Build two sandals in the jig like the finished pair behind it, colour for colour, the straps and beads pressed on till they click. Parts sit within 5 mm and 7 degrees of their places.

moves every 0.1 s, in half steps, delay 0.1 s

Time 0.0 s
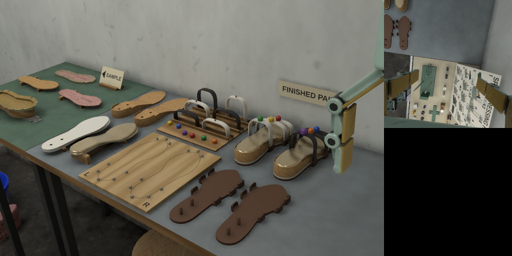C529 R558593358500600500575500434176e469431356

hold
B505500500
B516500500
B526500500
B527500500
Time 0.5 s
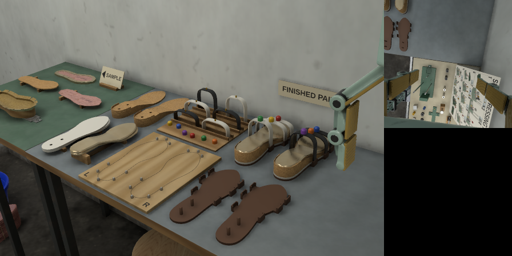C529 R561593361501600500575500434176e471431358

B517500500
hold
hold
hold
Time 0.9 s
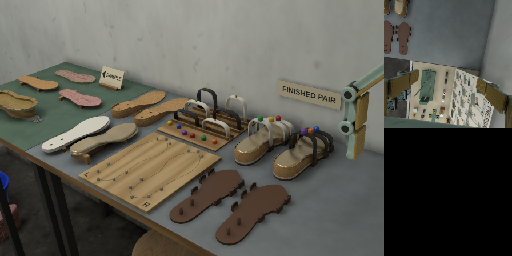C529 R565593365500600500575500434176e476431364

hold
hold
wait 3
R500498500e496506501
Re492510500
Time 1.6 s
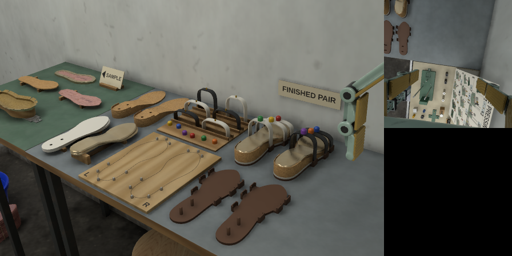C529 R565593365500600500575500434176e476431364

Re490512499
Re490512499
Re487514500
Re487518500
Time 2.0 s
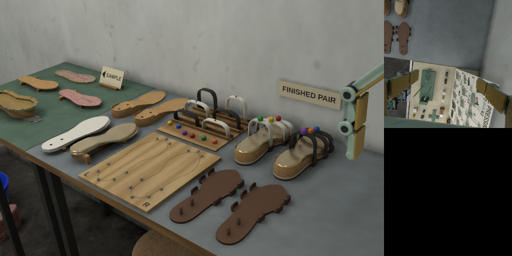C529 R565593366500600500575500434176e474433364

Re485520500
Re484522499
Re484524499
Re484524499
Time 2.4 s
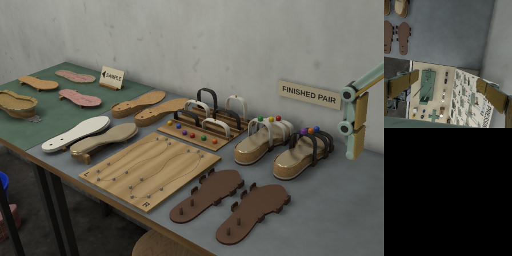C529 R565593366500600500575500434176e470437364

Re484524499
Re484526499
Re485528500
Re485528500
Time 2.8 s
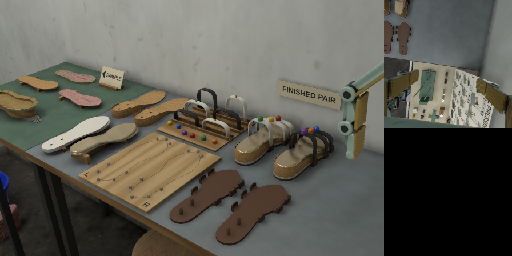C529 R565593366500600500575500434176e467442364

Re485528500
Re485528500
Re485528500
Re485530500
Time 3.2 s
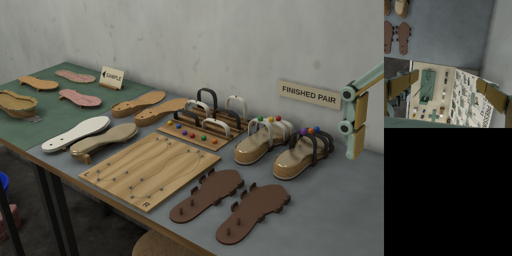C529 R565593366500600500575500434176e463448364

Re485530500
Re487530500
R500502500e490526499
Re494522500
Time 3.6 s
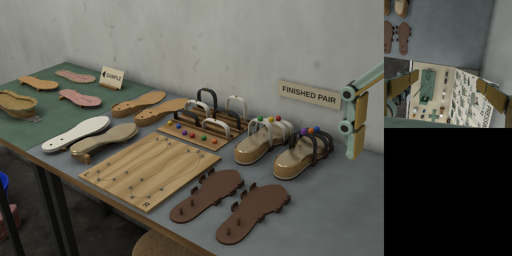C529 R565592366500600500575500434176e459455364

Re494516500
Re496514501
R500502500
hold
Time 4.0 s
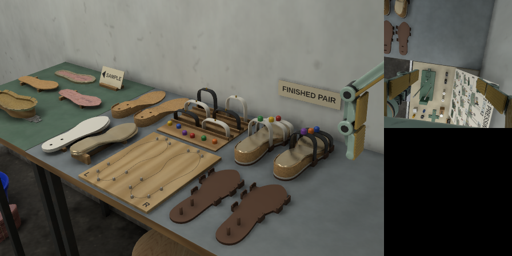C529 R565593366500600500575500434176e458458364

Re500504500
hold
hold
hold
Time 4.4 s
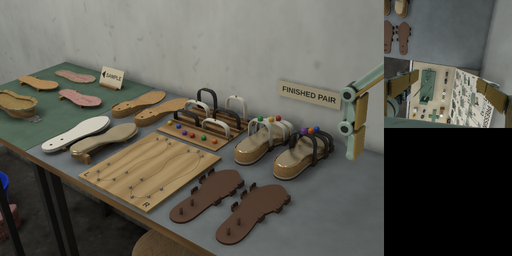C529 R565593366500600500575500434176e458458364

hold
R500492500
R499482502500500500460
R495482509500500500460
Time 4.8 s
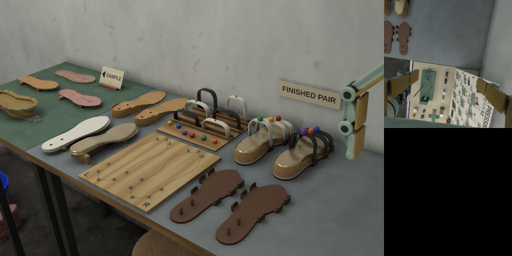C529 R565592366500600500575500434176e458458364

R490494518500500500460
R482514534500500500460
R473532550500500500460
R466548567500498500464
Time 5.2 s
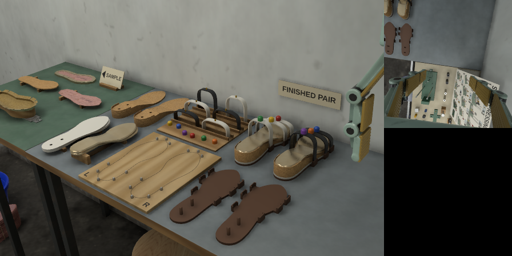C529 R562592371500600500575500434126e455456367

R461556576
R458558579
R457558581
R457558581
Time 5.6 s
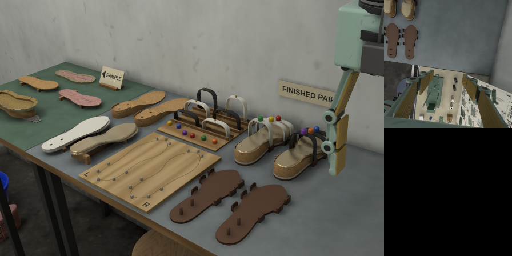C529 R555602385500600499576499435097e454456374

R457558581
R457560581
R457560581501498502500
R458560579
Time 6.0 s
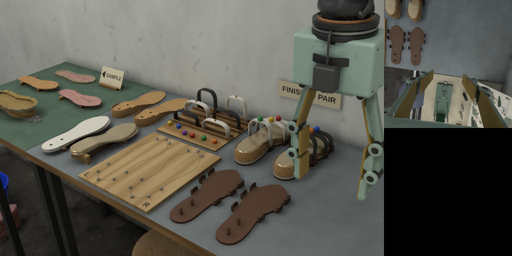C529 R546615403501600499576499435097e455457384

R456558579
R457556581
R457558581
R457560581
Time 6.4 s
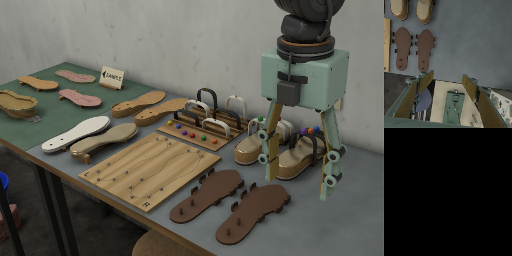C529 R536628420500600498576499435097e456461395

R455560581504498501500
R457558581
R458558579
R461554574
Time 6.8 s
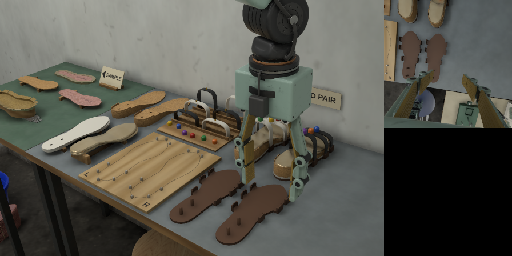C529 R527641438500600499577500436097e457467408

R466550565
R474542551
R481536536
R490528520
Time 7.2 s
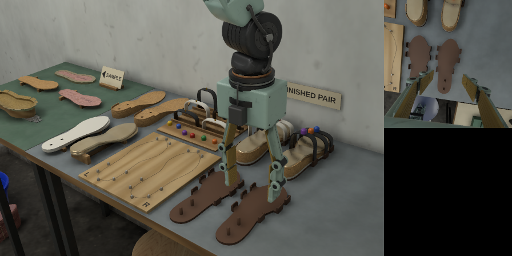C529 R519653453499600499577500436097e459474420

R496522507
R498514499
R501510498
R500506500
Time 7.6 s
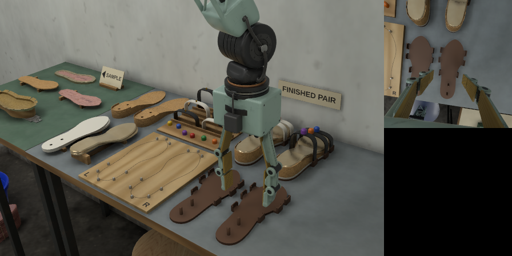C529 R518657454499600500577500436097e460476422

hold
hold
hold
R501508496
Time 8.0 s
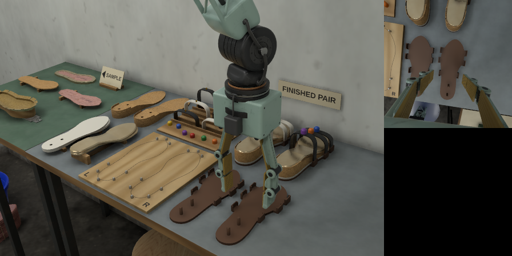C529 R518658454499600500577501436097e460476422

R500518494
R502534494
R501542498501498498500
R500540500
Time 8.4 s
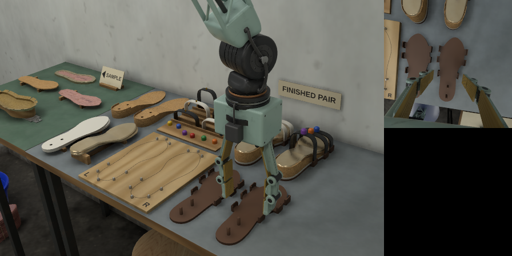C529 R518663453499600500577501436097e462478422

R498528499
R500516500
R500510500
hold
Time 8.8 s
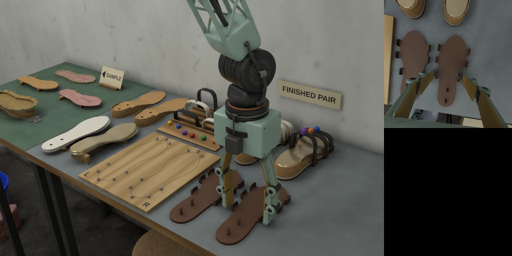C529 R518668453500600500577500436097e465482424

R500500500
R500500500500500500470
hold
hold
hold
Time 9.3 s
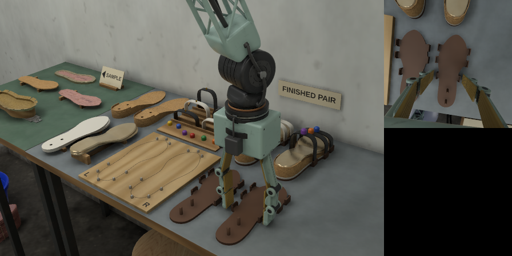C529 R518669453500600500577500436087e466483424

hold
hold
hold
hold
R500488500
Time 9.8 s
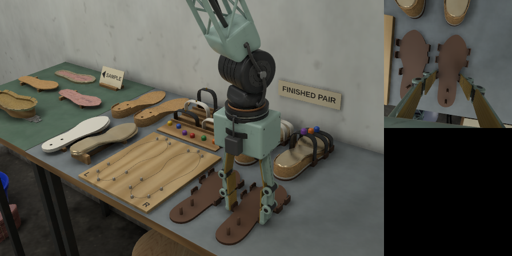C529 R518669453500600500577500436078e466482424

R499476502
R491458508
R482448518
R463456535
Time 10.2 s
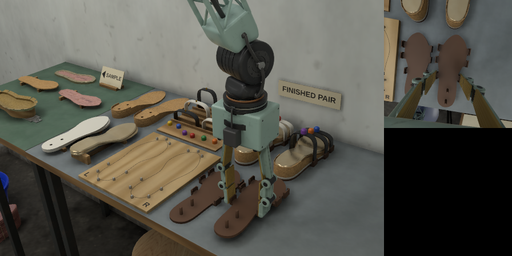C529 R516661455500600501577500436078e461477423

R443476550
R427494564499502502500
R419498570
R416500573
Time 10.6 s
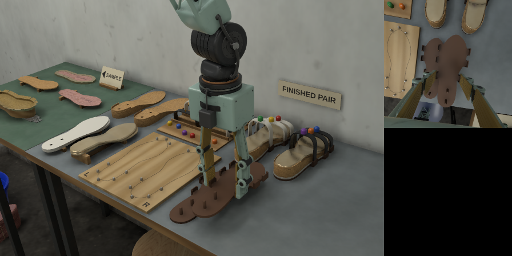C529 R504658466501600500576499436078e453473429

R416500573
R416500573502500501500
R415502575
R413502574
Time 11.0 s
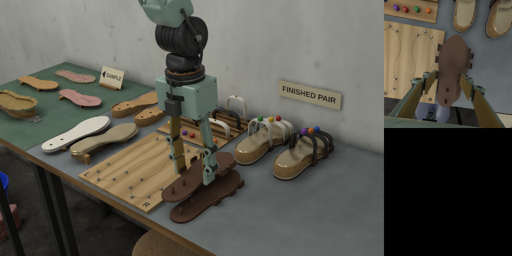C529 R484658484502600499576498435078e439471443

R415502575
R416500573
R416500573501502502500
R416502573
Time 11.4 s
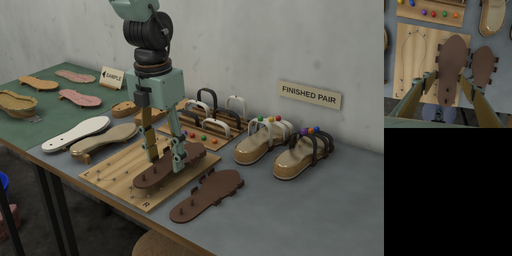C529 R468658497502600499576498435078e430471452

R418502574
R424500567
R432500559
R446504549
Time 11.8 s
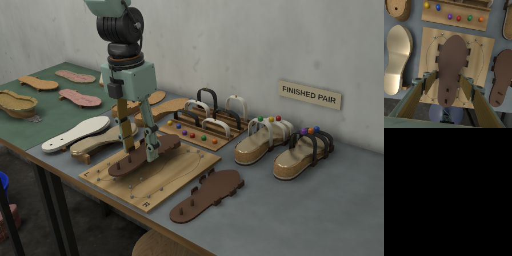C529 R450659512502600499576498435078e418472462

R460508536
R477512522
R491516510
R499516502
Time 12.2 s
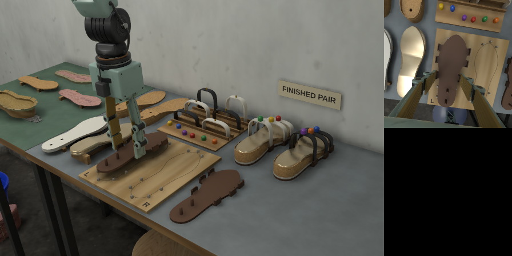C529 R443661519501600499576498435078e413474467

R500510500
R500504500
R500502500
hold
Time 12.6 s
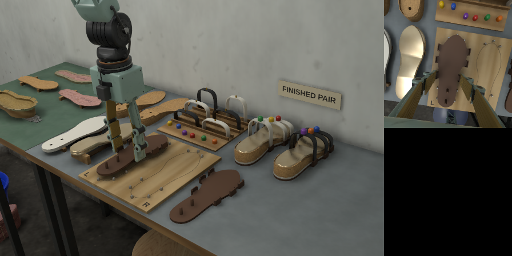C529 R443663519500600500576499435078e414476468

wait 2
R500500500
R501502498
R501504496
R501506498
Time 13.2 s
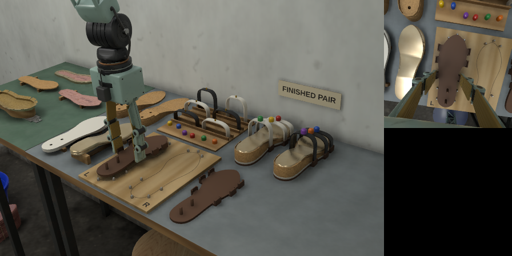C529 R443664519501600500576499435078e414476469

R500508500
R500510500
R500508500
R500508500
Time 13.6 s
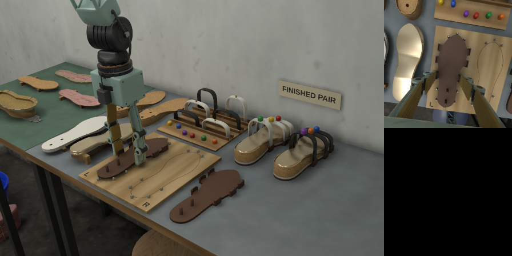C529 R443666519500600500576499435078e414477469

R500506500
R500504500
hold
hold
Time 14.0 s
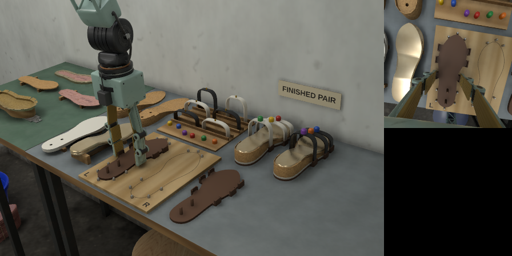C529 R443666519500600500576500435078e415478470

R500500500500500500500
hold
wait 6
R500500500500500500512
hold
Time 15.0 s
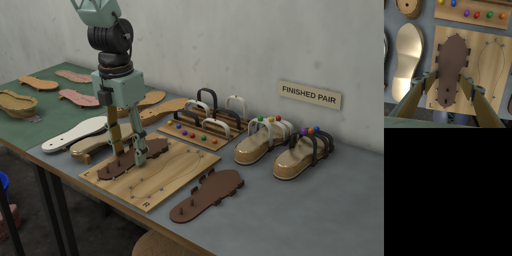C529 R443666519500600500576500435078e415478470

hold
hold
R500498500
R500490500
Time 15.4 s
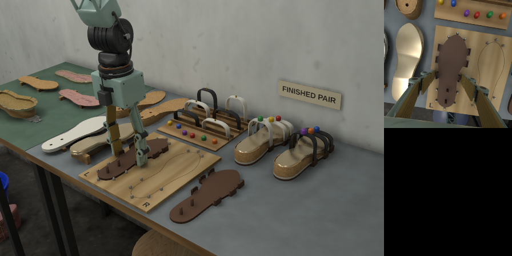C529 R443666519500600500576500435091e415478470

R501478496
R507458492501500498500
R517444484501502498507
R532448470
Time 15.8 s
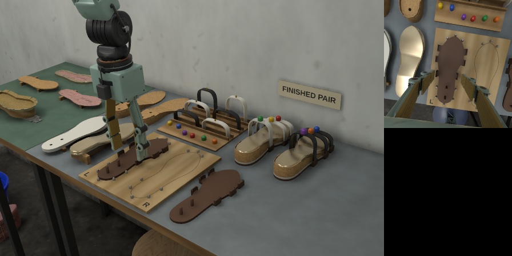C529 R444660518501600501576500435091e414474467

R549466456
R566486440
R577498431
R582504426
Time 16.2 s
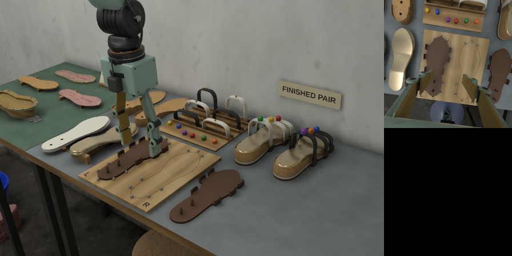C529 R455653507501600501575500434098e418468457

R580504426
R580504426
R580506426
R579506425
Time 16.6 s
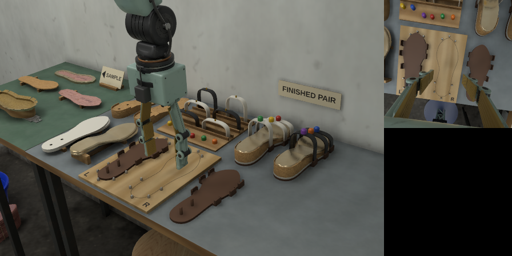C529 R473654492500600501575501434097e430468447

R577504429
R569504435
R560506445
R546508457
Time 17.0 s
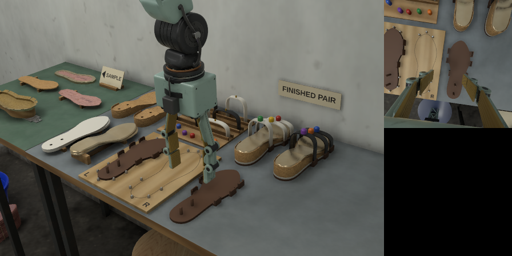C529 R490655475500600501575501434098e443469436

R534512470
R519516485
R508518494
R500514500498500499500
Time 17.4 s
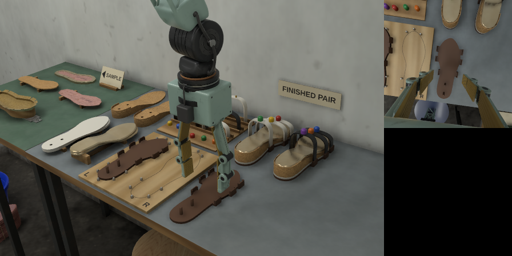C529 R495658471500600501575500434098e448472434

R498510499
R500506500
hold
hold
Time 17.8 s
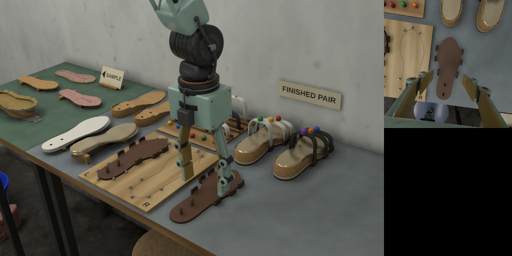C529 R495660471500600500575500434098e448473435

R499500502
R500508500
R500516500
R500526500
R499532502
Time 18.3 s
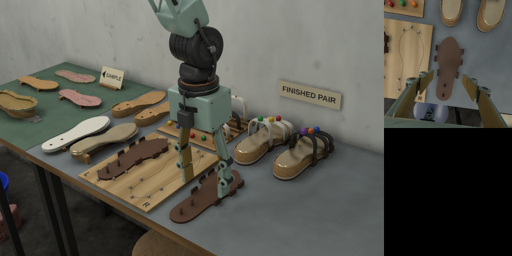C529 R495662471500600500575500434097e449474436

R500530500
R500520500
R500510500
R500508500
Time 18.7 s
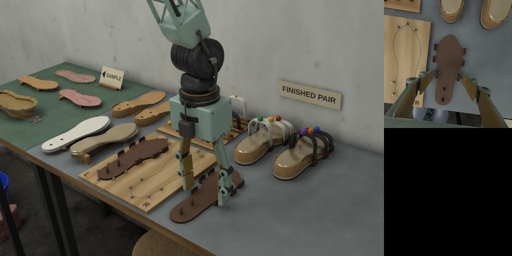C529 R495667471500600500575500434098e452478438

hold
hold
R500500500500502500470
hold
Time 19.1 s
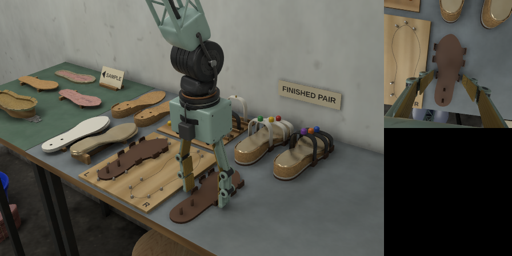C529 R495668471500600500575500434098e452479438

hold
hold
hold
hold
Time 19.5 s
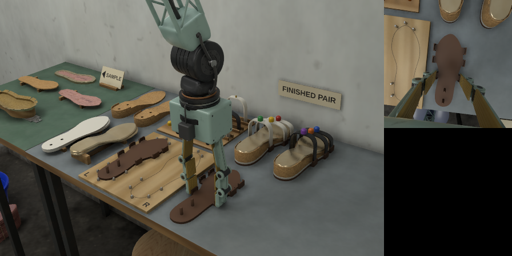C529 R495668471500600500575500433079e452479438

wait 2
R500490500
R498478501
R491464508
R482460518
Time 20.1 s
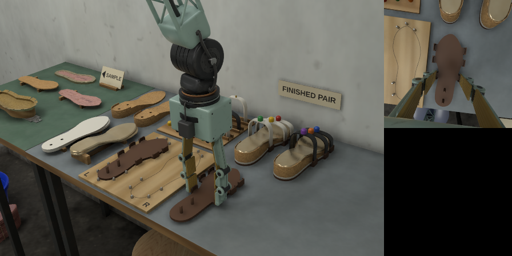C529 R494666471500600500575500433078e451477437

R465468533
R448484547
R436492562
R430494567500500500500
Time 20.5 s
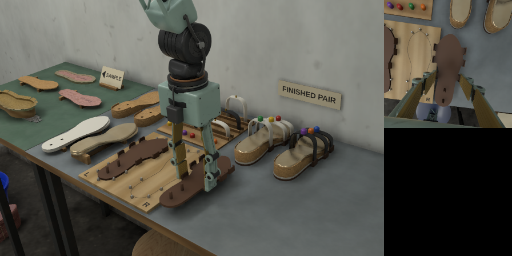C529 R487660478501600500575500433078e444472440

R434494562
R443498552
R457502539
R471508529
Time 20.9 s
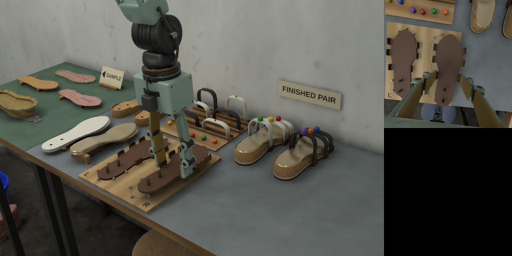C529 R474659491502600499574498433078e433471449

R483514516
R494516507
R500512500
R501506498
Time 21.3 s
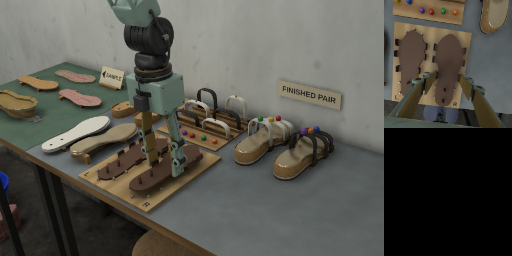C529 R469662495501600500575499433078e432473453

R501504498
hold
R500502500
hold
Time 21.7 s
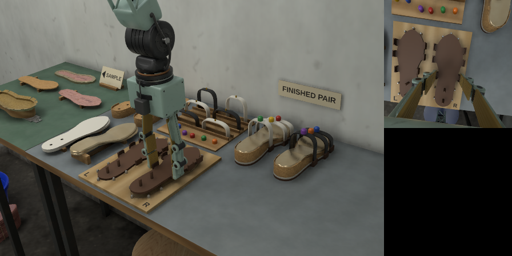C529 R469663495500600500575500433078e433474453

hold
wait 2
R500500500
R500502500
R500504500
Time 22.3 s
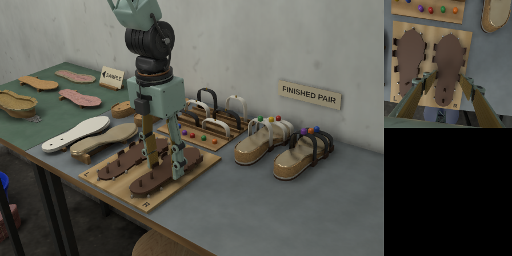C529 R469663495501600500575500433078e433474453

R500506500
R500508500
R500508500
R500508500
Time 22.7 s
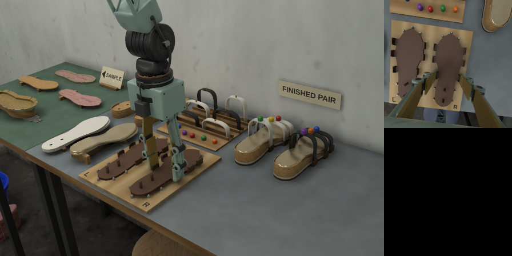C529 R469665495500600500575500433078e434476454

R500506500
R500504500
hold
hold
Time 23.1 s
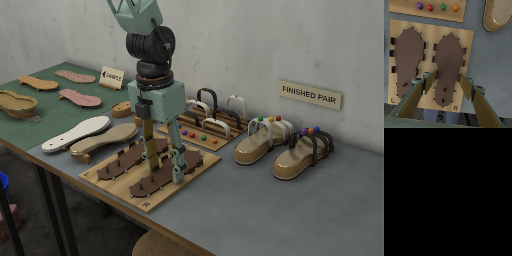C529 R469666495500600500575500433078e434476454

R500502500501500498512
hold
hold
hold
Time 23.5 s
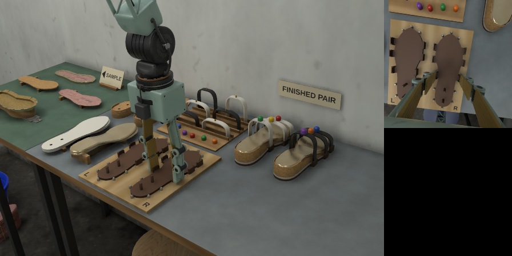C529 R469666495501600500575500433089e434476454

hold
hold
R500494500
R500482500
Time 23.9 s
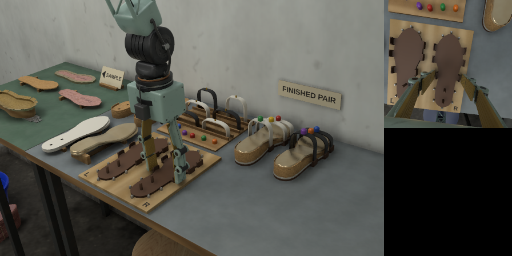C529 R469666495501600500575500433091e434476455

R494466505500500500489
R486452511
R470454523
R449468537499502502500
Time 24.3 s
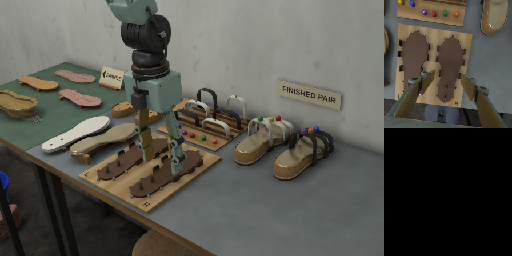C529 R467658497501600501575500433091e430472452

R430488552
R417498561
R410502563500502500500
R410502565
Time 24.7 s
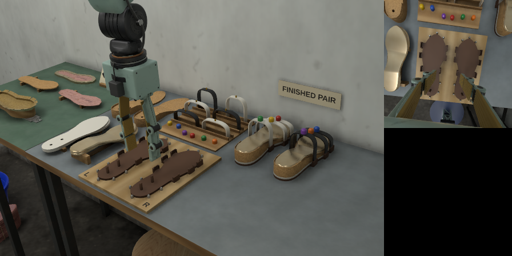C529 R452655508502600500574499433080e419469457

R409502567501502502500
R410502565
R409502567503502503500
R409502567503502503500
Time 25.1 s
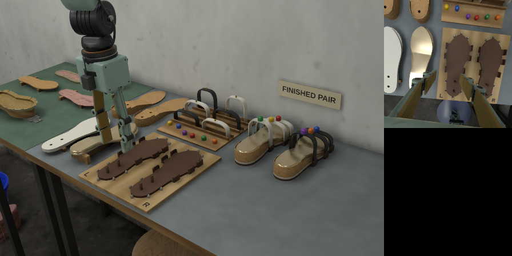C529 R432656522502600499573498431079e406470466

R407502566
R410502565501502504500
R410502565
R412504566503502503500
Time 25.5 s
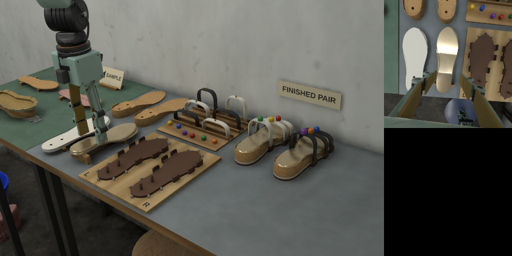C529 R410656538502600499571498430079e390474476

R415502562503502503500
R423500556503502503500
R436504548
R449508537503502503500
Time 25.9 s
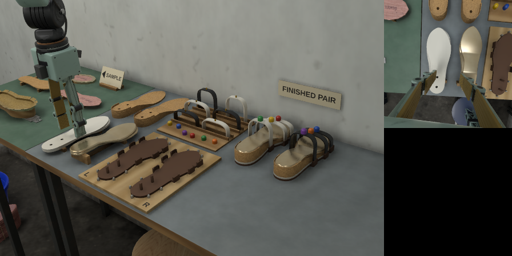C529 R395656549502600499570498429079e381476481

R468514524
R484518512
R497518503
R500514500
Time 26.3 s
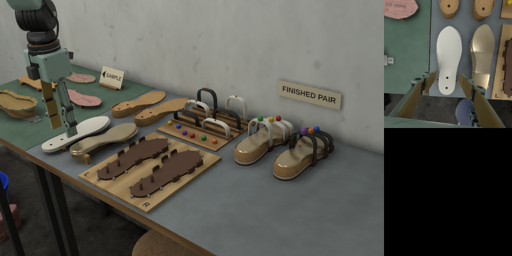C529 R389659554501600500570499428079e376479485

hold
R500504500
hold
hold
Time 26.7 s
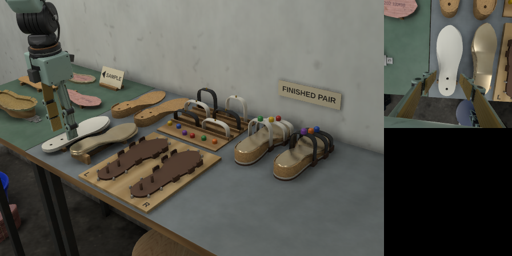C529 R389661554500600500570500428079e376480486

hold
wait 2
R500506500
R501512498
R502516499
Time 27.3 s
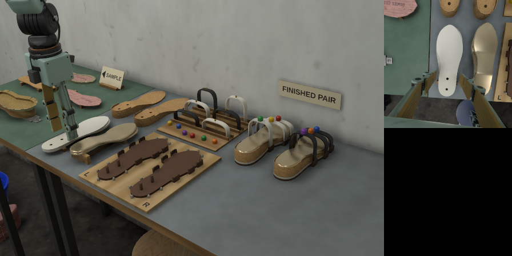C529 R389662554500600500570500428079e377481486

R502514501
R499512502
R500508500
hold
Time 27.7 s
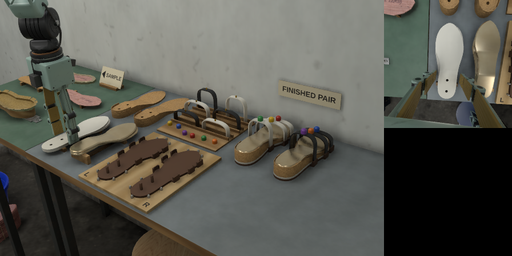C529 R389665554500600500570500428079e377483488

hold
R498500499500500500472
hold
hold
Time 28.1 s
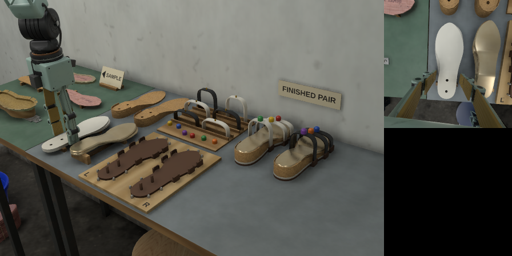C529 R389665554500600500570500428079e377483488

hold
hold
hold
hold
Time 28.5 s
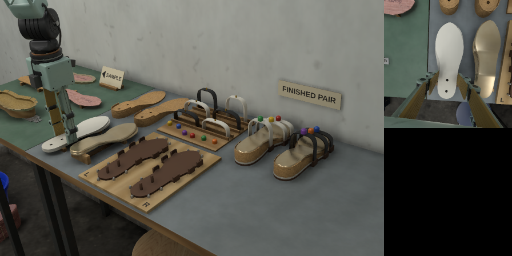C529 R389665554500600500570500428062e377483488

hold
R500490500
R502476499
R509458492
R519450485
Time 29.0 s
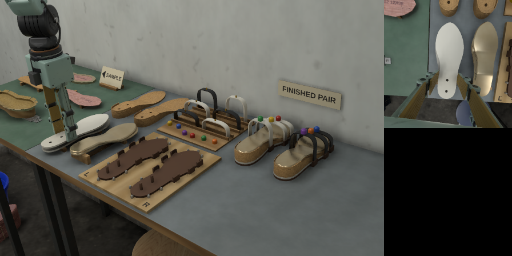C529 R390661553500600500570500428062e377481486

R536458469
R554476453
R570492439
R581498432
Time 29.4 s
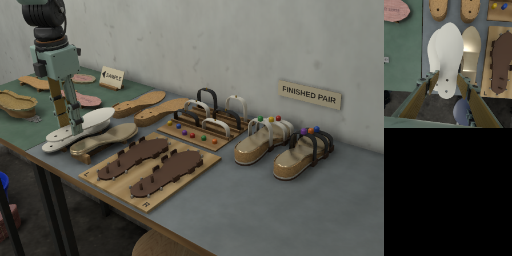C529 R401654544500600501570501428062e384473477

R586502429
R584502427
R582502426497500497500
R582500428
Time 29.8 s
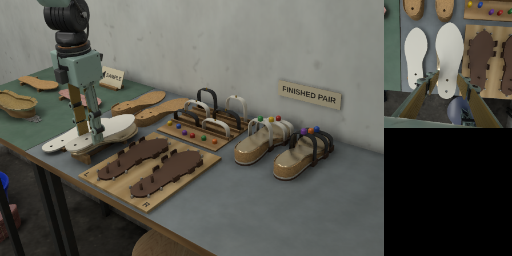C529 R417654530499600501570502428062e394470471

R584500429
R584500427
R584502429
R584502429
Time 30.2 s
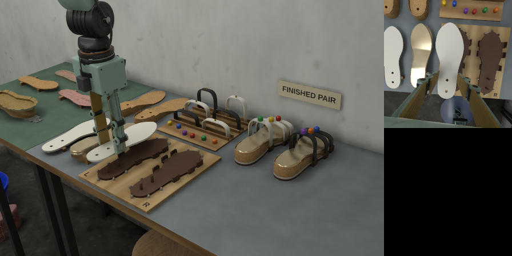C529 R435654514499600501570502429062e406467463

R584502429
R581500430
R576500435
R567502443
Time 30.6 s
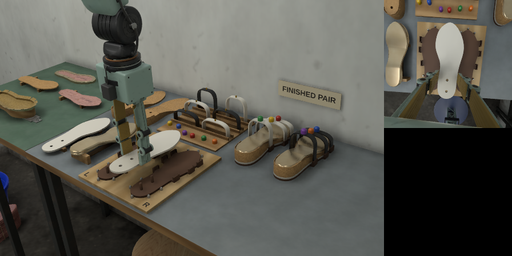C529 R452655499499600501570502429062e419466454

R553504455
R539508468
R522514482
R510518495
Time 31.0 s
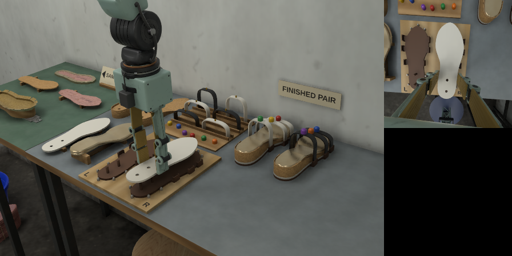C529 R463656490500600501570501428062e427466448

R502516501
R500510500
R500504500
R500502500
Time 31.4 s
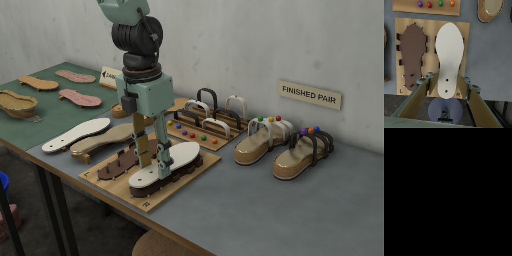C529 R463659490500600500570500428062e429468449

hold
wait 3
R499502502
R499506502
R500508500
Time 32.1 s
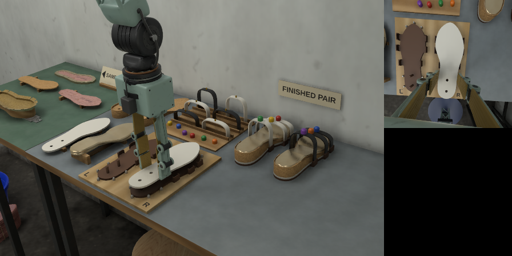C529 R463659490501600500570500429062e429469450

R500510500
R500510500
R500510500
R500510500
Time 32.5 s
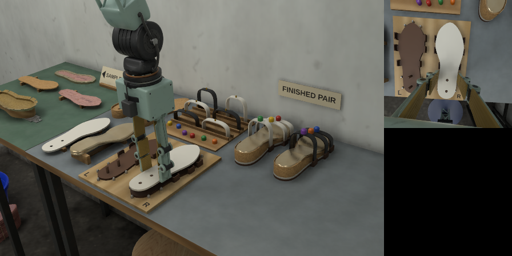C529 R463662490501600500570500429062e430470451

R500510500
R500512500
R500510500
R500510500
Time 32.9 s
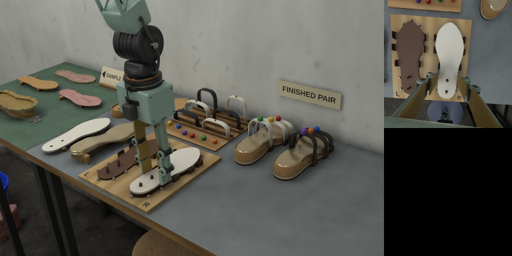C529 R463664490500600500570500429062e431472452

R500506500
hold
hold
R500502500500500500512
hold
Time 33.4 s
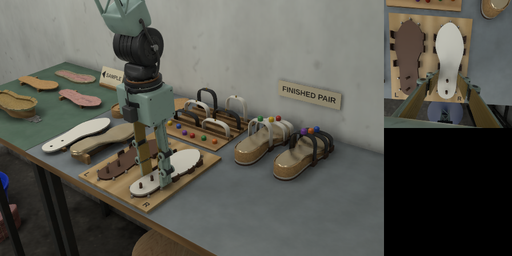C529 R463665490501600500570500428062e431473453

hold
hold
hold
hold
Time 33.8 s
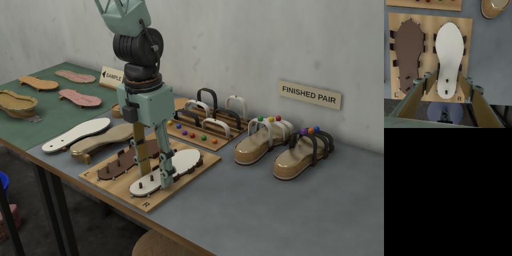C529 R463665490501600500570499429074e431473453

R500494500
R500484500
R494470505502498501505
R486462512
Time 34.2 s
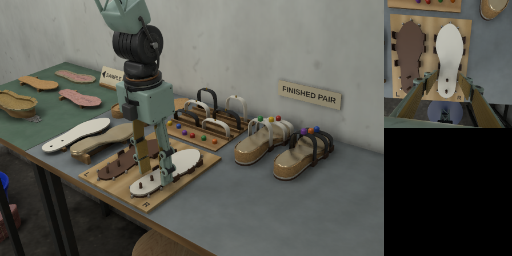C529 R463663490501600500570500429074e430472452

R467466528500498500500
R446480547498498499500
R432492561498496499500
R421498568
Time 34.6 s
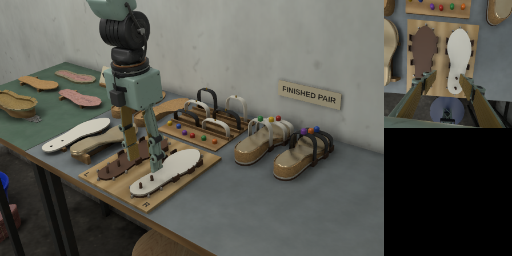C529 R454657497501600500571499430079e423467452

R416498571501496502500
R414498572501494502500
R416498573501494502500
R413498574501496502500
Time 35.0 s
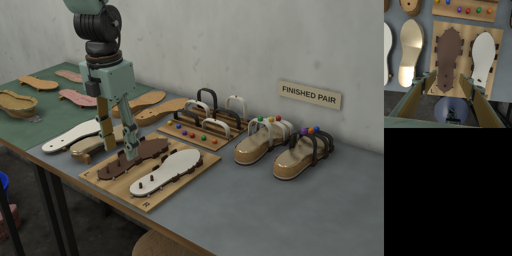C529 R434656515502600499574498433079e407468464

R416498573501496502500
R416498573503496503500
R416498573503494503500
R415496575
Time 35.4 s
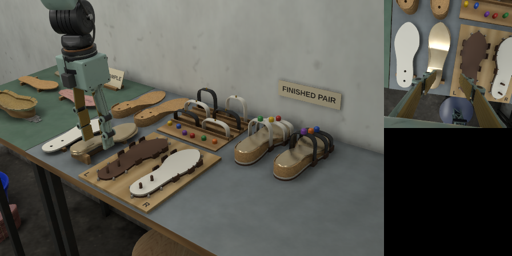C529 R416656531502600499576498435079e394471472

R416498573501496502500
R416498573503494503500
R421498568
R429498562503496503500
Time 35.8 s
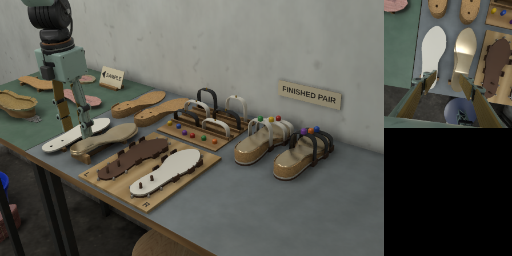C529 R398655546502600499578498438079e381474479

R443508550
R460522536501498502500
R477528520
R489528507
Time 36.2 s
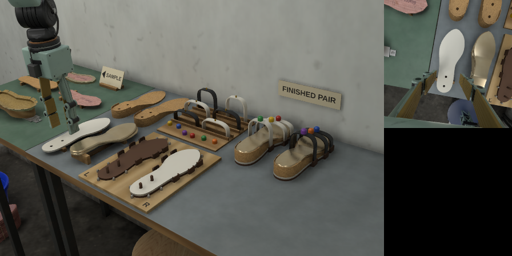C529 R389658554501600499579498439079e375480485

R498522501
R500512500
R502506501
R502504501
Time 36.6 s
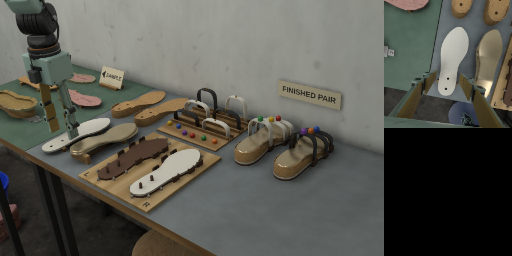C529 R388662555501600499579499439079e376481487

hold
hold
hold
hold
R501508498
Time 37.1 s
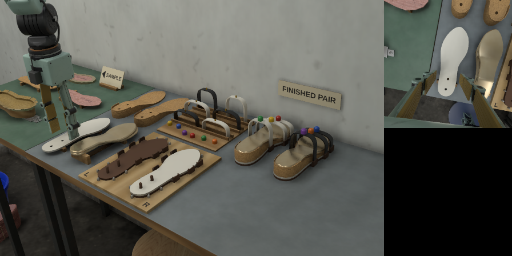C529 R388662555501600500579499439079e376482487

R501514498
R501518498
R501516498
R501512498
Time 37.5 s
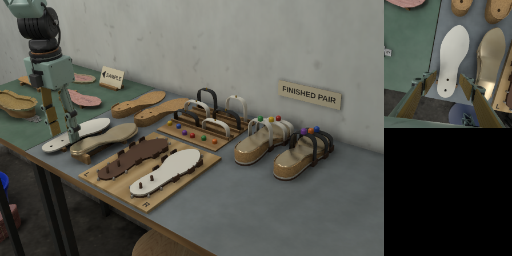C529 R389665554501600500579499439079e376483488

R500506500
R500502500
R500500500502498501472
hold
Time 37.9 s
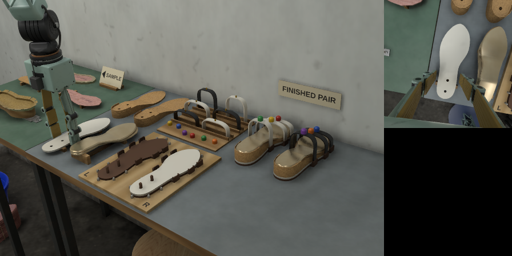C529 R389666554501600500579500439079e377484489

R500498500500500500500
R500500500
hold
hold
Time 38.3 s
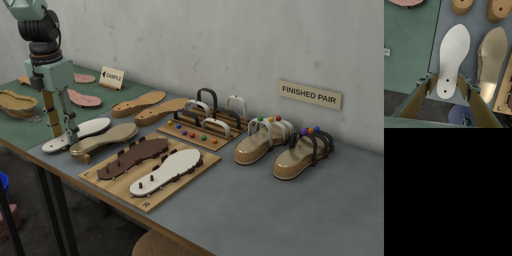C529 R389666554500600500580500439062e377484489

hold
hold
R500490500
R501476498
R509458492
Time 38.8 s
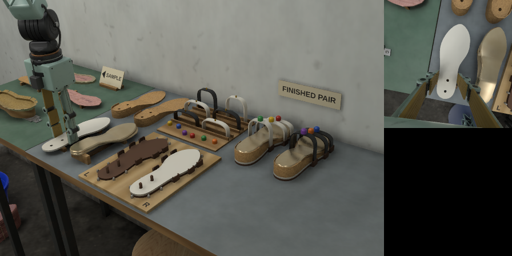C529 R389664554500600500580500439062e376482487

R520450483
R541458468
R558474453
R575492439
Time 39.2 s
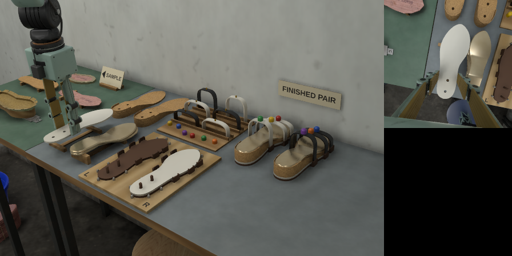C529 R397655547500600501580500440062e381475480

R583496431498500499500
R586500428
R587498426
R587500426
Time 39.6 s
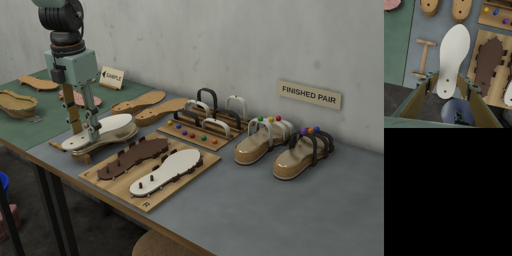C529 R415655532499600501580501440062e394470472

R586500429
R578500433
R570500441
R556502452497498495500
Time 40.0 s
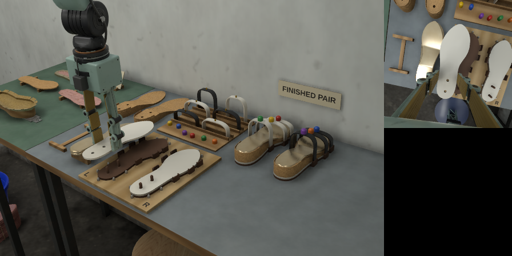C529 R430655519499600501580501440062e403468466

R542506464
R523514480
R511518491
R502516499
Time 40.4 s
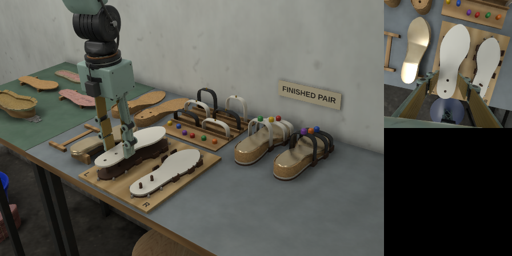C529 R438657512501600501580500440062e410468462

R500510500
R499506502
hold
hold
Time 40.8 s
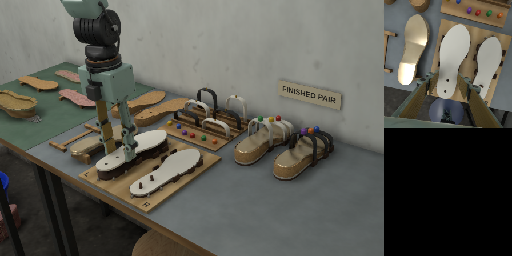C529 R438659512501600500580499440062e410470464

R500500500
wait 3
R500502500
R500506500
R500508500
R500510500
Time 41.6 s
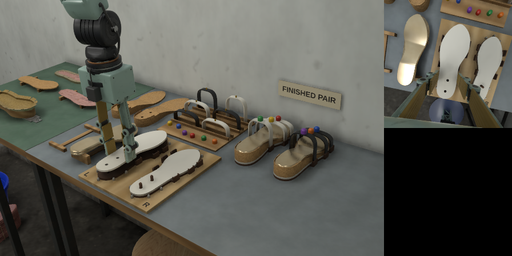C529 R438660512501600500580499440062e410470464

R500510500
R500512500
R500510500
R500510500
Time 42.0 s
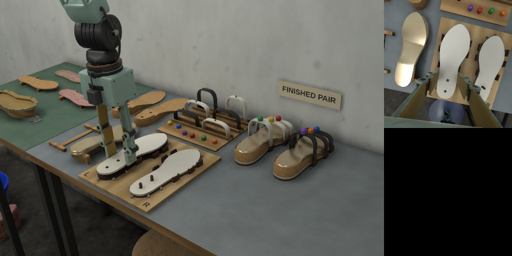C529 R438662512501600500580499440062e411472466

R500510500
R500510500
R500510500
R500506500
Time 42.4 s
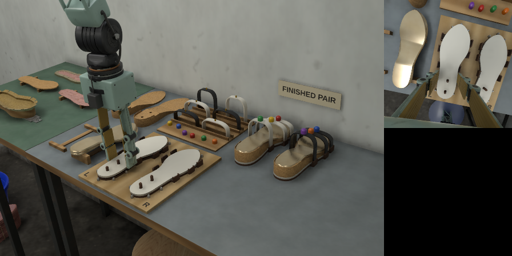C529 R438664512501600500580499440062e412474467

R500504500
hold
hold
R500500500500500500500
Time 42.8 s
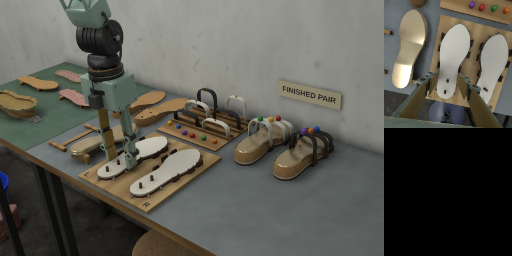C529 R438665512501600500580500440062e412474467

hold
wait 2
R500500500500500500512
hold
hold
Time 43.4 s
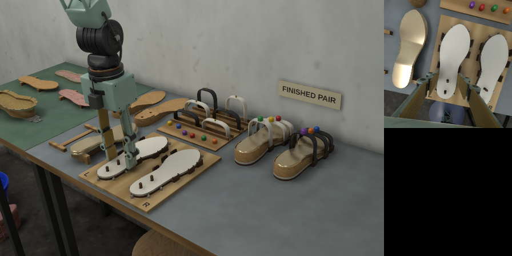C529 R438665512501600500580500440062e412474467

hold
hold
hold
R500496500
R500488500
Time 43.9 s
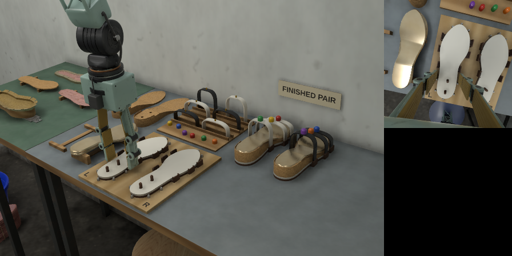C529 R438665512501600500580500440074e412474467

R501476502501500498507
R503460511
R505452526
R511462547
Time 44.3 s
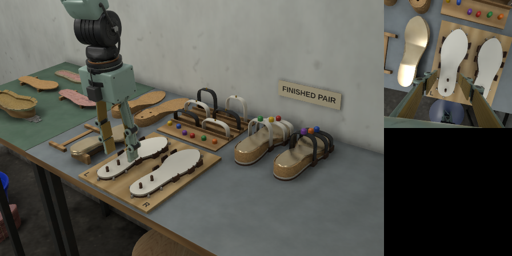C529 R438657515502600501580499440081e410469464

R517480570498502501500
R521492590
R522500601
R523502605
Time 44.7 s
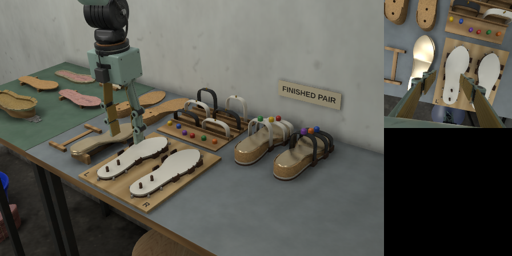C529 R442654530501600499580499440081e409473468

R523502605
R525502605
R526502604
R524502603
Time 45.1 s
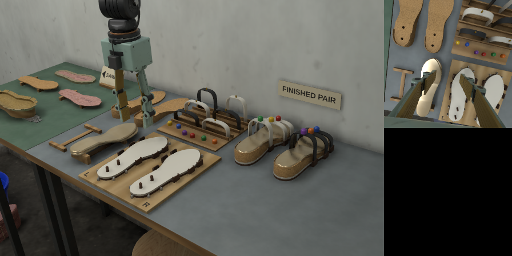C529 R448654555500600498580498440081e411487480

R524502603
R524502603506500500500
R523502597
R521502585
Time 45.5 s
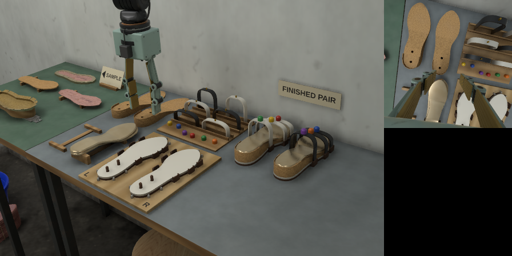C529 R453654576500600498580499440081e413502490

R516506572
R511510553
R508514536
R505518518
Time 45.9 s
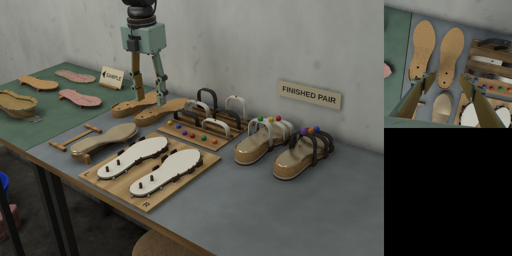C529 R455655588500600499580499440081e414511495

R503518505
R500514500
R500508500
hold
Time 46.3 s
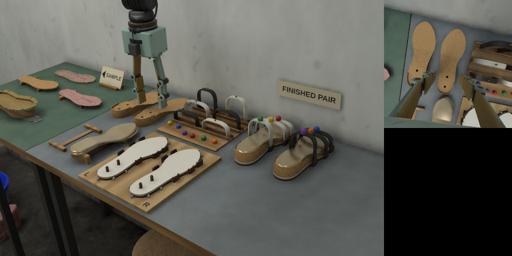C529 R456658589500600500580500440081e414514496

R500502500
hold
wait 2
R499506502
R498516506
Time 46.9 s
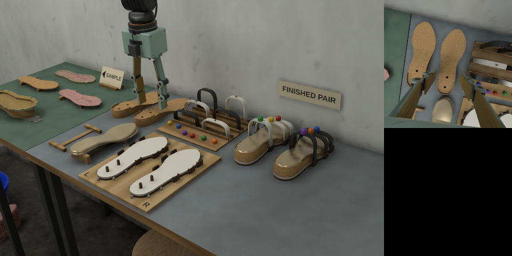C529 R456658589500600500580500440081e414514496

R498528506
R499534502
R500530500
R500524500
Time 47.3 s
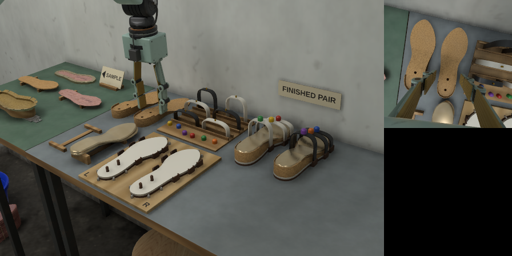C529 R455663590500600500580500440081e414517498

R500514500
R500508500
hold
hold
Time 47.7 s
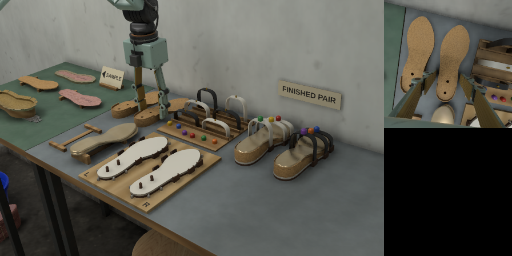C529 R455667590500600500580500440081e415519499

R500500500500500500470
hold
hold
hold
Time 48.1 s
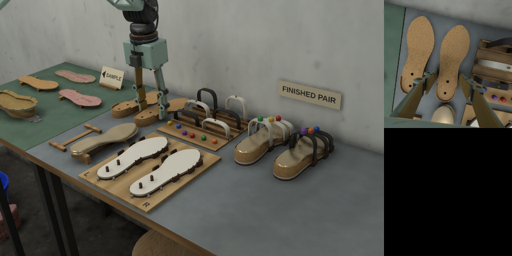C529 R455667590500600500580500440068e415520499

hold
hold
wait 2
R500490500
R500476500
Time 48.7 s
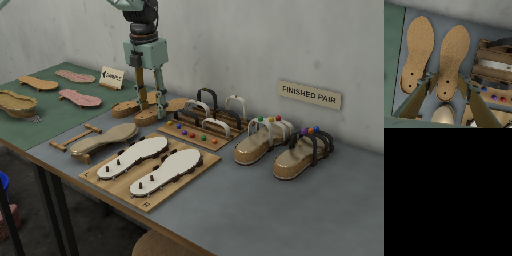C529 R455667590500600500580500440062e415519498

R501452498
R499436496
R496424486
R493424473
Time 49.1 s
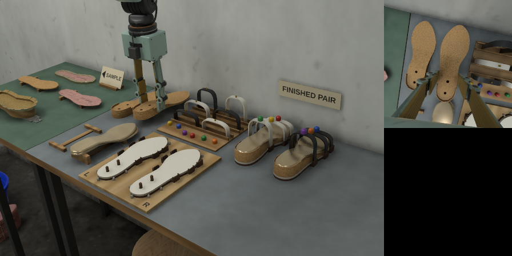C529 R455658590500600501580500440062e414513496

R490442449
R486464429
R481486411
R477498401
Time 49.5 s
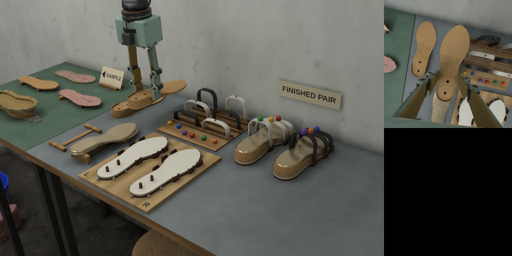C529 R453646577501600502580500440062e411493485

R476506397
R476508397
R476508397
R476506397496498501500
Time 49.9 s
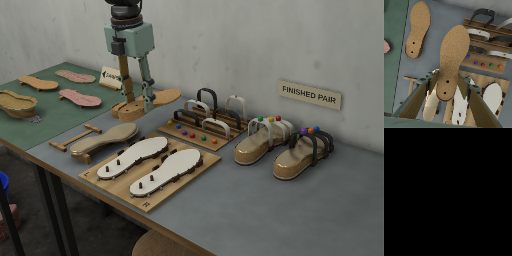C529 R448647558501600503580501440062e409483477

R478506398
R478508398
R478508398
R477508401
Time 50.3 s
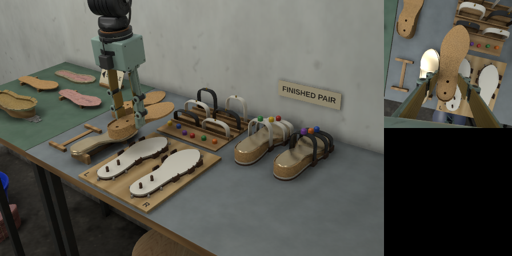C529 R443648536502600503580500440062e408472467

R480508413
R484512426
R489522447
R493530469
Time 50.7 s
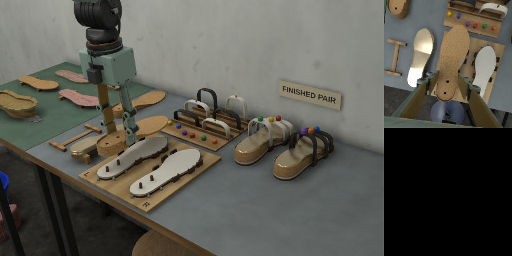C529 R439650517501600502580500440062e408466460

R496528486
R499522496
R500514500
R500510500
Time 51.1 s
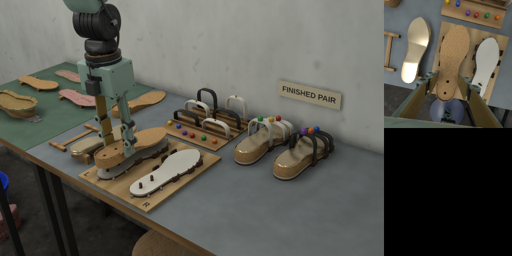C529 R438656512501600501580500440062e410468462

hold
R500502500
hold
hold
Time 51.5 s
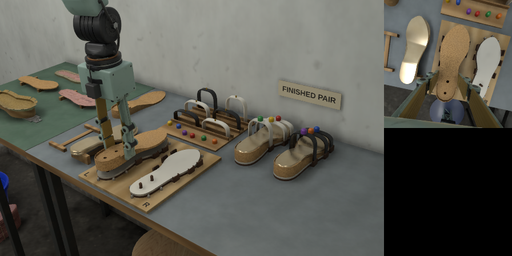C529 R438657512501600501580500440062e410469463

hold
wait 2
R500502500
R500506500
R500510500
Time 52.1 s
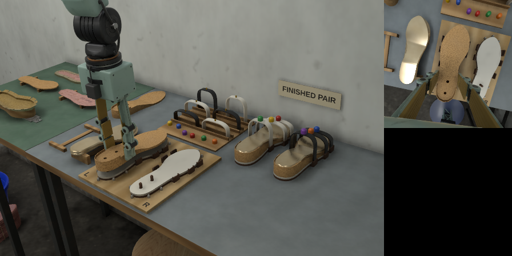C529 R438658512501600501580500440062e410469463

R500510500
R500510500
R500510500
R500510500
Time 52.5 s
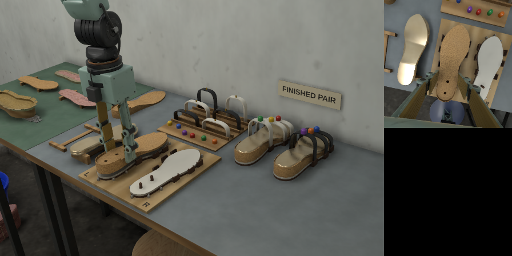C529 R438660512501600501580500440062e411470464

R500510500
R500508500
R500506500
hold
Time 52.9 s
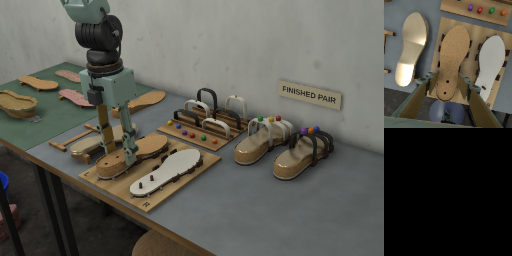C529 R438662512501600501580500440062e412472465

hold
R500500500501500498512
hold
hold
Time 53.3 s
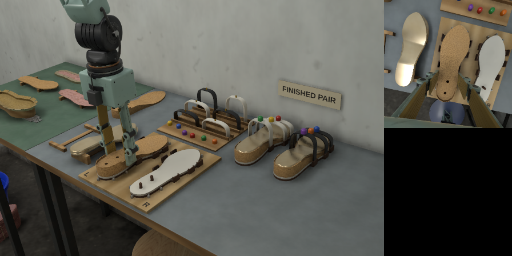C529 R438662512501600501580500440062e412472465

hold
hold
hold
R500494500
R500484500
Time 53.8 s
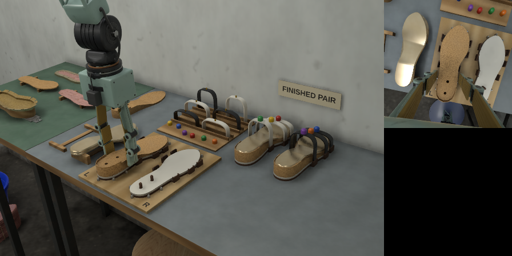C529 R438662512501600501580500440074e411472465

R499462502
R500440506
R499428518498500501507
R499434539498502501500
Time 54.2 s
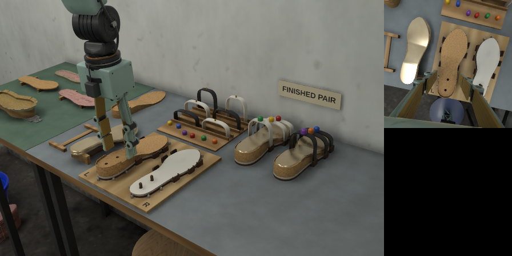C529 R438652513501600501580500440074e407465460

R498458564
R497482589500504500500
R498502606500506500500
R496512612500506500500
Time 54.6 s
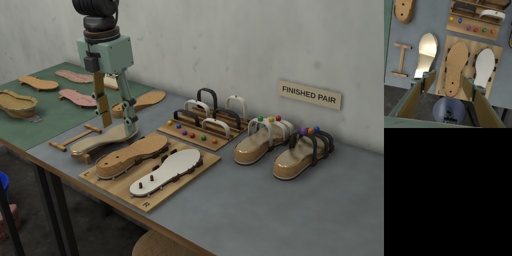C529 R437644528501600500579499438081e404468465

R496516613502504501500
R495518615504504501500
R497516616504506501500
R497516614504506499500
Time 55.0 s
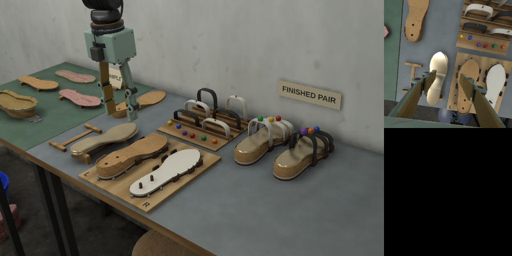C529 R437647552500600498576499435081e403481478

R496518613504506499500
R496518613504506499500
R497518616504504499500
R497518616504504499500
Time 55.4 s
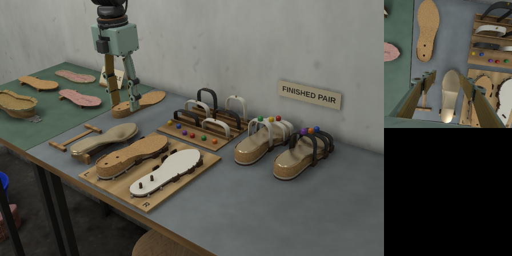C529 R436650577500600498573498432081e402497491

R497518610506506500500
R497518601
R497516587507504498500
R498518570
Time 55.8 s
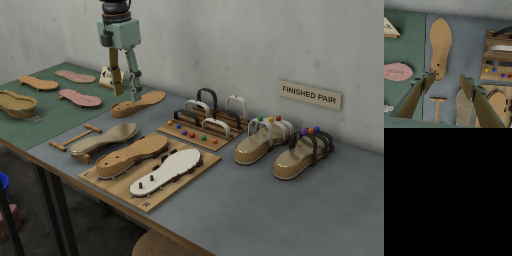C529 R435652597500600498571499430081e402512500

R499520546504502499500
R499524523
R499524510
R499516504
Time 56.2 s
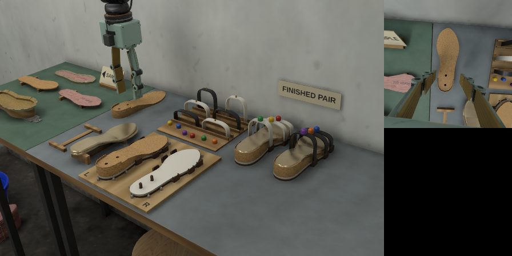C529 R435656607500600498570499429081e401524506

R500508500
R500504500
hold
hold
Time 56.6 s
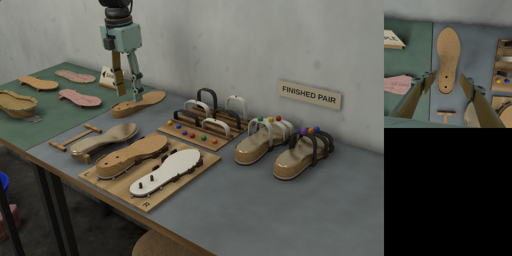C529 R435658608500600500570500429081e401524506

hold
R501506504
R500514506
R498528506
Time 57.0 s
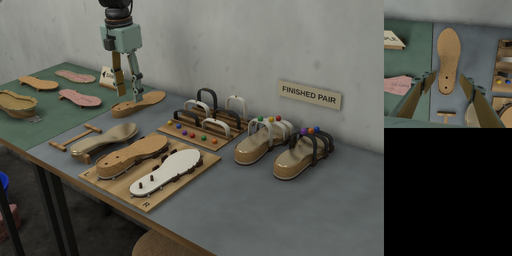C529 R435660608500600500570500429081e401526507

R499534502
R500534500
R500524500
R500512500
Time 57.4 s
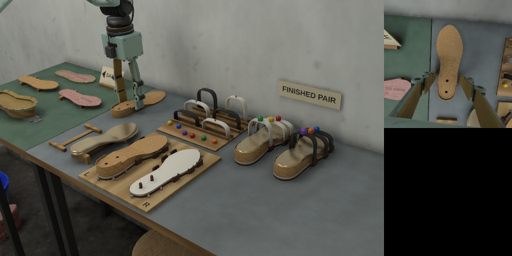C529 R435666609500600500570500429081e402530508

R500508500
hold
hold
hold
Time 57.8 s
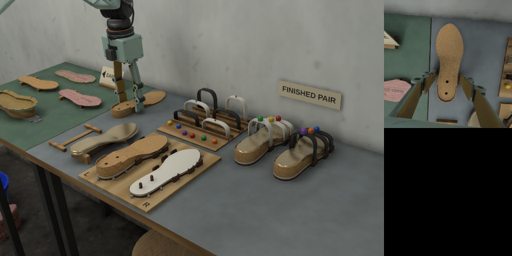C529 R435667609500600500570500429081e402530508

R500500500500500500470
hold
hold
hold
hold
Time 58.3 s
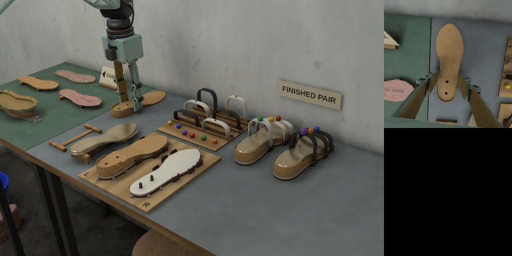C529 R435667609500600500570500429062e402530508

hold
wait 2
R500488500
R500474500
R500448500
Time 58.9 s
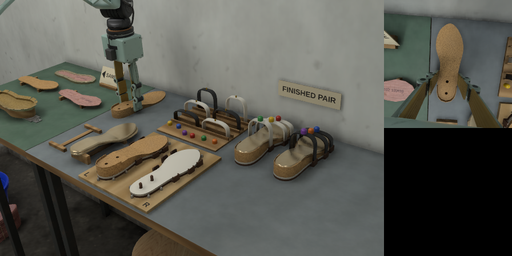C529 R435667609500600500570500429062e402530508

R501430496
R503420482
R508426465
R514444439
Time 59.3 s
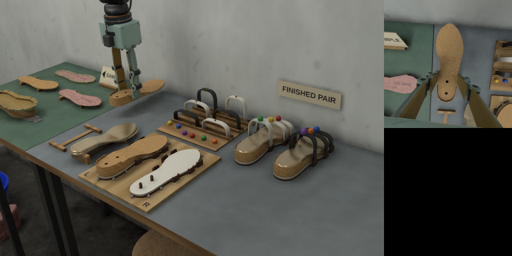C529 R435653607501600501570500429062e401520504

R520466418
R525488403
R527500395
R526504393
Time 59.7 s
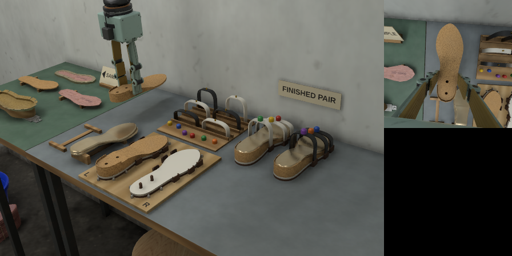C529 R439645591501600502570501429062e403502494

R526504393
R526504393
R528504391
R526504393
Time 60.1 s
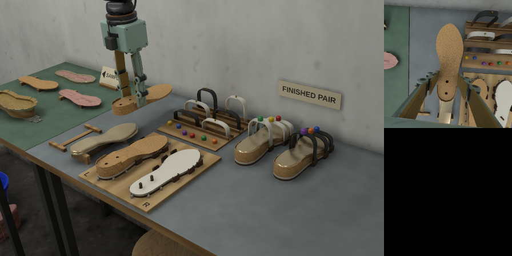C529 R444646568501600502570501429062e407488482

R526504393
R526506393
R528506391
R526506391
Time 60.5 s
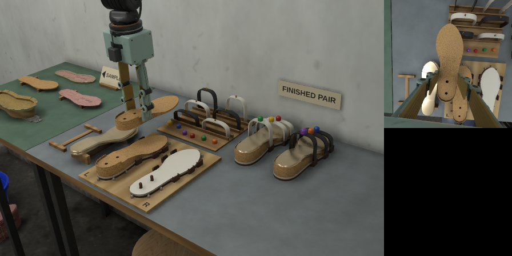C529 R450647545501600502570501429062e411477471

R527504393
R527504393496500499500
R527504395
R525504395
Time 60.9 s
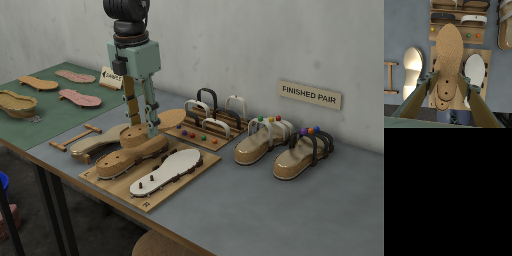C529 R456648522501600502570501429062e417470460

R525506395
R524506405
R522508419
R516518440
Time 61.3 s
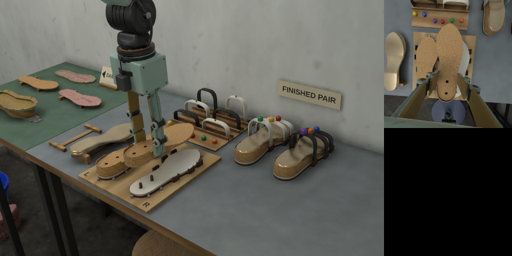C529 R461650500501600502570501429062e422464449

R512530460
R504530480
R502524494
R502514501
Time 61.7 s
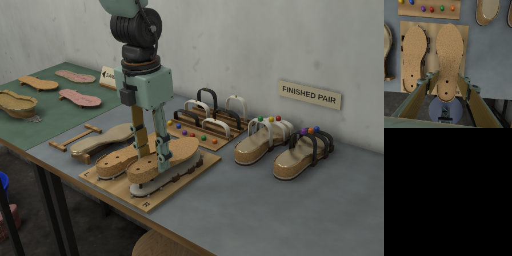C529 R463655490500600501570500429062e427466447

R502510501
R500504500
R500502500
hold
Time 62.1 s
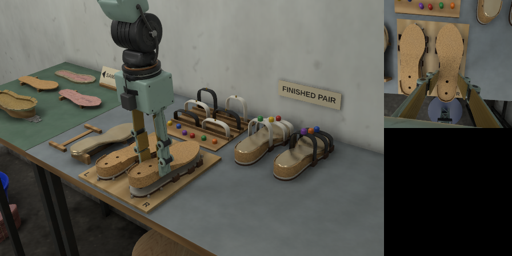C529 R463657490501600500570500429062e428467449

hold
R500502500
hold
R500504500
R500508500
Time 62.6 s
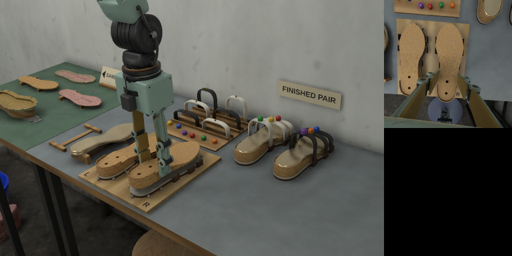C529 R463658490501600500570500429062e428468449

R500510500
R500510500
R500510500
R500510500
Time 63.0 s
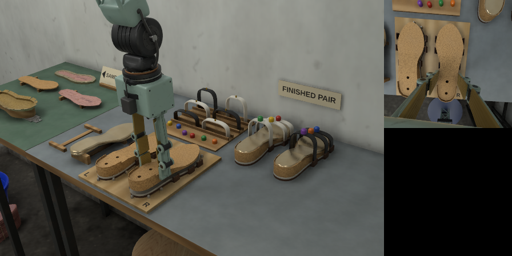C529 R463660490501600500570500429062e429469450

R500510500
R500508500
R500508500
hold
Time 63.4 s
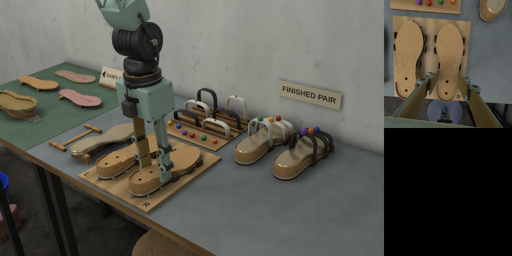C529 R463662490501600500570500429062e430471451

hold
hold
R500502500500500500512
hold
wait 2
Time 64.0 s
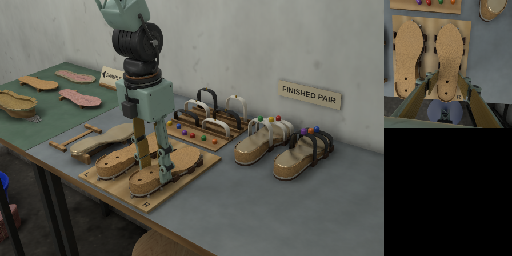C529 R463662490501600500570500429071e430471451

R500494500
R500482500
R498462501
R497440503
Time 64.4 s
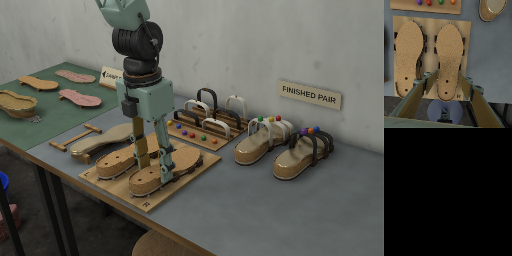C529 R463661490501600500570500429074e429470450

R488430513
R474434526
R454456543
R437478558
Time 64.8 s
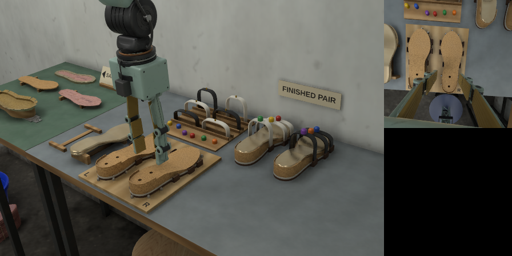C529 R460647492501600501570500429074e421461445

R425500570
R421510577
R418514578
R419514576501502502500
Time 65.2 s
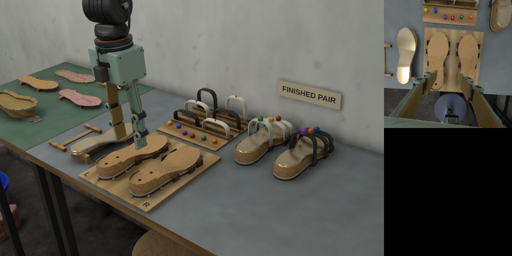C529 R446645507502600500570498429074e411461453

R419514576
R419514576
R422516573
R430512567
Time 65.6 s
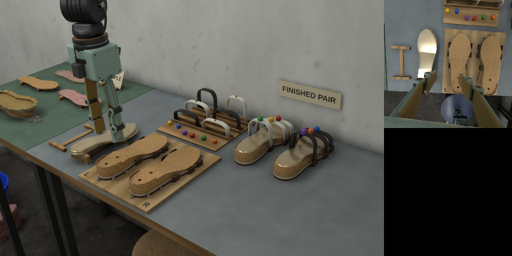C529 R428648523502600499569498428074e400465464

R442512556
R454516543
R471518529
R485520514
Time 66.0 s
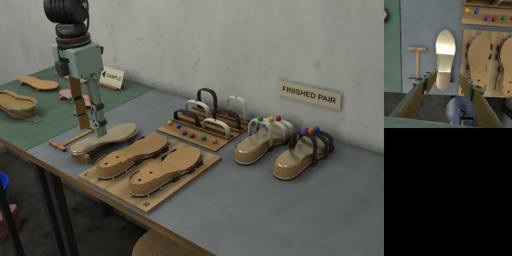C529 R414651536502600499569498428074e391471473

R495518503
R500514500
R500506500
R500504500
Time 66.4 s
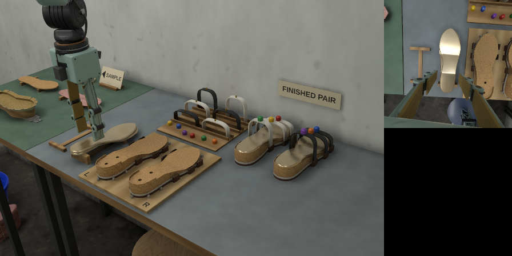C529 R413655537501600500570499428074e392472474

hold
hold
hold
hold
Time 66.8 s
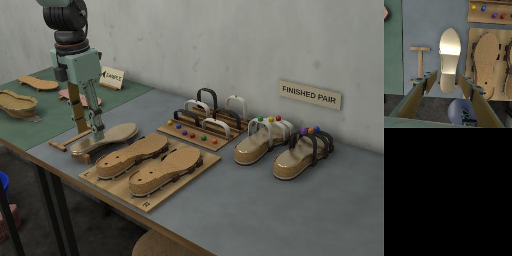C529 R413655537501600500570500428074e392472475

R500508500
R501518498
R502522499
R502520499
R501514498
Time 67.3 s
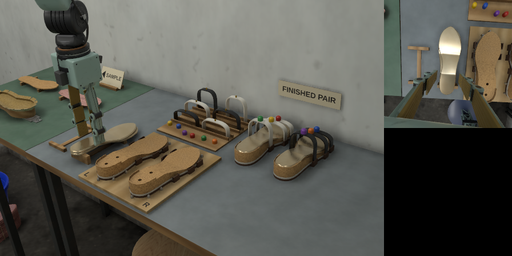C529 R414658537501600500570500428074e393475477

R500510500
hold
hold
R501500498500500500470
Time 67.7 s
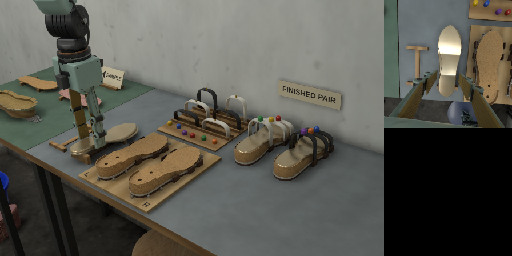C529 R414660537501600500570500428074e393476477

hold
R500500500
hold
hold
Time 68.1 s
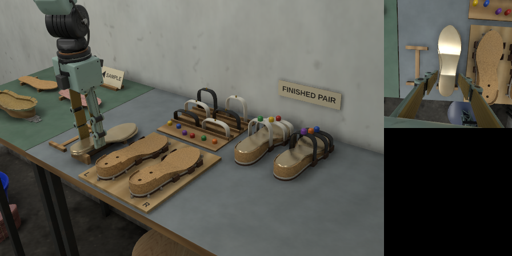C529 R414660537501600500570500428057e393476477

hold
hold
hold
R500490500
R500476500
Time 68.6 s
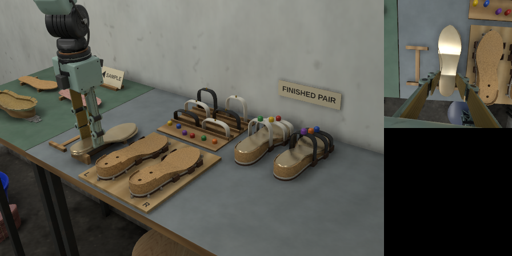C529 R414660537501600500570500428055e393476477

R501452498
R506436495
R518428482
R532434470
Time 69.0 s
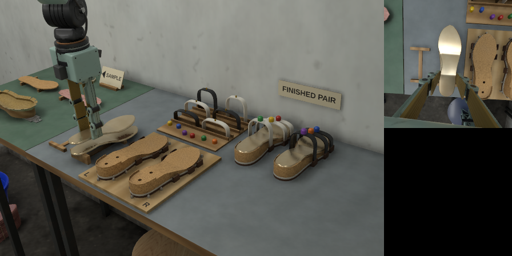C529 R414651536501600501570500428055e392470472

R550452452
R564470438
R574490428
R577494425
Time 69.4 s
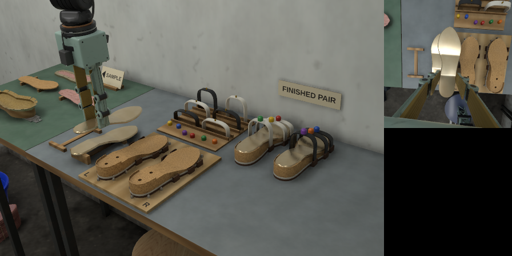C529 R426640525500600501570501428054e399460458

R577500425
R579498425
R578498427
R576500427
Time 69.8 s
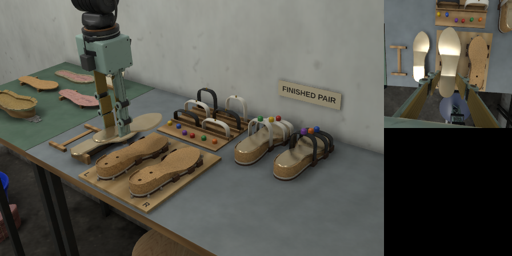C529 R443639509499600501570501428054e409457449

R574506428497498497500
R570516431
R556534446
R541550460
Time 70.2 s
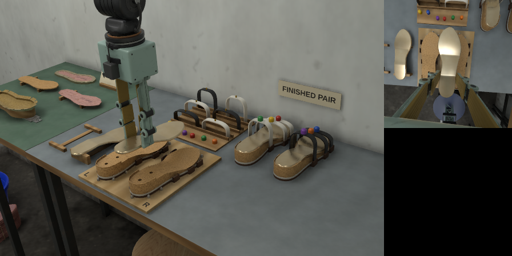C529 R456640495499600501570501429054e417457443

R523554478
R512548489
R503538497
R500524500501500498500
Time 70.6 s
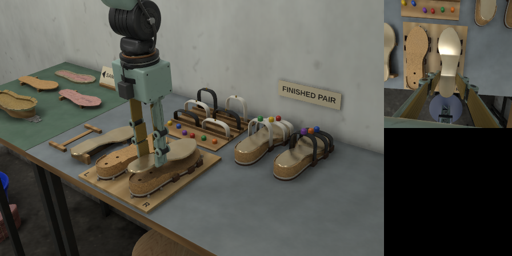C529 R462651489500600500570500429054e425463445

R500514500
R500508500
R500504500
R500502500
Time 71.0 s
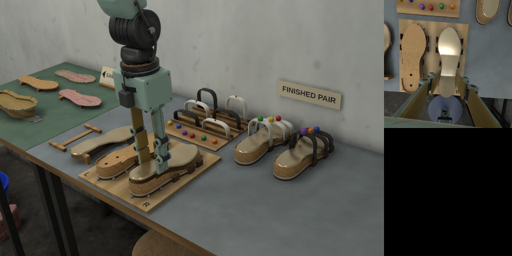C529 R462655489501600500570500429054e427466447

hold
hold
hold
R499500502502500499500
R501502502506500495500
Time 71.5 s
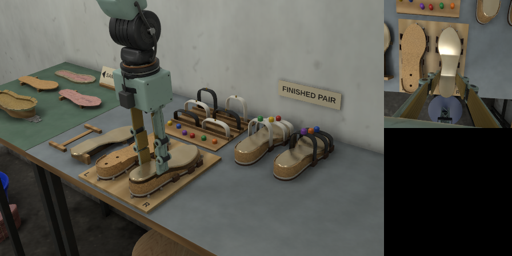C529 R463655489501600501570500429054e427466447

R501504502
R502508501
R500510500
R499510498
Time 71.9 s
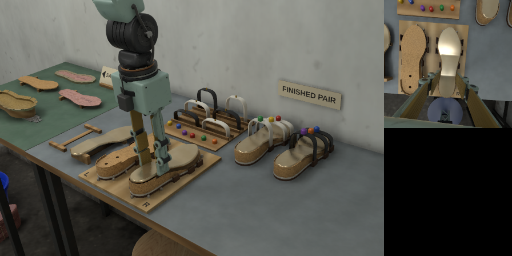C529 R463657489503600503570500429054e427466447

R499506498501500498500
hold
hold
hold
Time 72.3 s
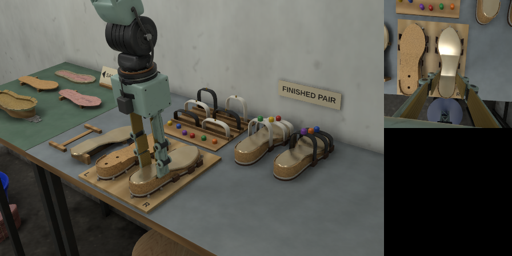C529 R463658489503600503570500429054e427466448

R500500500500500500512
hold
hold
hold
hold
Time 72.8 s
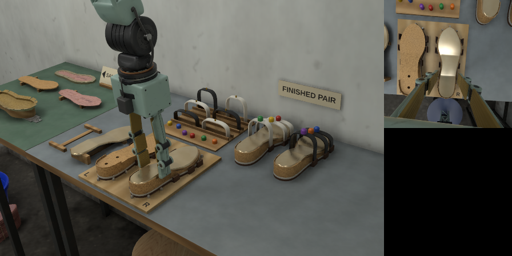C529 R463658489503600503570500429067e427466448

hold
R499496502
R499486502
R494472505500500500505
R489462509
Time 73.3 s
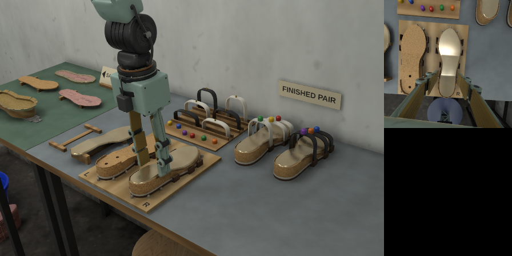C529 R462656489503600503570500429067e426466448

R476468524
R458484542499498502500
R441498558498496501500
R430502567498494501500
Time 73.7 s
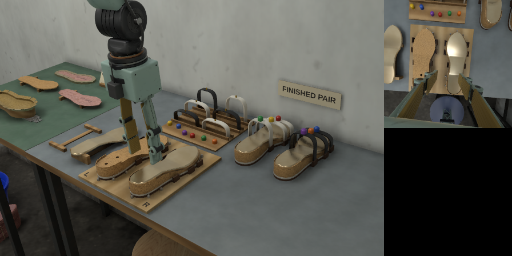C529 R456650496503600503571500429072e420462447

R424504573499494502500
R423504575501494502500
R424506573501494504500
R422506573501494504500
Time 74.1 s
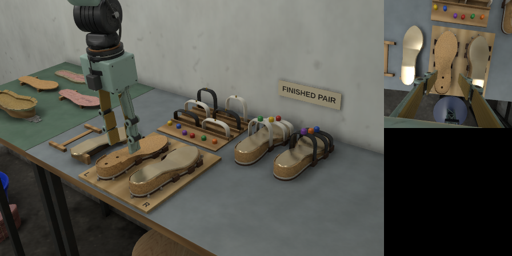C529 R438651513503600501574499433072e407465460

R424506573501494504500
R424504573
R430504567501496502500
R439504559501496502500
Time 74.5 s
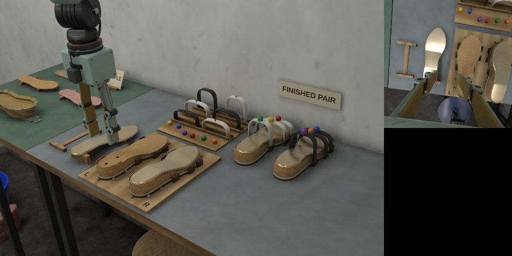C529 R423652527502600500576498435072e399468467

R450508548501496502500
R464512537
R477516522503498503500
R491518510
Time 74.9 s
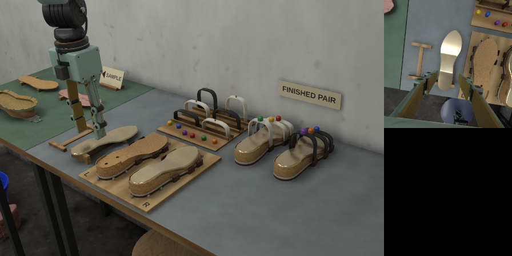C529 R414654537502600499578498437072e392471474

R498516501
R500512500501500502500
R500506500
hold
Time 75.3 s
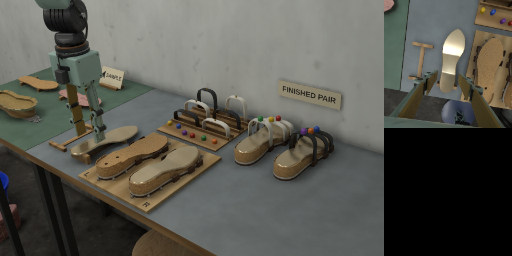C529 R413657537500600500578500437072e392474476

R500502500
hold
hold
hold
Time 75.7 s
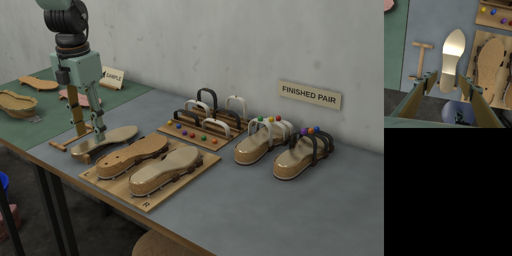C529 R413657537500600500578500437072e392474476

R500508500
R501516498
R502522499
R502520499500498500500
R500516500
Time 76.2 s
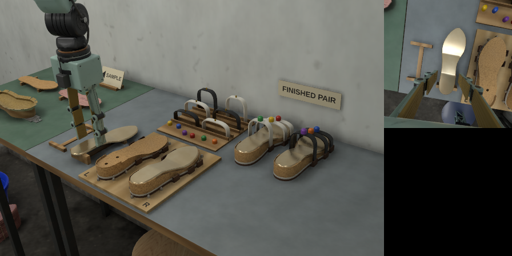C529 R413661537500600500578500437072e393476478

R500508500
R500502500
hold
R500500500500500500472
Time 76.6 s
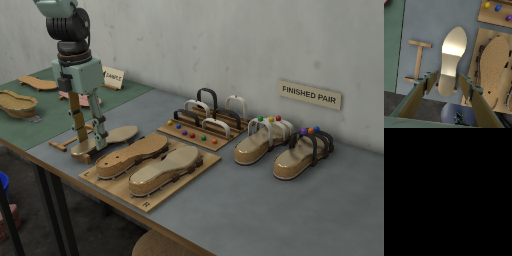C529 R413662537500600500578500438072e393477479

hold
hold
hold
hold
hold
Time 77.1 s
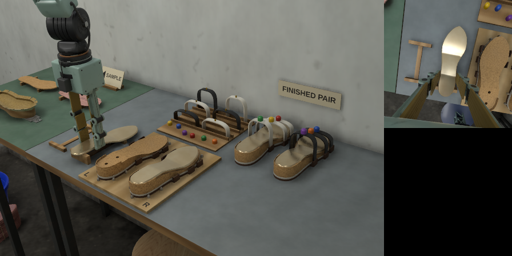C529 R413662537500600500578500438055e393477479

hold
hold
R500490500
R500476500
R501452496
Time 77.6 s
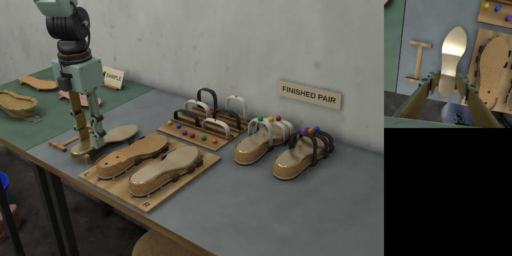C529 R413661537500600500578500438055e393477478

R506434493
R518424480
R532430468
R551448448
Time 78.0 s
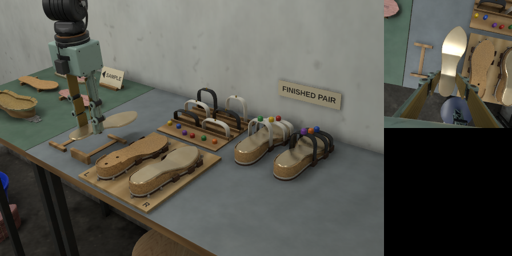C529 R416647534501600501578500438055e392468470

R564468433498498499500
R570488427
R567502430
R557524442
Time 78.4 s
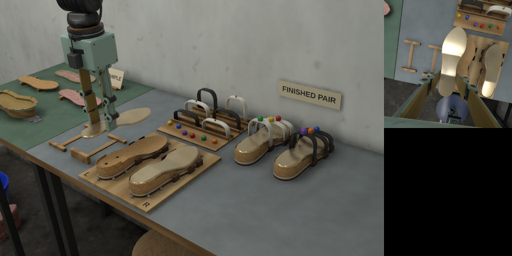C529 R431641519500600501579501439055e401460457

R543542454497498497500
R526552474
R512552487
R503540497
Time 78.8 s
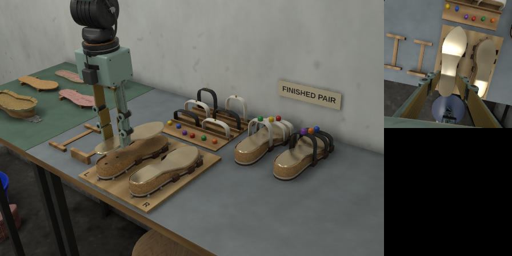C529 R437650512500600500579500439055e407463458

R501526498
R500512500
R500508500
R500506500
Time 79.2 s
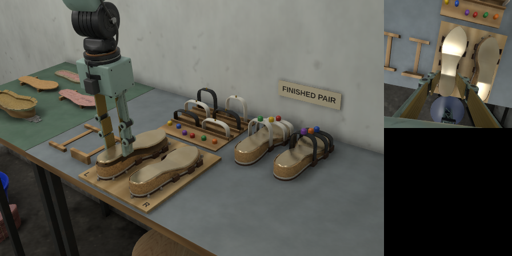C529 R438655512501600500579499439055e409467461

R500504500
hold
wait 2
R500502500
R500504500
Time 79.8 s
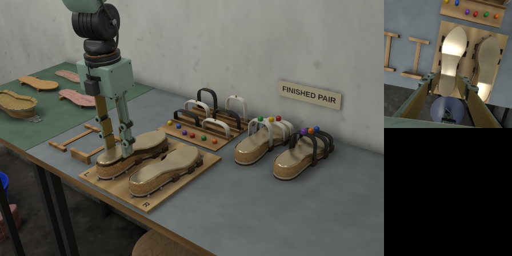C529 R438655512501600500579499439055e409468462

R500506500
R498508499
R498510499
R498510499
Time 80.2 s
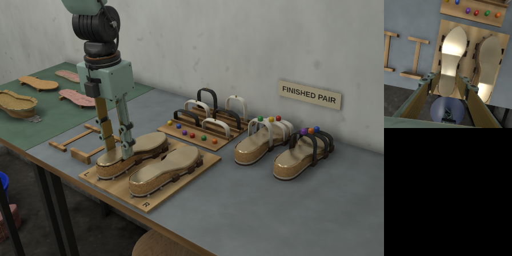C529 R437657512501600500579499439055e410468462

R500506500
hold
hold
R500500500500500500512
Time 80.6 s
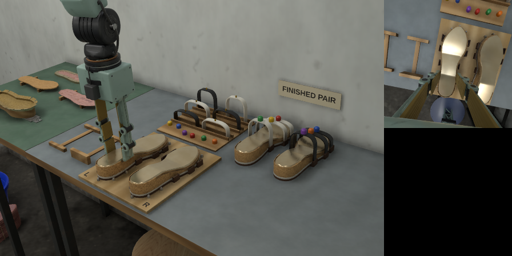C529 R437658511501600500579499439055e410469463

hold
hold
hold
R500498500
R500490500
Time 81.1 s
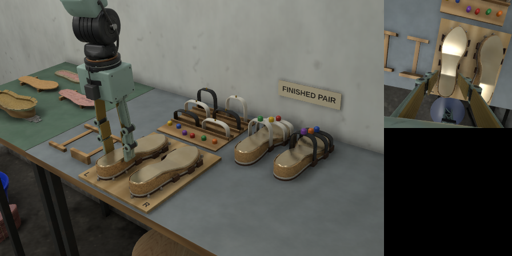C529 R437658511501600500579499439067e410469463

R502478501500500500535
R508466509
R518460522
R533472543500502500500
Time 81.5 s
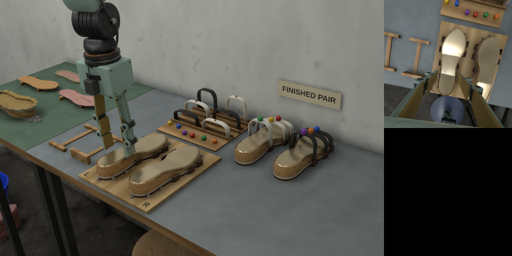C529 R438654512501600500579499439077e409467461

R549486560
R561498576500504500500
R567498583500504500500
R570498588
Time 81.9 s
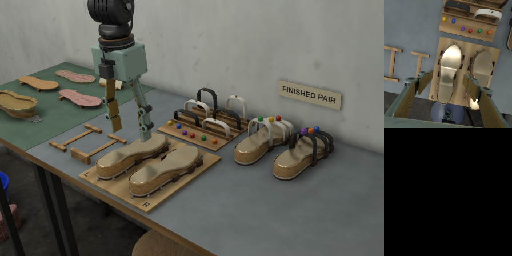C529 R447649524500600500578499438102e412470463

R571498586502502499500
R570498588502504499500
R568498587
R568500587505504497500
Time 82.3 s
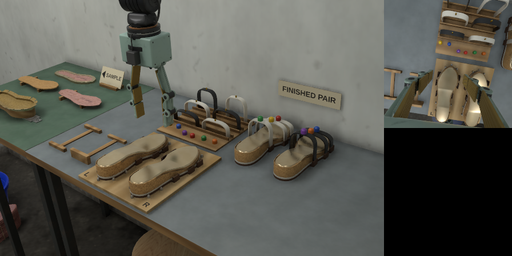C529 R464648545499600498577500436102e421486473

R567500584
R563500577505504497500
R553500568
R543504552
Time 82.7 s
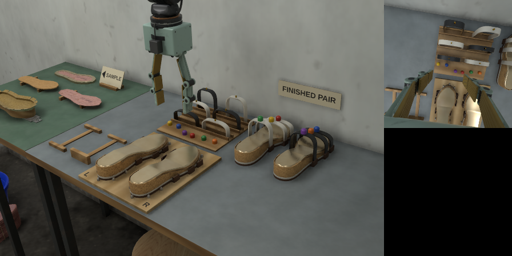C529 R478648562499600498575500434102e428500480

R532510539
R518516522
R507520511503502497500
R501514502
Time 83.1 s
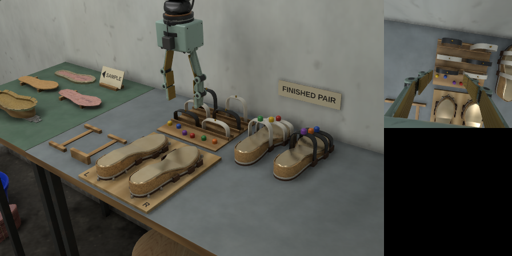C529 R484649569499600499575500434102e430506483

R499510502
R500504500
R500504500
hold
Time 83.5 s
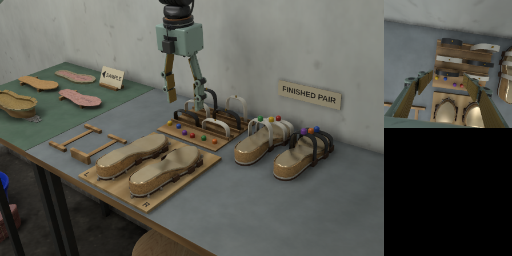C529 R484652570500600500575500434102e430507484

hold
R499510504
R498522506
R499540504
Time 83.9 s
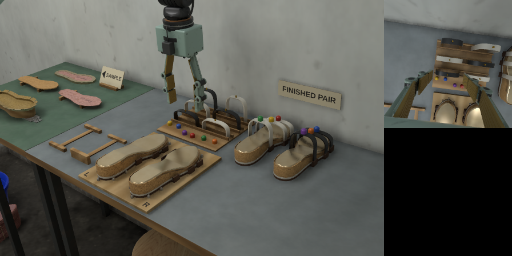C529 R484654570500600500575500433102e430508484

R499548502
R500546500
R500534500
R500520500
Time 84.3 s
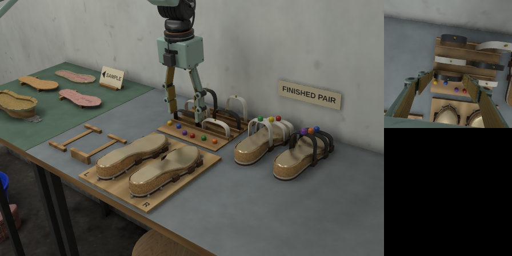C529 R483663570500600500575500434102e431513486

R500512500
R500504500
hold
hold
R500500500500500500482
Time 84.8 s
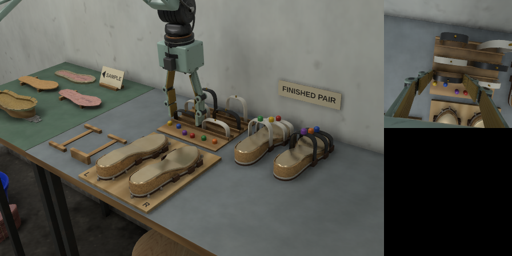C529 R483665570500600500575500433102e432514487

hold
hold
hold
hold
hold
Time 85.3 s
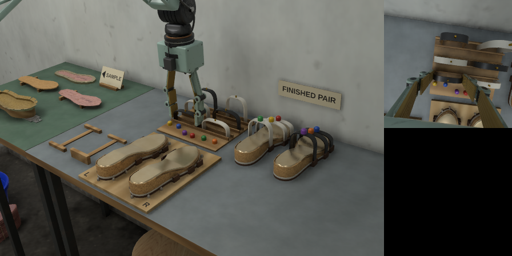C529 R483665570500600500575500433095e432514487

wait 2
R500490500
R501476498
R500454494
R500442487
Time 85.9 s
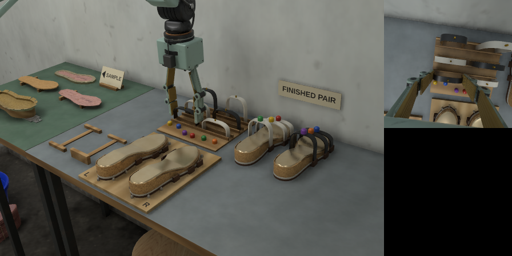C529 R483660570501600500575500433095e431511485

R499438468
R501444446
R500462423
R499474406
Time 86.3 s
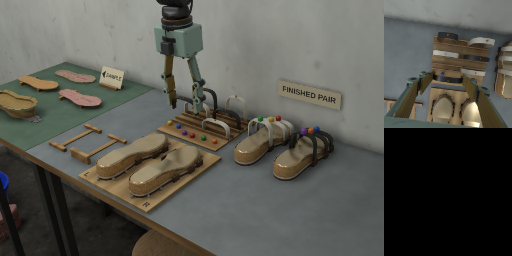C529 R484648559501600501575500434095e429497477

R499484398
R500484394
R500488396
R500488396
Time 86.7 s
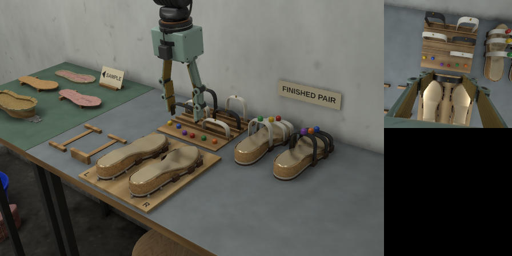C529 R483646540501600502575500433095e430485467

R499494399
R500506408
R500528429496500501500
R500544450
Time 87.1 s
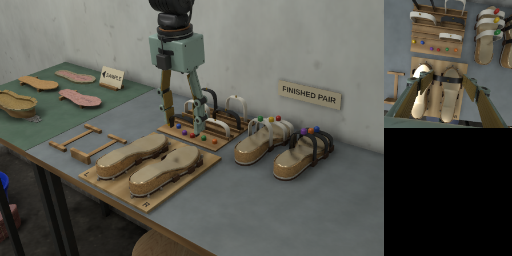C529 R483647517501600502575501433095e432475455

R500552471
R500548485
R499532496
R501520498
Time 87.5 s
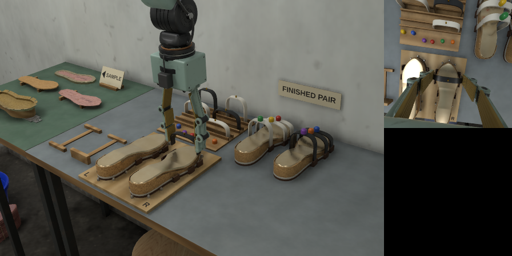C529 R483656513500600500575500434095e435479457

R500512500
R500510500
hold
R500502500
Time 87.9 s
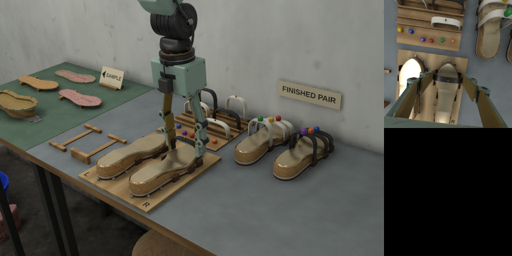C529 R483658513501600500575499434095e436481458

hold
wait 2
R501502498
R501506498
R500508500
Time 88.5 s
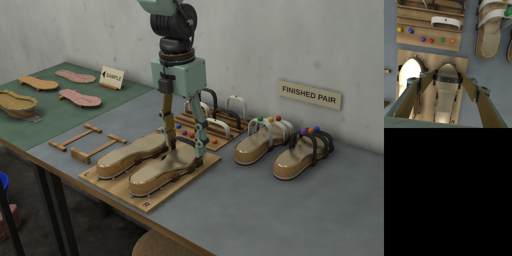C529 R483659513501600500575499434095e436481458

R500510500
R500510500
R500510500
R500510500
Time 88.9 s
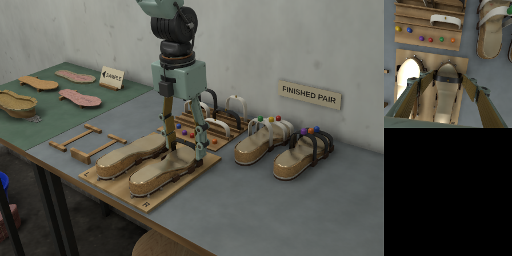C529 R483661513501600500575500434095e436482459

R500510500
R500510500
R500510500
R500514500
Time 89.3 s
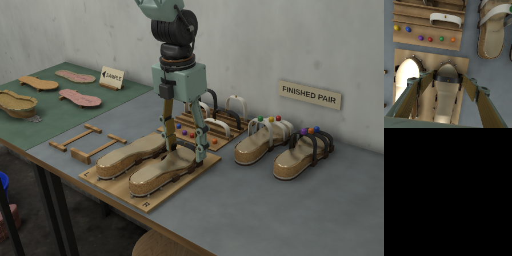C529 R483662513501600500575500434095e437483459

R500518500
R500522500
R500522500
R500524500
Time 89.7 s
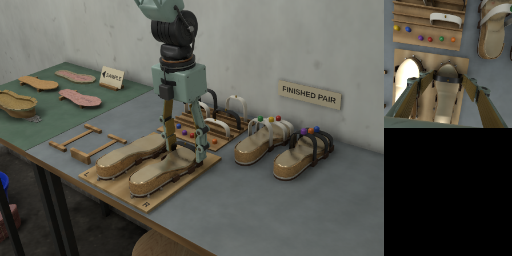C529 R483662513501600500575500434095e437483460

R500520500
R500516500
R500512500
R500506500
R500502500
R500500500
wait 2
R500500500500500500510
hold
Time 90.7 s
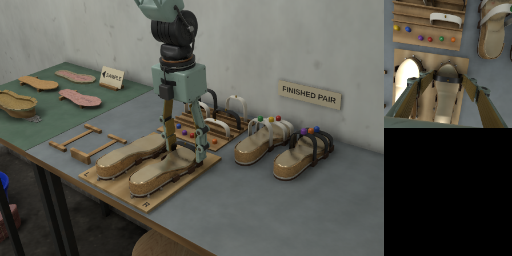C529 R483662513501600500575500434095e437483459

hold
hold
hold
hold
R500496500
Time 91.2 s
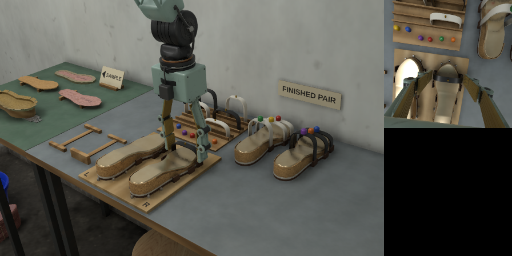C529 R483662513501600500575500434105e437483459

R500486500
R500470500
R501448502
R505434510
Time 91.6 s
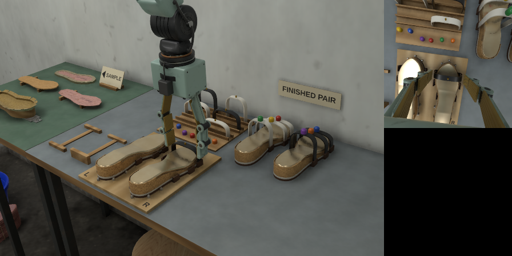C529 R483658513501600500575500434105e436481458

R515432525
R529448544
R541470564
R551492582
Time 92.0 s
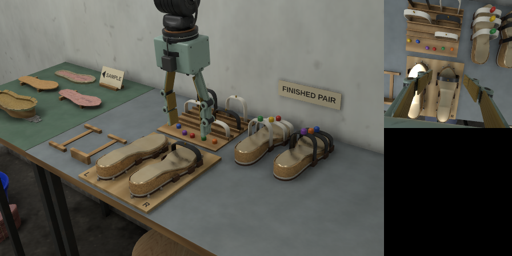C529 R487645520501600500575500433105e433476455

R556508592
R556514592
R552514584
R545514572
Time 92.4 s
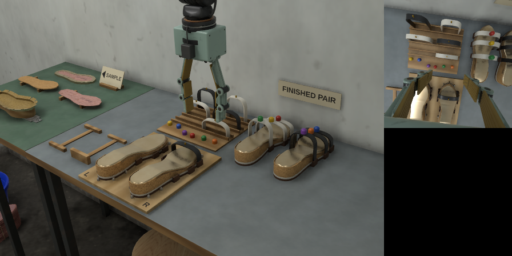C529 R499646538500600499575499434105e438489464

R535516556
R525520541
R514522523
R506522508
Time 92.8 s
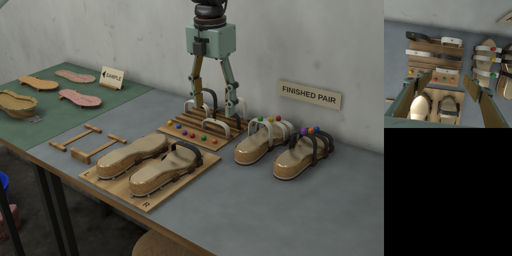C529 R506649549500600499575499434105e442502471

R501516502502500499500
R500510500
R500506500
hold
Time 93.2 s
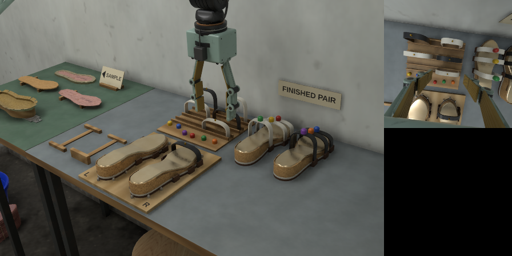C529 R506652549500600500575500434105e443504472

hold
hold
R501510504
R500524506
R499540504
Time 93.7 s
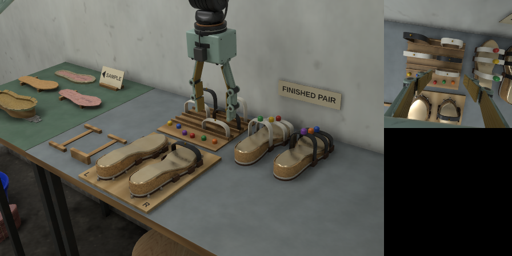C529 R506652550500600500575500434105e443504473

R499546502
R500544500
R500536500
R500520500
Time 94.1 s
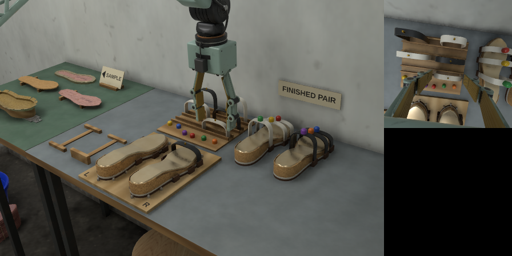C529 R506662550500600499575500434105e445510475

R500510500
hold
R500502500
hold
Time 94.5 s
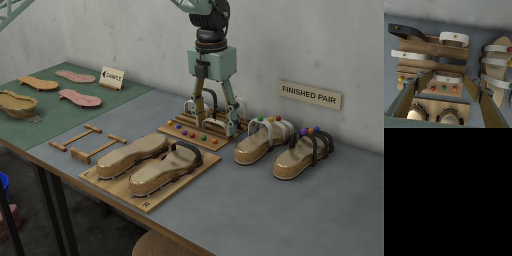C529 R506665550500600500575500434105e446512476

R502500501500500500479
hold
R500500500
hold
hold
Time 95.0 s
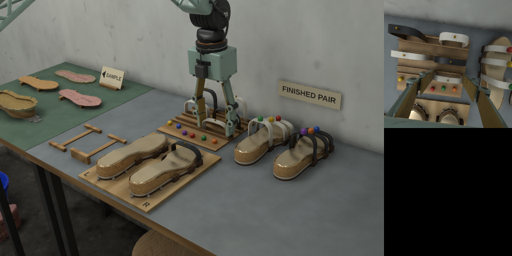C529 R506665550500600500575500434096e446512476

hold
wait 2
R500488500
R498476499
R488464497
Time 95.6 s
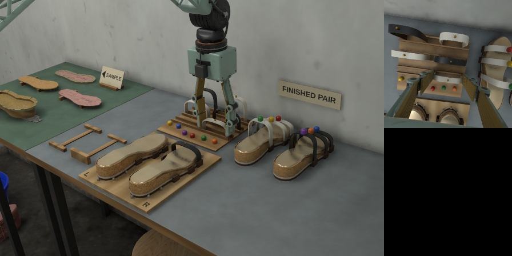C529 R506663550500600500575500434095e445510475

R475462493
R449462483
R426464476499498502500
R409462471
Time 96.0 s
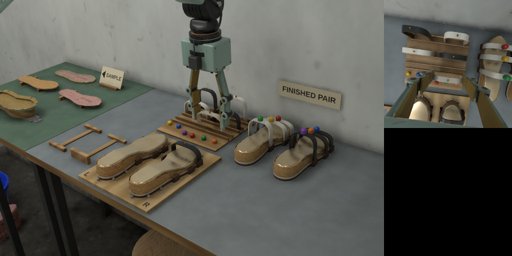C529 R500657549501600501575500433095e441502473

R403460469
R399458468
R401460468
R409470471
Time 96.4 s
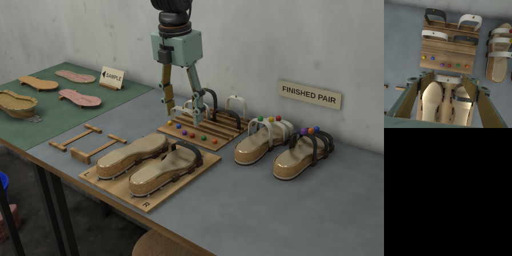C529 R477647541502600502575500434095e425481467

R418486474
R435514479
R451536483
R471554491
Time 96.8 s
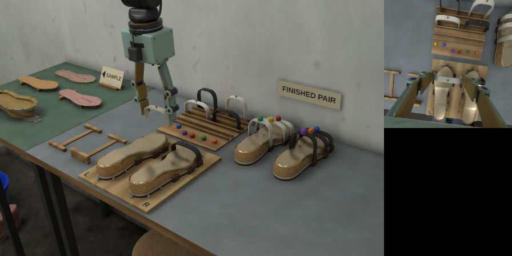C529 R463645536501600501575500434095e418476466

R488554497
R498544499
R498530499
R500516500
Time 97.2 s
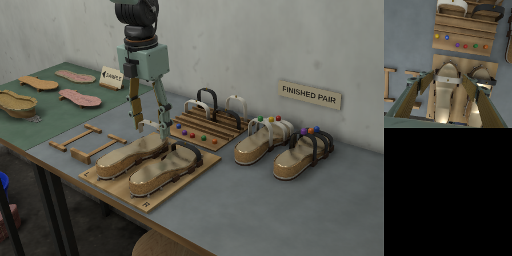C529 R459656535500600500575500434095e420481470

R500510500
hold
R500502500
hold
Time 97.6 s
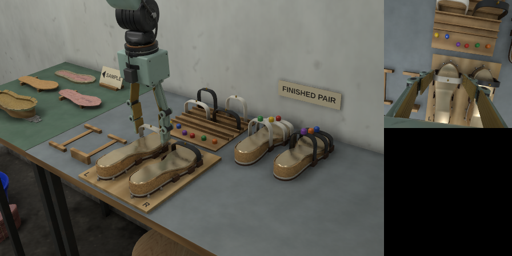C529 R459658535500600500575500434095e420483471

R500502500
hold
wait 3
R500502500
R500506500
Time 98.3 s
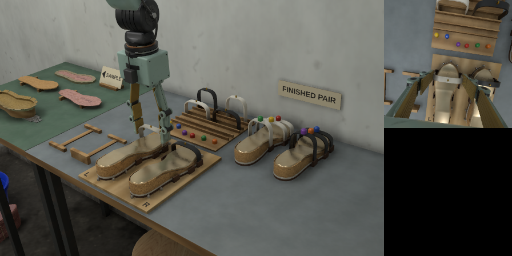C529 R459659535500600500575500434095e420483471

R500510500
R500510500
R500510500
R500510500
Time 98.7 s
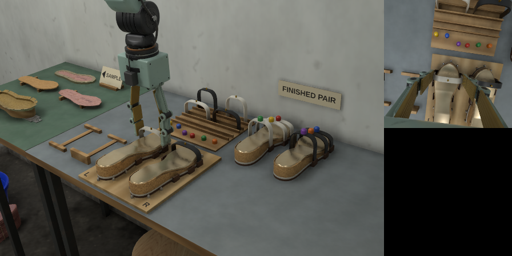C529 R459661535500600500575500434095e421484472

R500510500
R500508500
R500508500
R500512500
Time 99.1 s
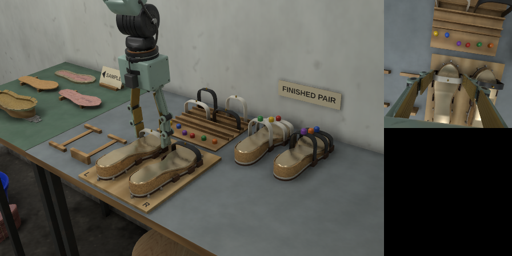C529 R459662535500600500575500434095e421485473

R500516500
R500520500
R500522500
hold
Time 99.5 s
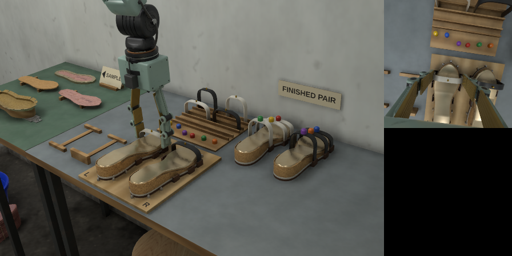C529 R459662535500600500575500434095e421485473

hold
R500518500
R500514500
R500508500
R500504500
R500500500
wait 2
R500500500500498500510
hold
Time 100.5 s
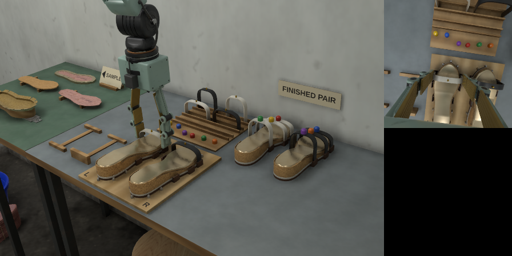C529 R459662535500600500575500434095e421485473

hold
hold
R500496500
R500486500
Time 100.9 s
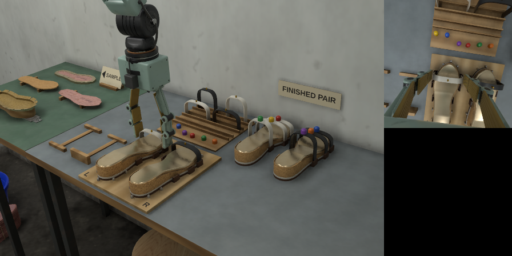C529 R459662535500600500576500435105e421485473

R501472502
R504452507
R512438516
R524438532
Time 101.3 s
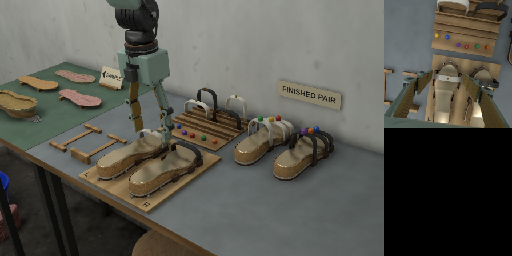C529 R459656536500600500576500435105e420482470

R538450549
R553472568499502502500
R562488581
R566500586
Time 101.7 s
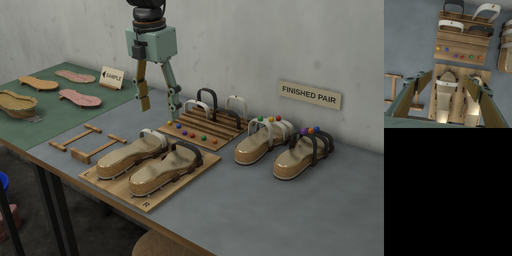C529 R468645548499600500575500434105e423486473

R566502586
R567502584
R565504582
R557504575
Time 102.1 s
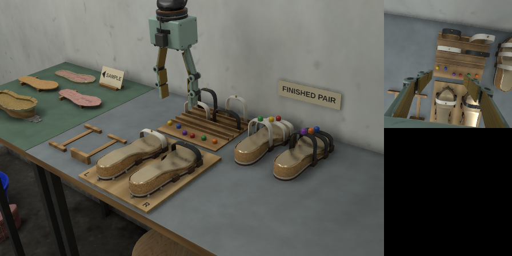C529 R481644564498600499575500434105e428499479

R548506564
R536510548
R526516533504502495500
R513520519
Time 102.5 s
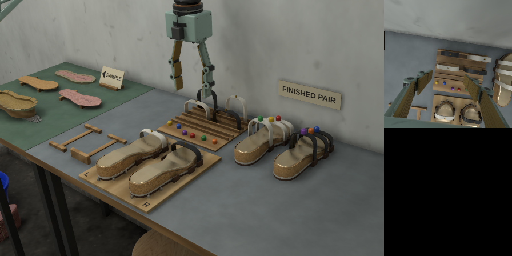C529 R491645577498600499575500434105e433515486

R506518508
R501516502
R500510500
hold
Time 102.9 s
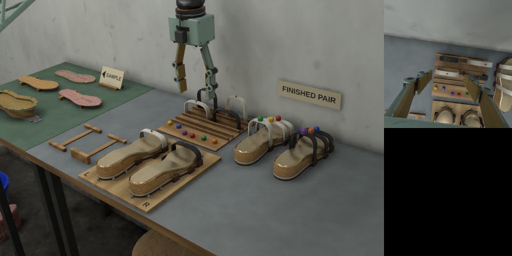C529 R493648580500600499575500433105e434519488

R500502500
hold
hold
hold
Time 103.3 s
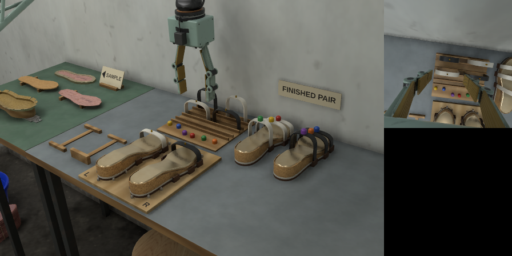C529 R493649580501600500575500433105e434518488

R499506504
R500516506
R500530506
R499540502
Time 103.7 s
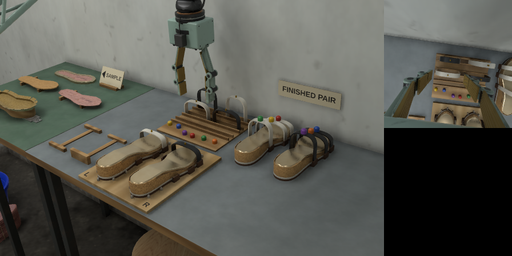C529 R493651580500600500575500434105e434520488

R500542500
R500542500
R500532500
R500522500
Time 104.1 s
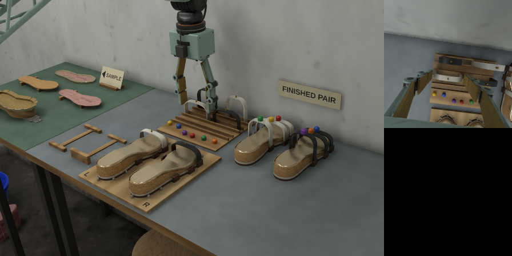C529 R493660581500600500575500433105e435525490

R500512500
R500508500
R500504500
hold
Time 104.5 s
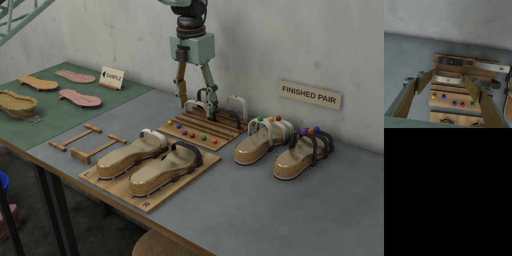C529 R493663581501600500575500433105e435527491

R500500500500500500482
hold
hold
hold
hold
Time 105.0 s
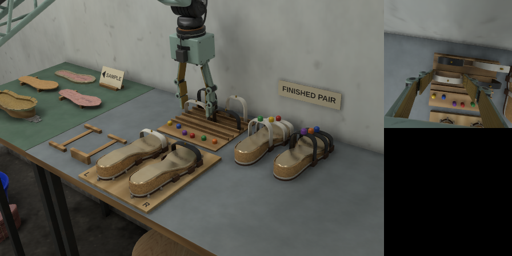C529 R493663581500600500575500434098e435527491

hold
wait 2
R500492500
R499478498
R496460493
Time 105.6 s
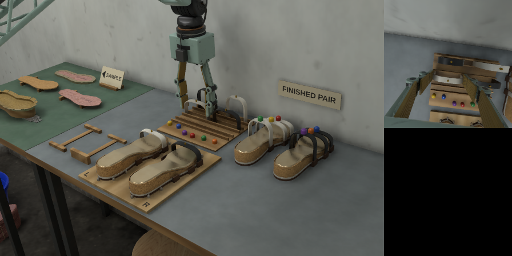C529 R493662581501600500575500433097e435526491

R489450486
R474454467
R459466448
R448472430
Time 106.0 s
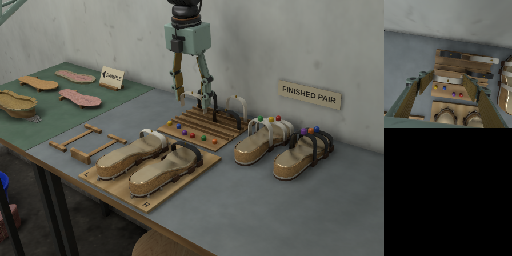C529 R489653576501600501575500434097e433516487

R440470422
R437472419497498503500
R437472417
R439474417
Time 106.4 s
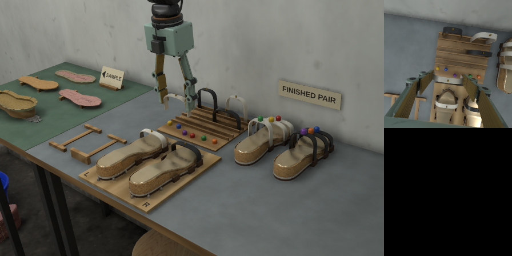C529 R476647559502600503575500434097e425494478

R438474419
R438476419
R440478420
R444490427
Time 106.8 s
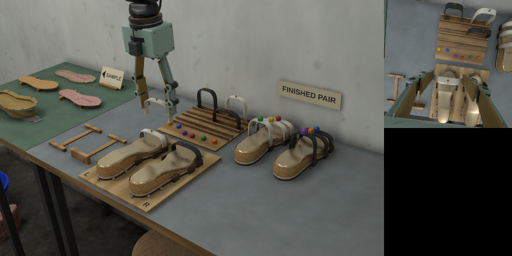C529 R462642541502600502575500434097e418477467

R451508440
R465534456
R477552470
R489558486
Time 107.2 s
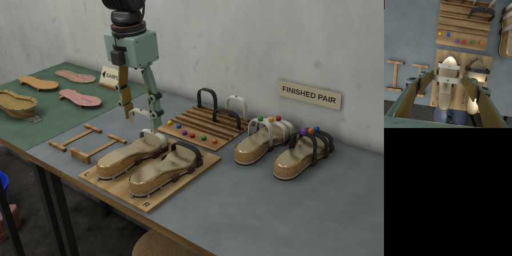C529 R453647529501600501575500434097e414471463

R495550494
R498534499
R498522499
R500514500
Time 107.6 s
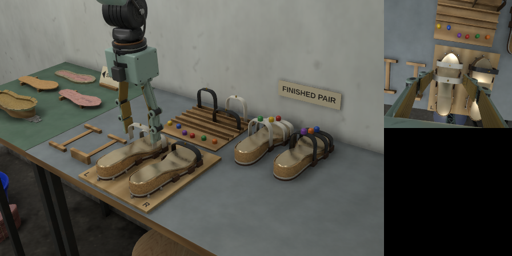C529 R452655528500600500575500434097e416476467

R502508501
R500504500
R500502500
R500502500
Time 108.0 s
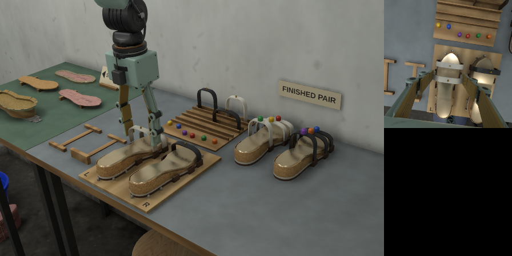C529 R452656528500600500575500434097e416477468

hold
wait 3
R500502500
R501504498
R501508498
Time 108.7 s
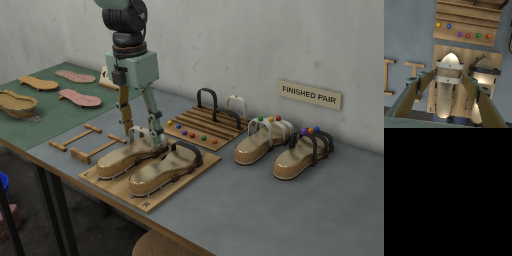C529 R452657528500600500575500434097e417477468

R500510500
R500510500
R500510500
R500510500
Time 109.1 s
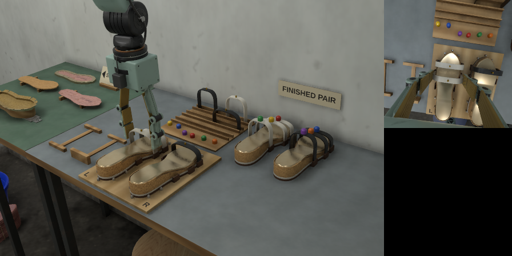C529 R452659528500600500575500434097e417478469

R500510500
R500510500
R500510500
R500514500
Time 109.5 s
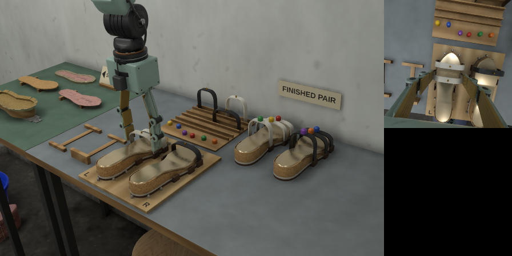C529 R452660528500600500575500434097e418479469

R500520500
R500524500
hold
R500522500
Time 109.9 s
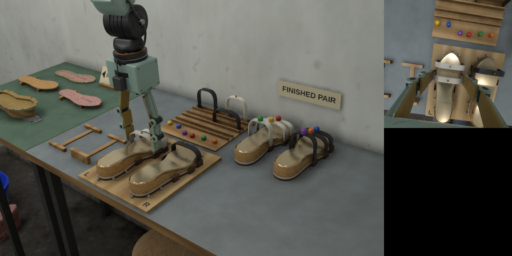C529 R452661528501600500575500434097e418479470

R500520500
R500514500
R500510500
R500504500
R500500500
R500498500
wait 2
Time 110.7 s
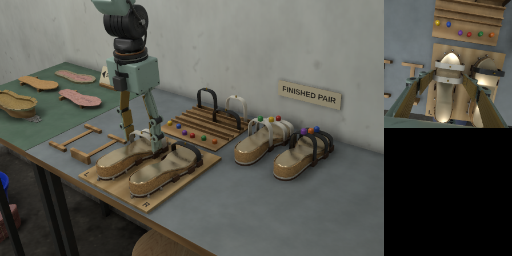C529 R452661528500600500575500434097e418479469

R500498500500500500510
hold
hold
hold
R500496500
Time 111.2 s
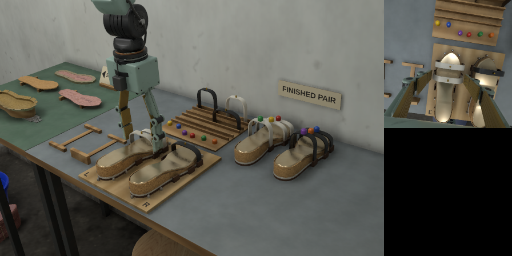C529 R452660528500600500575500434107e417479469

R500486500
R500468500
R504444501
R513428506500500500497
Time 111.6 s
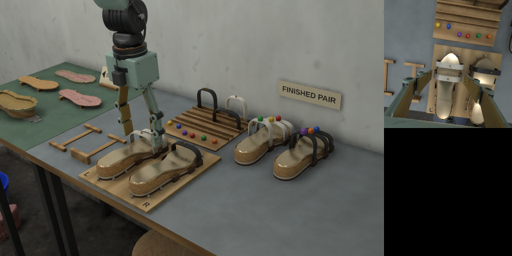C529 R453654528500600500575500434108e416475466

R531430515
R552448528
R576472539
R595492547
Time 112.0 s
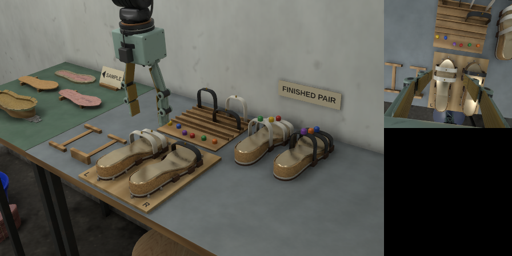C529 R463641533500600500575500434104e418473463

R602504551
R602508551
R604510552
R606512552
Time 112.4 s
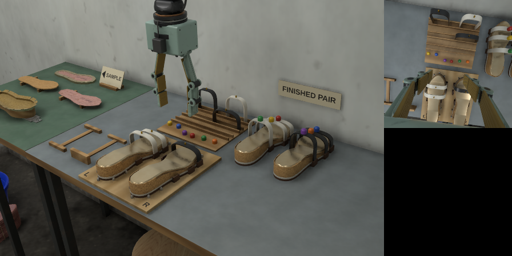C529 R481642543499600499575500434104e427483467

R604512552
R600512550503502497500
R593510546
R580510540
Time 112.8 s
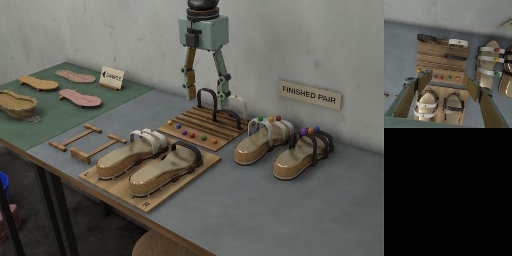C529 R503643553498600499575500434104e439500472

R561512533
R546516522
R526522512
R511522505
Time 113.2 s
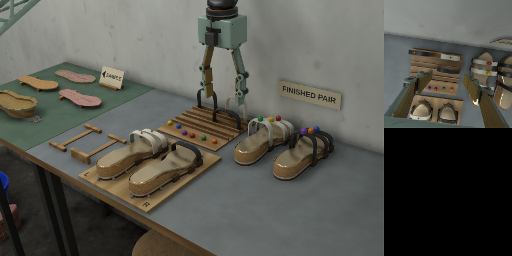C529 R515646560499600499575500434104e447515476

R503518503
R502510501
hold
R500502500
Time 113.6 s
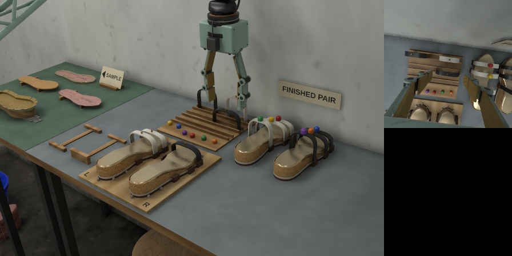C529 R515649560500600500575500434104e448516476

hold
hold
hold
R499510502
R498524506
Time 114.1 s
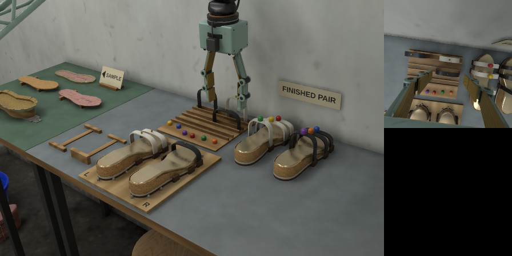C529 R515649560500600500575500434104e447515476

R500542506
R499552502
R501550498
R500536500
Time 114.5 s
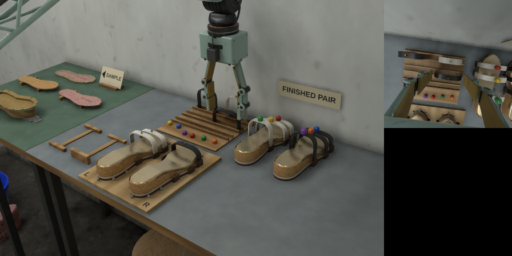C529 R515660561500600500575500434105e449522479

R500522500
R500514500
R500506500
hold
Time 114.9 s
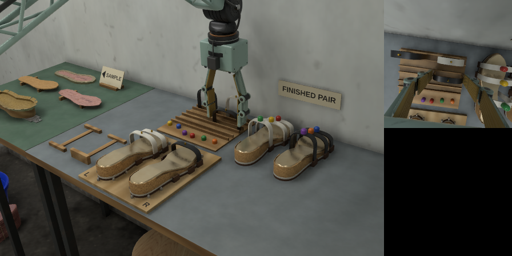C529 R515663561500600500575500434105e449523479

R500500500500500500482
hold
hold
hold
hold
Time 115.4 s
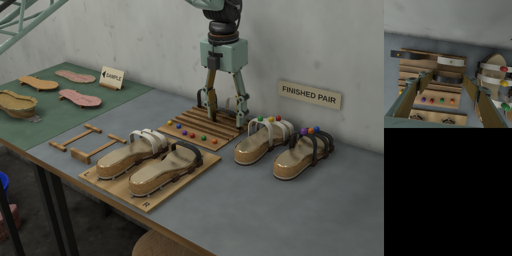C529 R515663561500600500575500434098e449523479

hold
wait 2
R500490500
R499478498
R494466492
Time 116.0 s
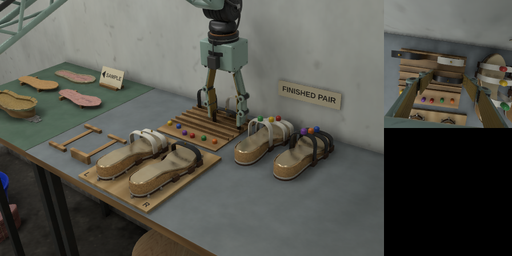C529 R515662561500600500575500434097e449523479

R489464482
R475468463
R460472444
R448474428
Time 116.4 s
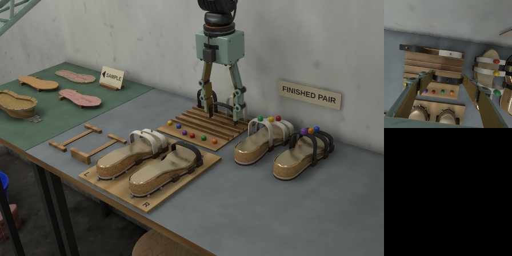C529 R511655555501600501575500434097e447513476

R445468419
R442468414
R442470416
R442470416
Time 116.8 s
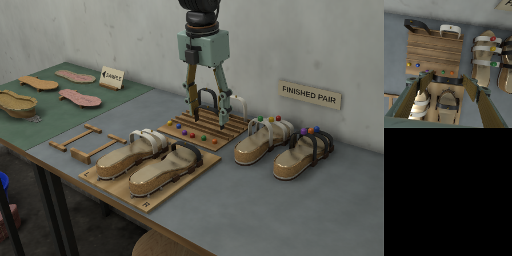C529 R499649538502600502575500434097e440493466

R442470416
R441470418
R442474420
R449486426
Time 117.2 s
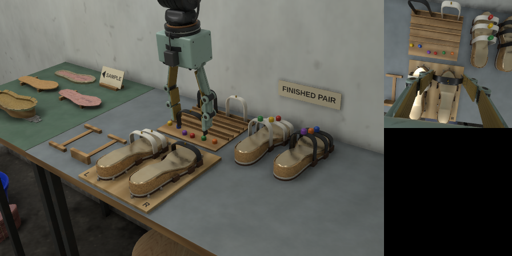C529 R487642520502600502575500434097e433476455

R457504435
R466530452
R476548468
R488556484
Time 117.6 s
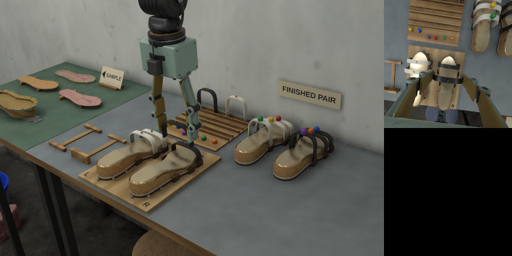C529 R477647506501600501575500434097e429469450

R498552493
R501536498
R500524500
R498512499
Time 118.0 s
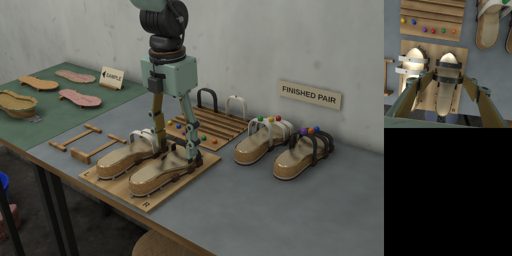C529 R477655506500600500575500434097e432474453

R500510500
R500506500
hold
hold
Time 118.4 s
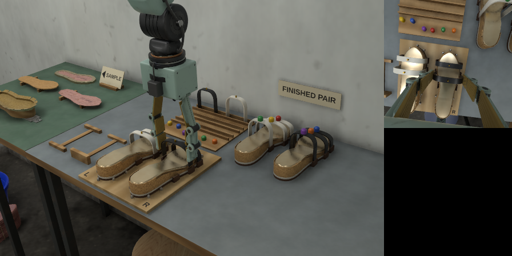C529 R477657506500600500575500434097e433475454

R500500500
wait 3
R500502500
R500506500
R500508500
R500510500
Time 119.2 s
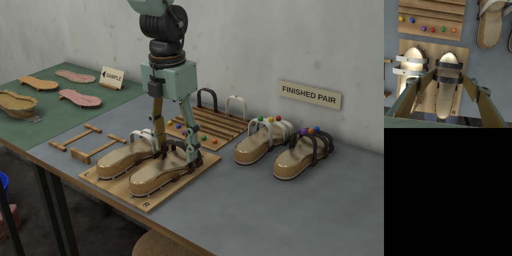C529 R477657506500600500575500434097e433476454

R500510500
R500510500
R500508500
R500508500
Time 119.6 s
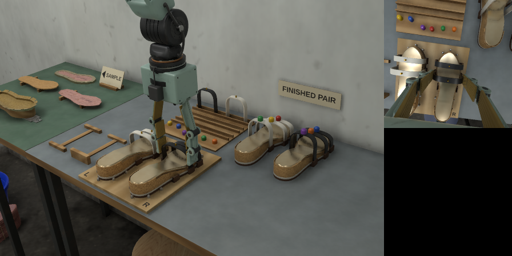C529 R477660506500600500575500434097e434477455

R500510500
R500510500
R500514500
R500518500
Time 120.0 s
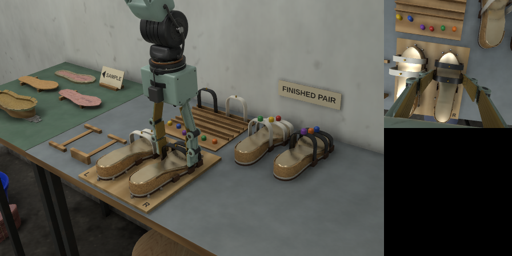C529 R477660506500600500575500434097e434478456

R500522500
hold
R500524500
R500520500
R500516500
R500510500
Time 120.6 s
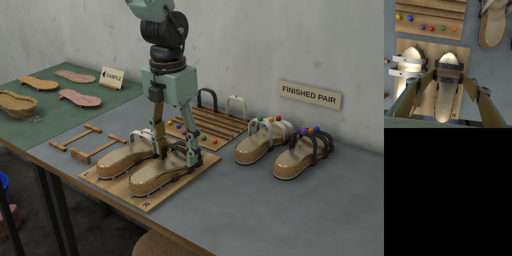C529 R477661506500600500575500434097e435478456

R500506500
R500500500
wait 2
R500500500500500500510
hold
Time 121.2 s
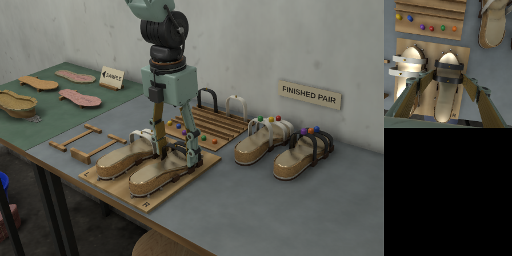C529 R477661506500600500575500434097e434478456

hold
hold
R500496500
R500486500
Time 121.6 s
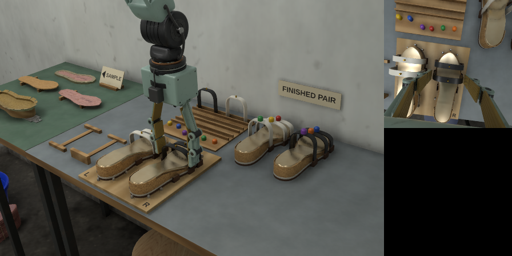C529 R477660506500600500575500434107e434478456

R500468500
R501446502
R507430511500500500478
R519428527
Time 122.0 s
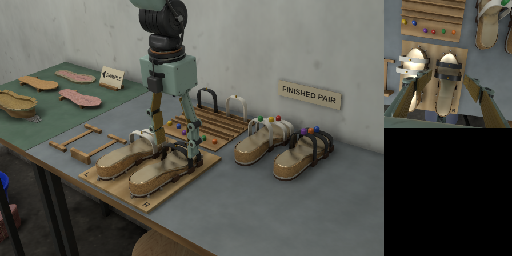C529 R477650506500600501575500434108e431471451

R534438546501500498500
R550462565
R558480580501500498500
R563494590502500499500
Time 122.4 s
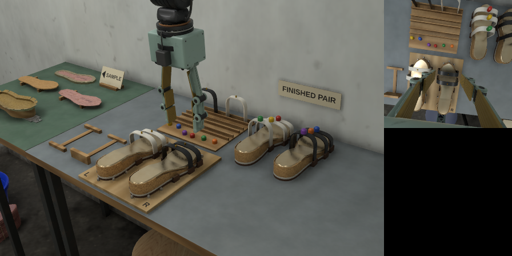C529 R487640519501600501575500434085e431473453

R564498592505500497500
R567500591506500495500
R566500593506500495500
R564500592506500493500
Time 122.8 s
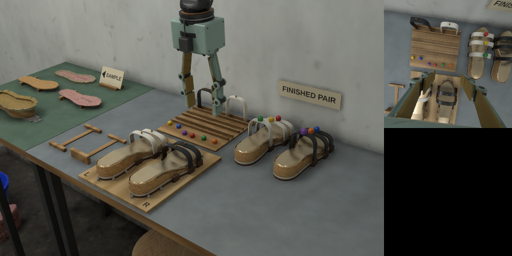C529 R501639538502600502575500434085e438487462

R566502593
R564502592508500494500
R562502585
R556500577
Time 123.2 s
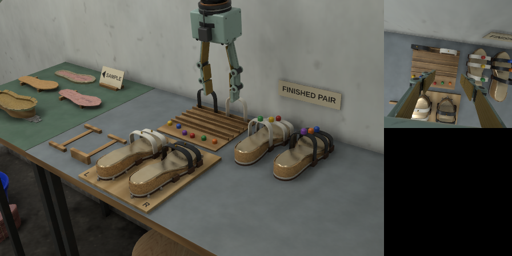C529 R514638557503600503575500434085e444503471

R548504569506500493500
R537510553
R525512537
R515520519
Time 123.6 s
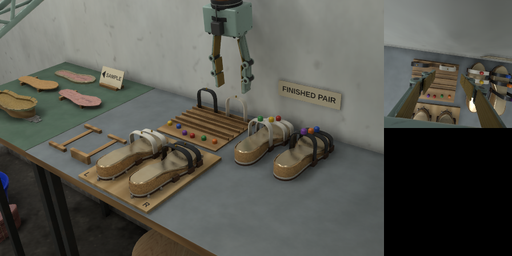C529 R522639567505600505575499434085e447515476

R506520508
R501514502
R500508500
R500506500
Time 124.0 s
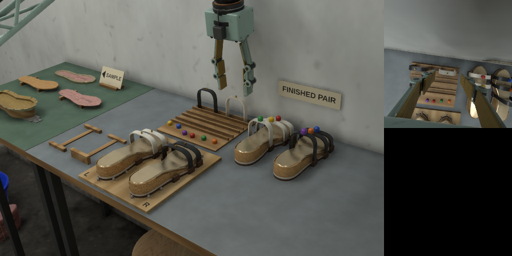C529 R523642569506600506575500434086e448519478

hold
hold
hold
R501508504
R500520506
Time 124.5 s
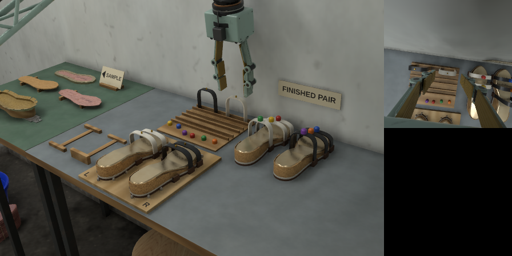C529 R523642569506600506575500434085e448518478

R501538504
R499548502
R500554500
R500554500
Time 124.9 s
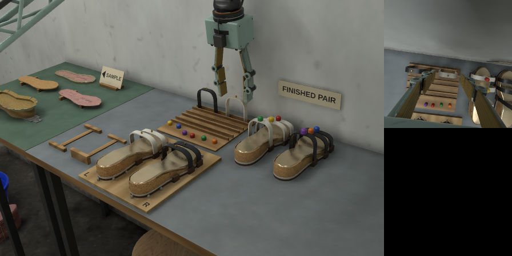C529 R523649570506600506575500434085e449523479

R500542500
R500530500
R500518500
R500512500
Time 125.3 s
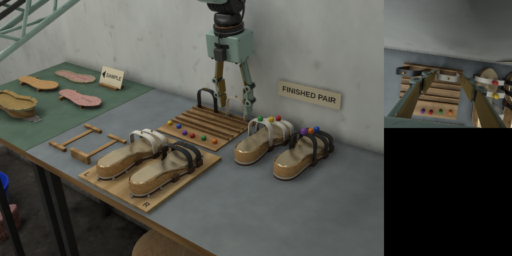C529 R523659570506600506575500434086e450528481

hold
hold
hold
R500500500502500501476
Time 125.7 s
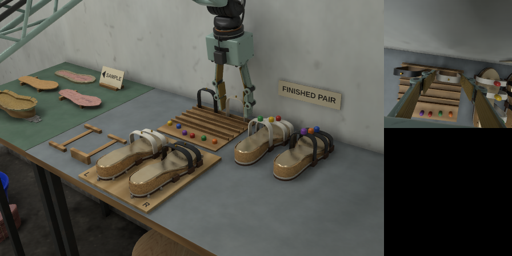C529 R523660570506600506575500434086e450528481

hold
hold
R500500500
hold
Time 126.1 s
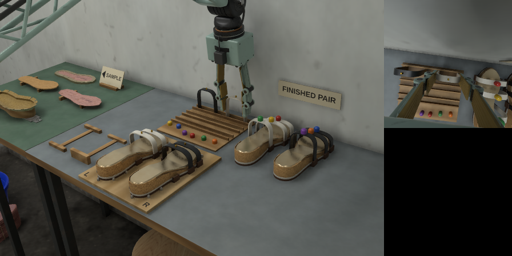C529 R523660570506600507575500434072e450527480

hold
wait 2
R500490500
R498476499
R491458495
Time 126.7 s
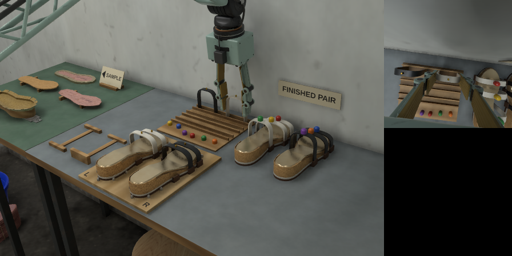C529 R523658570506600507575500434072e450526480

R483452489
R462458474
R439470461
R421478449
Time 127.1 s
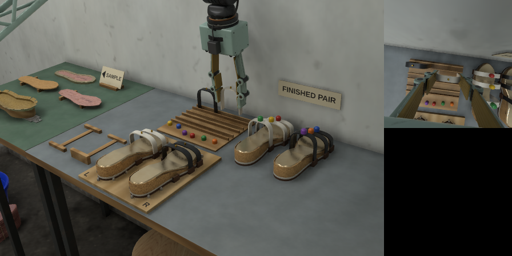C529 R517651566506599508575500434072e447516477

R413478443
R407480441495498503500
R407480441
R409482442
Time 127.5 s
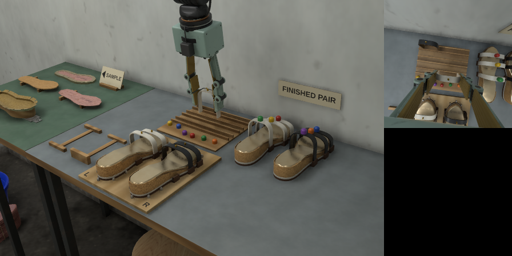C529 R498646554508599509575500434072e436495471

R409482442
R409482442
R409480442
R409480442
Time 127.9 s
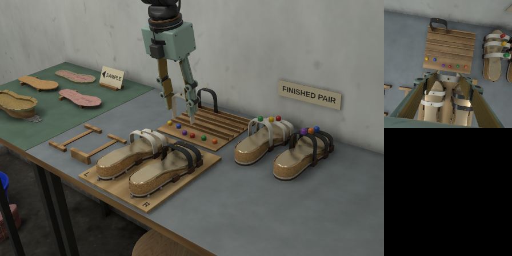C529 R479642541508599508575500434072e425479464

R407480441
R409482442
R410484444
R415492448
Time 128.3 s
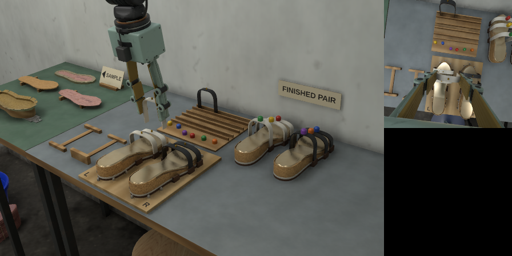C529 R456638527508599508575500434072e411463455

R423506450
R440530463
R457552475
R479560487
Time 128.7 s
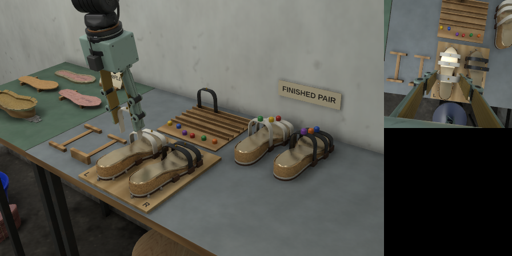C529 R444641519507599508575499434072e405459454

R491556495499500502500
R499540498
R498526499
R500514500
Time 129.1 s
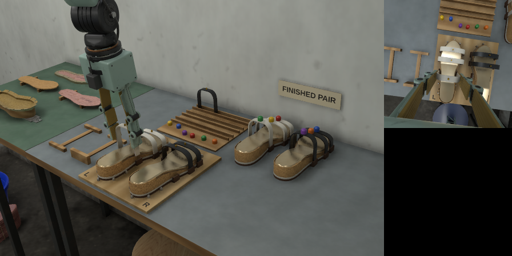C529 R442652518506600507575500434072e408465460

R500510500
R500506500
hold
hold
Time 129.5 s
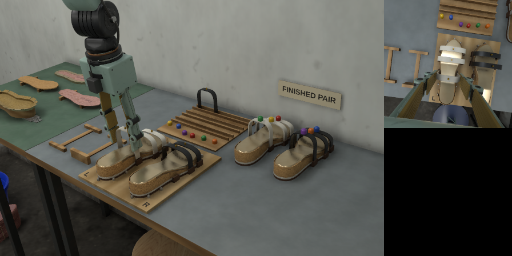C529 R442654518506600507575500434072e409467461

hold
R500502500
hold
R500506500
R500508500
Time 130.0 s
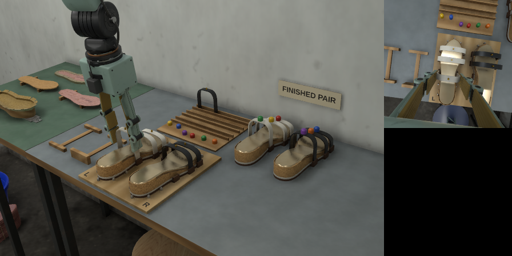C529 R442654518506600507575500434072e409467461

R500512500
R500512500
R500512500
R500510500
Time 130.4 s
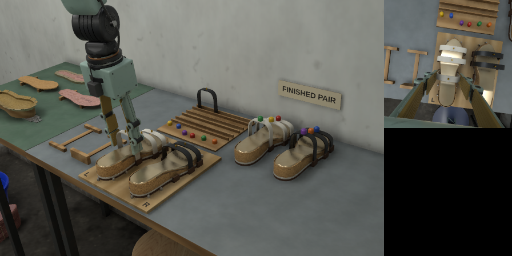C529 R442657518506600507575500434072e409468462

R500510500
R500516500
R500520500
R500524500
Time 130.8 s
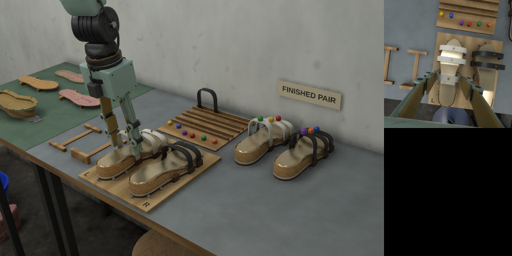C529 R442657518507599508575500434072e410469463

R500526500
hold
R500522500
R500518500
R500512500
R500508500
R500504500
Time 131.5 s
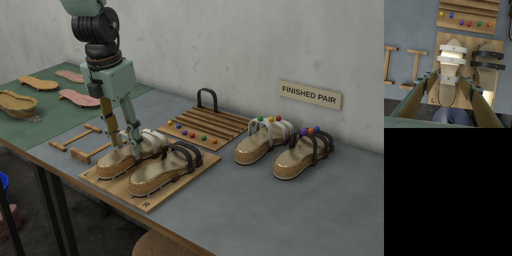C529 R442657518507599508575500434072e410469463

R500502500
hold
hold
R500502500499500502510
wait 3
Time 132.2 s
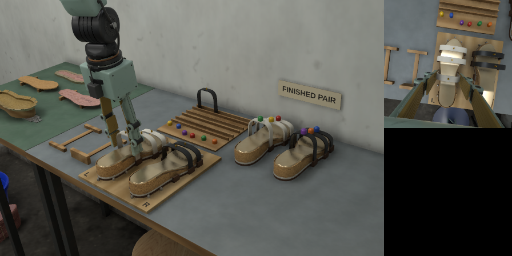C529 R442657518506600508575500434076e410469463

hold
hold
R500496500
R500486500
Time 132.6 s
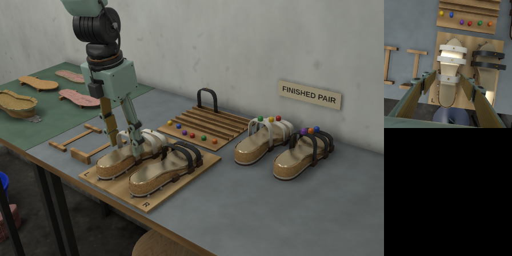C529 R442657518506600507575500434082e410469463

R500468500
R502444501
R505426506500500500503
R515420519
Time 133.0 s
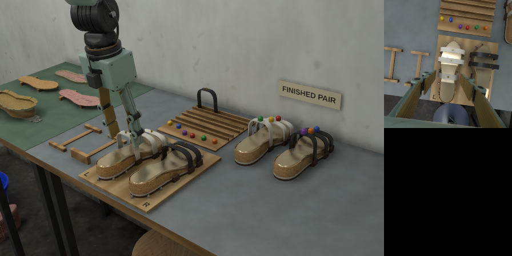C529 R442648518506600508575501434082e408465459

R527432535
R546456555
R560476572498500499500
R569496583
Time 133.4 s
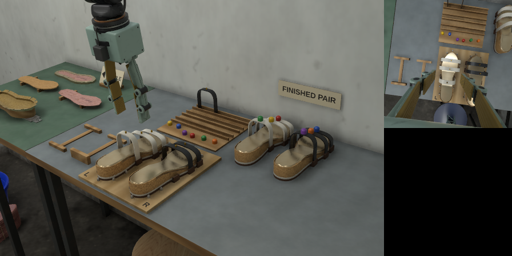C529 R449635527506600507575500434085e406460454

R572504586
R576508589
R576508589
R574510589
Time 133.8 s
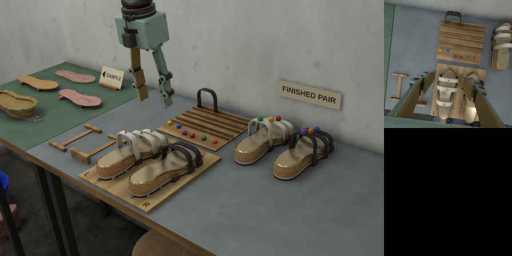C529 R465635545505600505575500434085e414471463

R574510589
R574508589
R574508589
R576510589
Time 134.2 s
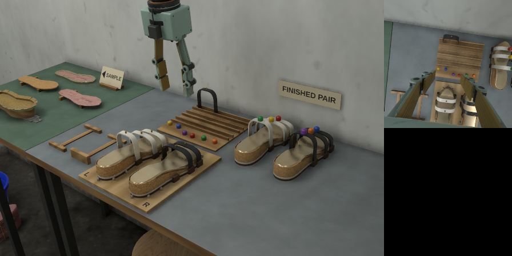C529 R482636566505600505575500434085e425491476

R574510587
R568510581
R558510571
R546512557
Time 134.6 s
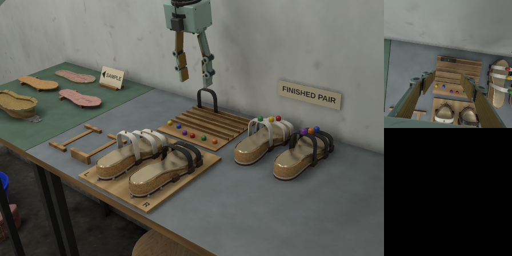C529 R495637581505600505575500434085e431507483

R534516541
R520520523
R510524509
R503516503502502499500
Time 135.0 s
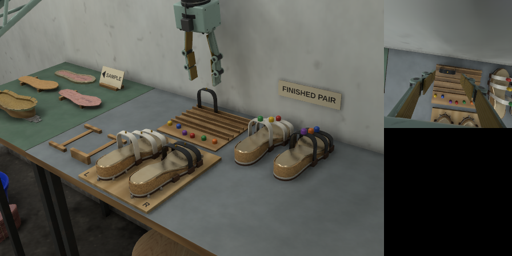C529 R501640588505600506575500434085e435521488

R499512502
hold
R500504500
hold
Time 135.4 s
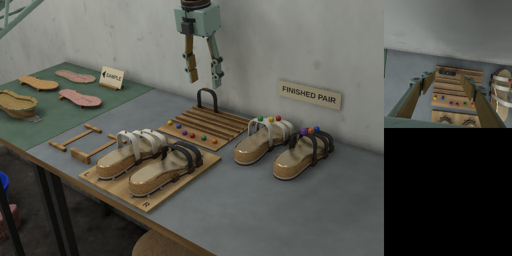C529 R501642589506600506575500433085e435522489

hold
hold
R501510504
R500520506500498500500
R500538506
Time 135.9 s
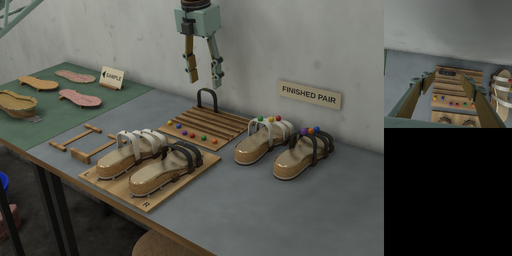C529 R501643589506600507575500433085e435522489

R499548502
R500554500
R499552498
R500542500
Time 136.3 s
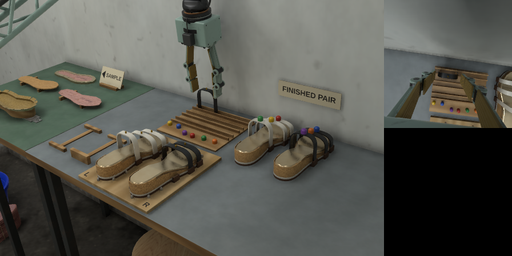C529 R501653590505600506575500434085e436528491

R500530500
R500518500
R500510500
hold
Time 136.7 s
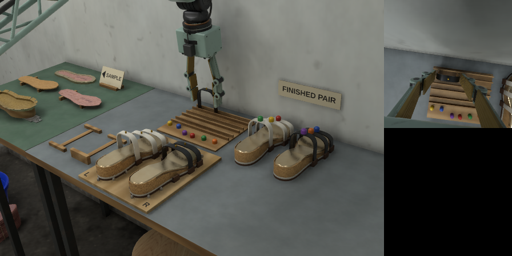C529 R501660590506600506575500434085e437531492

R500502500
R500500500500500500476
hold
R500500500
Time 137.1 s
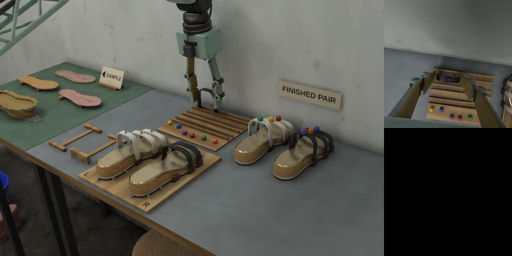C529 R501660590506600507575500434084e437532492

hold
hold
hold
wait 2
R500490500
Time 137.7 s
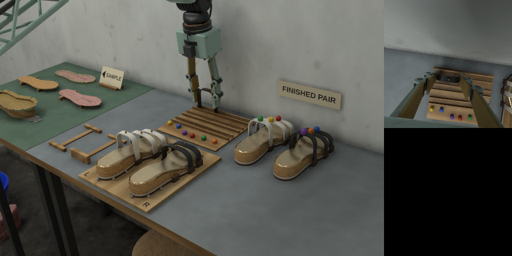C529 R501660590506600507575500434072e437532492

R499476498
R497458491
R492450479
R485456452
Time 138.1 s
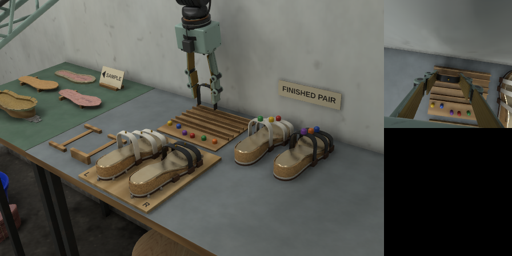C529 R500654588506600507575500434072e436528491

R476470426
R469480407
R466480398
R465480394
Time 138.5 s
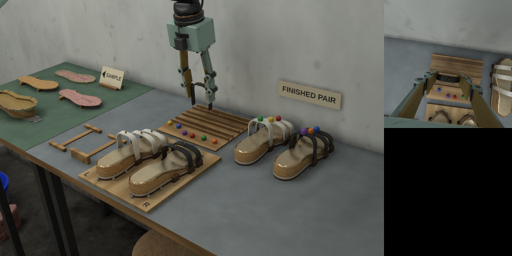C529 R495648572507599509575500434072e433507482

R465480394
R465480394
R465480394
R465482394
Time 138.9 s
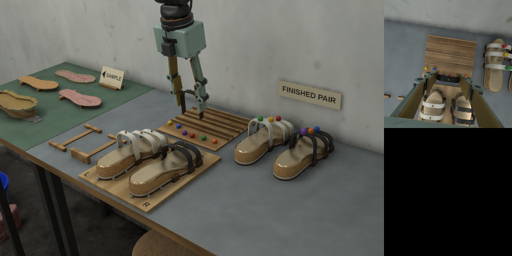C529 R486644546507599509575501434072e428482466

R464482396
R464482396
R464480396
R467482394
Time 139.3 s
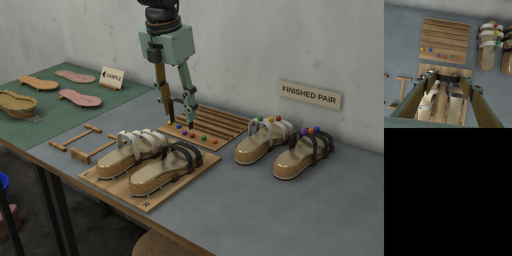C529 R478640524507599509575500434072e424468453

R467484394
R467490400
R469502409
R475526428
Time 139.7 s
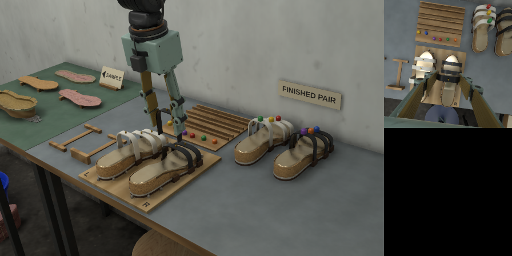C529 R471638502507599509575501434072e421458441

R484546447
R492560471
R496558486
R499544498
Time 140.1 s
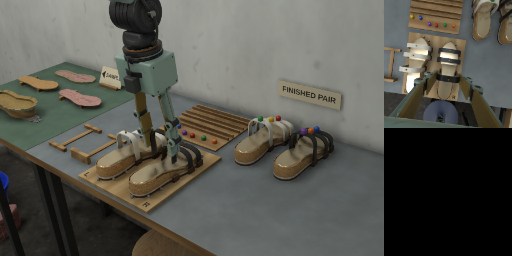C529 R468649494505600507575500434072e425462444

R500530500
R500516500
R500510500
R500504500
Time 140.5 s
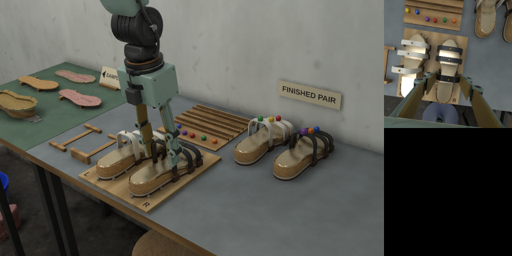C529 R468653494506600506575500434072e427465446

R500504500
hold
hold
hold
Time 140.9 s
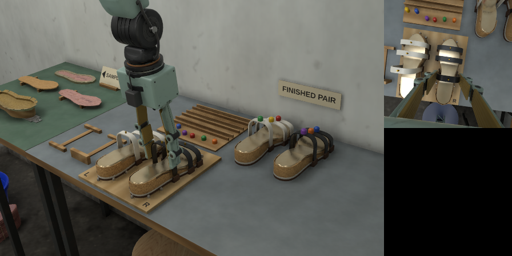C529 R468654494506600507575500434072e427465447

hold
R502502501
R502504501
R500508500
R500508500
R500510500
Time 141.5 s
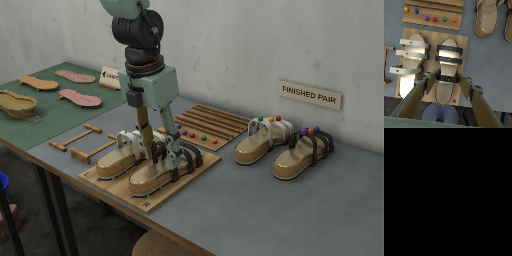C529 R468655494506600506575500434072e428466447

R500510500
R500510500
R500510500
R500510500
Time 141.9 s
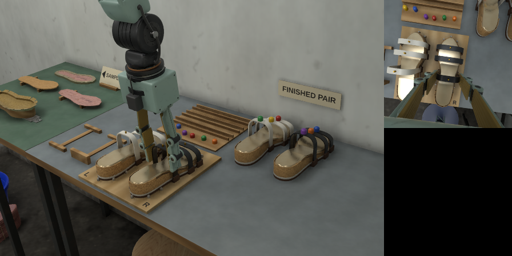C529 R468657494506600507575500434072e429467448

R500510500
R500514500500500500500
R500518500
R500522500
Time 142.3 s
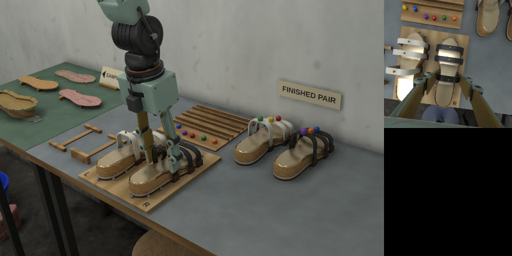C529 R468658494506600507575500434072e429468448

R500524500
hold
R500520500
R500516500
R500510500
R500506500
R500500500
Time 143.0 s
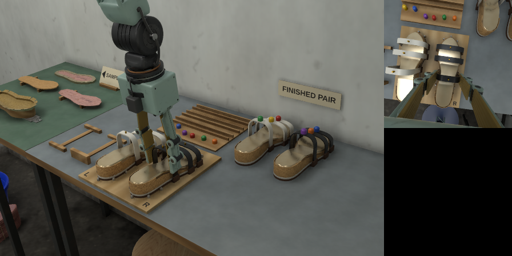C529 R468658494506600507575500434072e429468448

hold
R500498500
hold
hold
R500500500500500500510
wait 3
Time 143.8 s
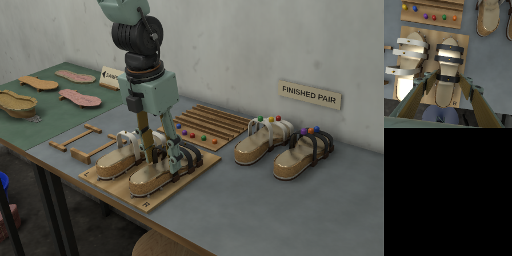C529 R468658494506600507575500434079e429468448

R500496500
R500488500
R500474500
R500452500
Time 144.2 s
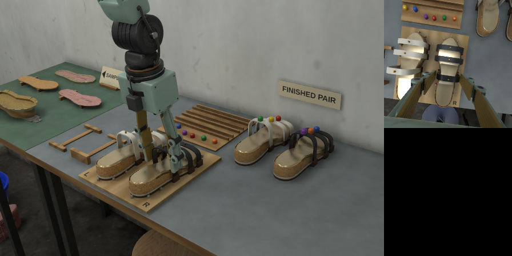C529 R468656494506600507575500434082e428466447

R501434504500498500500
R505430512498492499500
R511442526498486501460
R517464542498478501460
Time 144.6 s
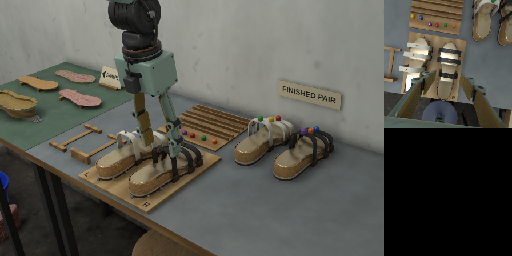C529 R469644495506600507577500436082e423460442

R521486554498470501460
R522508561496466501500
R523520563498464499460
R522526565498464499471
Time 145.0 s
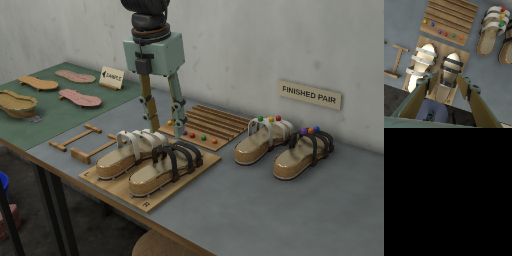C529 R473640506504600505588499453056e423462445

R523526563500466500500
R523528563500466500500
R524528561501466498500
R523528563501464498500
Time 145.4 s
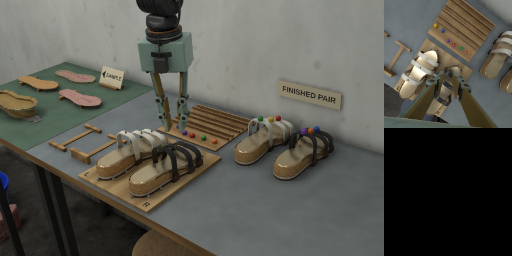C529 R478645519502600503597499478028e428472455

R523526563500464500500
R523526563500466500500
R523528563501466498500
R524528561501464498500
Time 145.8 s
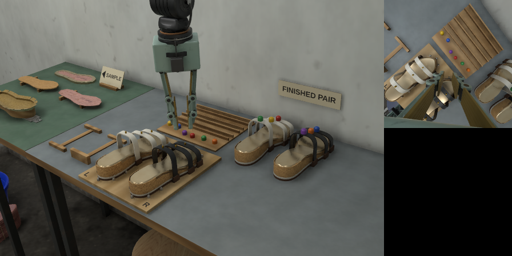C529 R483651533500600501600500504028e432484464

R523528557501468498500
R517528547501474498500
R511528534501482498500
R505524518502490499500
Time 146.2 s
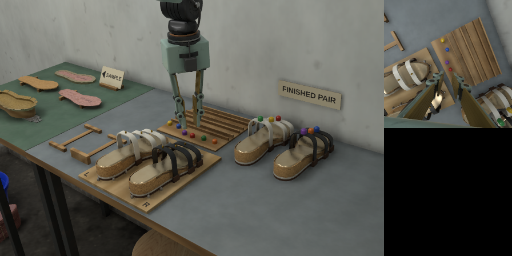C529 R487657545500600499596501528028e435496473

R502518507
R500510500
R501508498
R501506498
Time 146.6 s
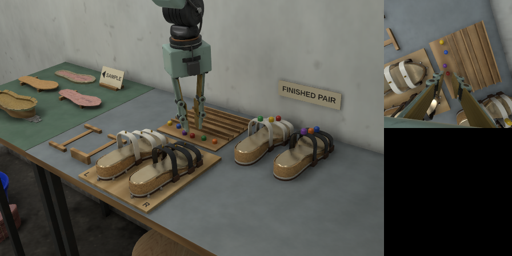C529 R488660547500600500595500532028e436499475

hold
hold
hold
R499510502
R499520504
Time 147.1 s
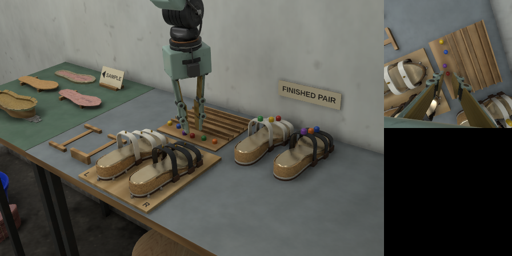C529 R488661547500600500595500532028e436499475

R499526504
R500524500
R500518500
R500510500
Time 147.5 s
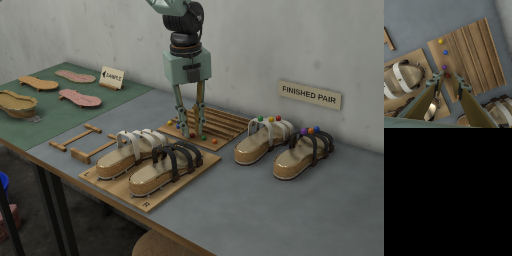C529 R488666548500600500595500532028e437503476

R500504500
hold
R500502500500500500472
R500500500
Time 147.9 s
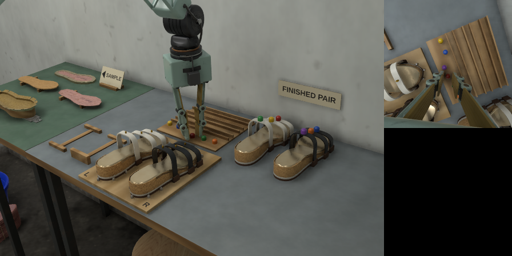C529 R488667548500600500595500532028e437503477

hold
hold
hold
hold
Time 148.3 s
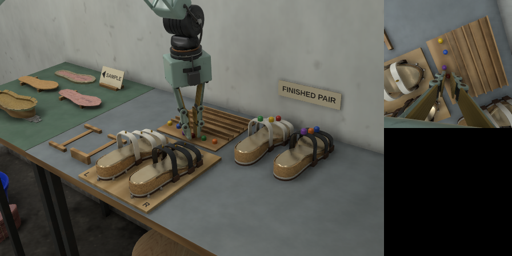C529 R488667548500600500595500532015e437503477

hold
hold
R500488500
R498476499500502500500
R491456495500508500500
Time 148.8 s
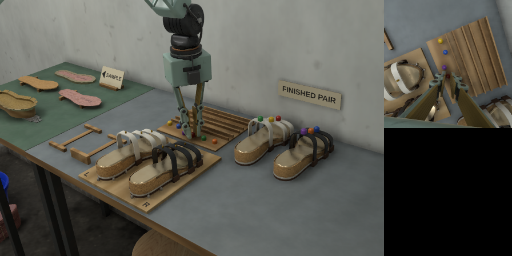C529 R488666548500600500595500532014e437503476

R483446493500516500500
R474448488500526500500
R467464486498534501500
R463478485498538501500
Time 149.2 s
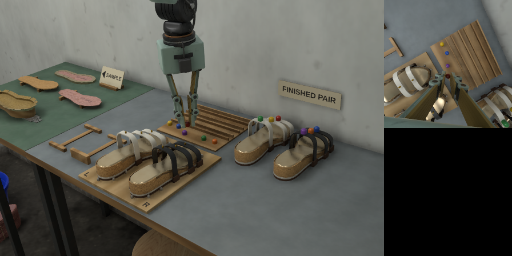C529 R483655545501600501599499514015e431492472

R463484483498538501500
R463488483499536502500
R463488485499536502500
R463488485499536502500
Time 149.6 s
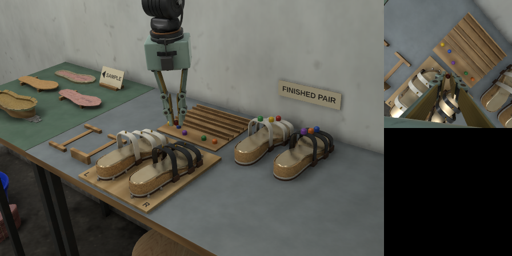C529 R476652542501600501599499489014e428487471

R465490483499536502500
R465488483499536502500
R463486483499536502500
R463488485498536501500
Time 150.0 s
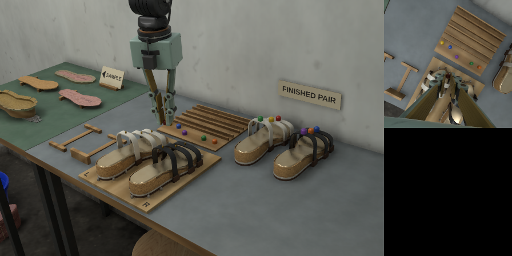C529 R468650539501600501592499462014e423482468

R463488485498536501500
R467492484499534502500
R473500486499528502500
R482508490499518504500
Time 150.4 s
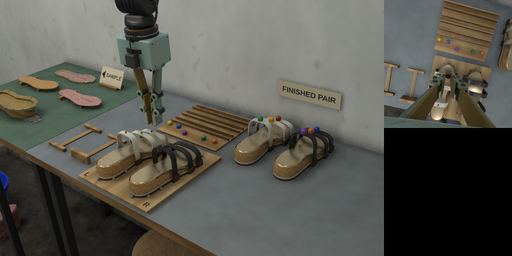C529 R460648535501600501579499439014e418477467

R490514497499508502500
R498514499
R500510500
R500506500
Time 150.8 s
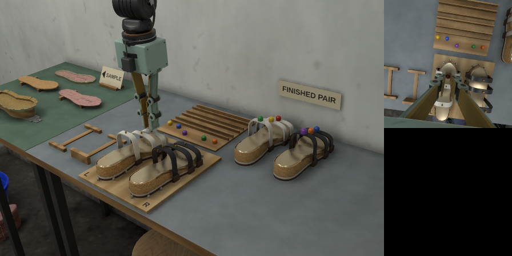C529 R459650535500600500576500435014e418477467

hold
hold
hold
R500502500
hold
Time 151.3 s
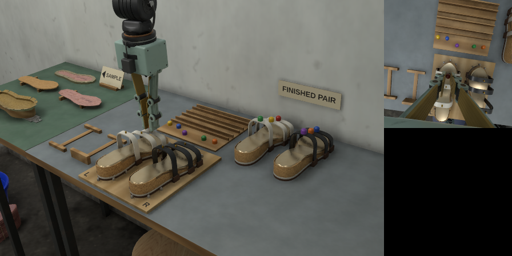C529 R459651535501600501576500435014e418478468

R500504500
R500508500
R500512500
R500512500
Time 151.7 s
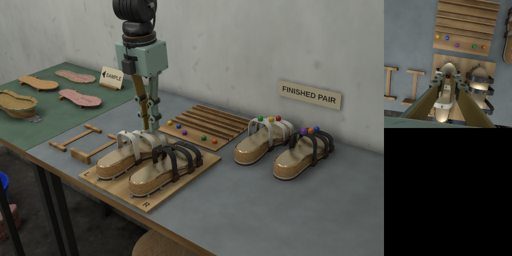C529 R459652535500600500576500435014e418478468

R500510500
R500510500500502500500
R500514500
R500520500
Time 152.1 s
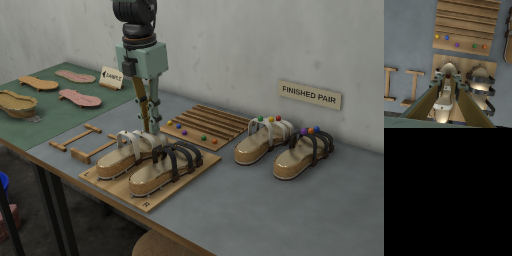C529 R459653535501600501575500434014e419479469

R500522500
hold
R500516500
R500512500
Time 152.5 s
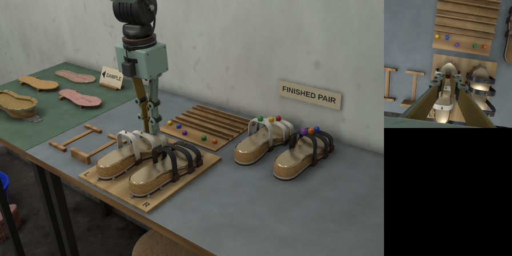C529 R458654535500600501575500434014e419479469

R500508500
R500502500
R500500500
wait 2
R500498500500500500510
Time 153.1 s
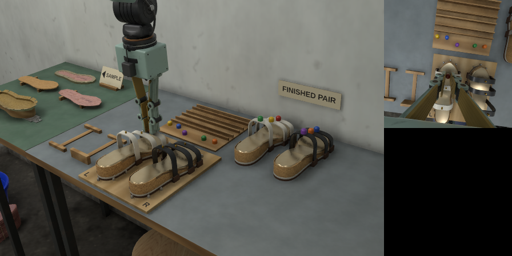C529 R458654535500600501575500434014e419479469

hold
hold
R500500500
hold
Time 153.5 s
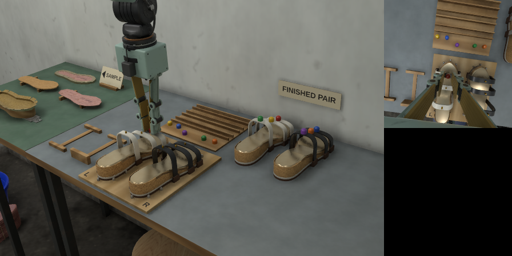C529 R459653535500600501575500434024e418479468

hold
R500494500
R500484500
R503470505500500500503
R509458513
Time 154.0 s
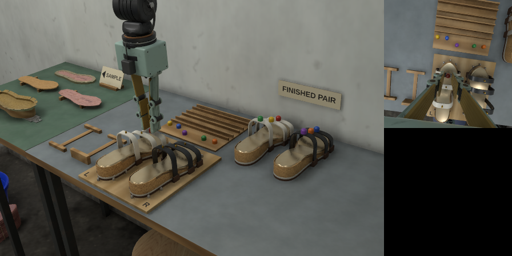C529 R459650535501600501575500434024e418477467

R519460528
R531480549
R543504567
R553520582
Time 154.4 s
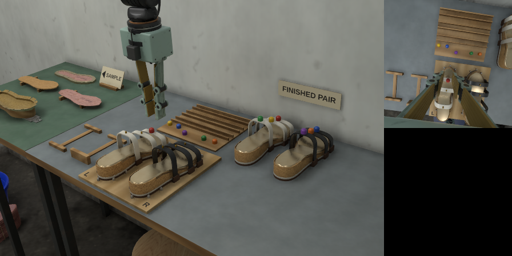C529 R463645542500600500575500434028e418478468

R555528587500500500500
R553538582
R541544566
R527548543
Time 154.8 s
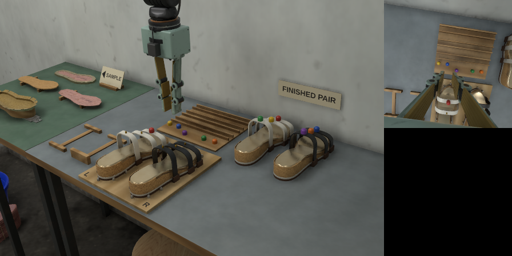C529 R475651560499600498575500434027e425495478

R514548523
R508538509
R501524502
R500516500
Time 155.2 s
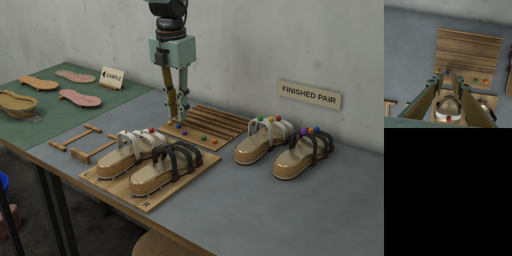C529 R477660564500600499575500434027e428505484

R500508500
R500504500
R500502500
hold
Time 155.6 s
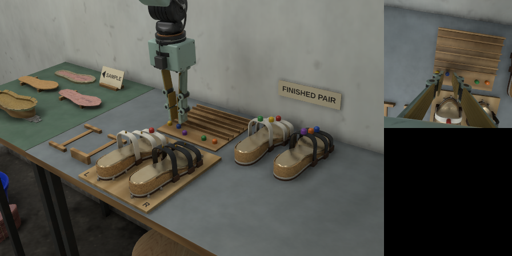C529 R477661564500600500575500434027e428505484

hold
hold
R499510502
R498518506
R499526504
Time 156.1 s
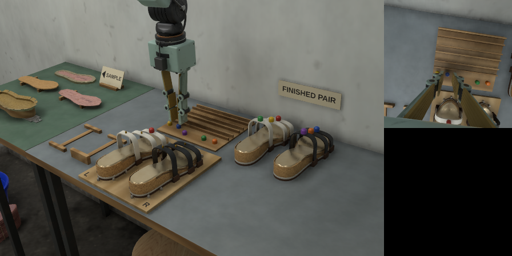C529 R477663565500600500575500434027e429507485

R499524502
R500518500
R500512500
hold
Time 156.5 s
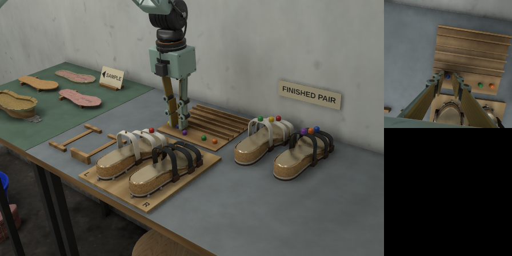C529 R477667565500600500575500434027e429509486

hold
hold
R500500500500500500472
hold
hold
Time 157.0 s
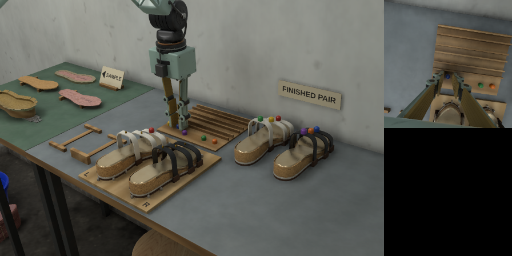C529 R477667565500600500575500434024e429509486

hold
hold
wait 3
R500488500
R501474498
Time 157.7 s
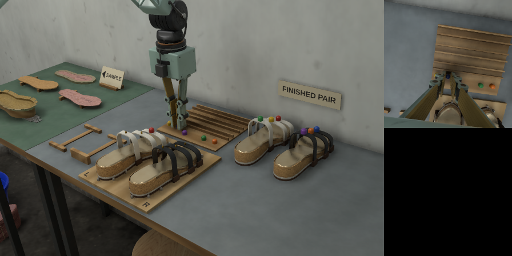C529 R477667565500600500575500434014e429509485

R502460486
R503456468
R507458440
R510466415
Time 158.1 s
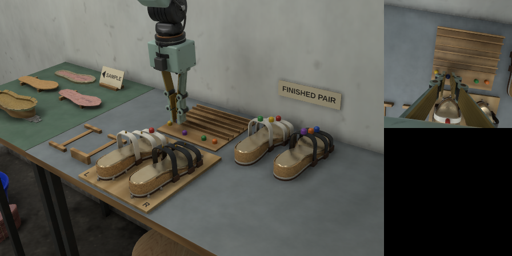C529 R478659560501600501575500434014e428499480

R511474399
R511474393
R512474391
R513474393
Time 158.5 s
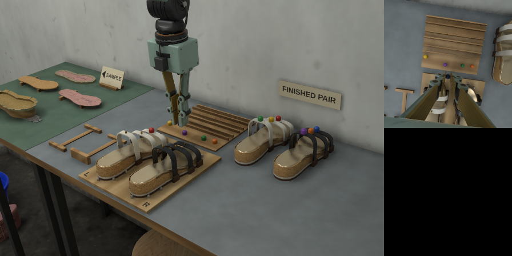C529 R480654541501600502575501434014e430488470

R512476403
R509480415
R507488433
R507496450
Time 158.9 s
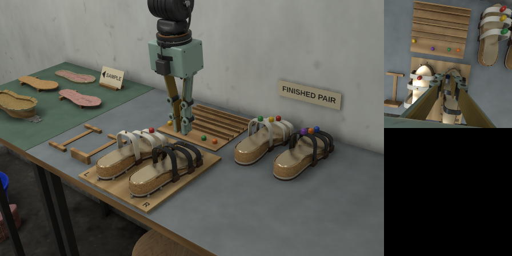C529 R482648519500600502575501434014e432475455

R505506470
R502514486
R501516496
R500512500
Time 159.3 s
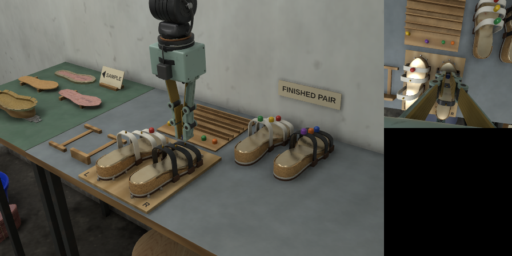C529 R483649513500600500575500434014e433475454

R499506502
hold
R500502500
hold
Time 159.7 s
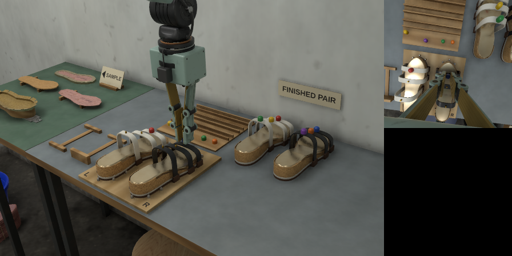C529 R483651513500600500575500434014e433476455

hold
R500498500
hold
hold
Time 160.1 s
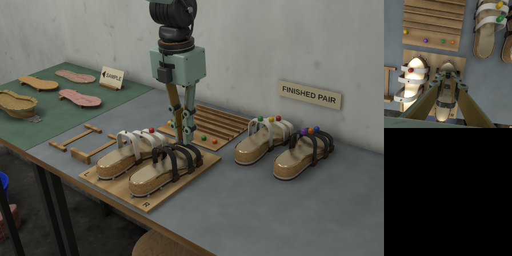C529 R483651513500600500575500434014e433476455

hold
R500502500
R500506500
R500510500
R500510500
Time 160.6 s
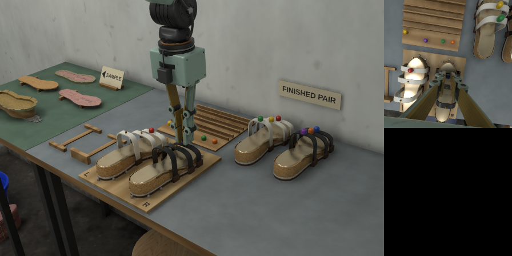C529 R483652513500600500575500434014e434477455

R500510500
R500510500
R500510500
R500514500
R500520500
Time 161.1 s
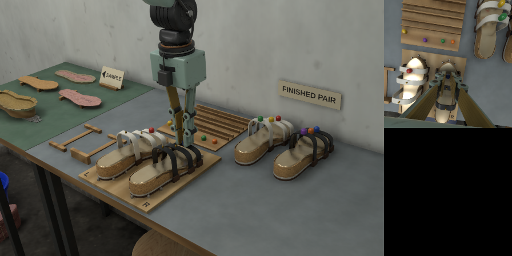C529 R483653513500600500575500434014e434478456

R500522500
hold
R500516500
R500512500
R500506500
R500502500
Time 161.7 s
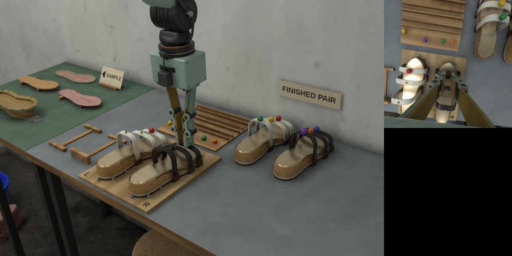C529 R483654513500600500575500434014e434478456

R500500500
R500498500
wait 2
R500500500500502500510
hold
R500498500500500500500
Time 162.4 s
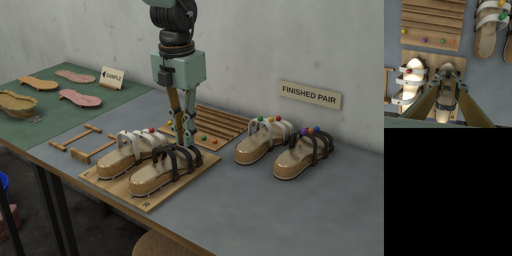C529 R483654513500600500575500434021e434478456

hold
R500496500
R500486500
R501472502500500500503
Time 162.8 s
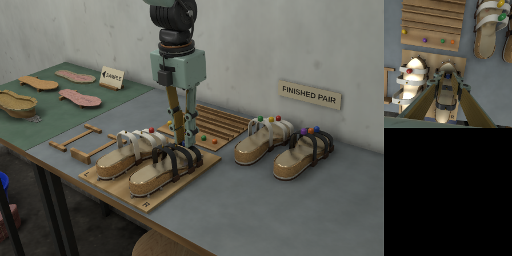C529 R483653513500600500575500434025e434477456

R508460509
R518466518
R530486532
R543512546
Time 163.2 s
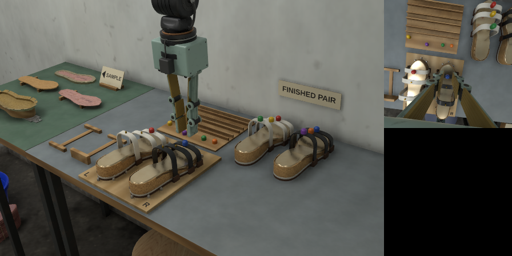C529 R486645516500600500575500434028e433475454

R555532560
R560540564
R558542563
R549538552
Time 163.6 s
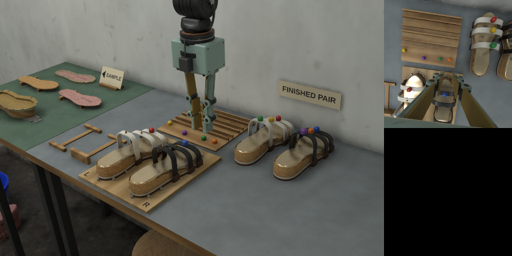C529 R497652528499600499575500434028e439487461

R538536541
R526532526
R512526514
R503518505
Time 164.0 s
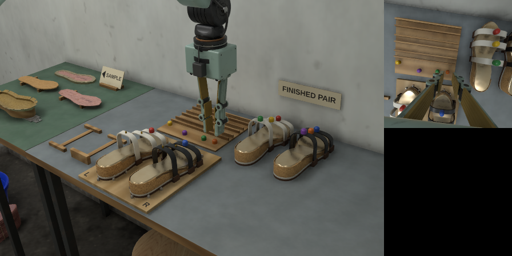C529 R504659536499600499575500434028e445500468

R500512500
R500508500
R500504500
R500502500
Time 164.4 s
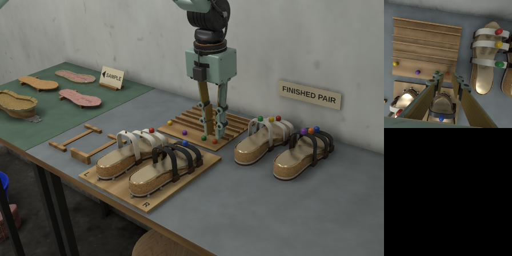C529 R504661536500600500575500434028e445500468

hold
hold
R499510502
R499520504
R499526504
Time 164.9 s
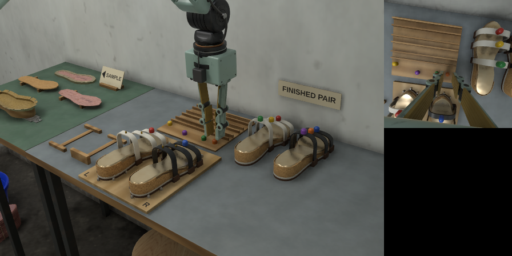C529 R504663536500600500575500434028e446501468

R499524502
R500518500
R500512500
hold
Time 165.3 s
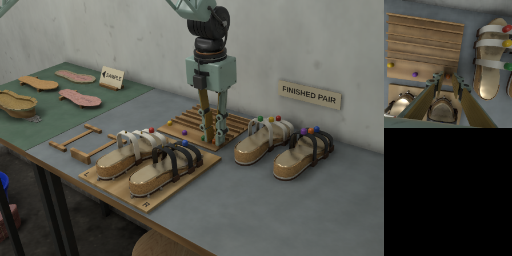C529 R504667537500600500575500434028e447504470

R500500500500500500472
hold
hold
hold
hold
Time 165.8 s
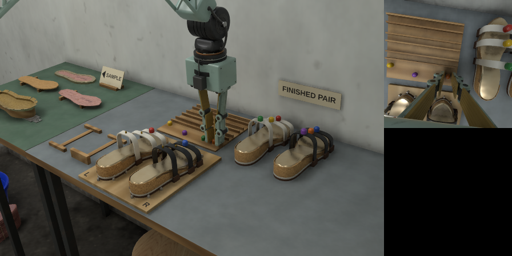C529 R504667537500600500575500434017e447504470

hold
hold
hold
R500490500
R500478500
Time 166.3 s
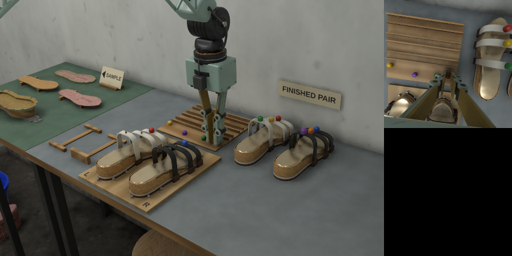C529 R504667537500600500575500434014e447504470

R494456492
R486442483
R468438466
R455448449
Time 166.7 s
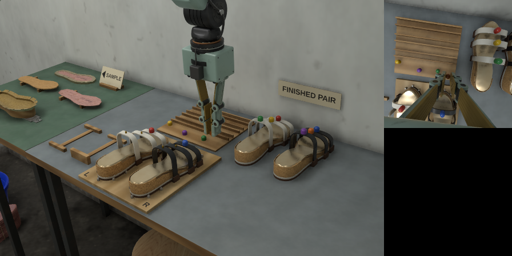C529 R502657534501600501575500434014e444497467

R443456433
R436458427
R436464427
R439468432
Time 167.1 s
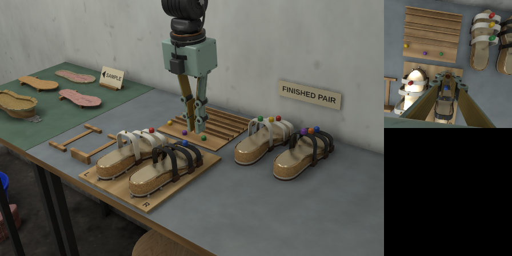C529 R488647518502600502575500434014e434476455

R449472441
R456480451
R469500464
R478516475
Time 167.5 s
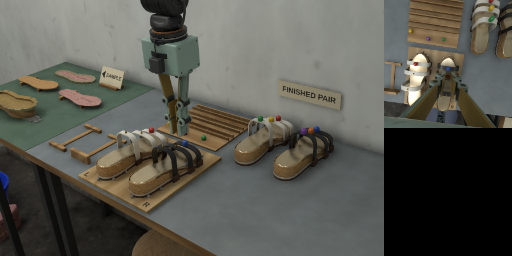C529 R479643508501600501575500434014e429468449

R489524488
R497520497
R500514500
R500510500
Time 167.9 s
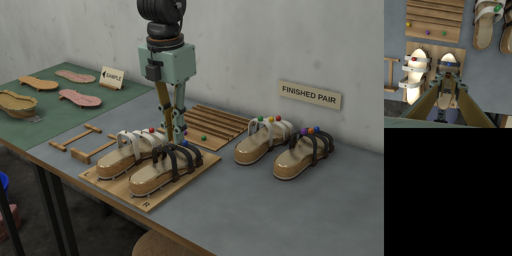C529 R477647506500600500575500434014e429469450

hold
R500504500
hold
hold
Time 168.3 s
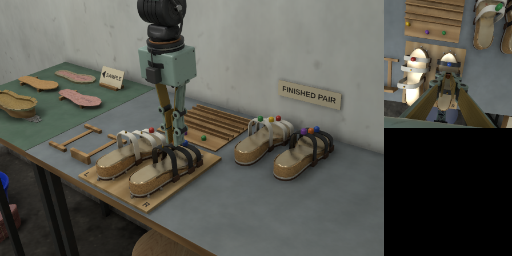C529 R477648506500600500575500434014e430470451

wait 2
R500502500
hold
R502506501
R500510500
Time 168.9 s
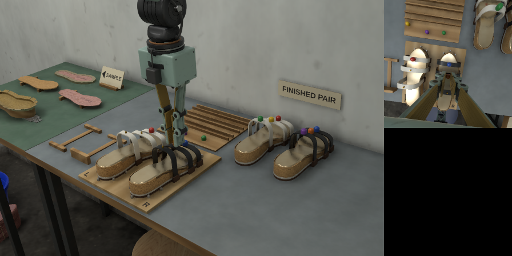C529 R477648506500600500575500434014e430470451

R500512500
R500510500
R500510500
R500514500
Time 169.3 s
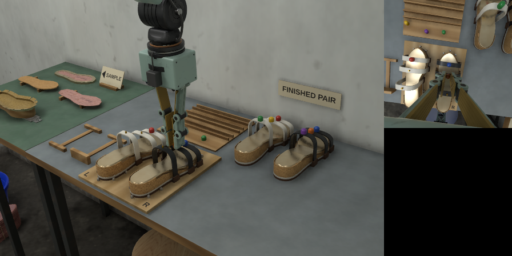C529 R477650506500600500575500434014e431471452

R500518500
R500522500
hold
hold
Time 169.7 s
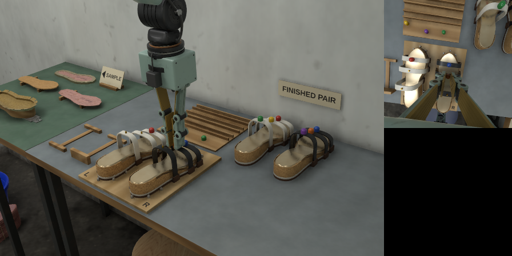C529 R477650506500600500575500434014e431472452

R500514500
R500510500
R500504500
R500500500
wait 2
R500498500500500500511
hold
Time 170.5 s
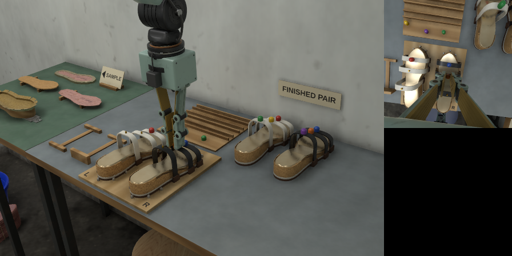C529 R477650506500600500575500434014e431472452

hold
hold
R500496500
R500486500
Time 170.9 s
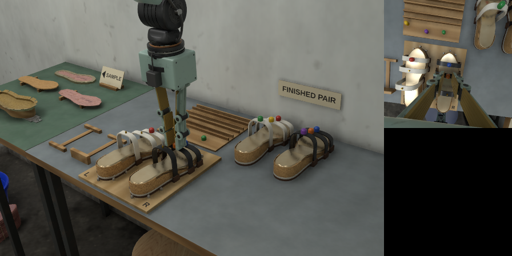C529 R477650506500600500575500434025e431471451

R499474504
R499460512500500500503
R498460527
R496476547
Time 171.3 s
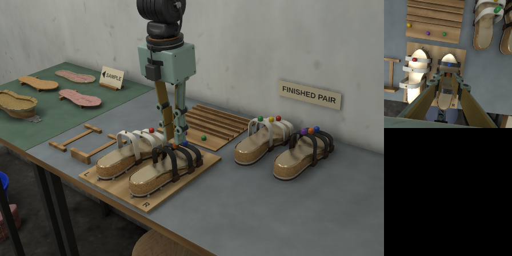C529 R477645507500600500575500434025e428469450

R493500567
R489518586
R489524599
R488530603
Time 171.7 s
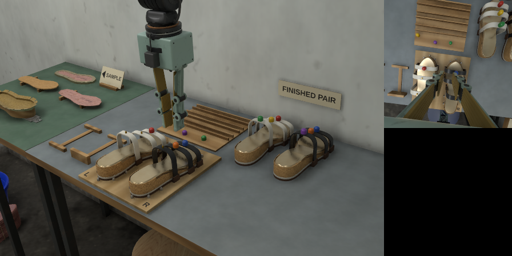C529 R476643520500600500575500434028e426472456

R488530603
R488528603
R488528603
R489530601
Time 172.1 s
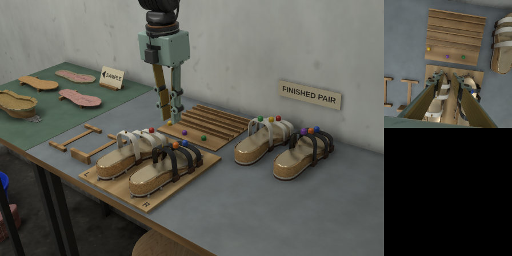C529 R473650545500600498575499434028e425489474

R490528597
R490526589
R493524573
R494524555
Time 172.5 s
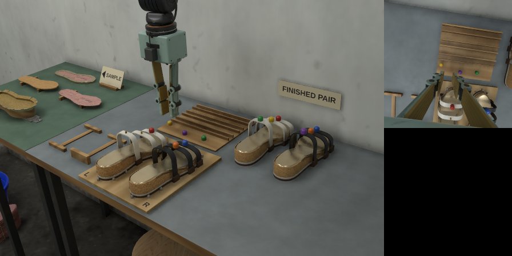C529 R471654563500600498575499434028e424499482

R498524535
R499522516
R501518504
R500512500
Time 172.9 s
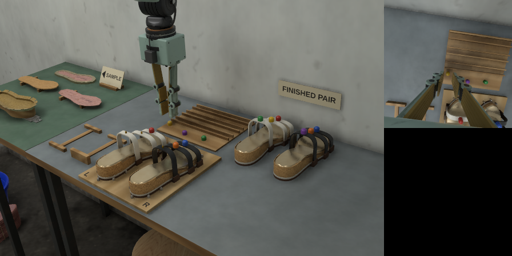C529 R470659571500600499575499434028e423507488

R500506500
R500504500
hold
hold
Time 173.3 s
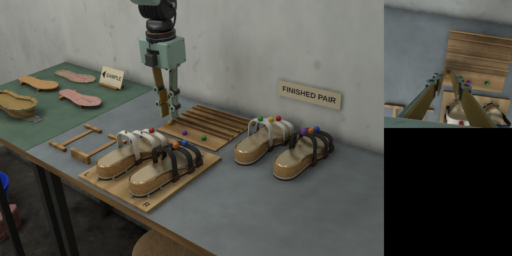C529 R470661571500600500575500434028e424507488

hold
R500510500
R500520500
R500526500
R500524500
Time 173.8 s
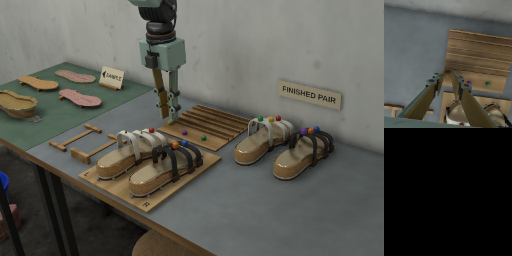C529 R470664571500600500575500434028e424509488

R500518500
R500512500
hold
hold
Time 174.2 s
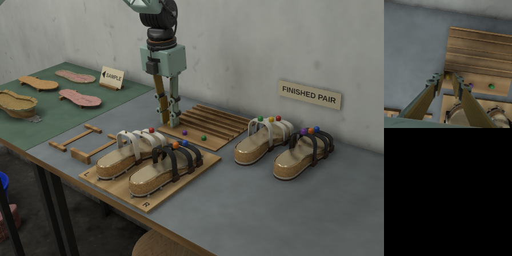C529 R470668571500600500575500434028e425511489

hold
R500500500500500500472
hold
hold
hold
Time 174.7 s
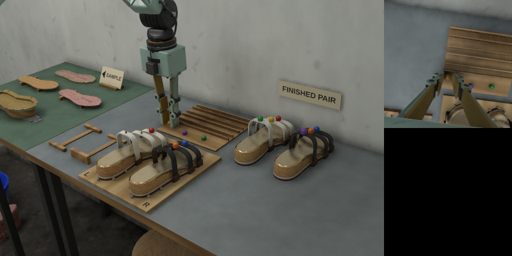C529 R470668571500600500575500434024e425511489

hold
hold
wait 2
R500488500
R499474498
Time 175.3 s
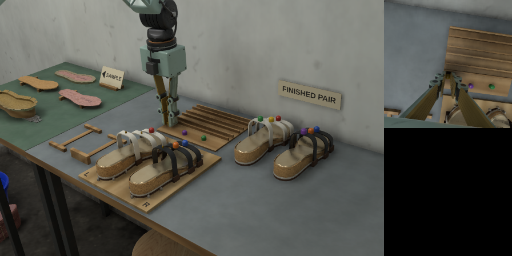C529 R470668571500600500575500434014e425511489

R495452488
R490442476
R481442453
R471450429
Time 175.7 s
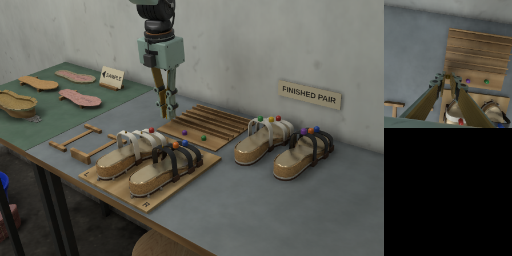C529 R469659569501600501575500434014e423503485

R464458412
R462462403
R460466403
R461468405
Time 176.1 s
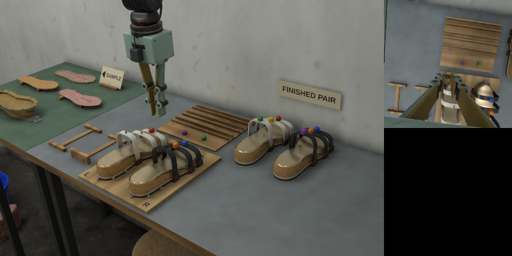C529 R462649551502600502575500434014e418484474

R466470417
R473478429
R480496446
R486514462
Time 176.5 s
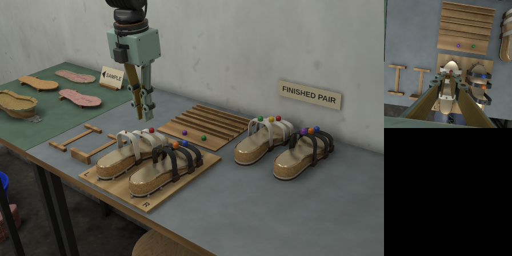C529 R454643532501600502575500434014e413470462

R493524481
R496522493
R498516499
R500512500500498500500
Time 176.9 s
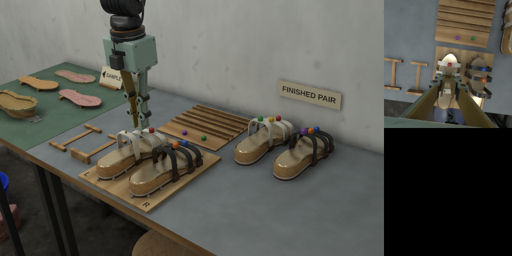C529 R452646528500600500575500434014e414471463

R500506500
R500504500
hold
hold
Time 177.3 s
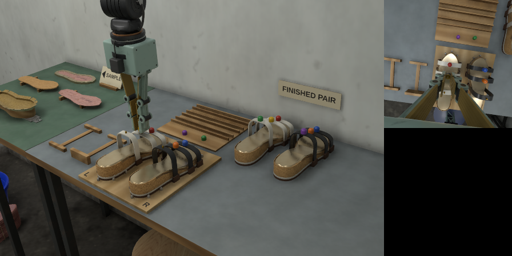C529 R452648528500600500575500434014e414472464

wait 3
R502502501
R502506501
R500510500
R500510500
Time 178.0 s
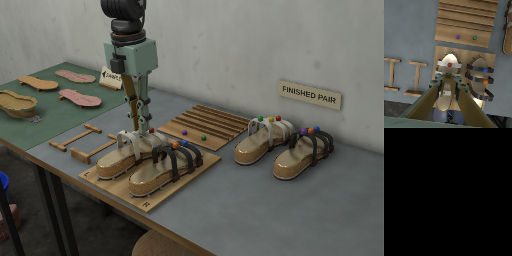C529 R452649528500600500575500434014e415473464

R500510500
R500510500
R500514500
R500518500
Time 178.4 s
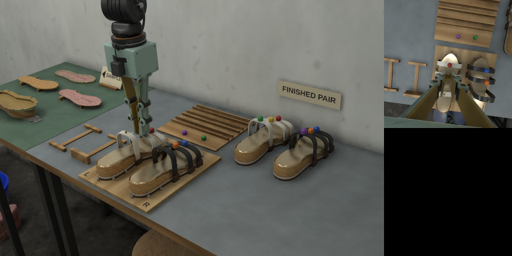C529 R452650528500600500575500434014e415473465

R500522500
hold
hold
R500516500
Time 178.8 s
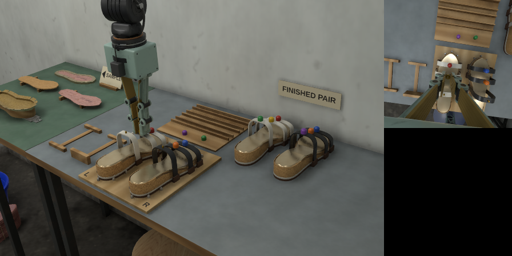C529 R452651528500600500575500434014e415473465

R500510500
R500506500
R500502500
R500500500
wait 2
R500502500
R500504500
R500508500
R500510500
R500514500
R500518500
R500522500
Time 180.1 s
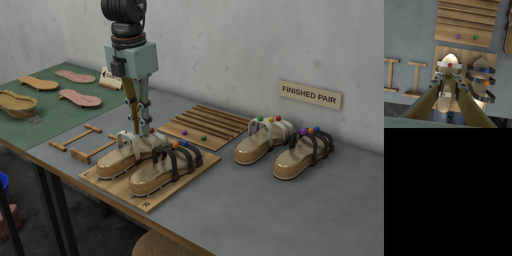C529 R452651528500600500575500434014e415473465

R500526500
R500528500
R498530499
hold
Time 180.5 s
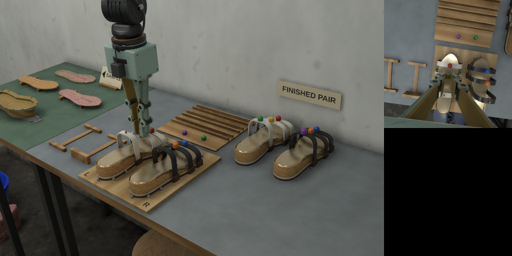C529 R452651528500600500576500434015e415474465

hold
R501518498
R499512498
R499506498
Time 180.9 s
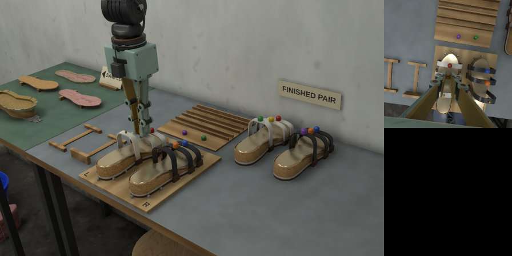C529 R452651528500600500576500434014e415474465

R498500499
hold
R500500500
hold
hold
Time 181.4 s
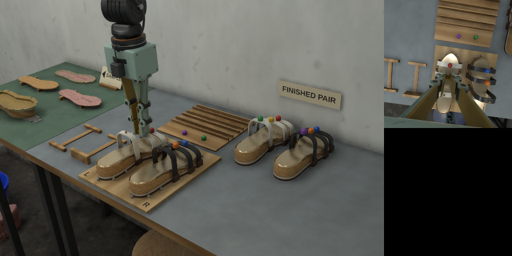C529 R452651528500600500575500434014e415474465

R500494500
R500490500
R500488500
R500492500
R500494500
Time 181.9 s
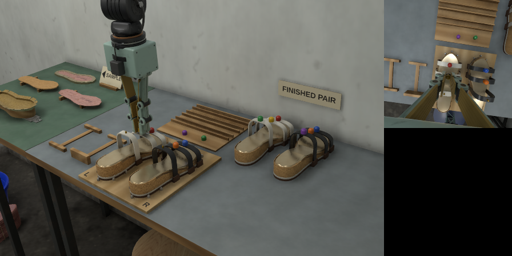C529 R452649528500600500575500434014e415473464

R500496500
R500496500
hold
hold
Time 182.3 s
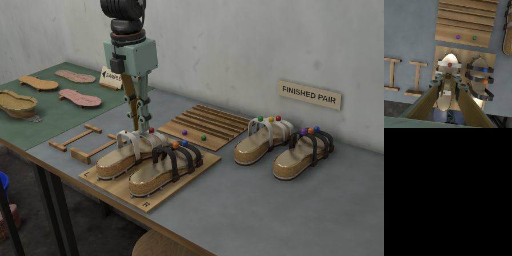C529 R452648528500600500575500434014e414472464

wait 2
R500502500
R500504500
R500506500
R500508500
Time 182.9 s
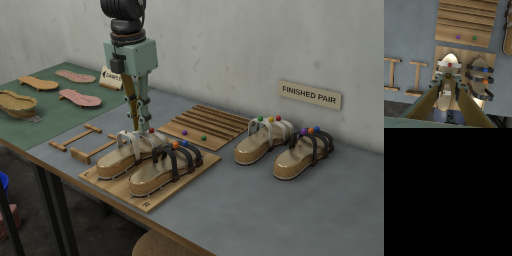C529 R452649528500600500575500434014e414472464

R500510500
R500510500
R500510500
R500510500
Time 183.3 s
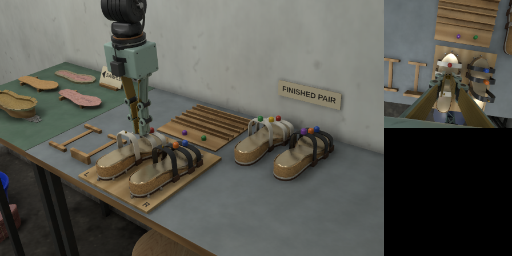C529 R452651528500600500575500434014e415474465

R500512500
R500514500
R500518500
R500522500
hold
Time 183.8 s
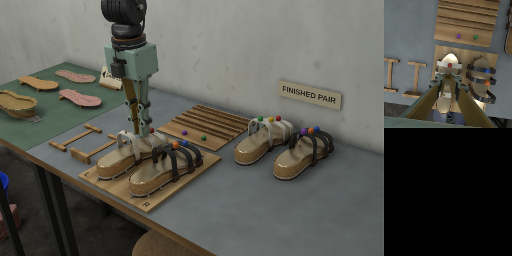C529 R452651528500600500575500434014e415474465

hold
R501516498
R501510498
R498504499
R498498499
hold
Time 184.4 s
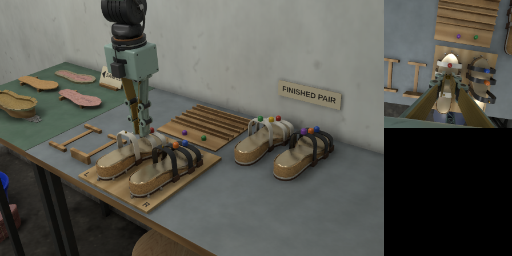C529 R452651528500600500575500434014e415473465

R501498498
hold
hold
hold
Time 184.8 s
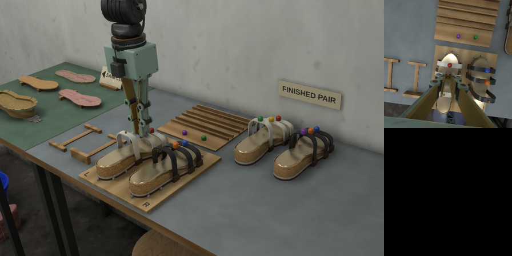C529 R452651528500600500575500434014e415473465

R500502500
hold
R500506500
R500510500
R500514500
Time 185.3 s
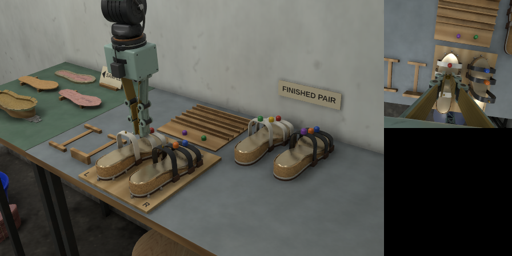C529 R452651528500600500575500434014e415474465

R500518500
R500522500
R500526500
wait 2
R500520500
R500512500
R500506500
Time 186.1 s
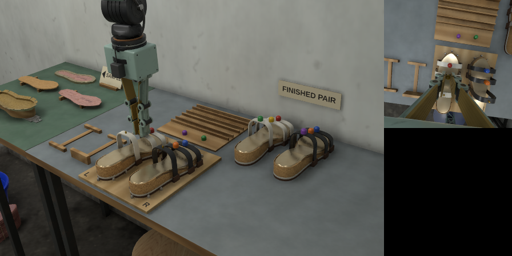C529 R452651528500600500575500434014e415474465

R500500500
hold
hold
R500494500
R500490500
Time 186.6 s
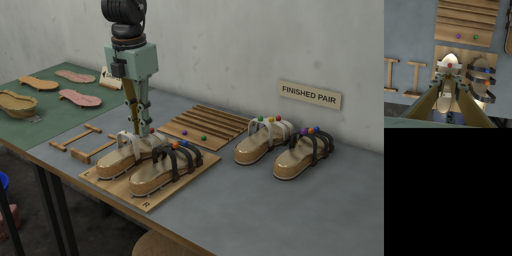C529 R452651528500600500575500434014e415474465

R500488500
R500492500
R500494500
R499494502
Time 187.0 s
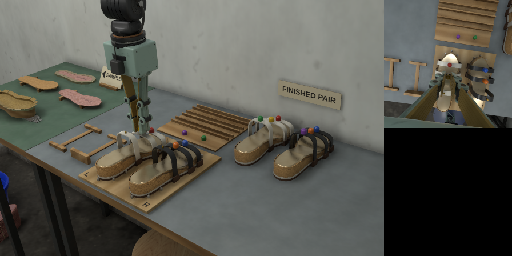C529 R452649528500600500575500434014e414472464

hold
R500498500
hold
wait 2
R500502500
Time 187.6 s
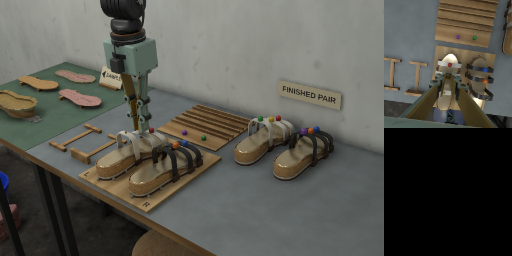C529 R452648528500600500575500434014e414472464

R500504500
R500508500
R500510500
R500510500
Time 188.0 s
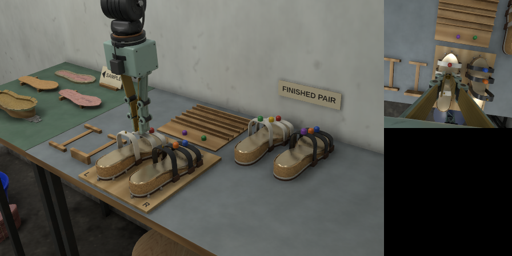C529 R452649528500600500575500434014e415472464

R500510500
R500510500
R500510500
R498510499
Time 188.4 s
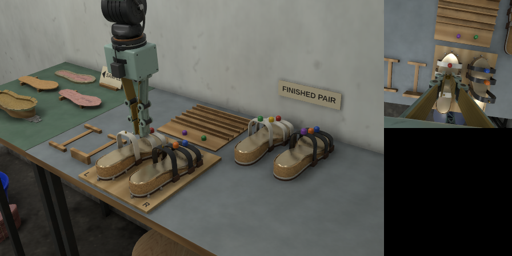C529 R452651528500600500575500434014e415474465

R500514500
R500520500
R500522500
R498524499
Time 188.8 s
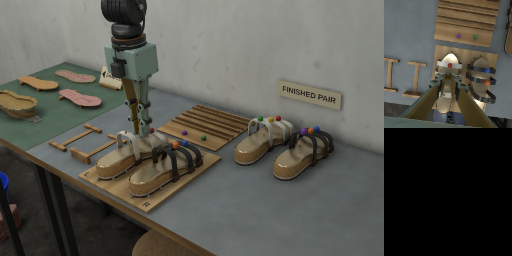C529 R452651528500600500575500434014e415474465

R498522499
R500516500
R501510498
R501504498
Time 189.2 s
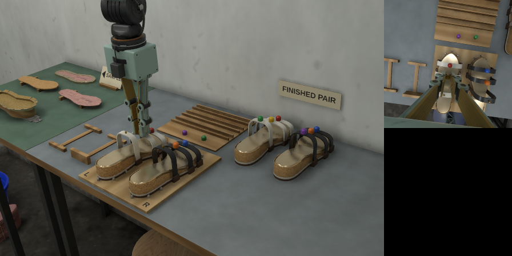C529 R452651528500600500576500434014e415474465

R498498499
hold
hold
hold
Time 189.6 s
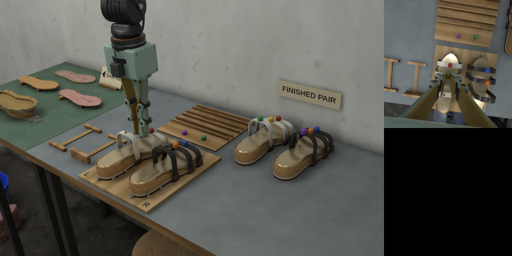C529 R452651528500600500575500434014e415473465

hold
R501502498
R500506500
R500510500
R500514500
R500518500
R500524500
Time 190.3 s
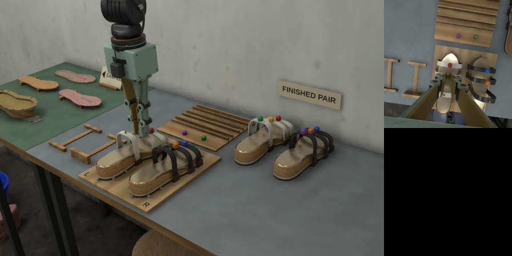C529 R452651528500600500575500434014e415474465

R500526500
R500528500
R500526500
R500520500
R500512500
R500506500
R500502500
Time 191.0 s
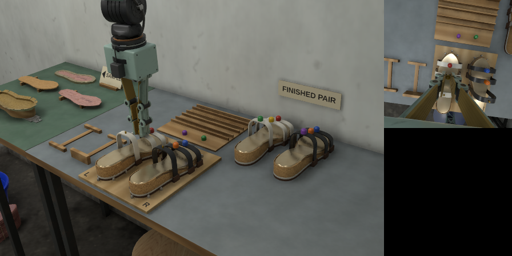C529 R452651528500600500575500434014e415474465

R500500500
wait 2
R500496500
R500490500
R500488500
R500490500
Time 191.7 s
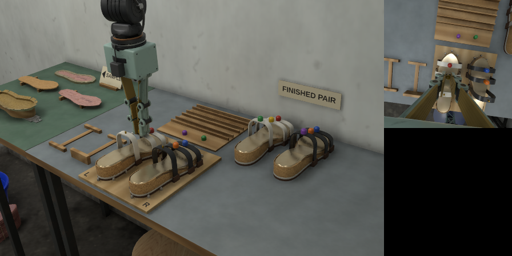C529 R452650528500600500575500434014e415473465

R500494500
R500496500
R500498500500502500500
R500498500
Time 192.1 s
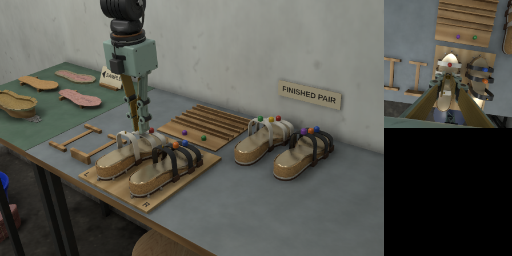C529 R452649528500600500575500434014e414472464

hold
hold
hold
R500502500
R502506501
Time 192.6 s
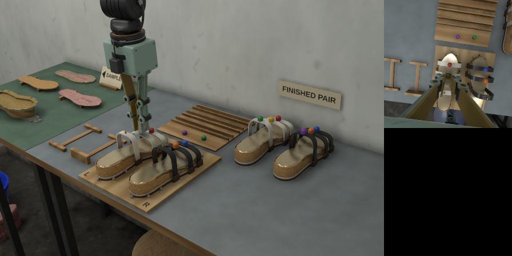C529 R452648528500600500575500434014e414472464

R501508502
R499510502
R500508500
R500508500
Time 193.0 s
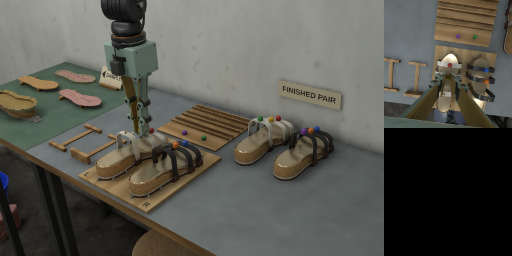C529 R452650528500600500575500434014e415473465

R500506500
hold
hold
hold
R500500500500500500510
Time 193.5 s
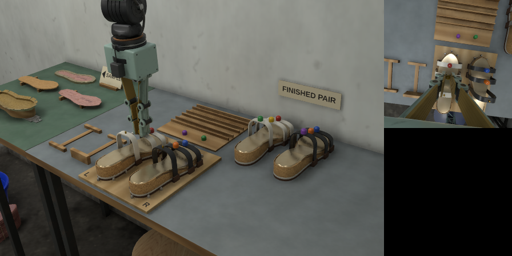C529 R452651528500600500575500434014e415473465

hold
hold
hold
R500496500
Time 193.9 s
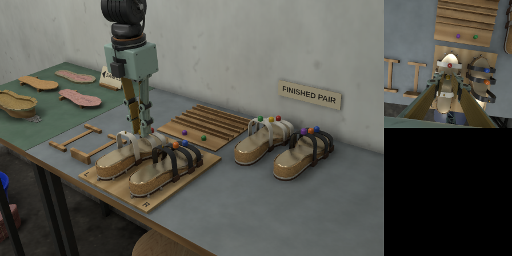C529 R452651528500600500575500434025e415473465

R500486500
R500480500
R500480500
R500486500
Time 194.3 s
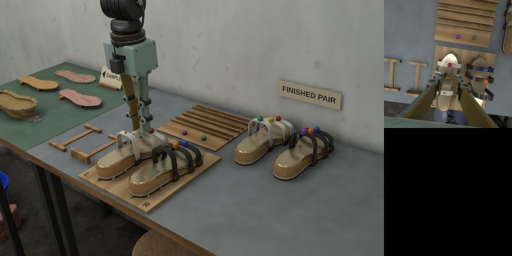C529 R452648528500600500575500434025e414472464

R500490500
R500494500
R500496500
hold
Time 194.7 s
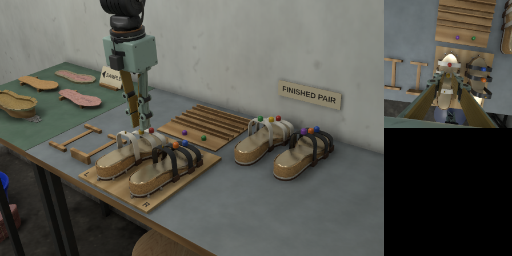C529 R452646528500600500575500434025e414470463

hold
R500500500
hold
hold
R500500500500500500475
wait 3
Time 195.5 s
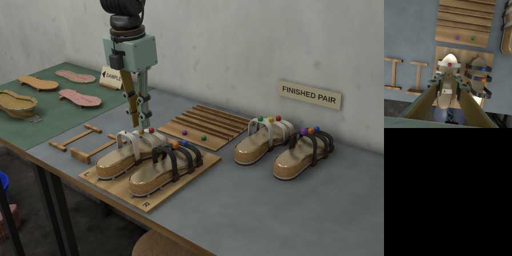C529 R452646528500600500575500434014e414470463

hold
hold
R500502500
R500506500
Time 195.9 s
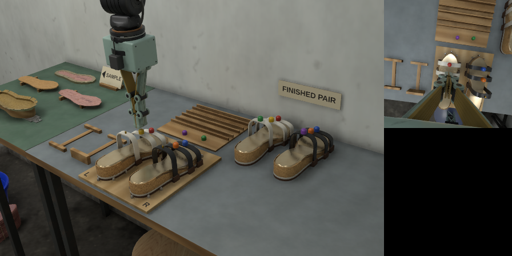C529 R452646528500600500575500434000e414470463

R500510500
R500510500
R500510500
R500510500
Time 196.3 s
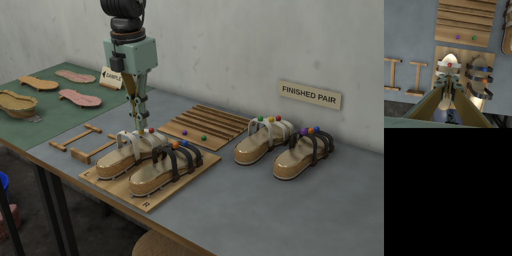C529 R452648528500600500575500434000e414471463

R500510500
R500514500
R500518500
R500522500
R500524500
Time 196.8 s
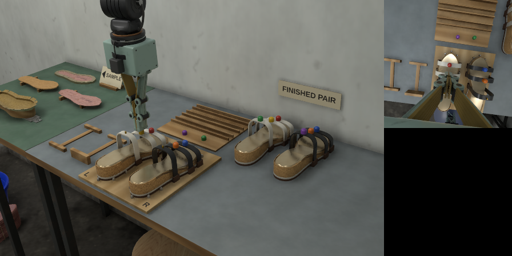C529 R452648528500600500575500434000e414472464

R500528500
R500530500
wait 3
R500524500
R500514500
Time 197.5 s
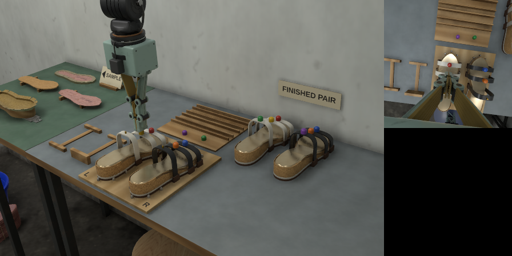C529 R452649528500600500575500434000e414472464

R500504500
R500494500
R500490500
R500490500
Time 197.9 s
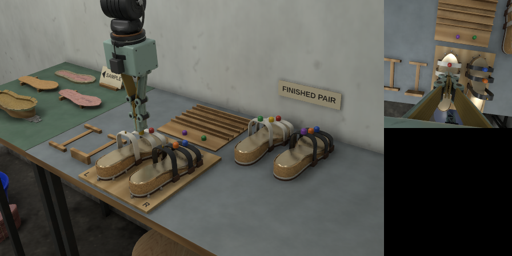C529 R452648528500600500575500434000e414472463

hold
hold
R500492500
R501482502500500500528
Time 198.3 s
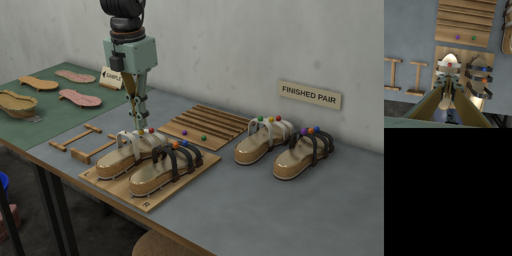C529 R452647528500600500575500434000e414471463

R508478507
R517484513
R530500526
R543514538
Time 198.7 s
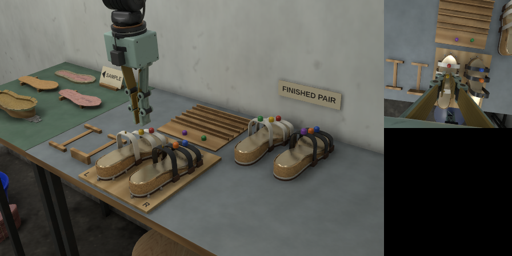C529 R455643530500600500575500434027e415471463

R560526551
R570530558
R574530561
R572530559
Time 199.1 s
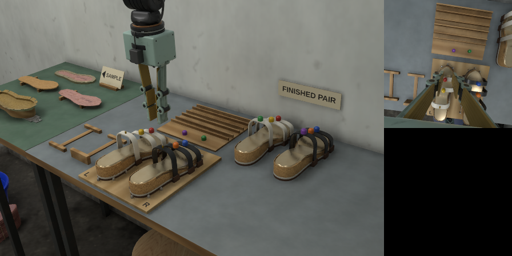C529 R468648541499600499575500434028e424484470

R564530552
R553534545
R535536529
R520536516
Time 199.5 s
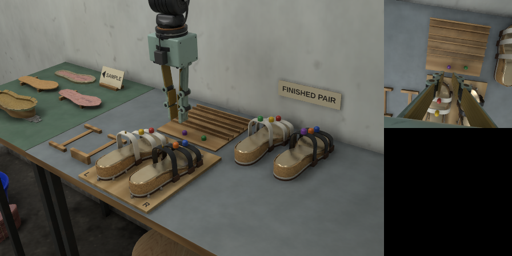C529 R479654551499600499575500434028e430495475

R508530507
R503520503
R500512500
R500508500
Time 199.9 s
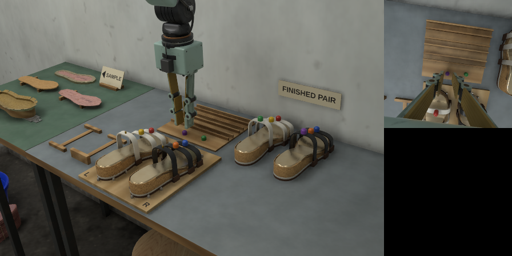C529 R482660553500600500575500434028e432500478

hold
R500502500
hold
hold
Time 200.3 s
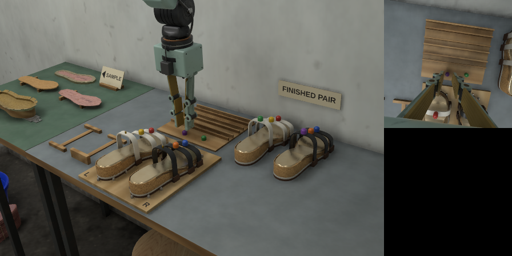C529 R482661553500600500575500434028e432500478

R499510502
R499520504
R499528504
R499524502
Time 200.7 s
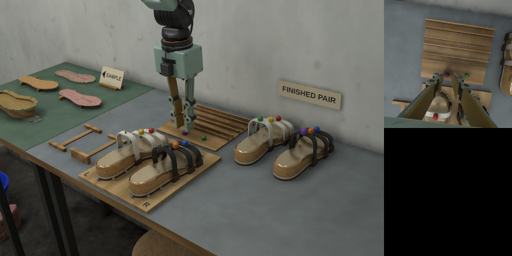C529 R482664553500600500575500434028e432503479

R500518500
R500512500
hold
hold
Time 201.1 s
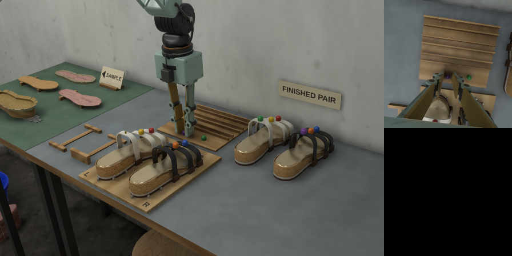C529 R482667553500600500575500434028e433504480

R500500500500500500472
hold
hold
hold
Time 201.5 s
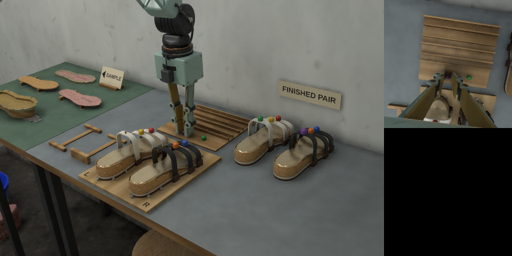C529 R482668553500600500575500434017e433504480

hold
hold
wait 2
R500488500
R501476498
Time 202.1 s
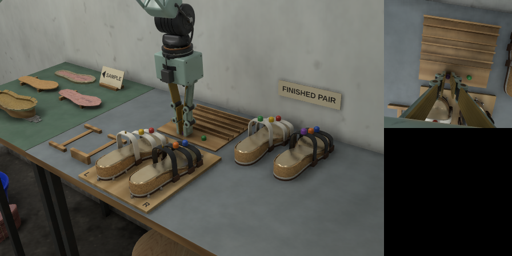C529 R482668553500600500575500434014e433504480

R498458487
R494452471
R487450444
R482460422
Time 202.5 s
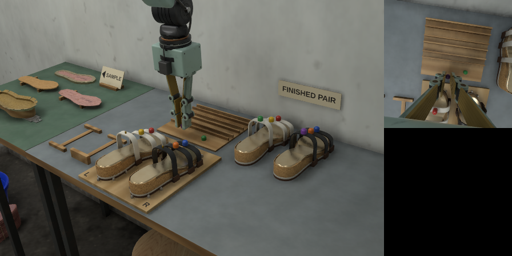C529 R481659549501600501575500434014e431497476

R478464406
R480462400
R480462398
R478462398
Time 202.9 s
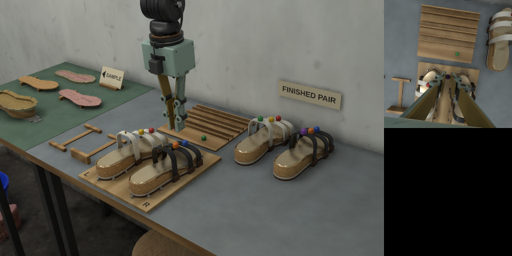C529 R477650529502600502575501434014e428481464

R478464399
R479464402
R480468413
R485474425
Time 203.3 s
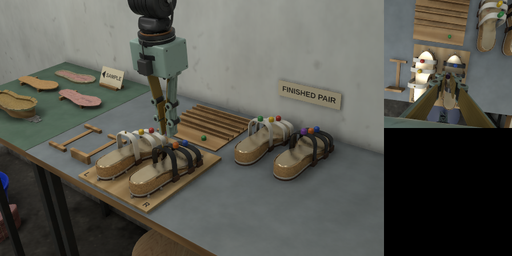C529 R472643508501600502575501434014e425467450

R488482442
R492492458
R495504475
R500516487
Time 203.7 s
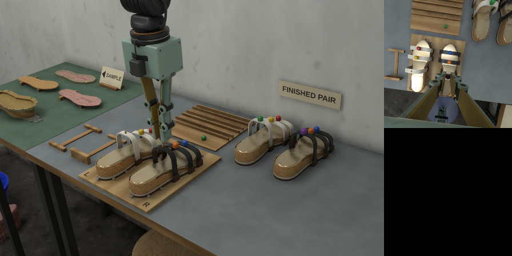C529 R469639496501600501575500434014e423460442

R501516498
R500510500
R500506500
hold
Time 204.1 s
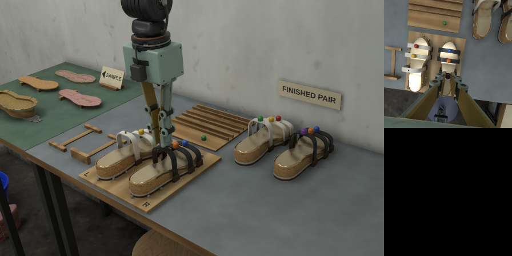C529 R469642495500600500575500434014e424461443

hold
hold
R499502502
R499504502
R500506500
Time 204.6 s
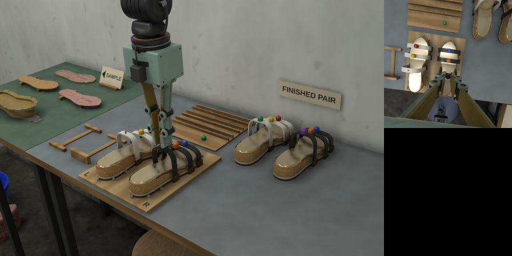C529 R469643495500600500575500434014e425462443

R500508500
R500510500
R500510500
R500510500
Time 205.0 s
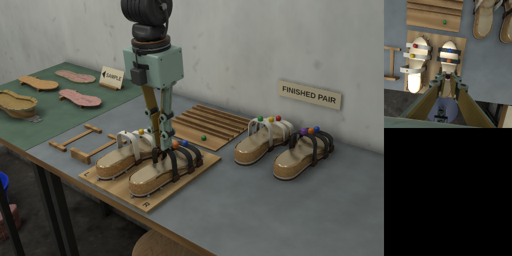C529 R469644495500600500575500434014e425463444

R500514500
R500518500
R500522500
R500524500
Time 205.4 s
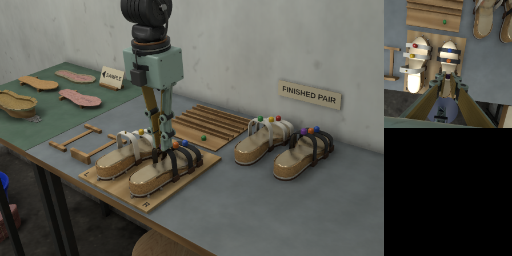C529 R469645495500600500575500434014e425463445

R500528500
hold
hold
R500518500
R500510500
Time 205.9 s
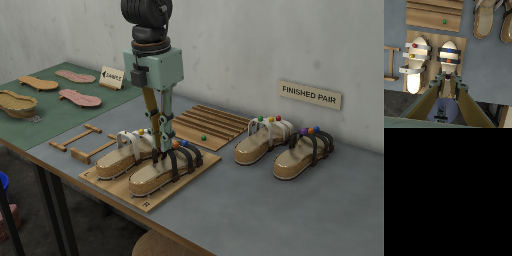C529 R469645495500600500575500434014e426463445

R500504500
R500500500
R500498500
hold
hold
R500498500500500500510
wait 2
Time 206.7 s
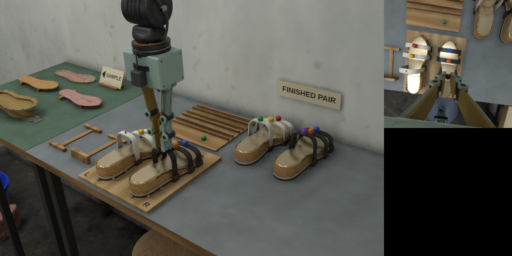C529 R469645495500600500575500434014e426463445

hold
hold
hold
R500494500
R500484500
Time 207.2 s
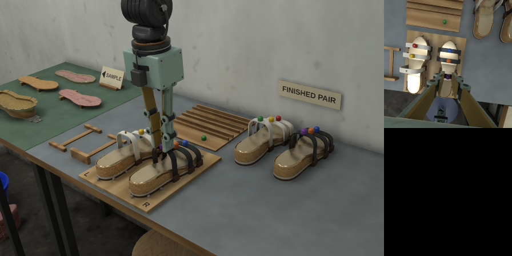C529 R469645495500600500575500434025e425463444

R501468504
R505454510
R514456523500500500503
R524476538
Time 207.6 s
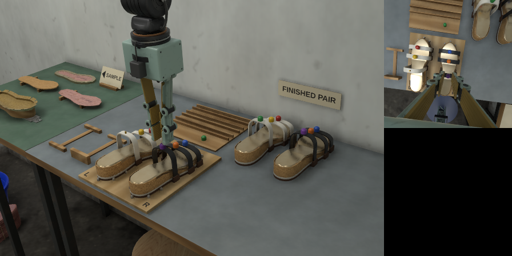C529 R470637497501600501575500434025e422459442

R533504558
R541528573
R546544583
R550550586
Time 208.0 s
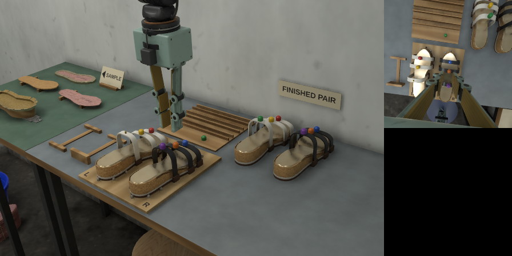C529 R476637508500600500575500434028e426465447

R551550588
R551552588
R548550583
R544544578
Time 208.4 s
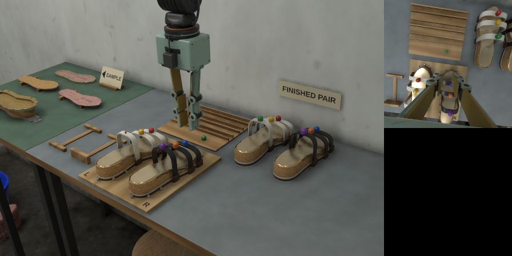C529 R487648526499600498575500434028e434482461

R537540565
R529538550
R521534533
R509526517
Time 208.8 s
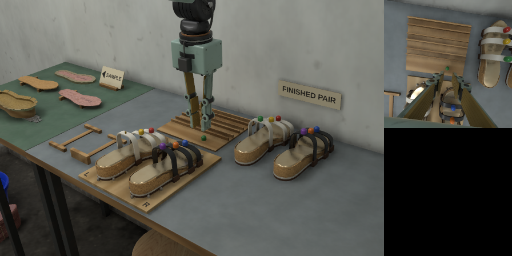C529 R495656540499600498575500434028e439497470

R502518507
R500514500
R500510500
hold
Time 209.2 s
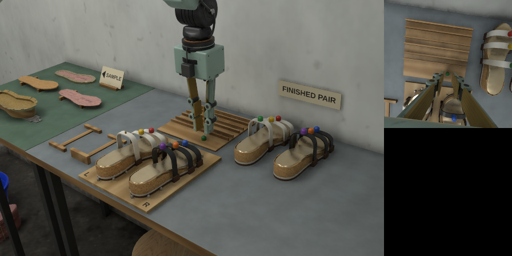C529 R497661542500600500575500434028e441500471

R500502500
R500502500
hold
hold
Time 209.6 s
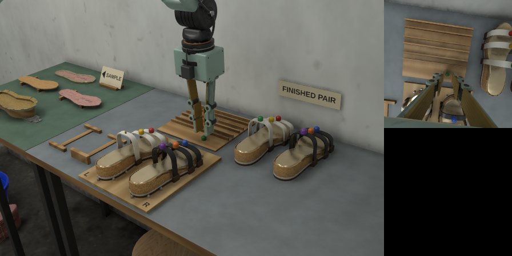C529 R497661542500600500575500434028e441500471

R500508500
R499520502
R499526502
R499524502
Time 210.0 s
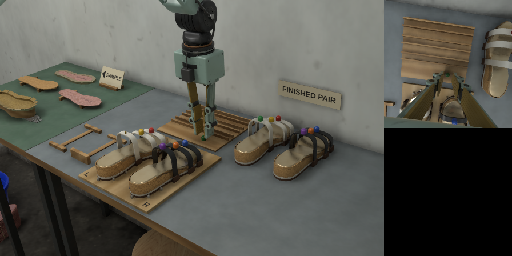C529 R497665543500600500575500434028e441502473

R499516502500500500500
R499512502
hold
hold
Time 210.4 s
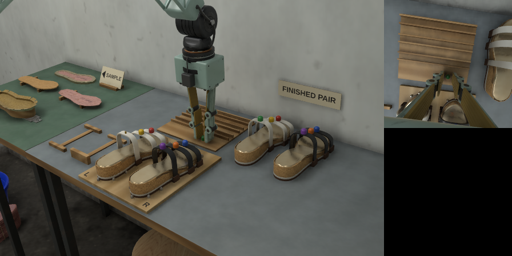C529 R496668543500600500575500434028e442504474

R500500500500500500472
hold
hold
hold
hold
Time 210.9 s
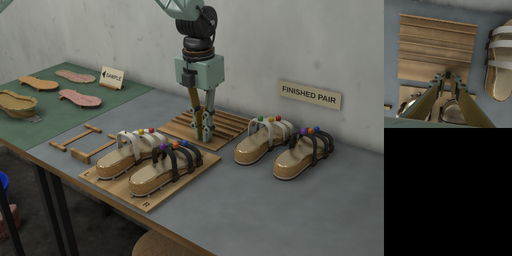C529 R496668543500600500575500434015e442504474

hold
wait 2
R500488500
R499474498
R489454495
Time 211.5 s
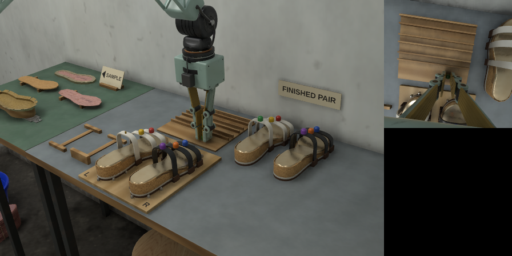C529 R496666543500600500575500434014e441502473

R478442489
R454442480
R432452469
R413462462
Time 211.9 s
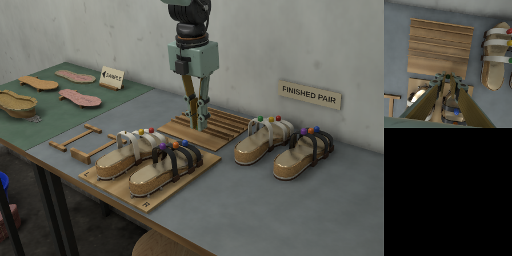C529 R491656540501600501575500434014e437493469

R406464458
R404468457
R404468457
R404468457
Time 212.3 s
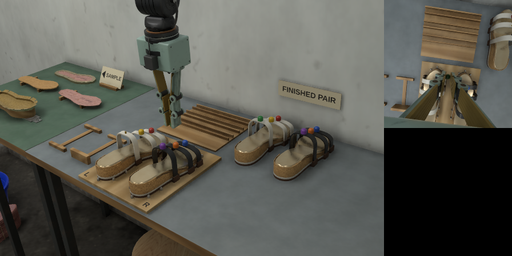C529 R472648532502600502575500434014e424478464

R408468458
R417472463
R430476469
R445486475
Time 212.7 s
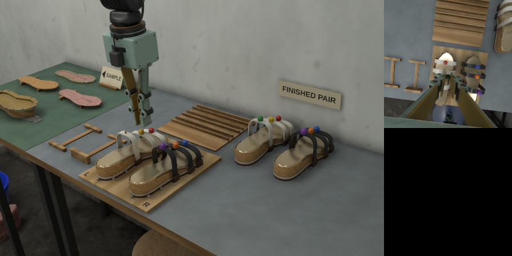C529 R450641522502600501575500434014e410464457

R460494482
R478506491
R491514495
R498516499
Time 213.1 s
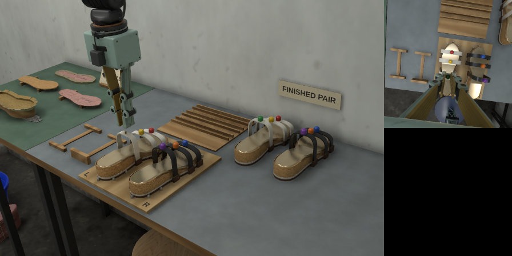C529 R443640519501600500575500434014e407462456

R500510500
R500506500
hold
hold
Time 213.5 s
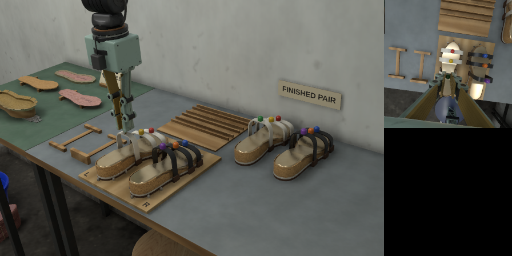C529 R443642519500600500575500434014e408463457

hold
R500502500
R500504500
R500506500
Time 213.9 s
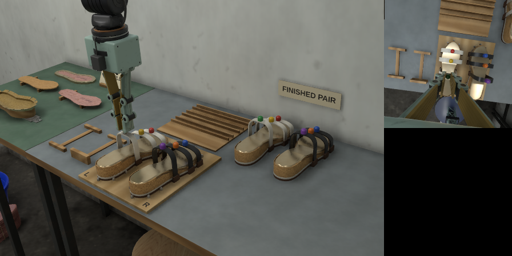C529 R443643519500600500575500434014e408463457

R500508500
R500510500
R500512500
R500512500
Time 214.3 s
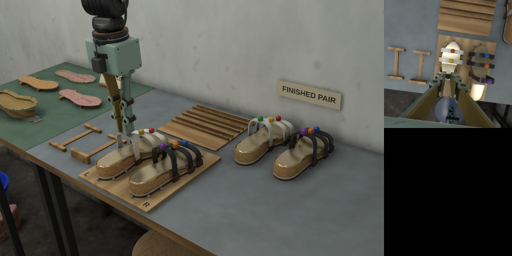C529 R443644519500600500575500434014e408464458

R500512500
R500516500
R500520500
R500524500
R500528500
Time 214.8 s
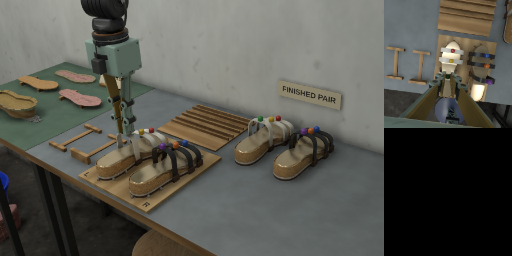C529 R443645519500600500575500434014e409465459

hold
hold
R500516500
R500510500
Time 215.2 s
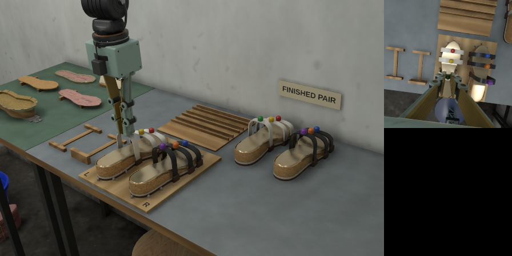C529 R443645519500600500575500434014e409465459

R500504500
R500498500
hold
hold
R500498500500500500510
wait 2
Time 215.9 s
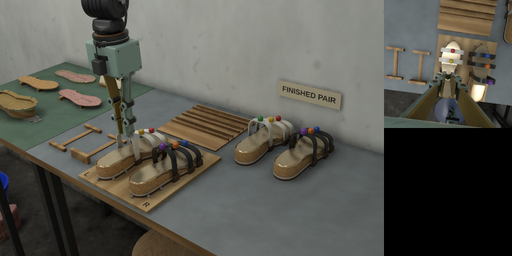C529 R443645519500600500575500434015e409465459

hold
hold
hold
R500494500500500500535
R500484500
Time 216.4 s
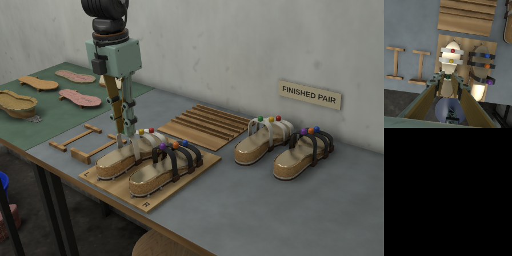C529 R443645519500600500575500434025e409465459

R500464500
R500442500
R500424500
R498420499
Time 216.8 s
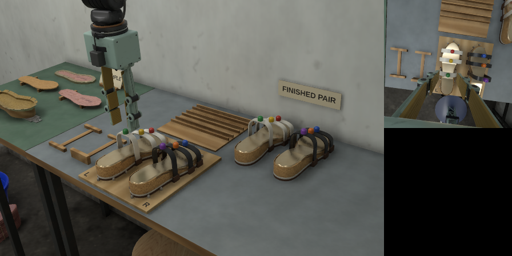C529 R443635519500600500575500434060e405458452

R500430500
R500446500
R500462500
R500478500
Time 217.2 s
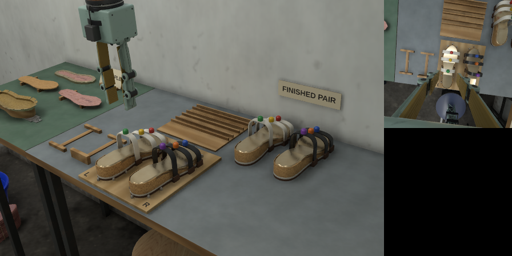C529 R443622519501600501575500434060e402453447

R500488500
hold
hold
hold
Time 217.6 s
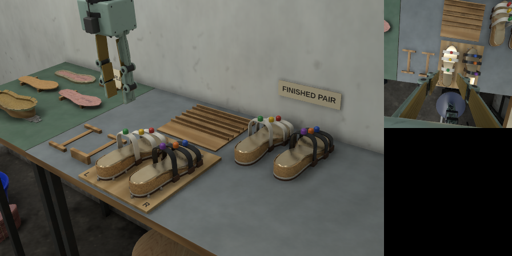C529 R443619519500600500575500434060e401452445

hold
hold
hold
hold
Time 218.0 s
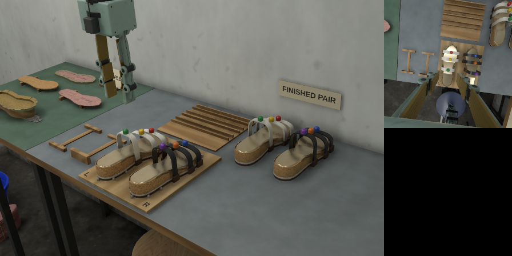C529 R443619519500600500575500434060e401452445

hold
hold
hold
hold
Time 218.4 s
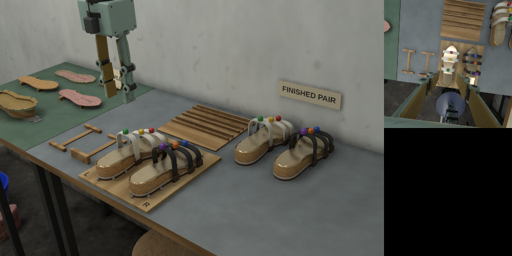C529 R443619519500600500575500434060e401452445

done
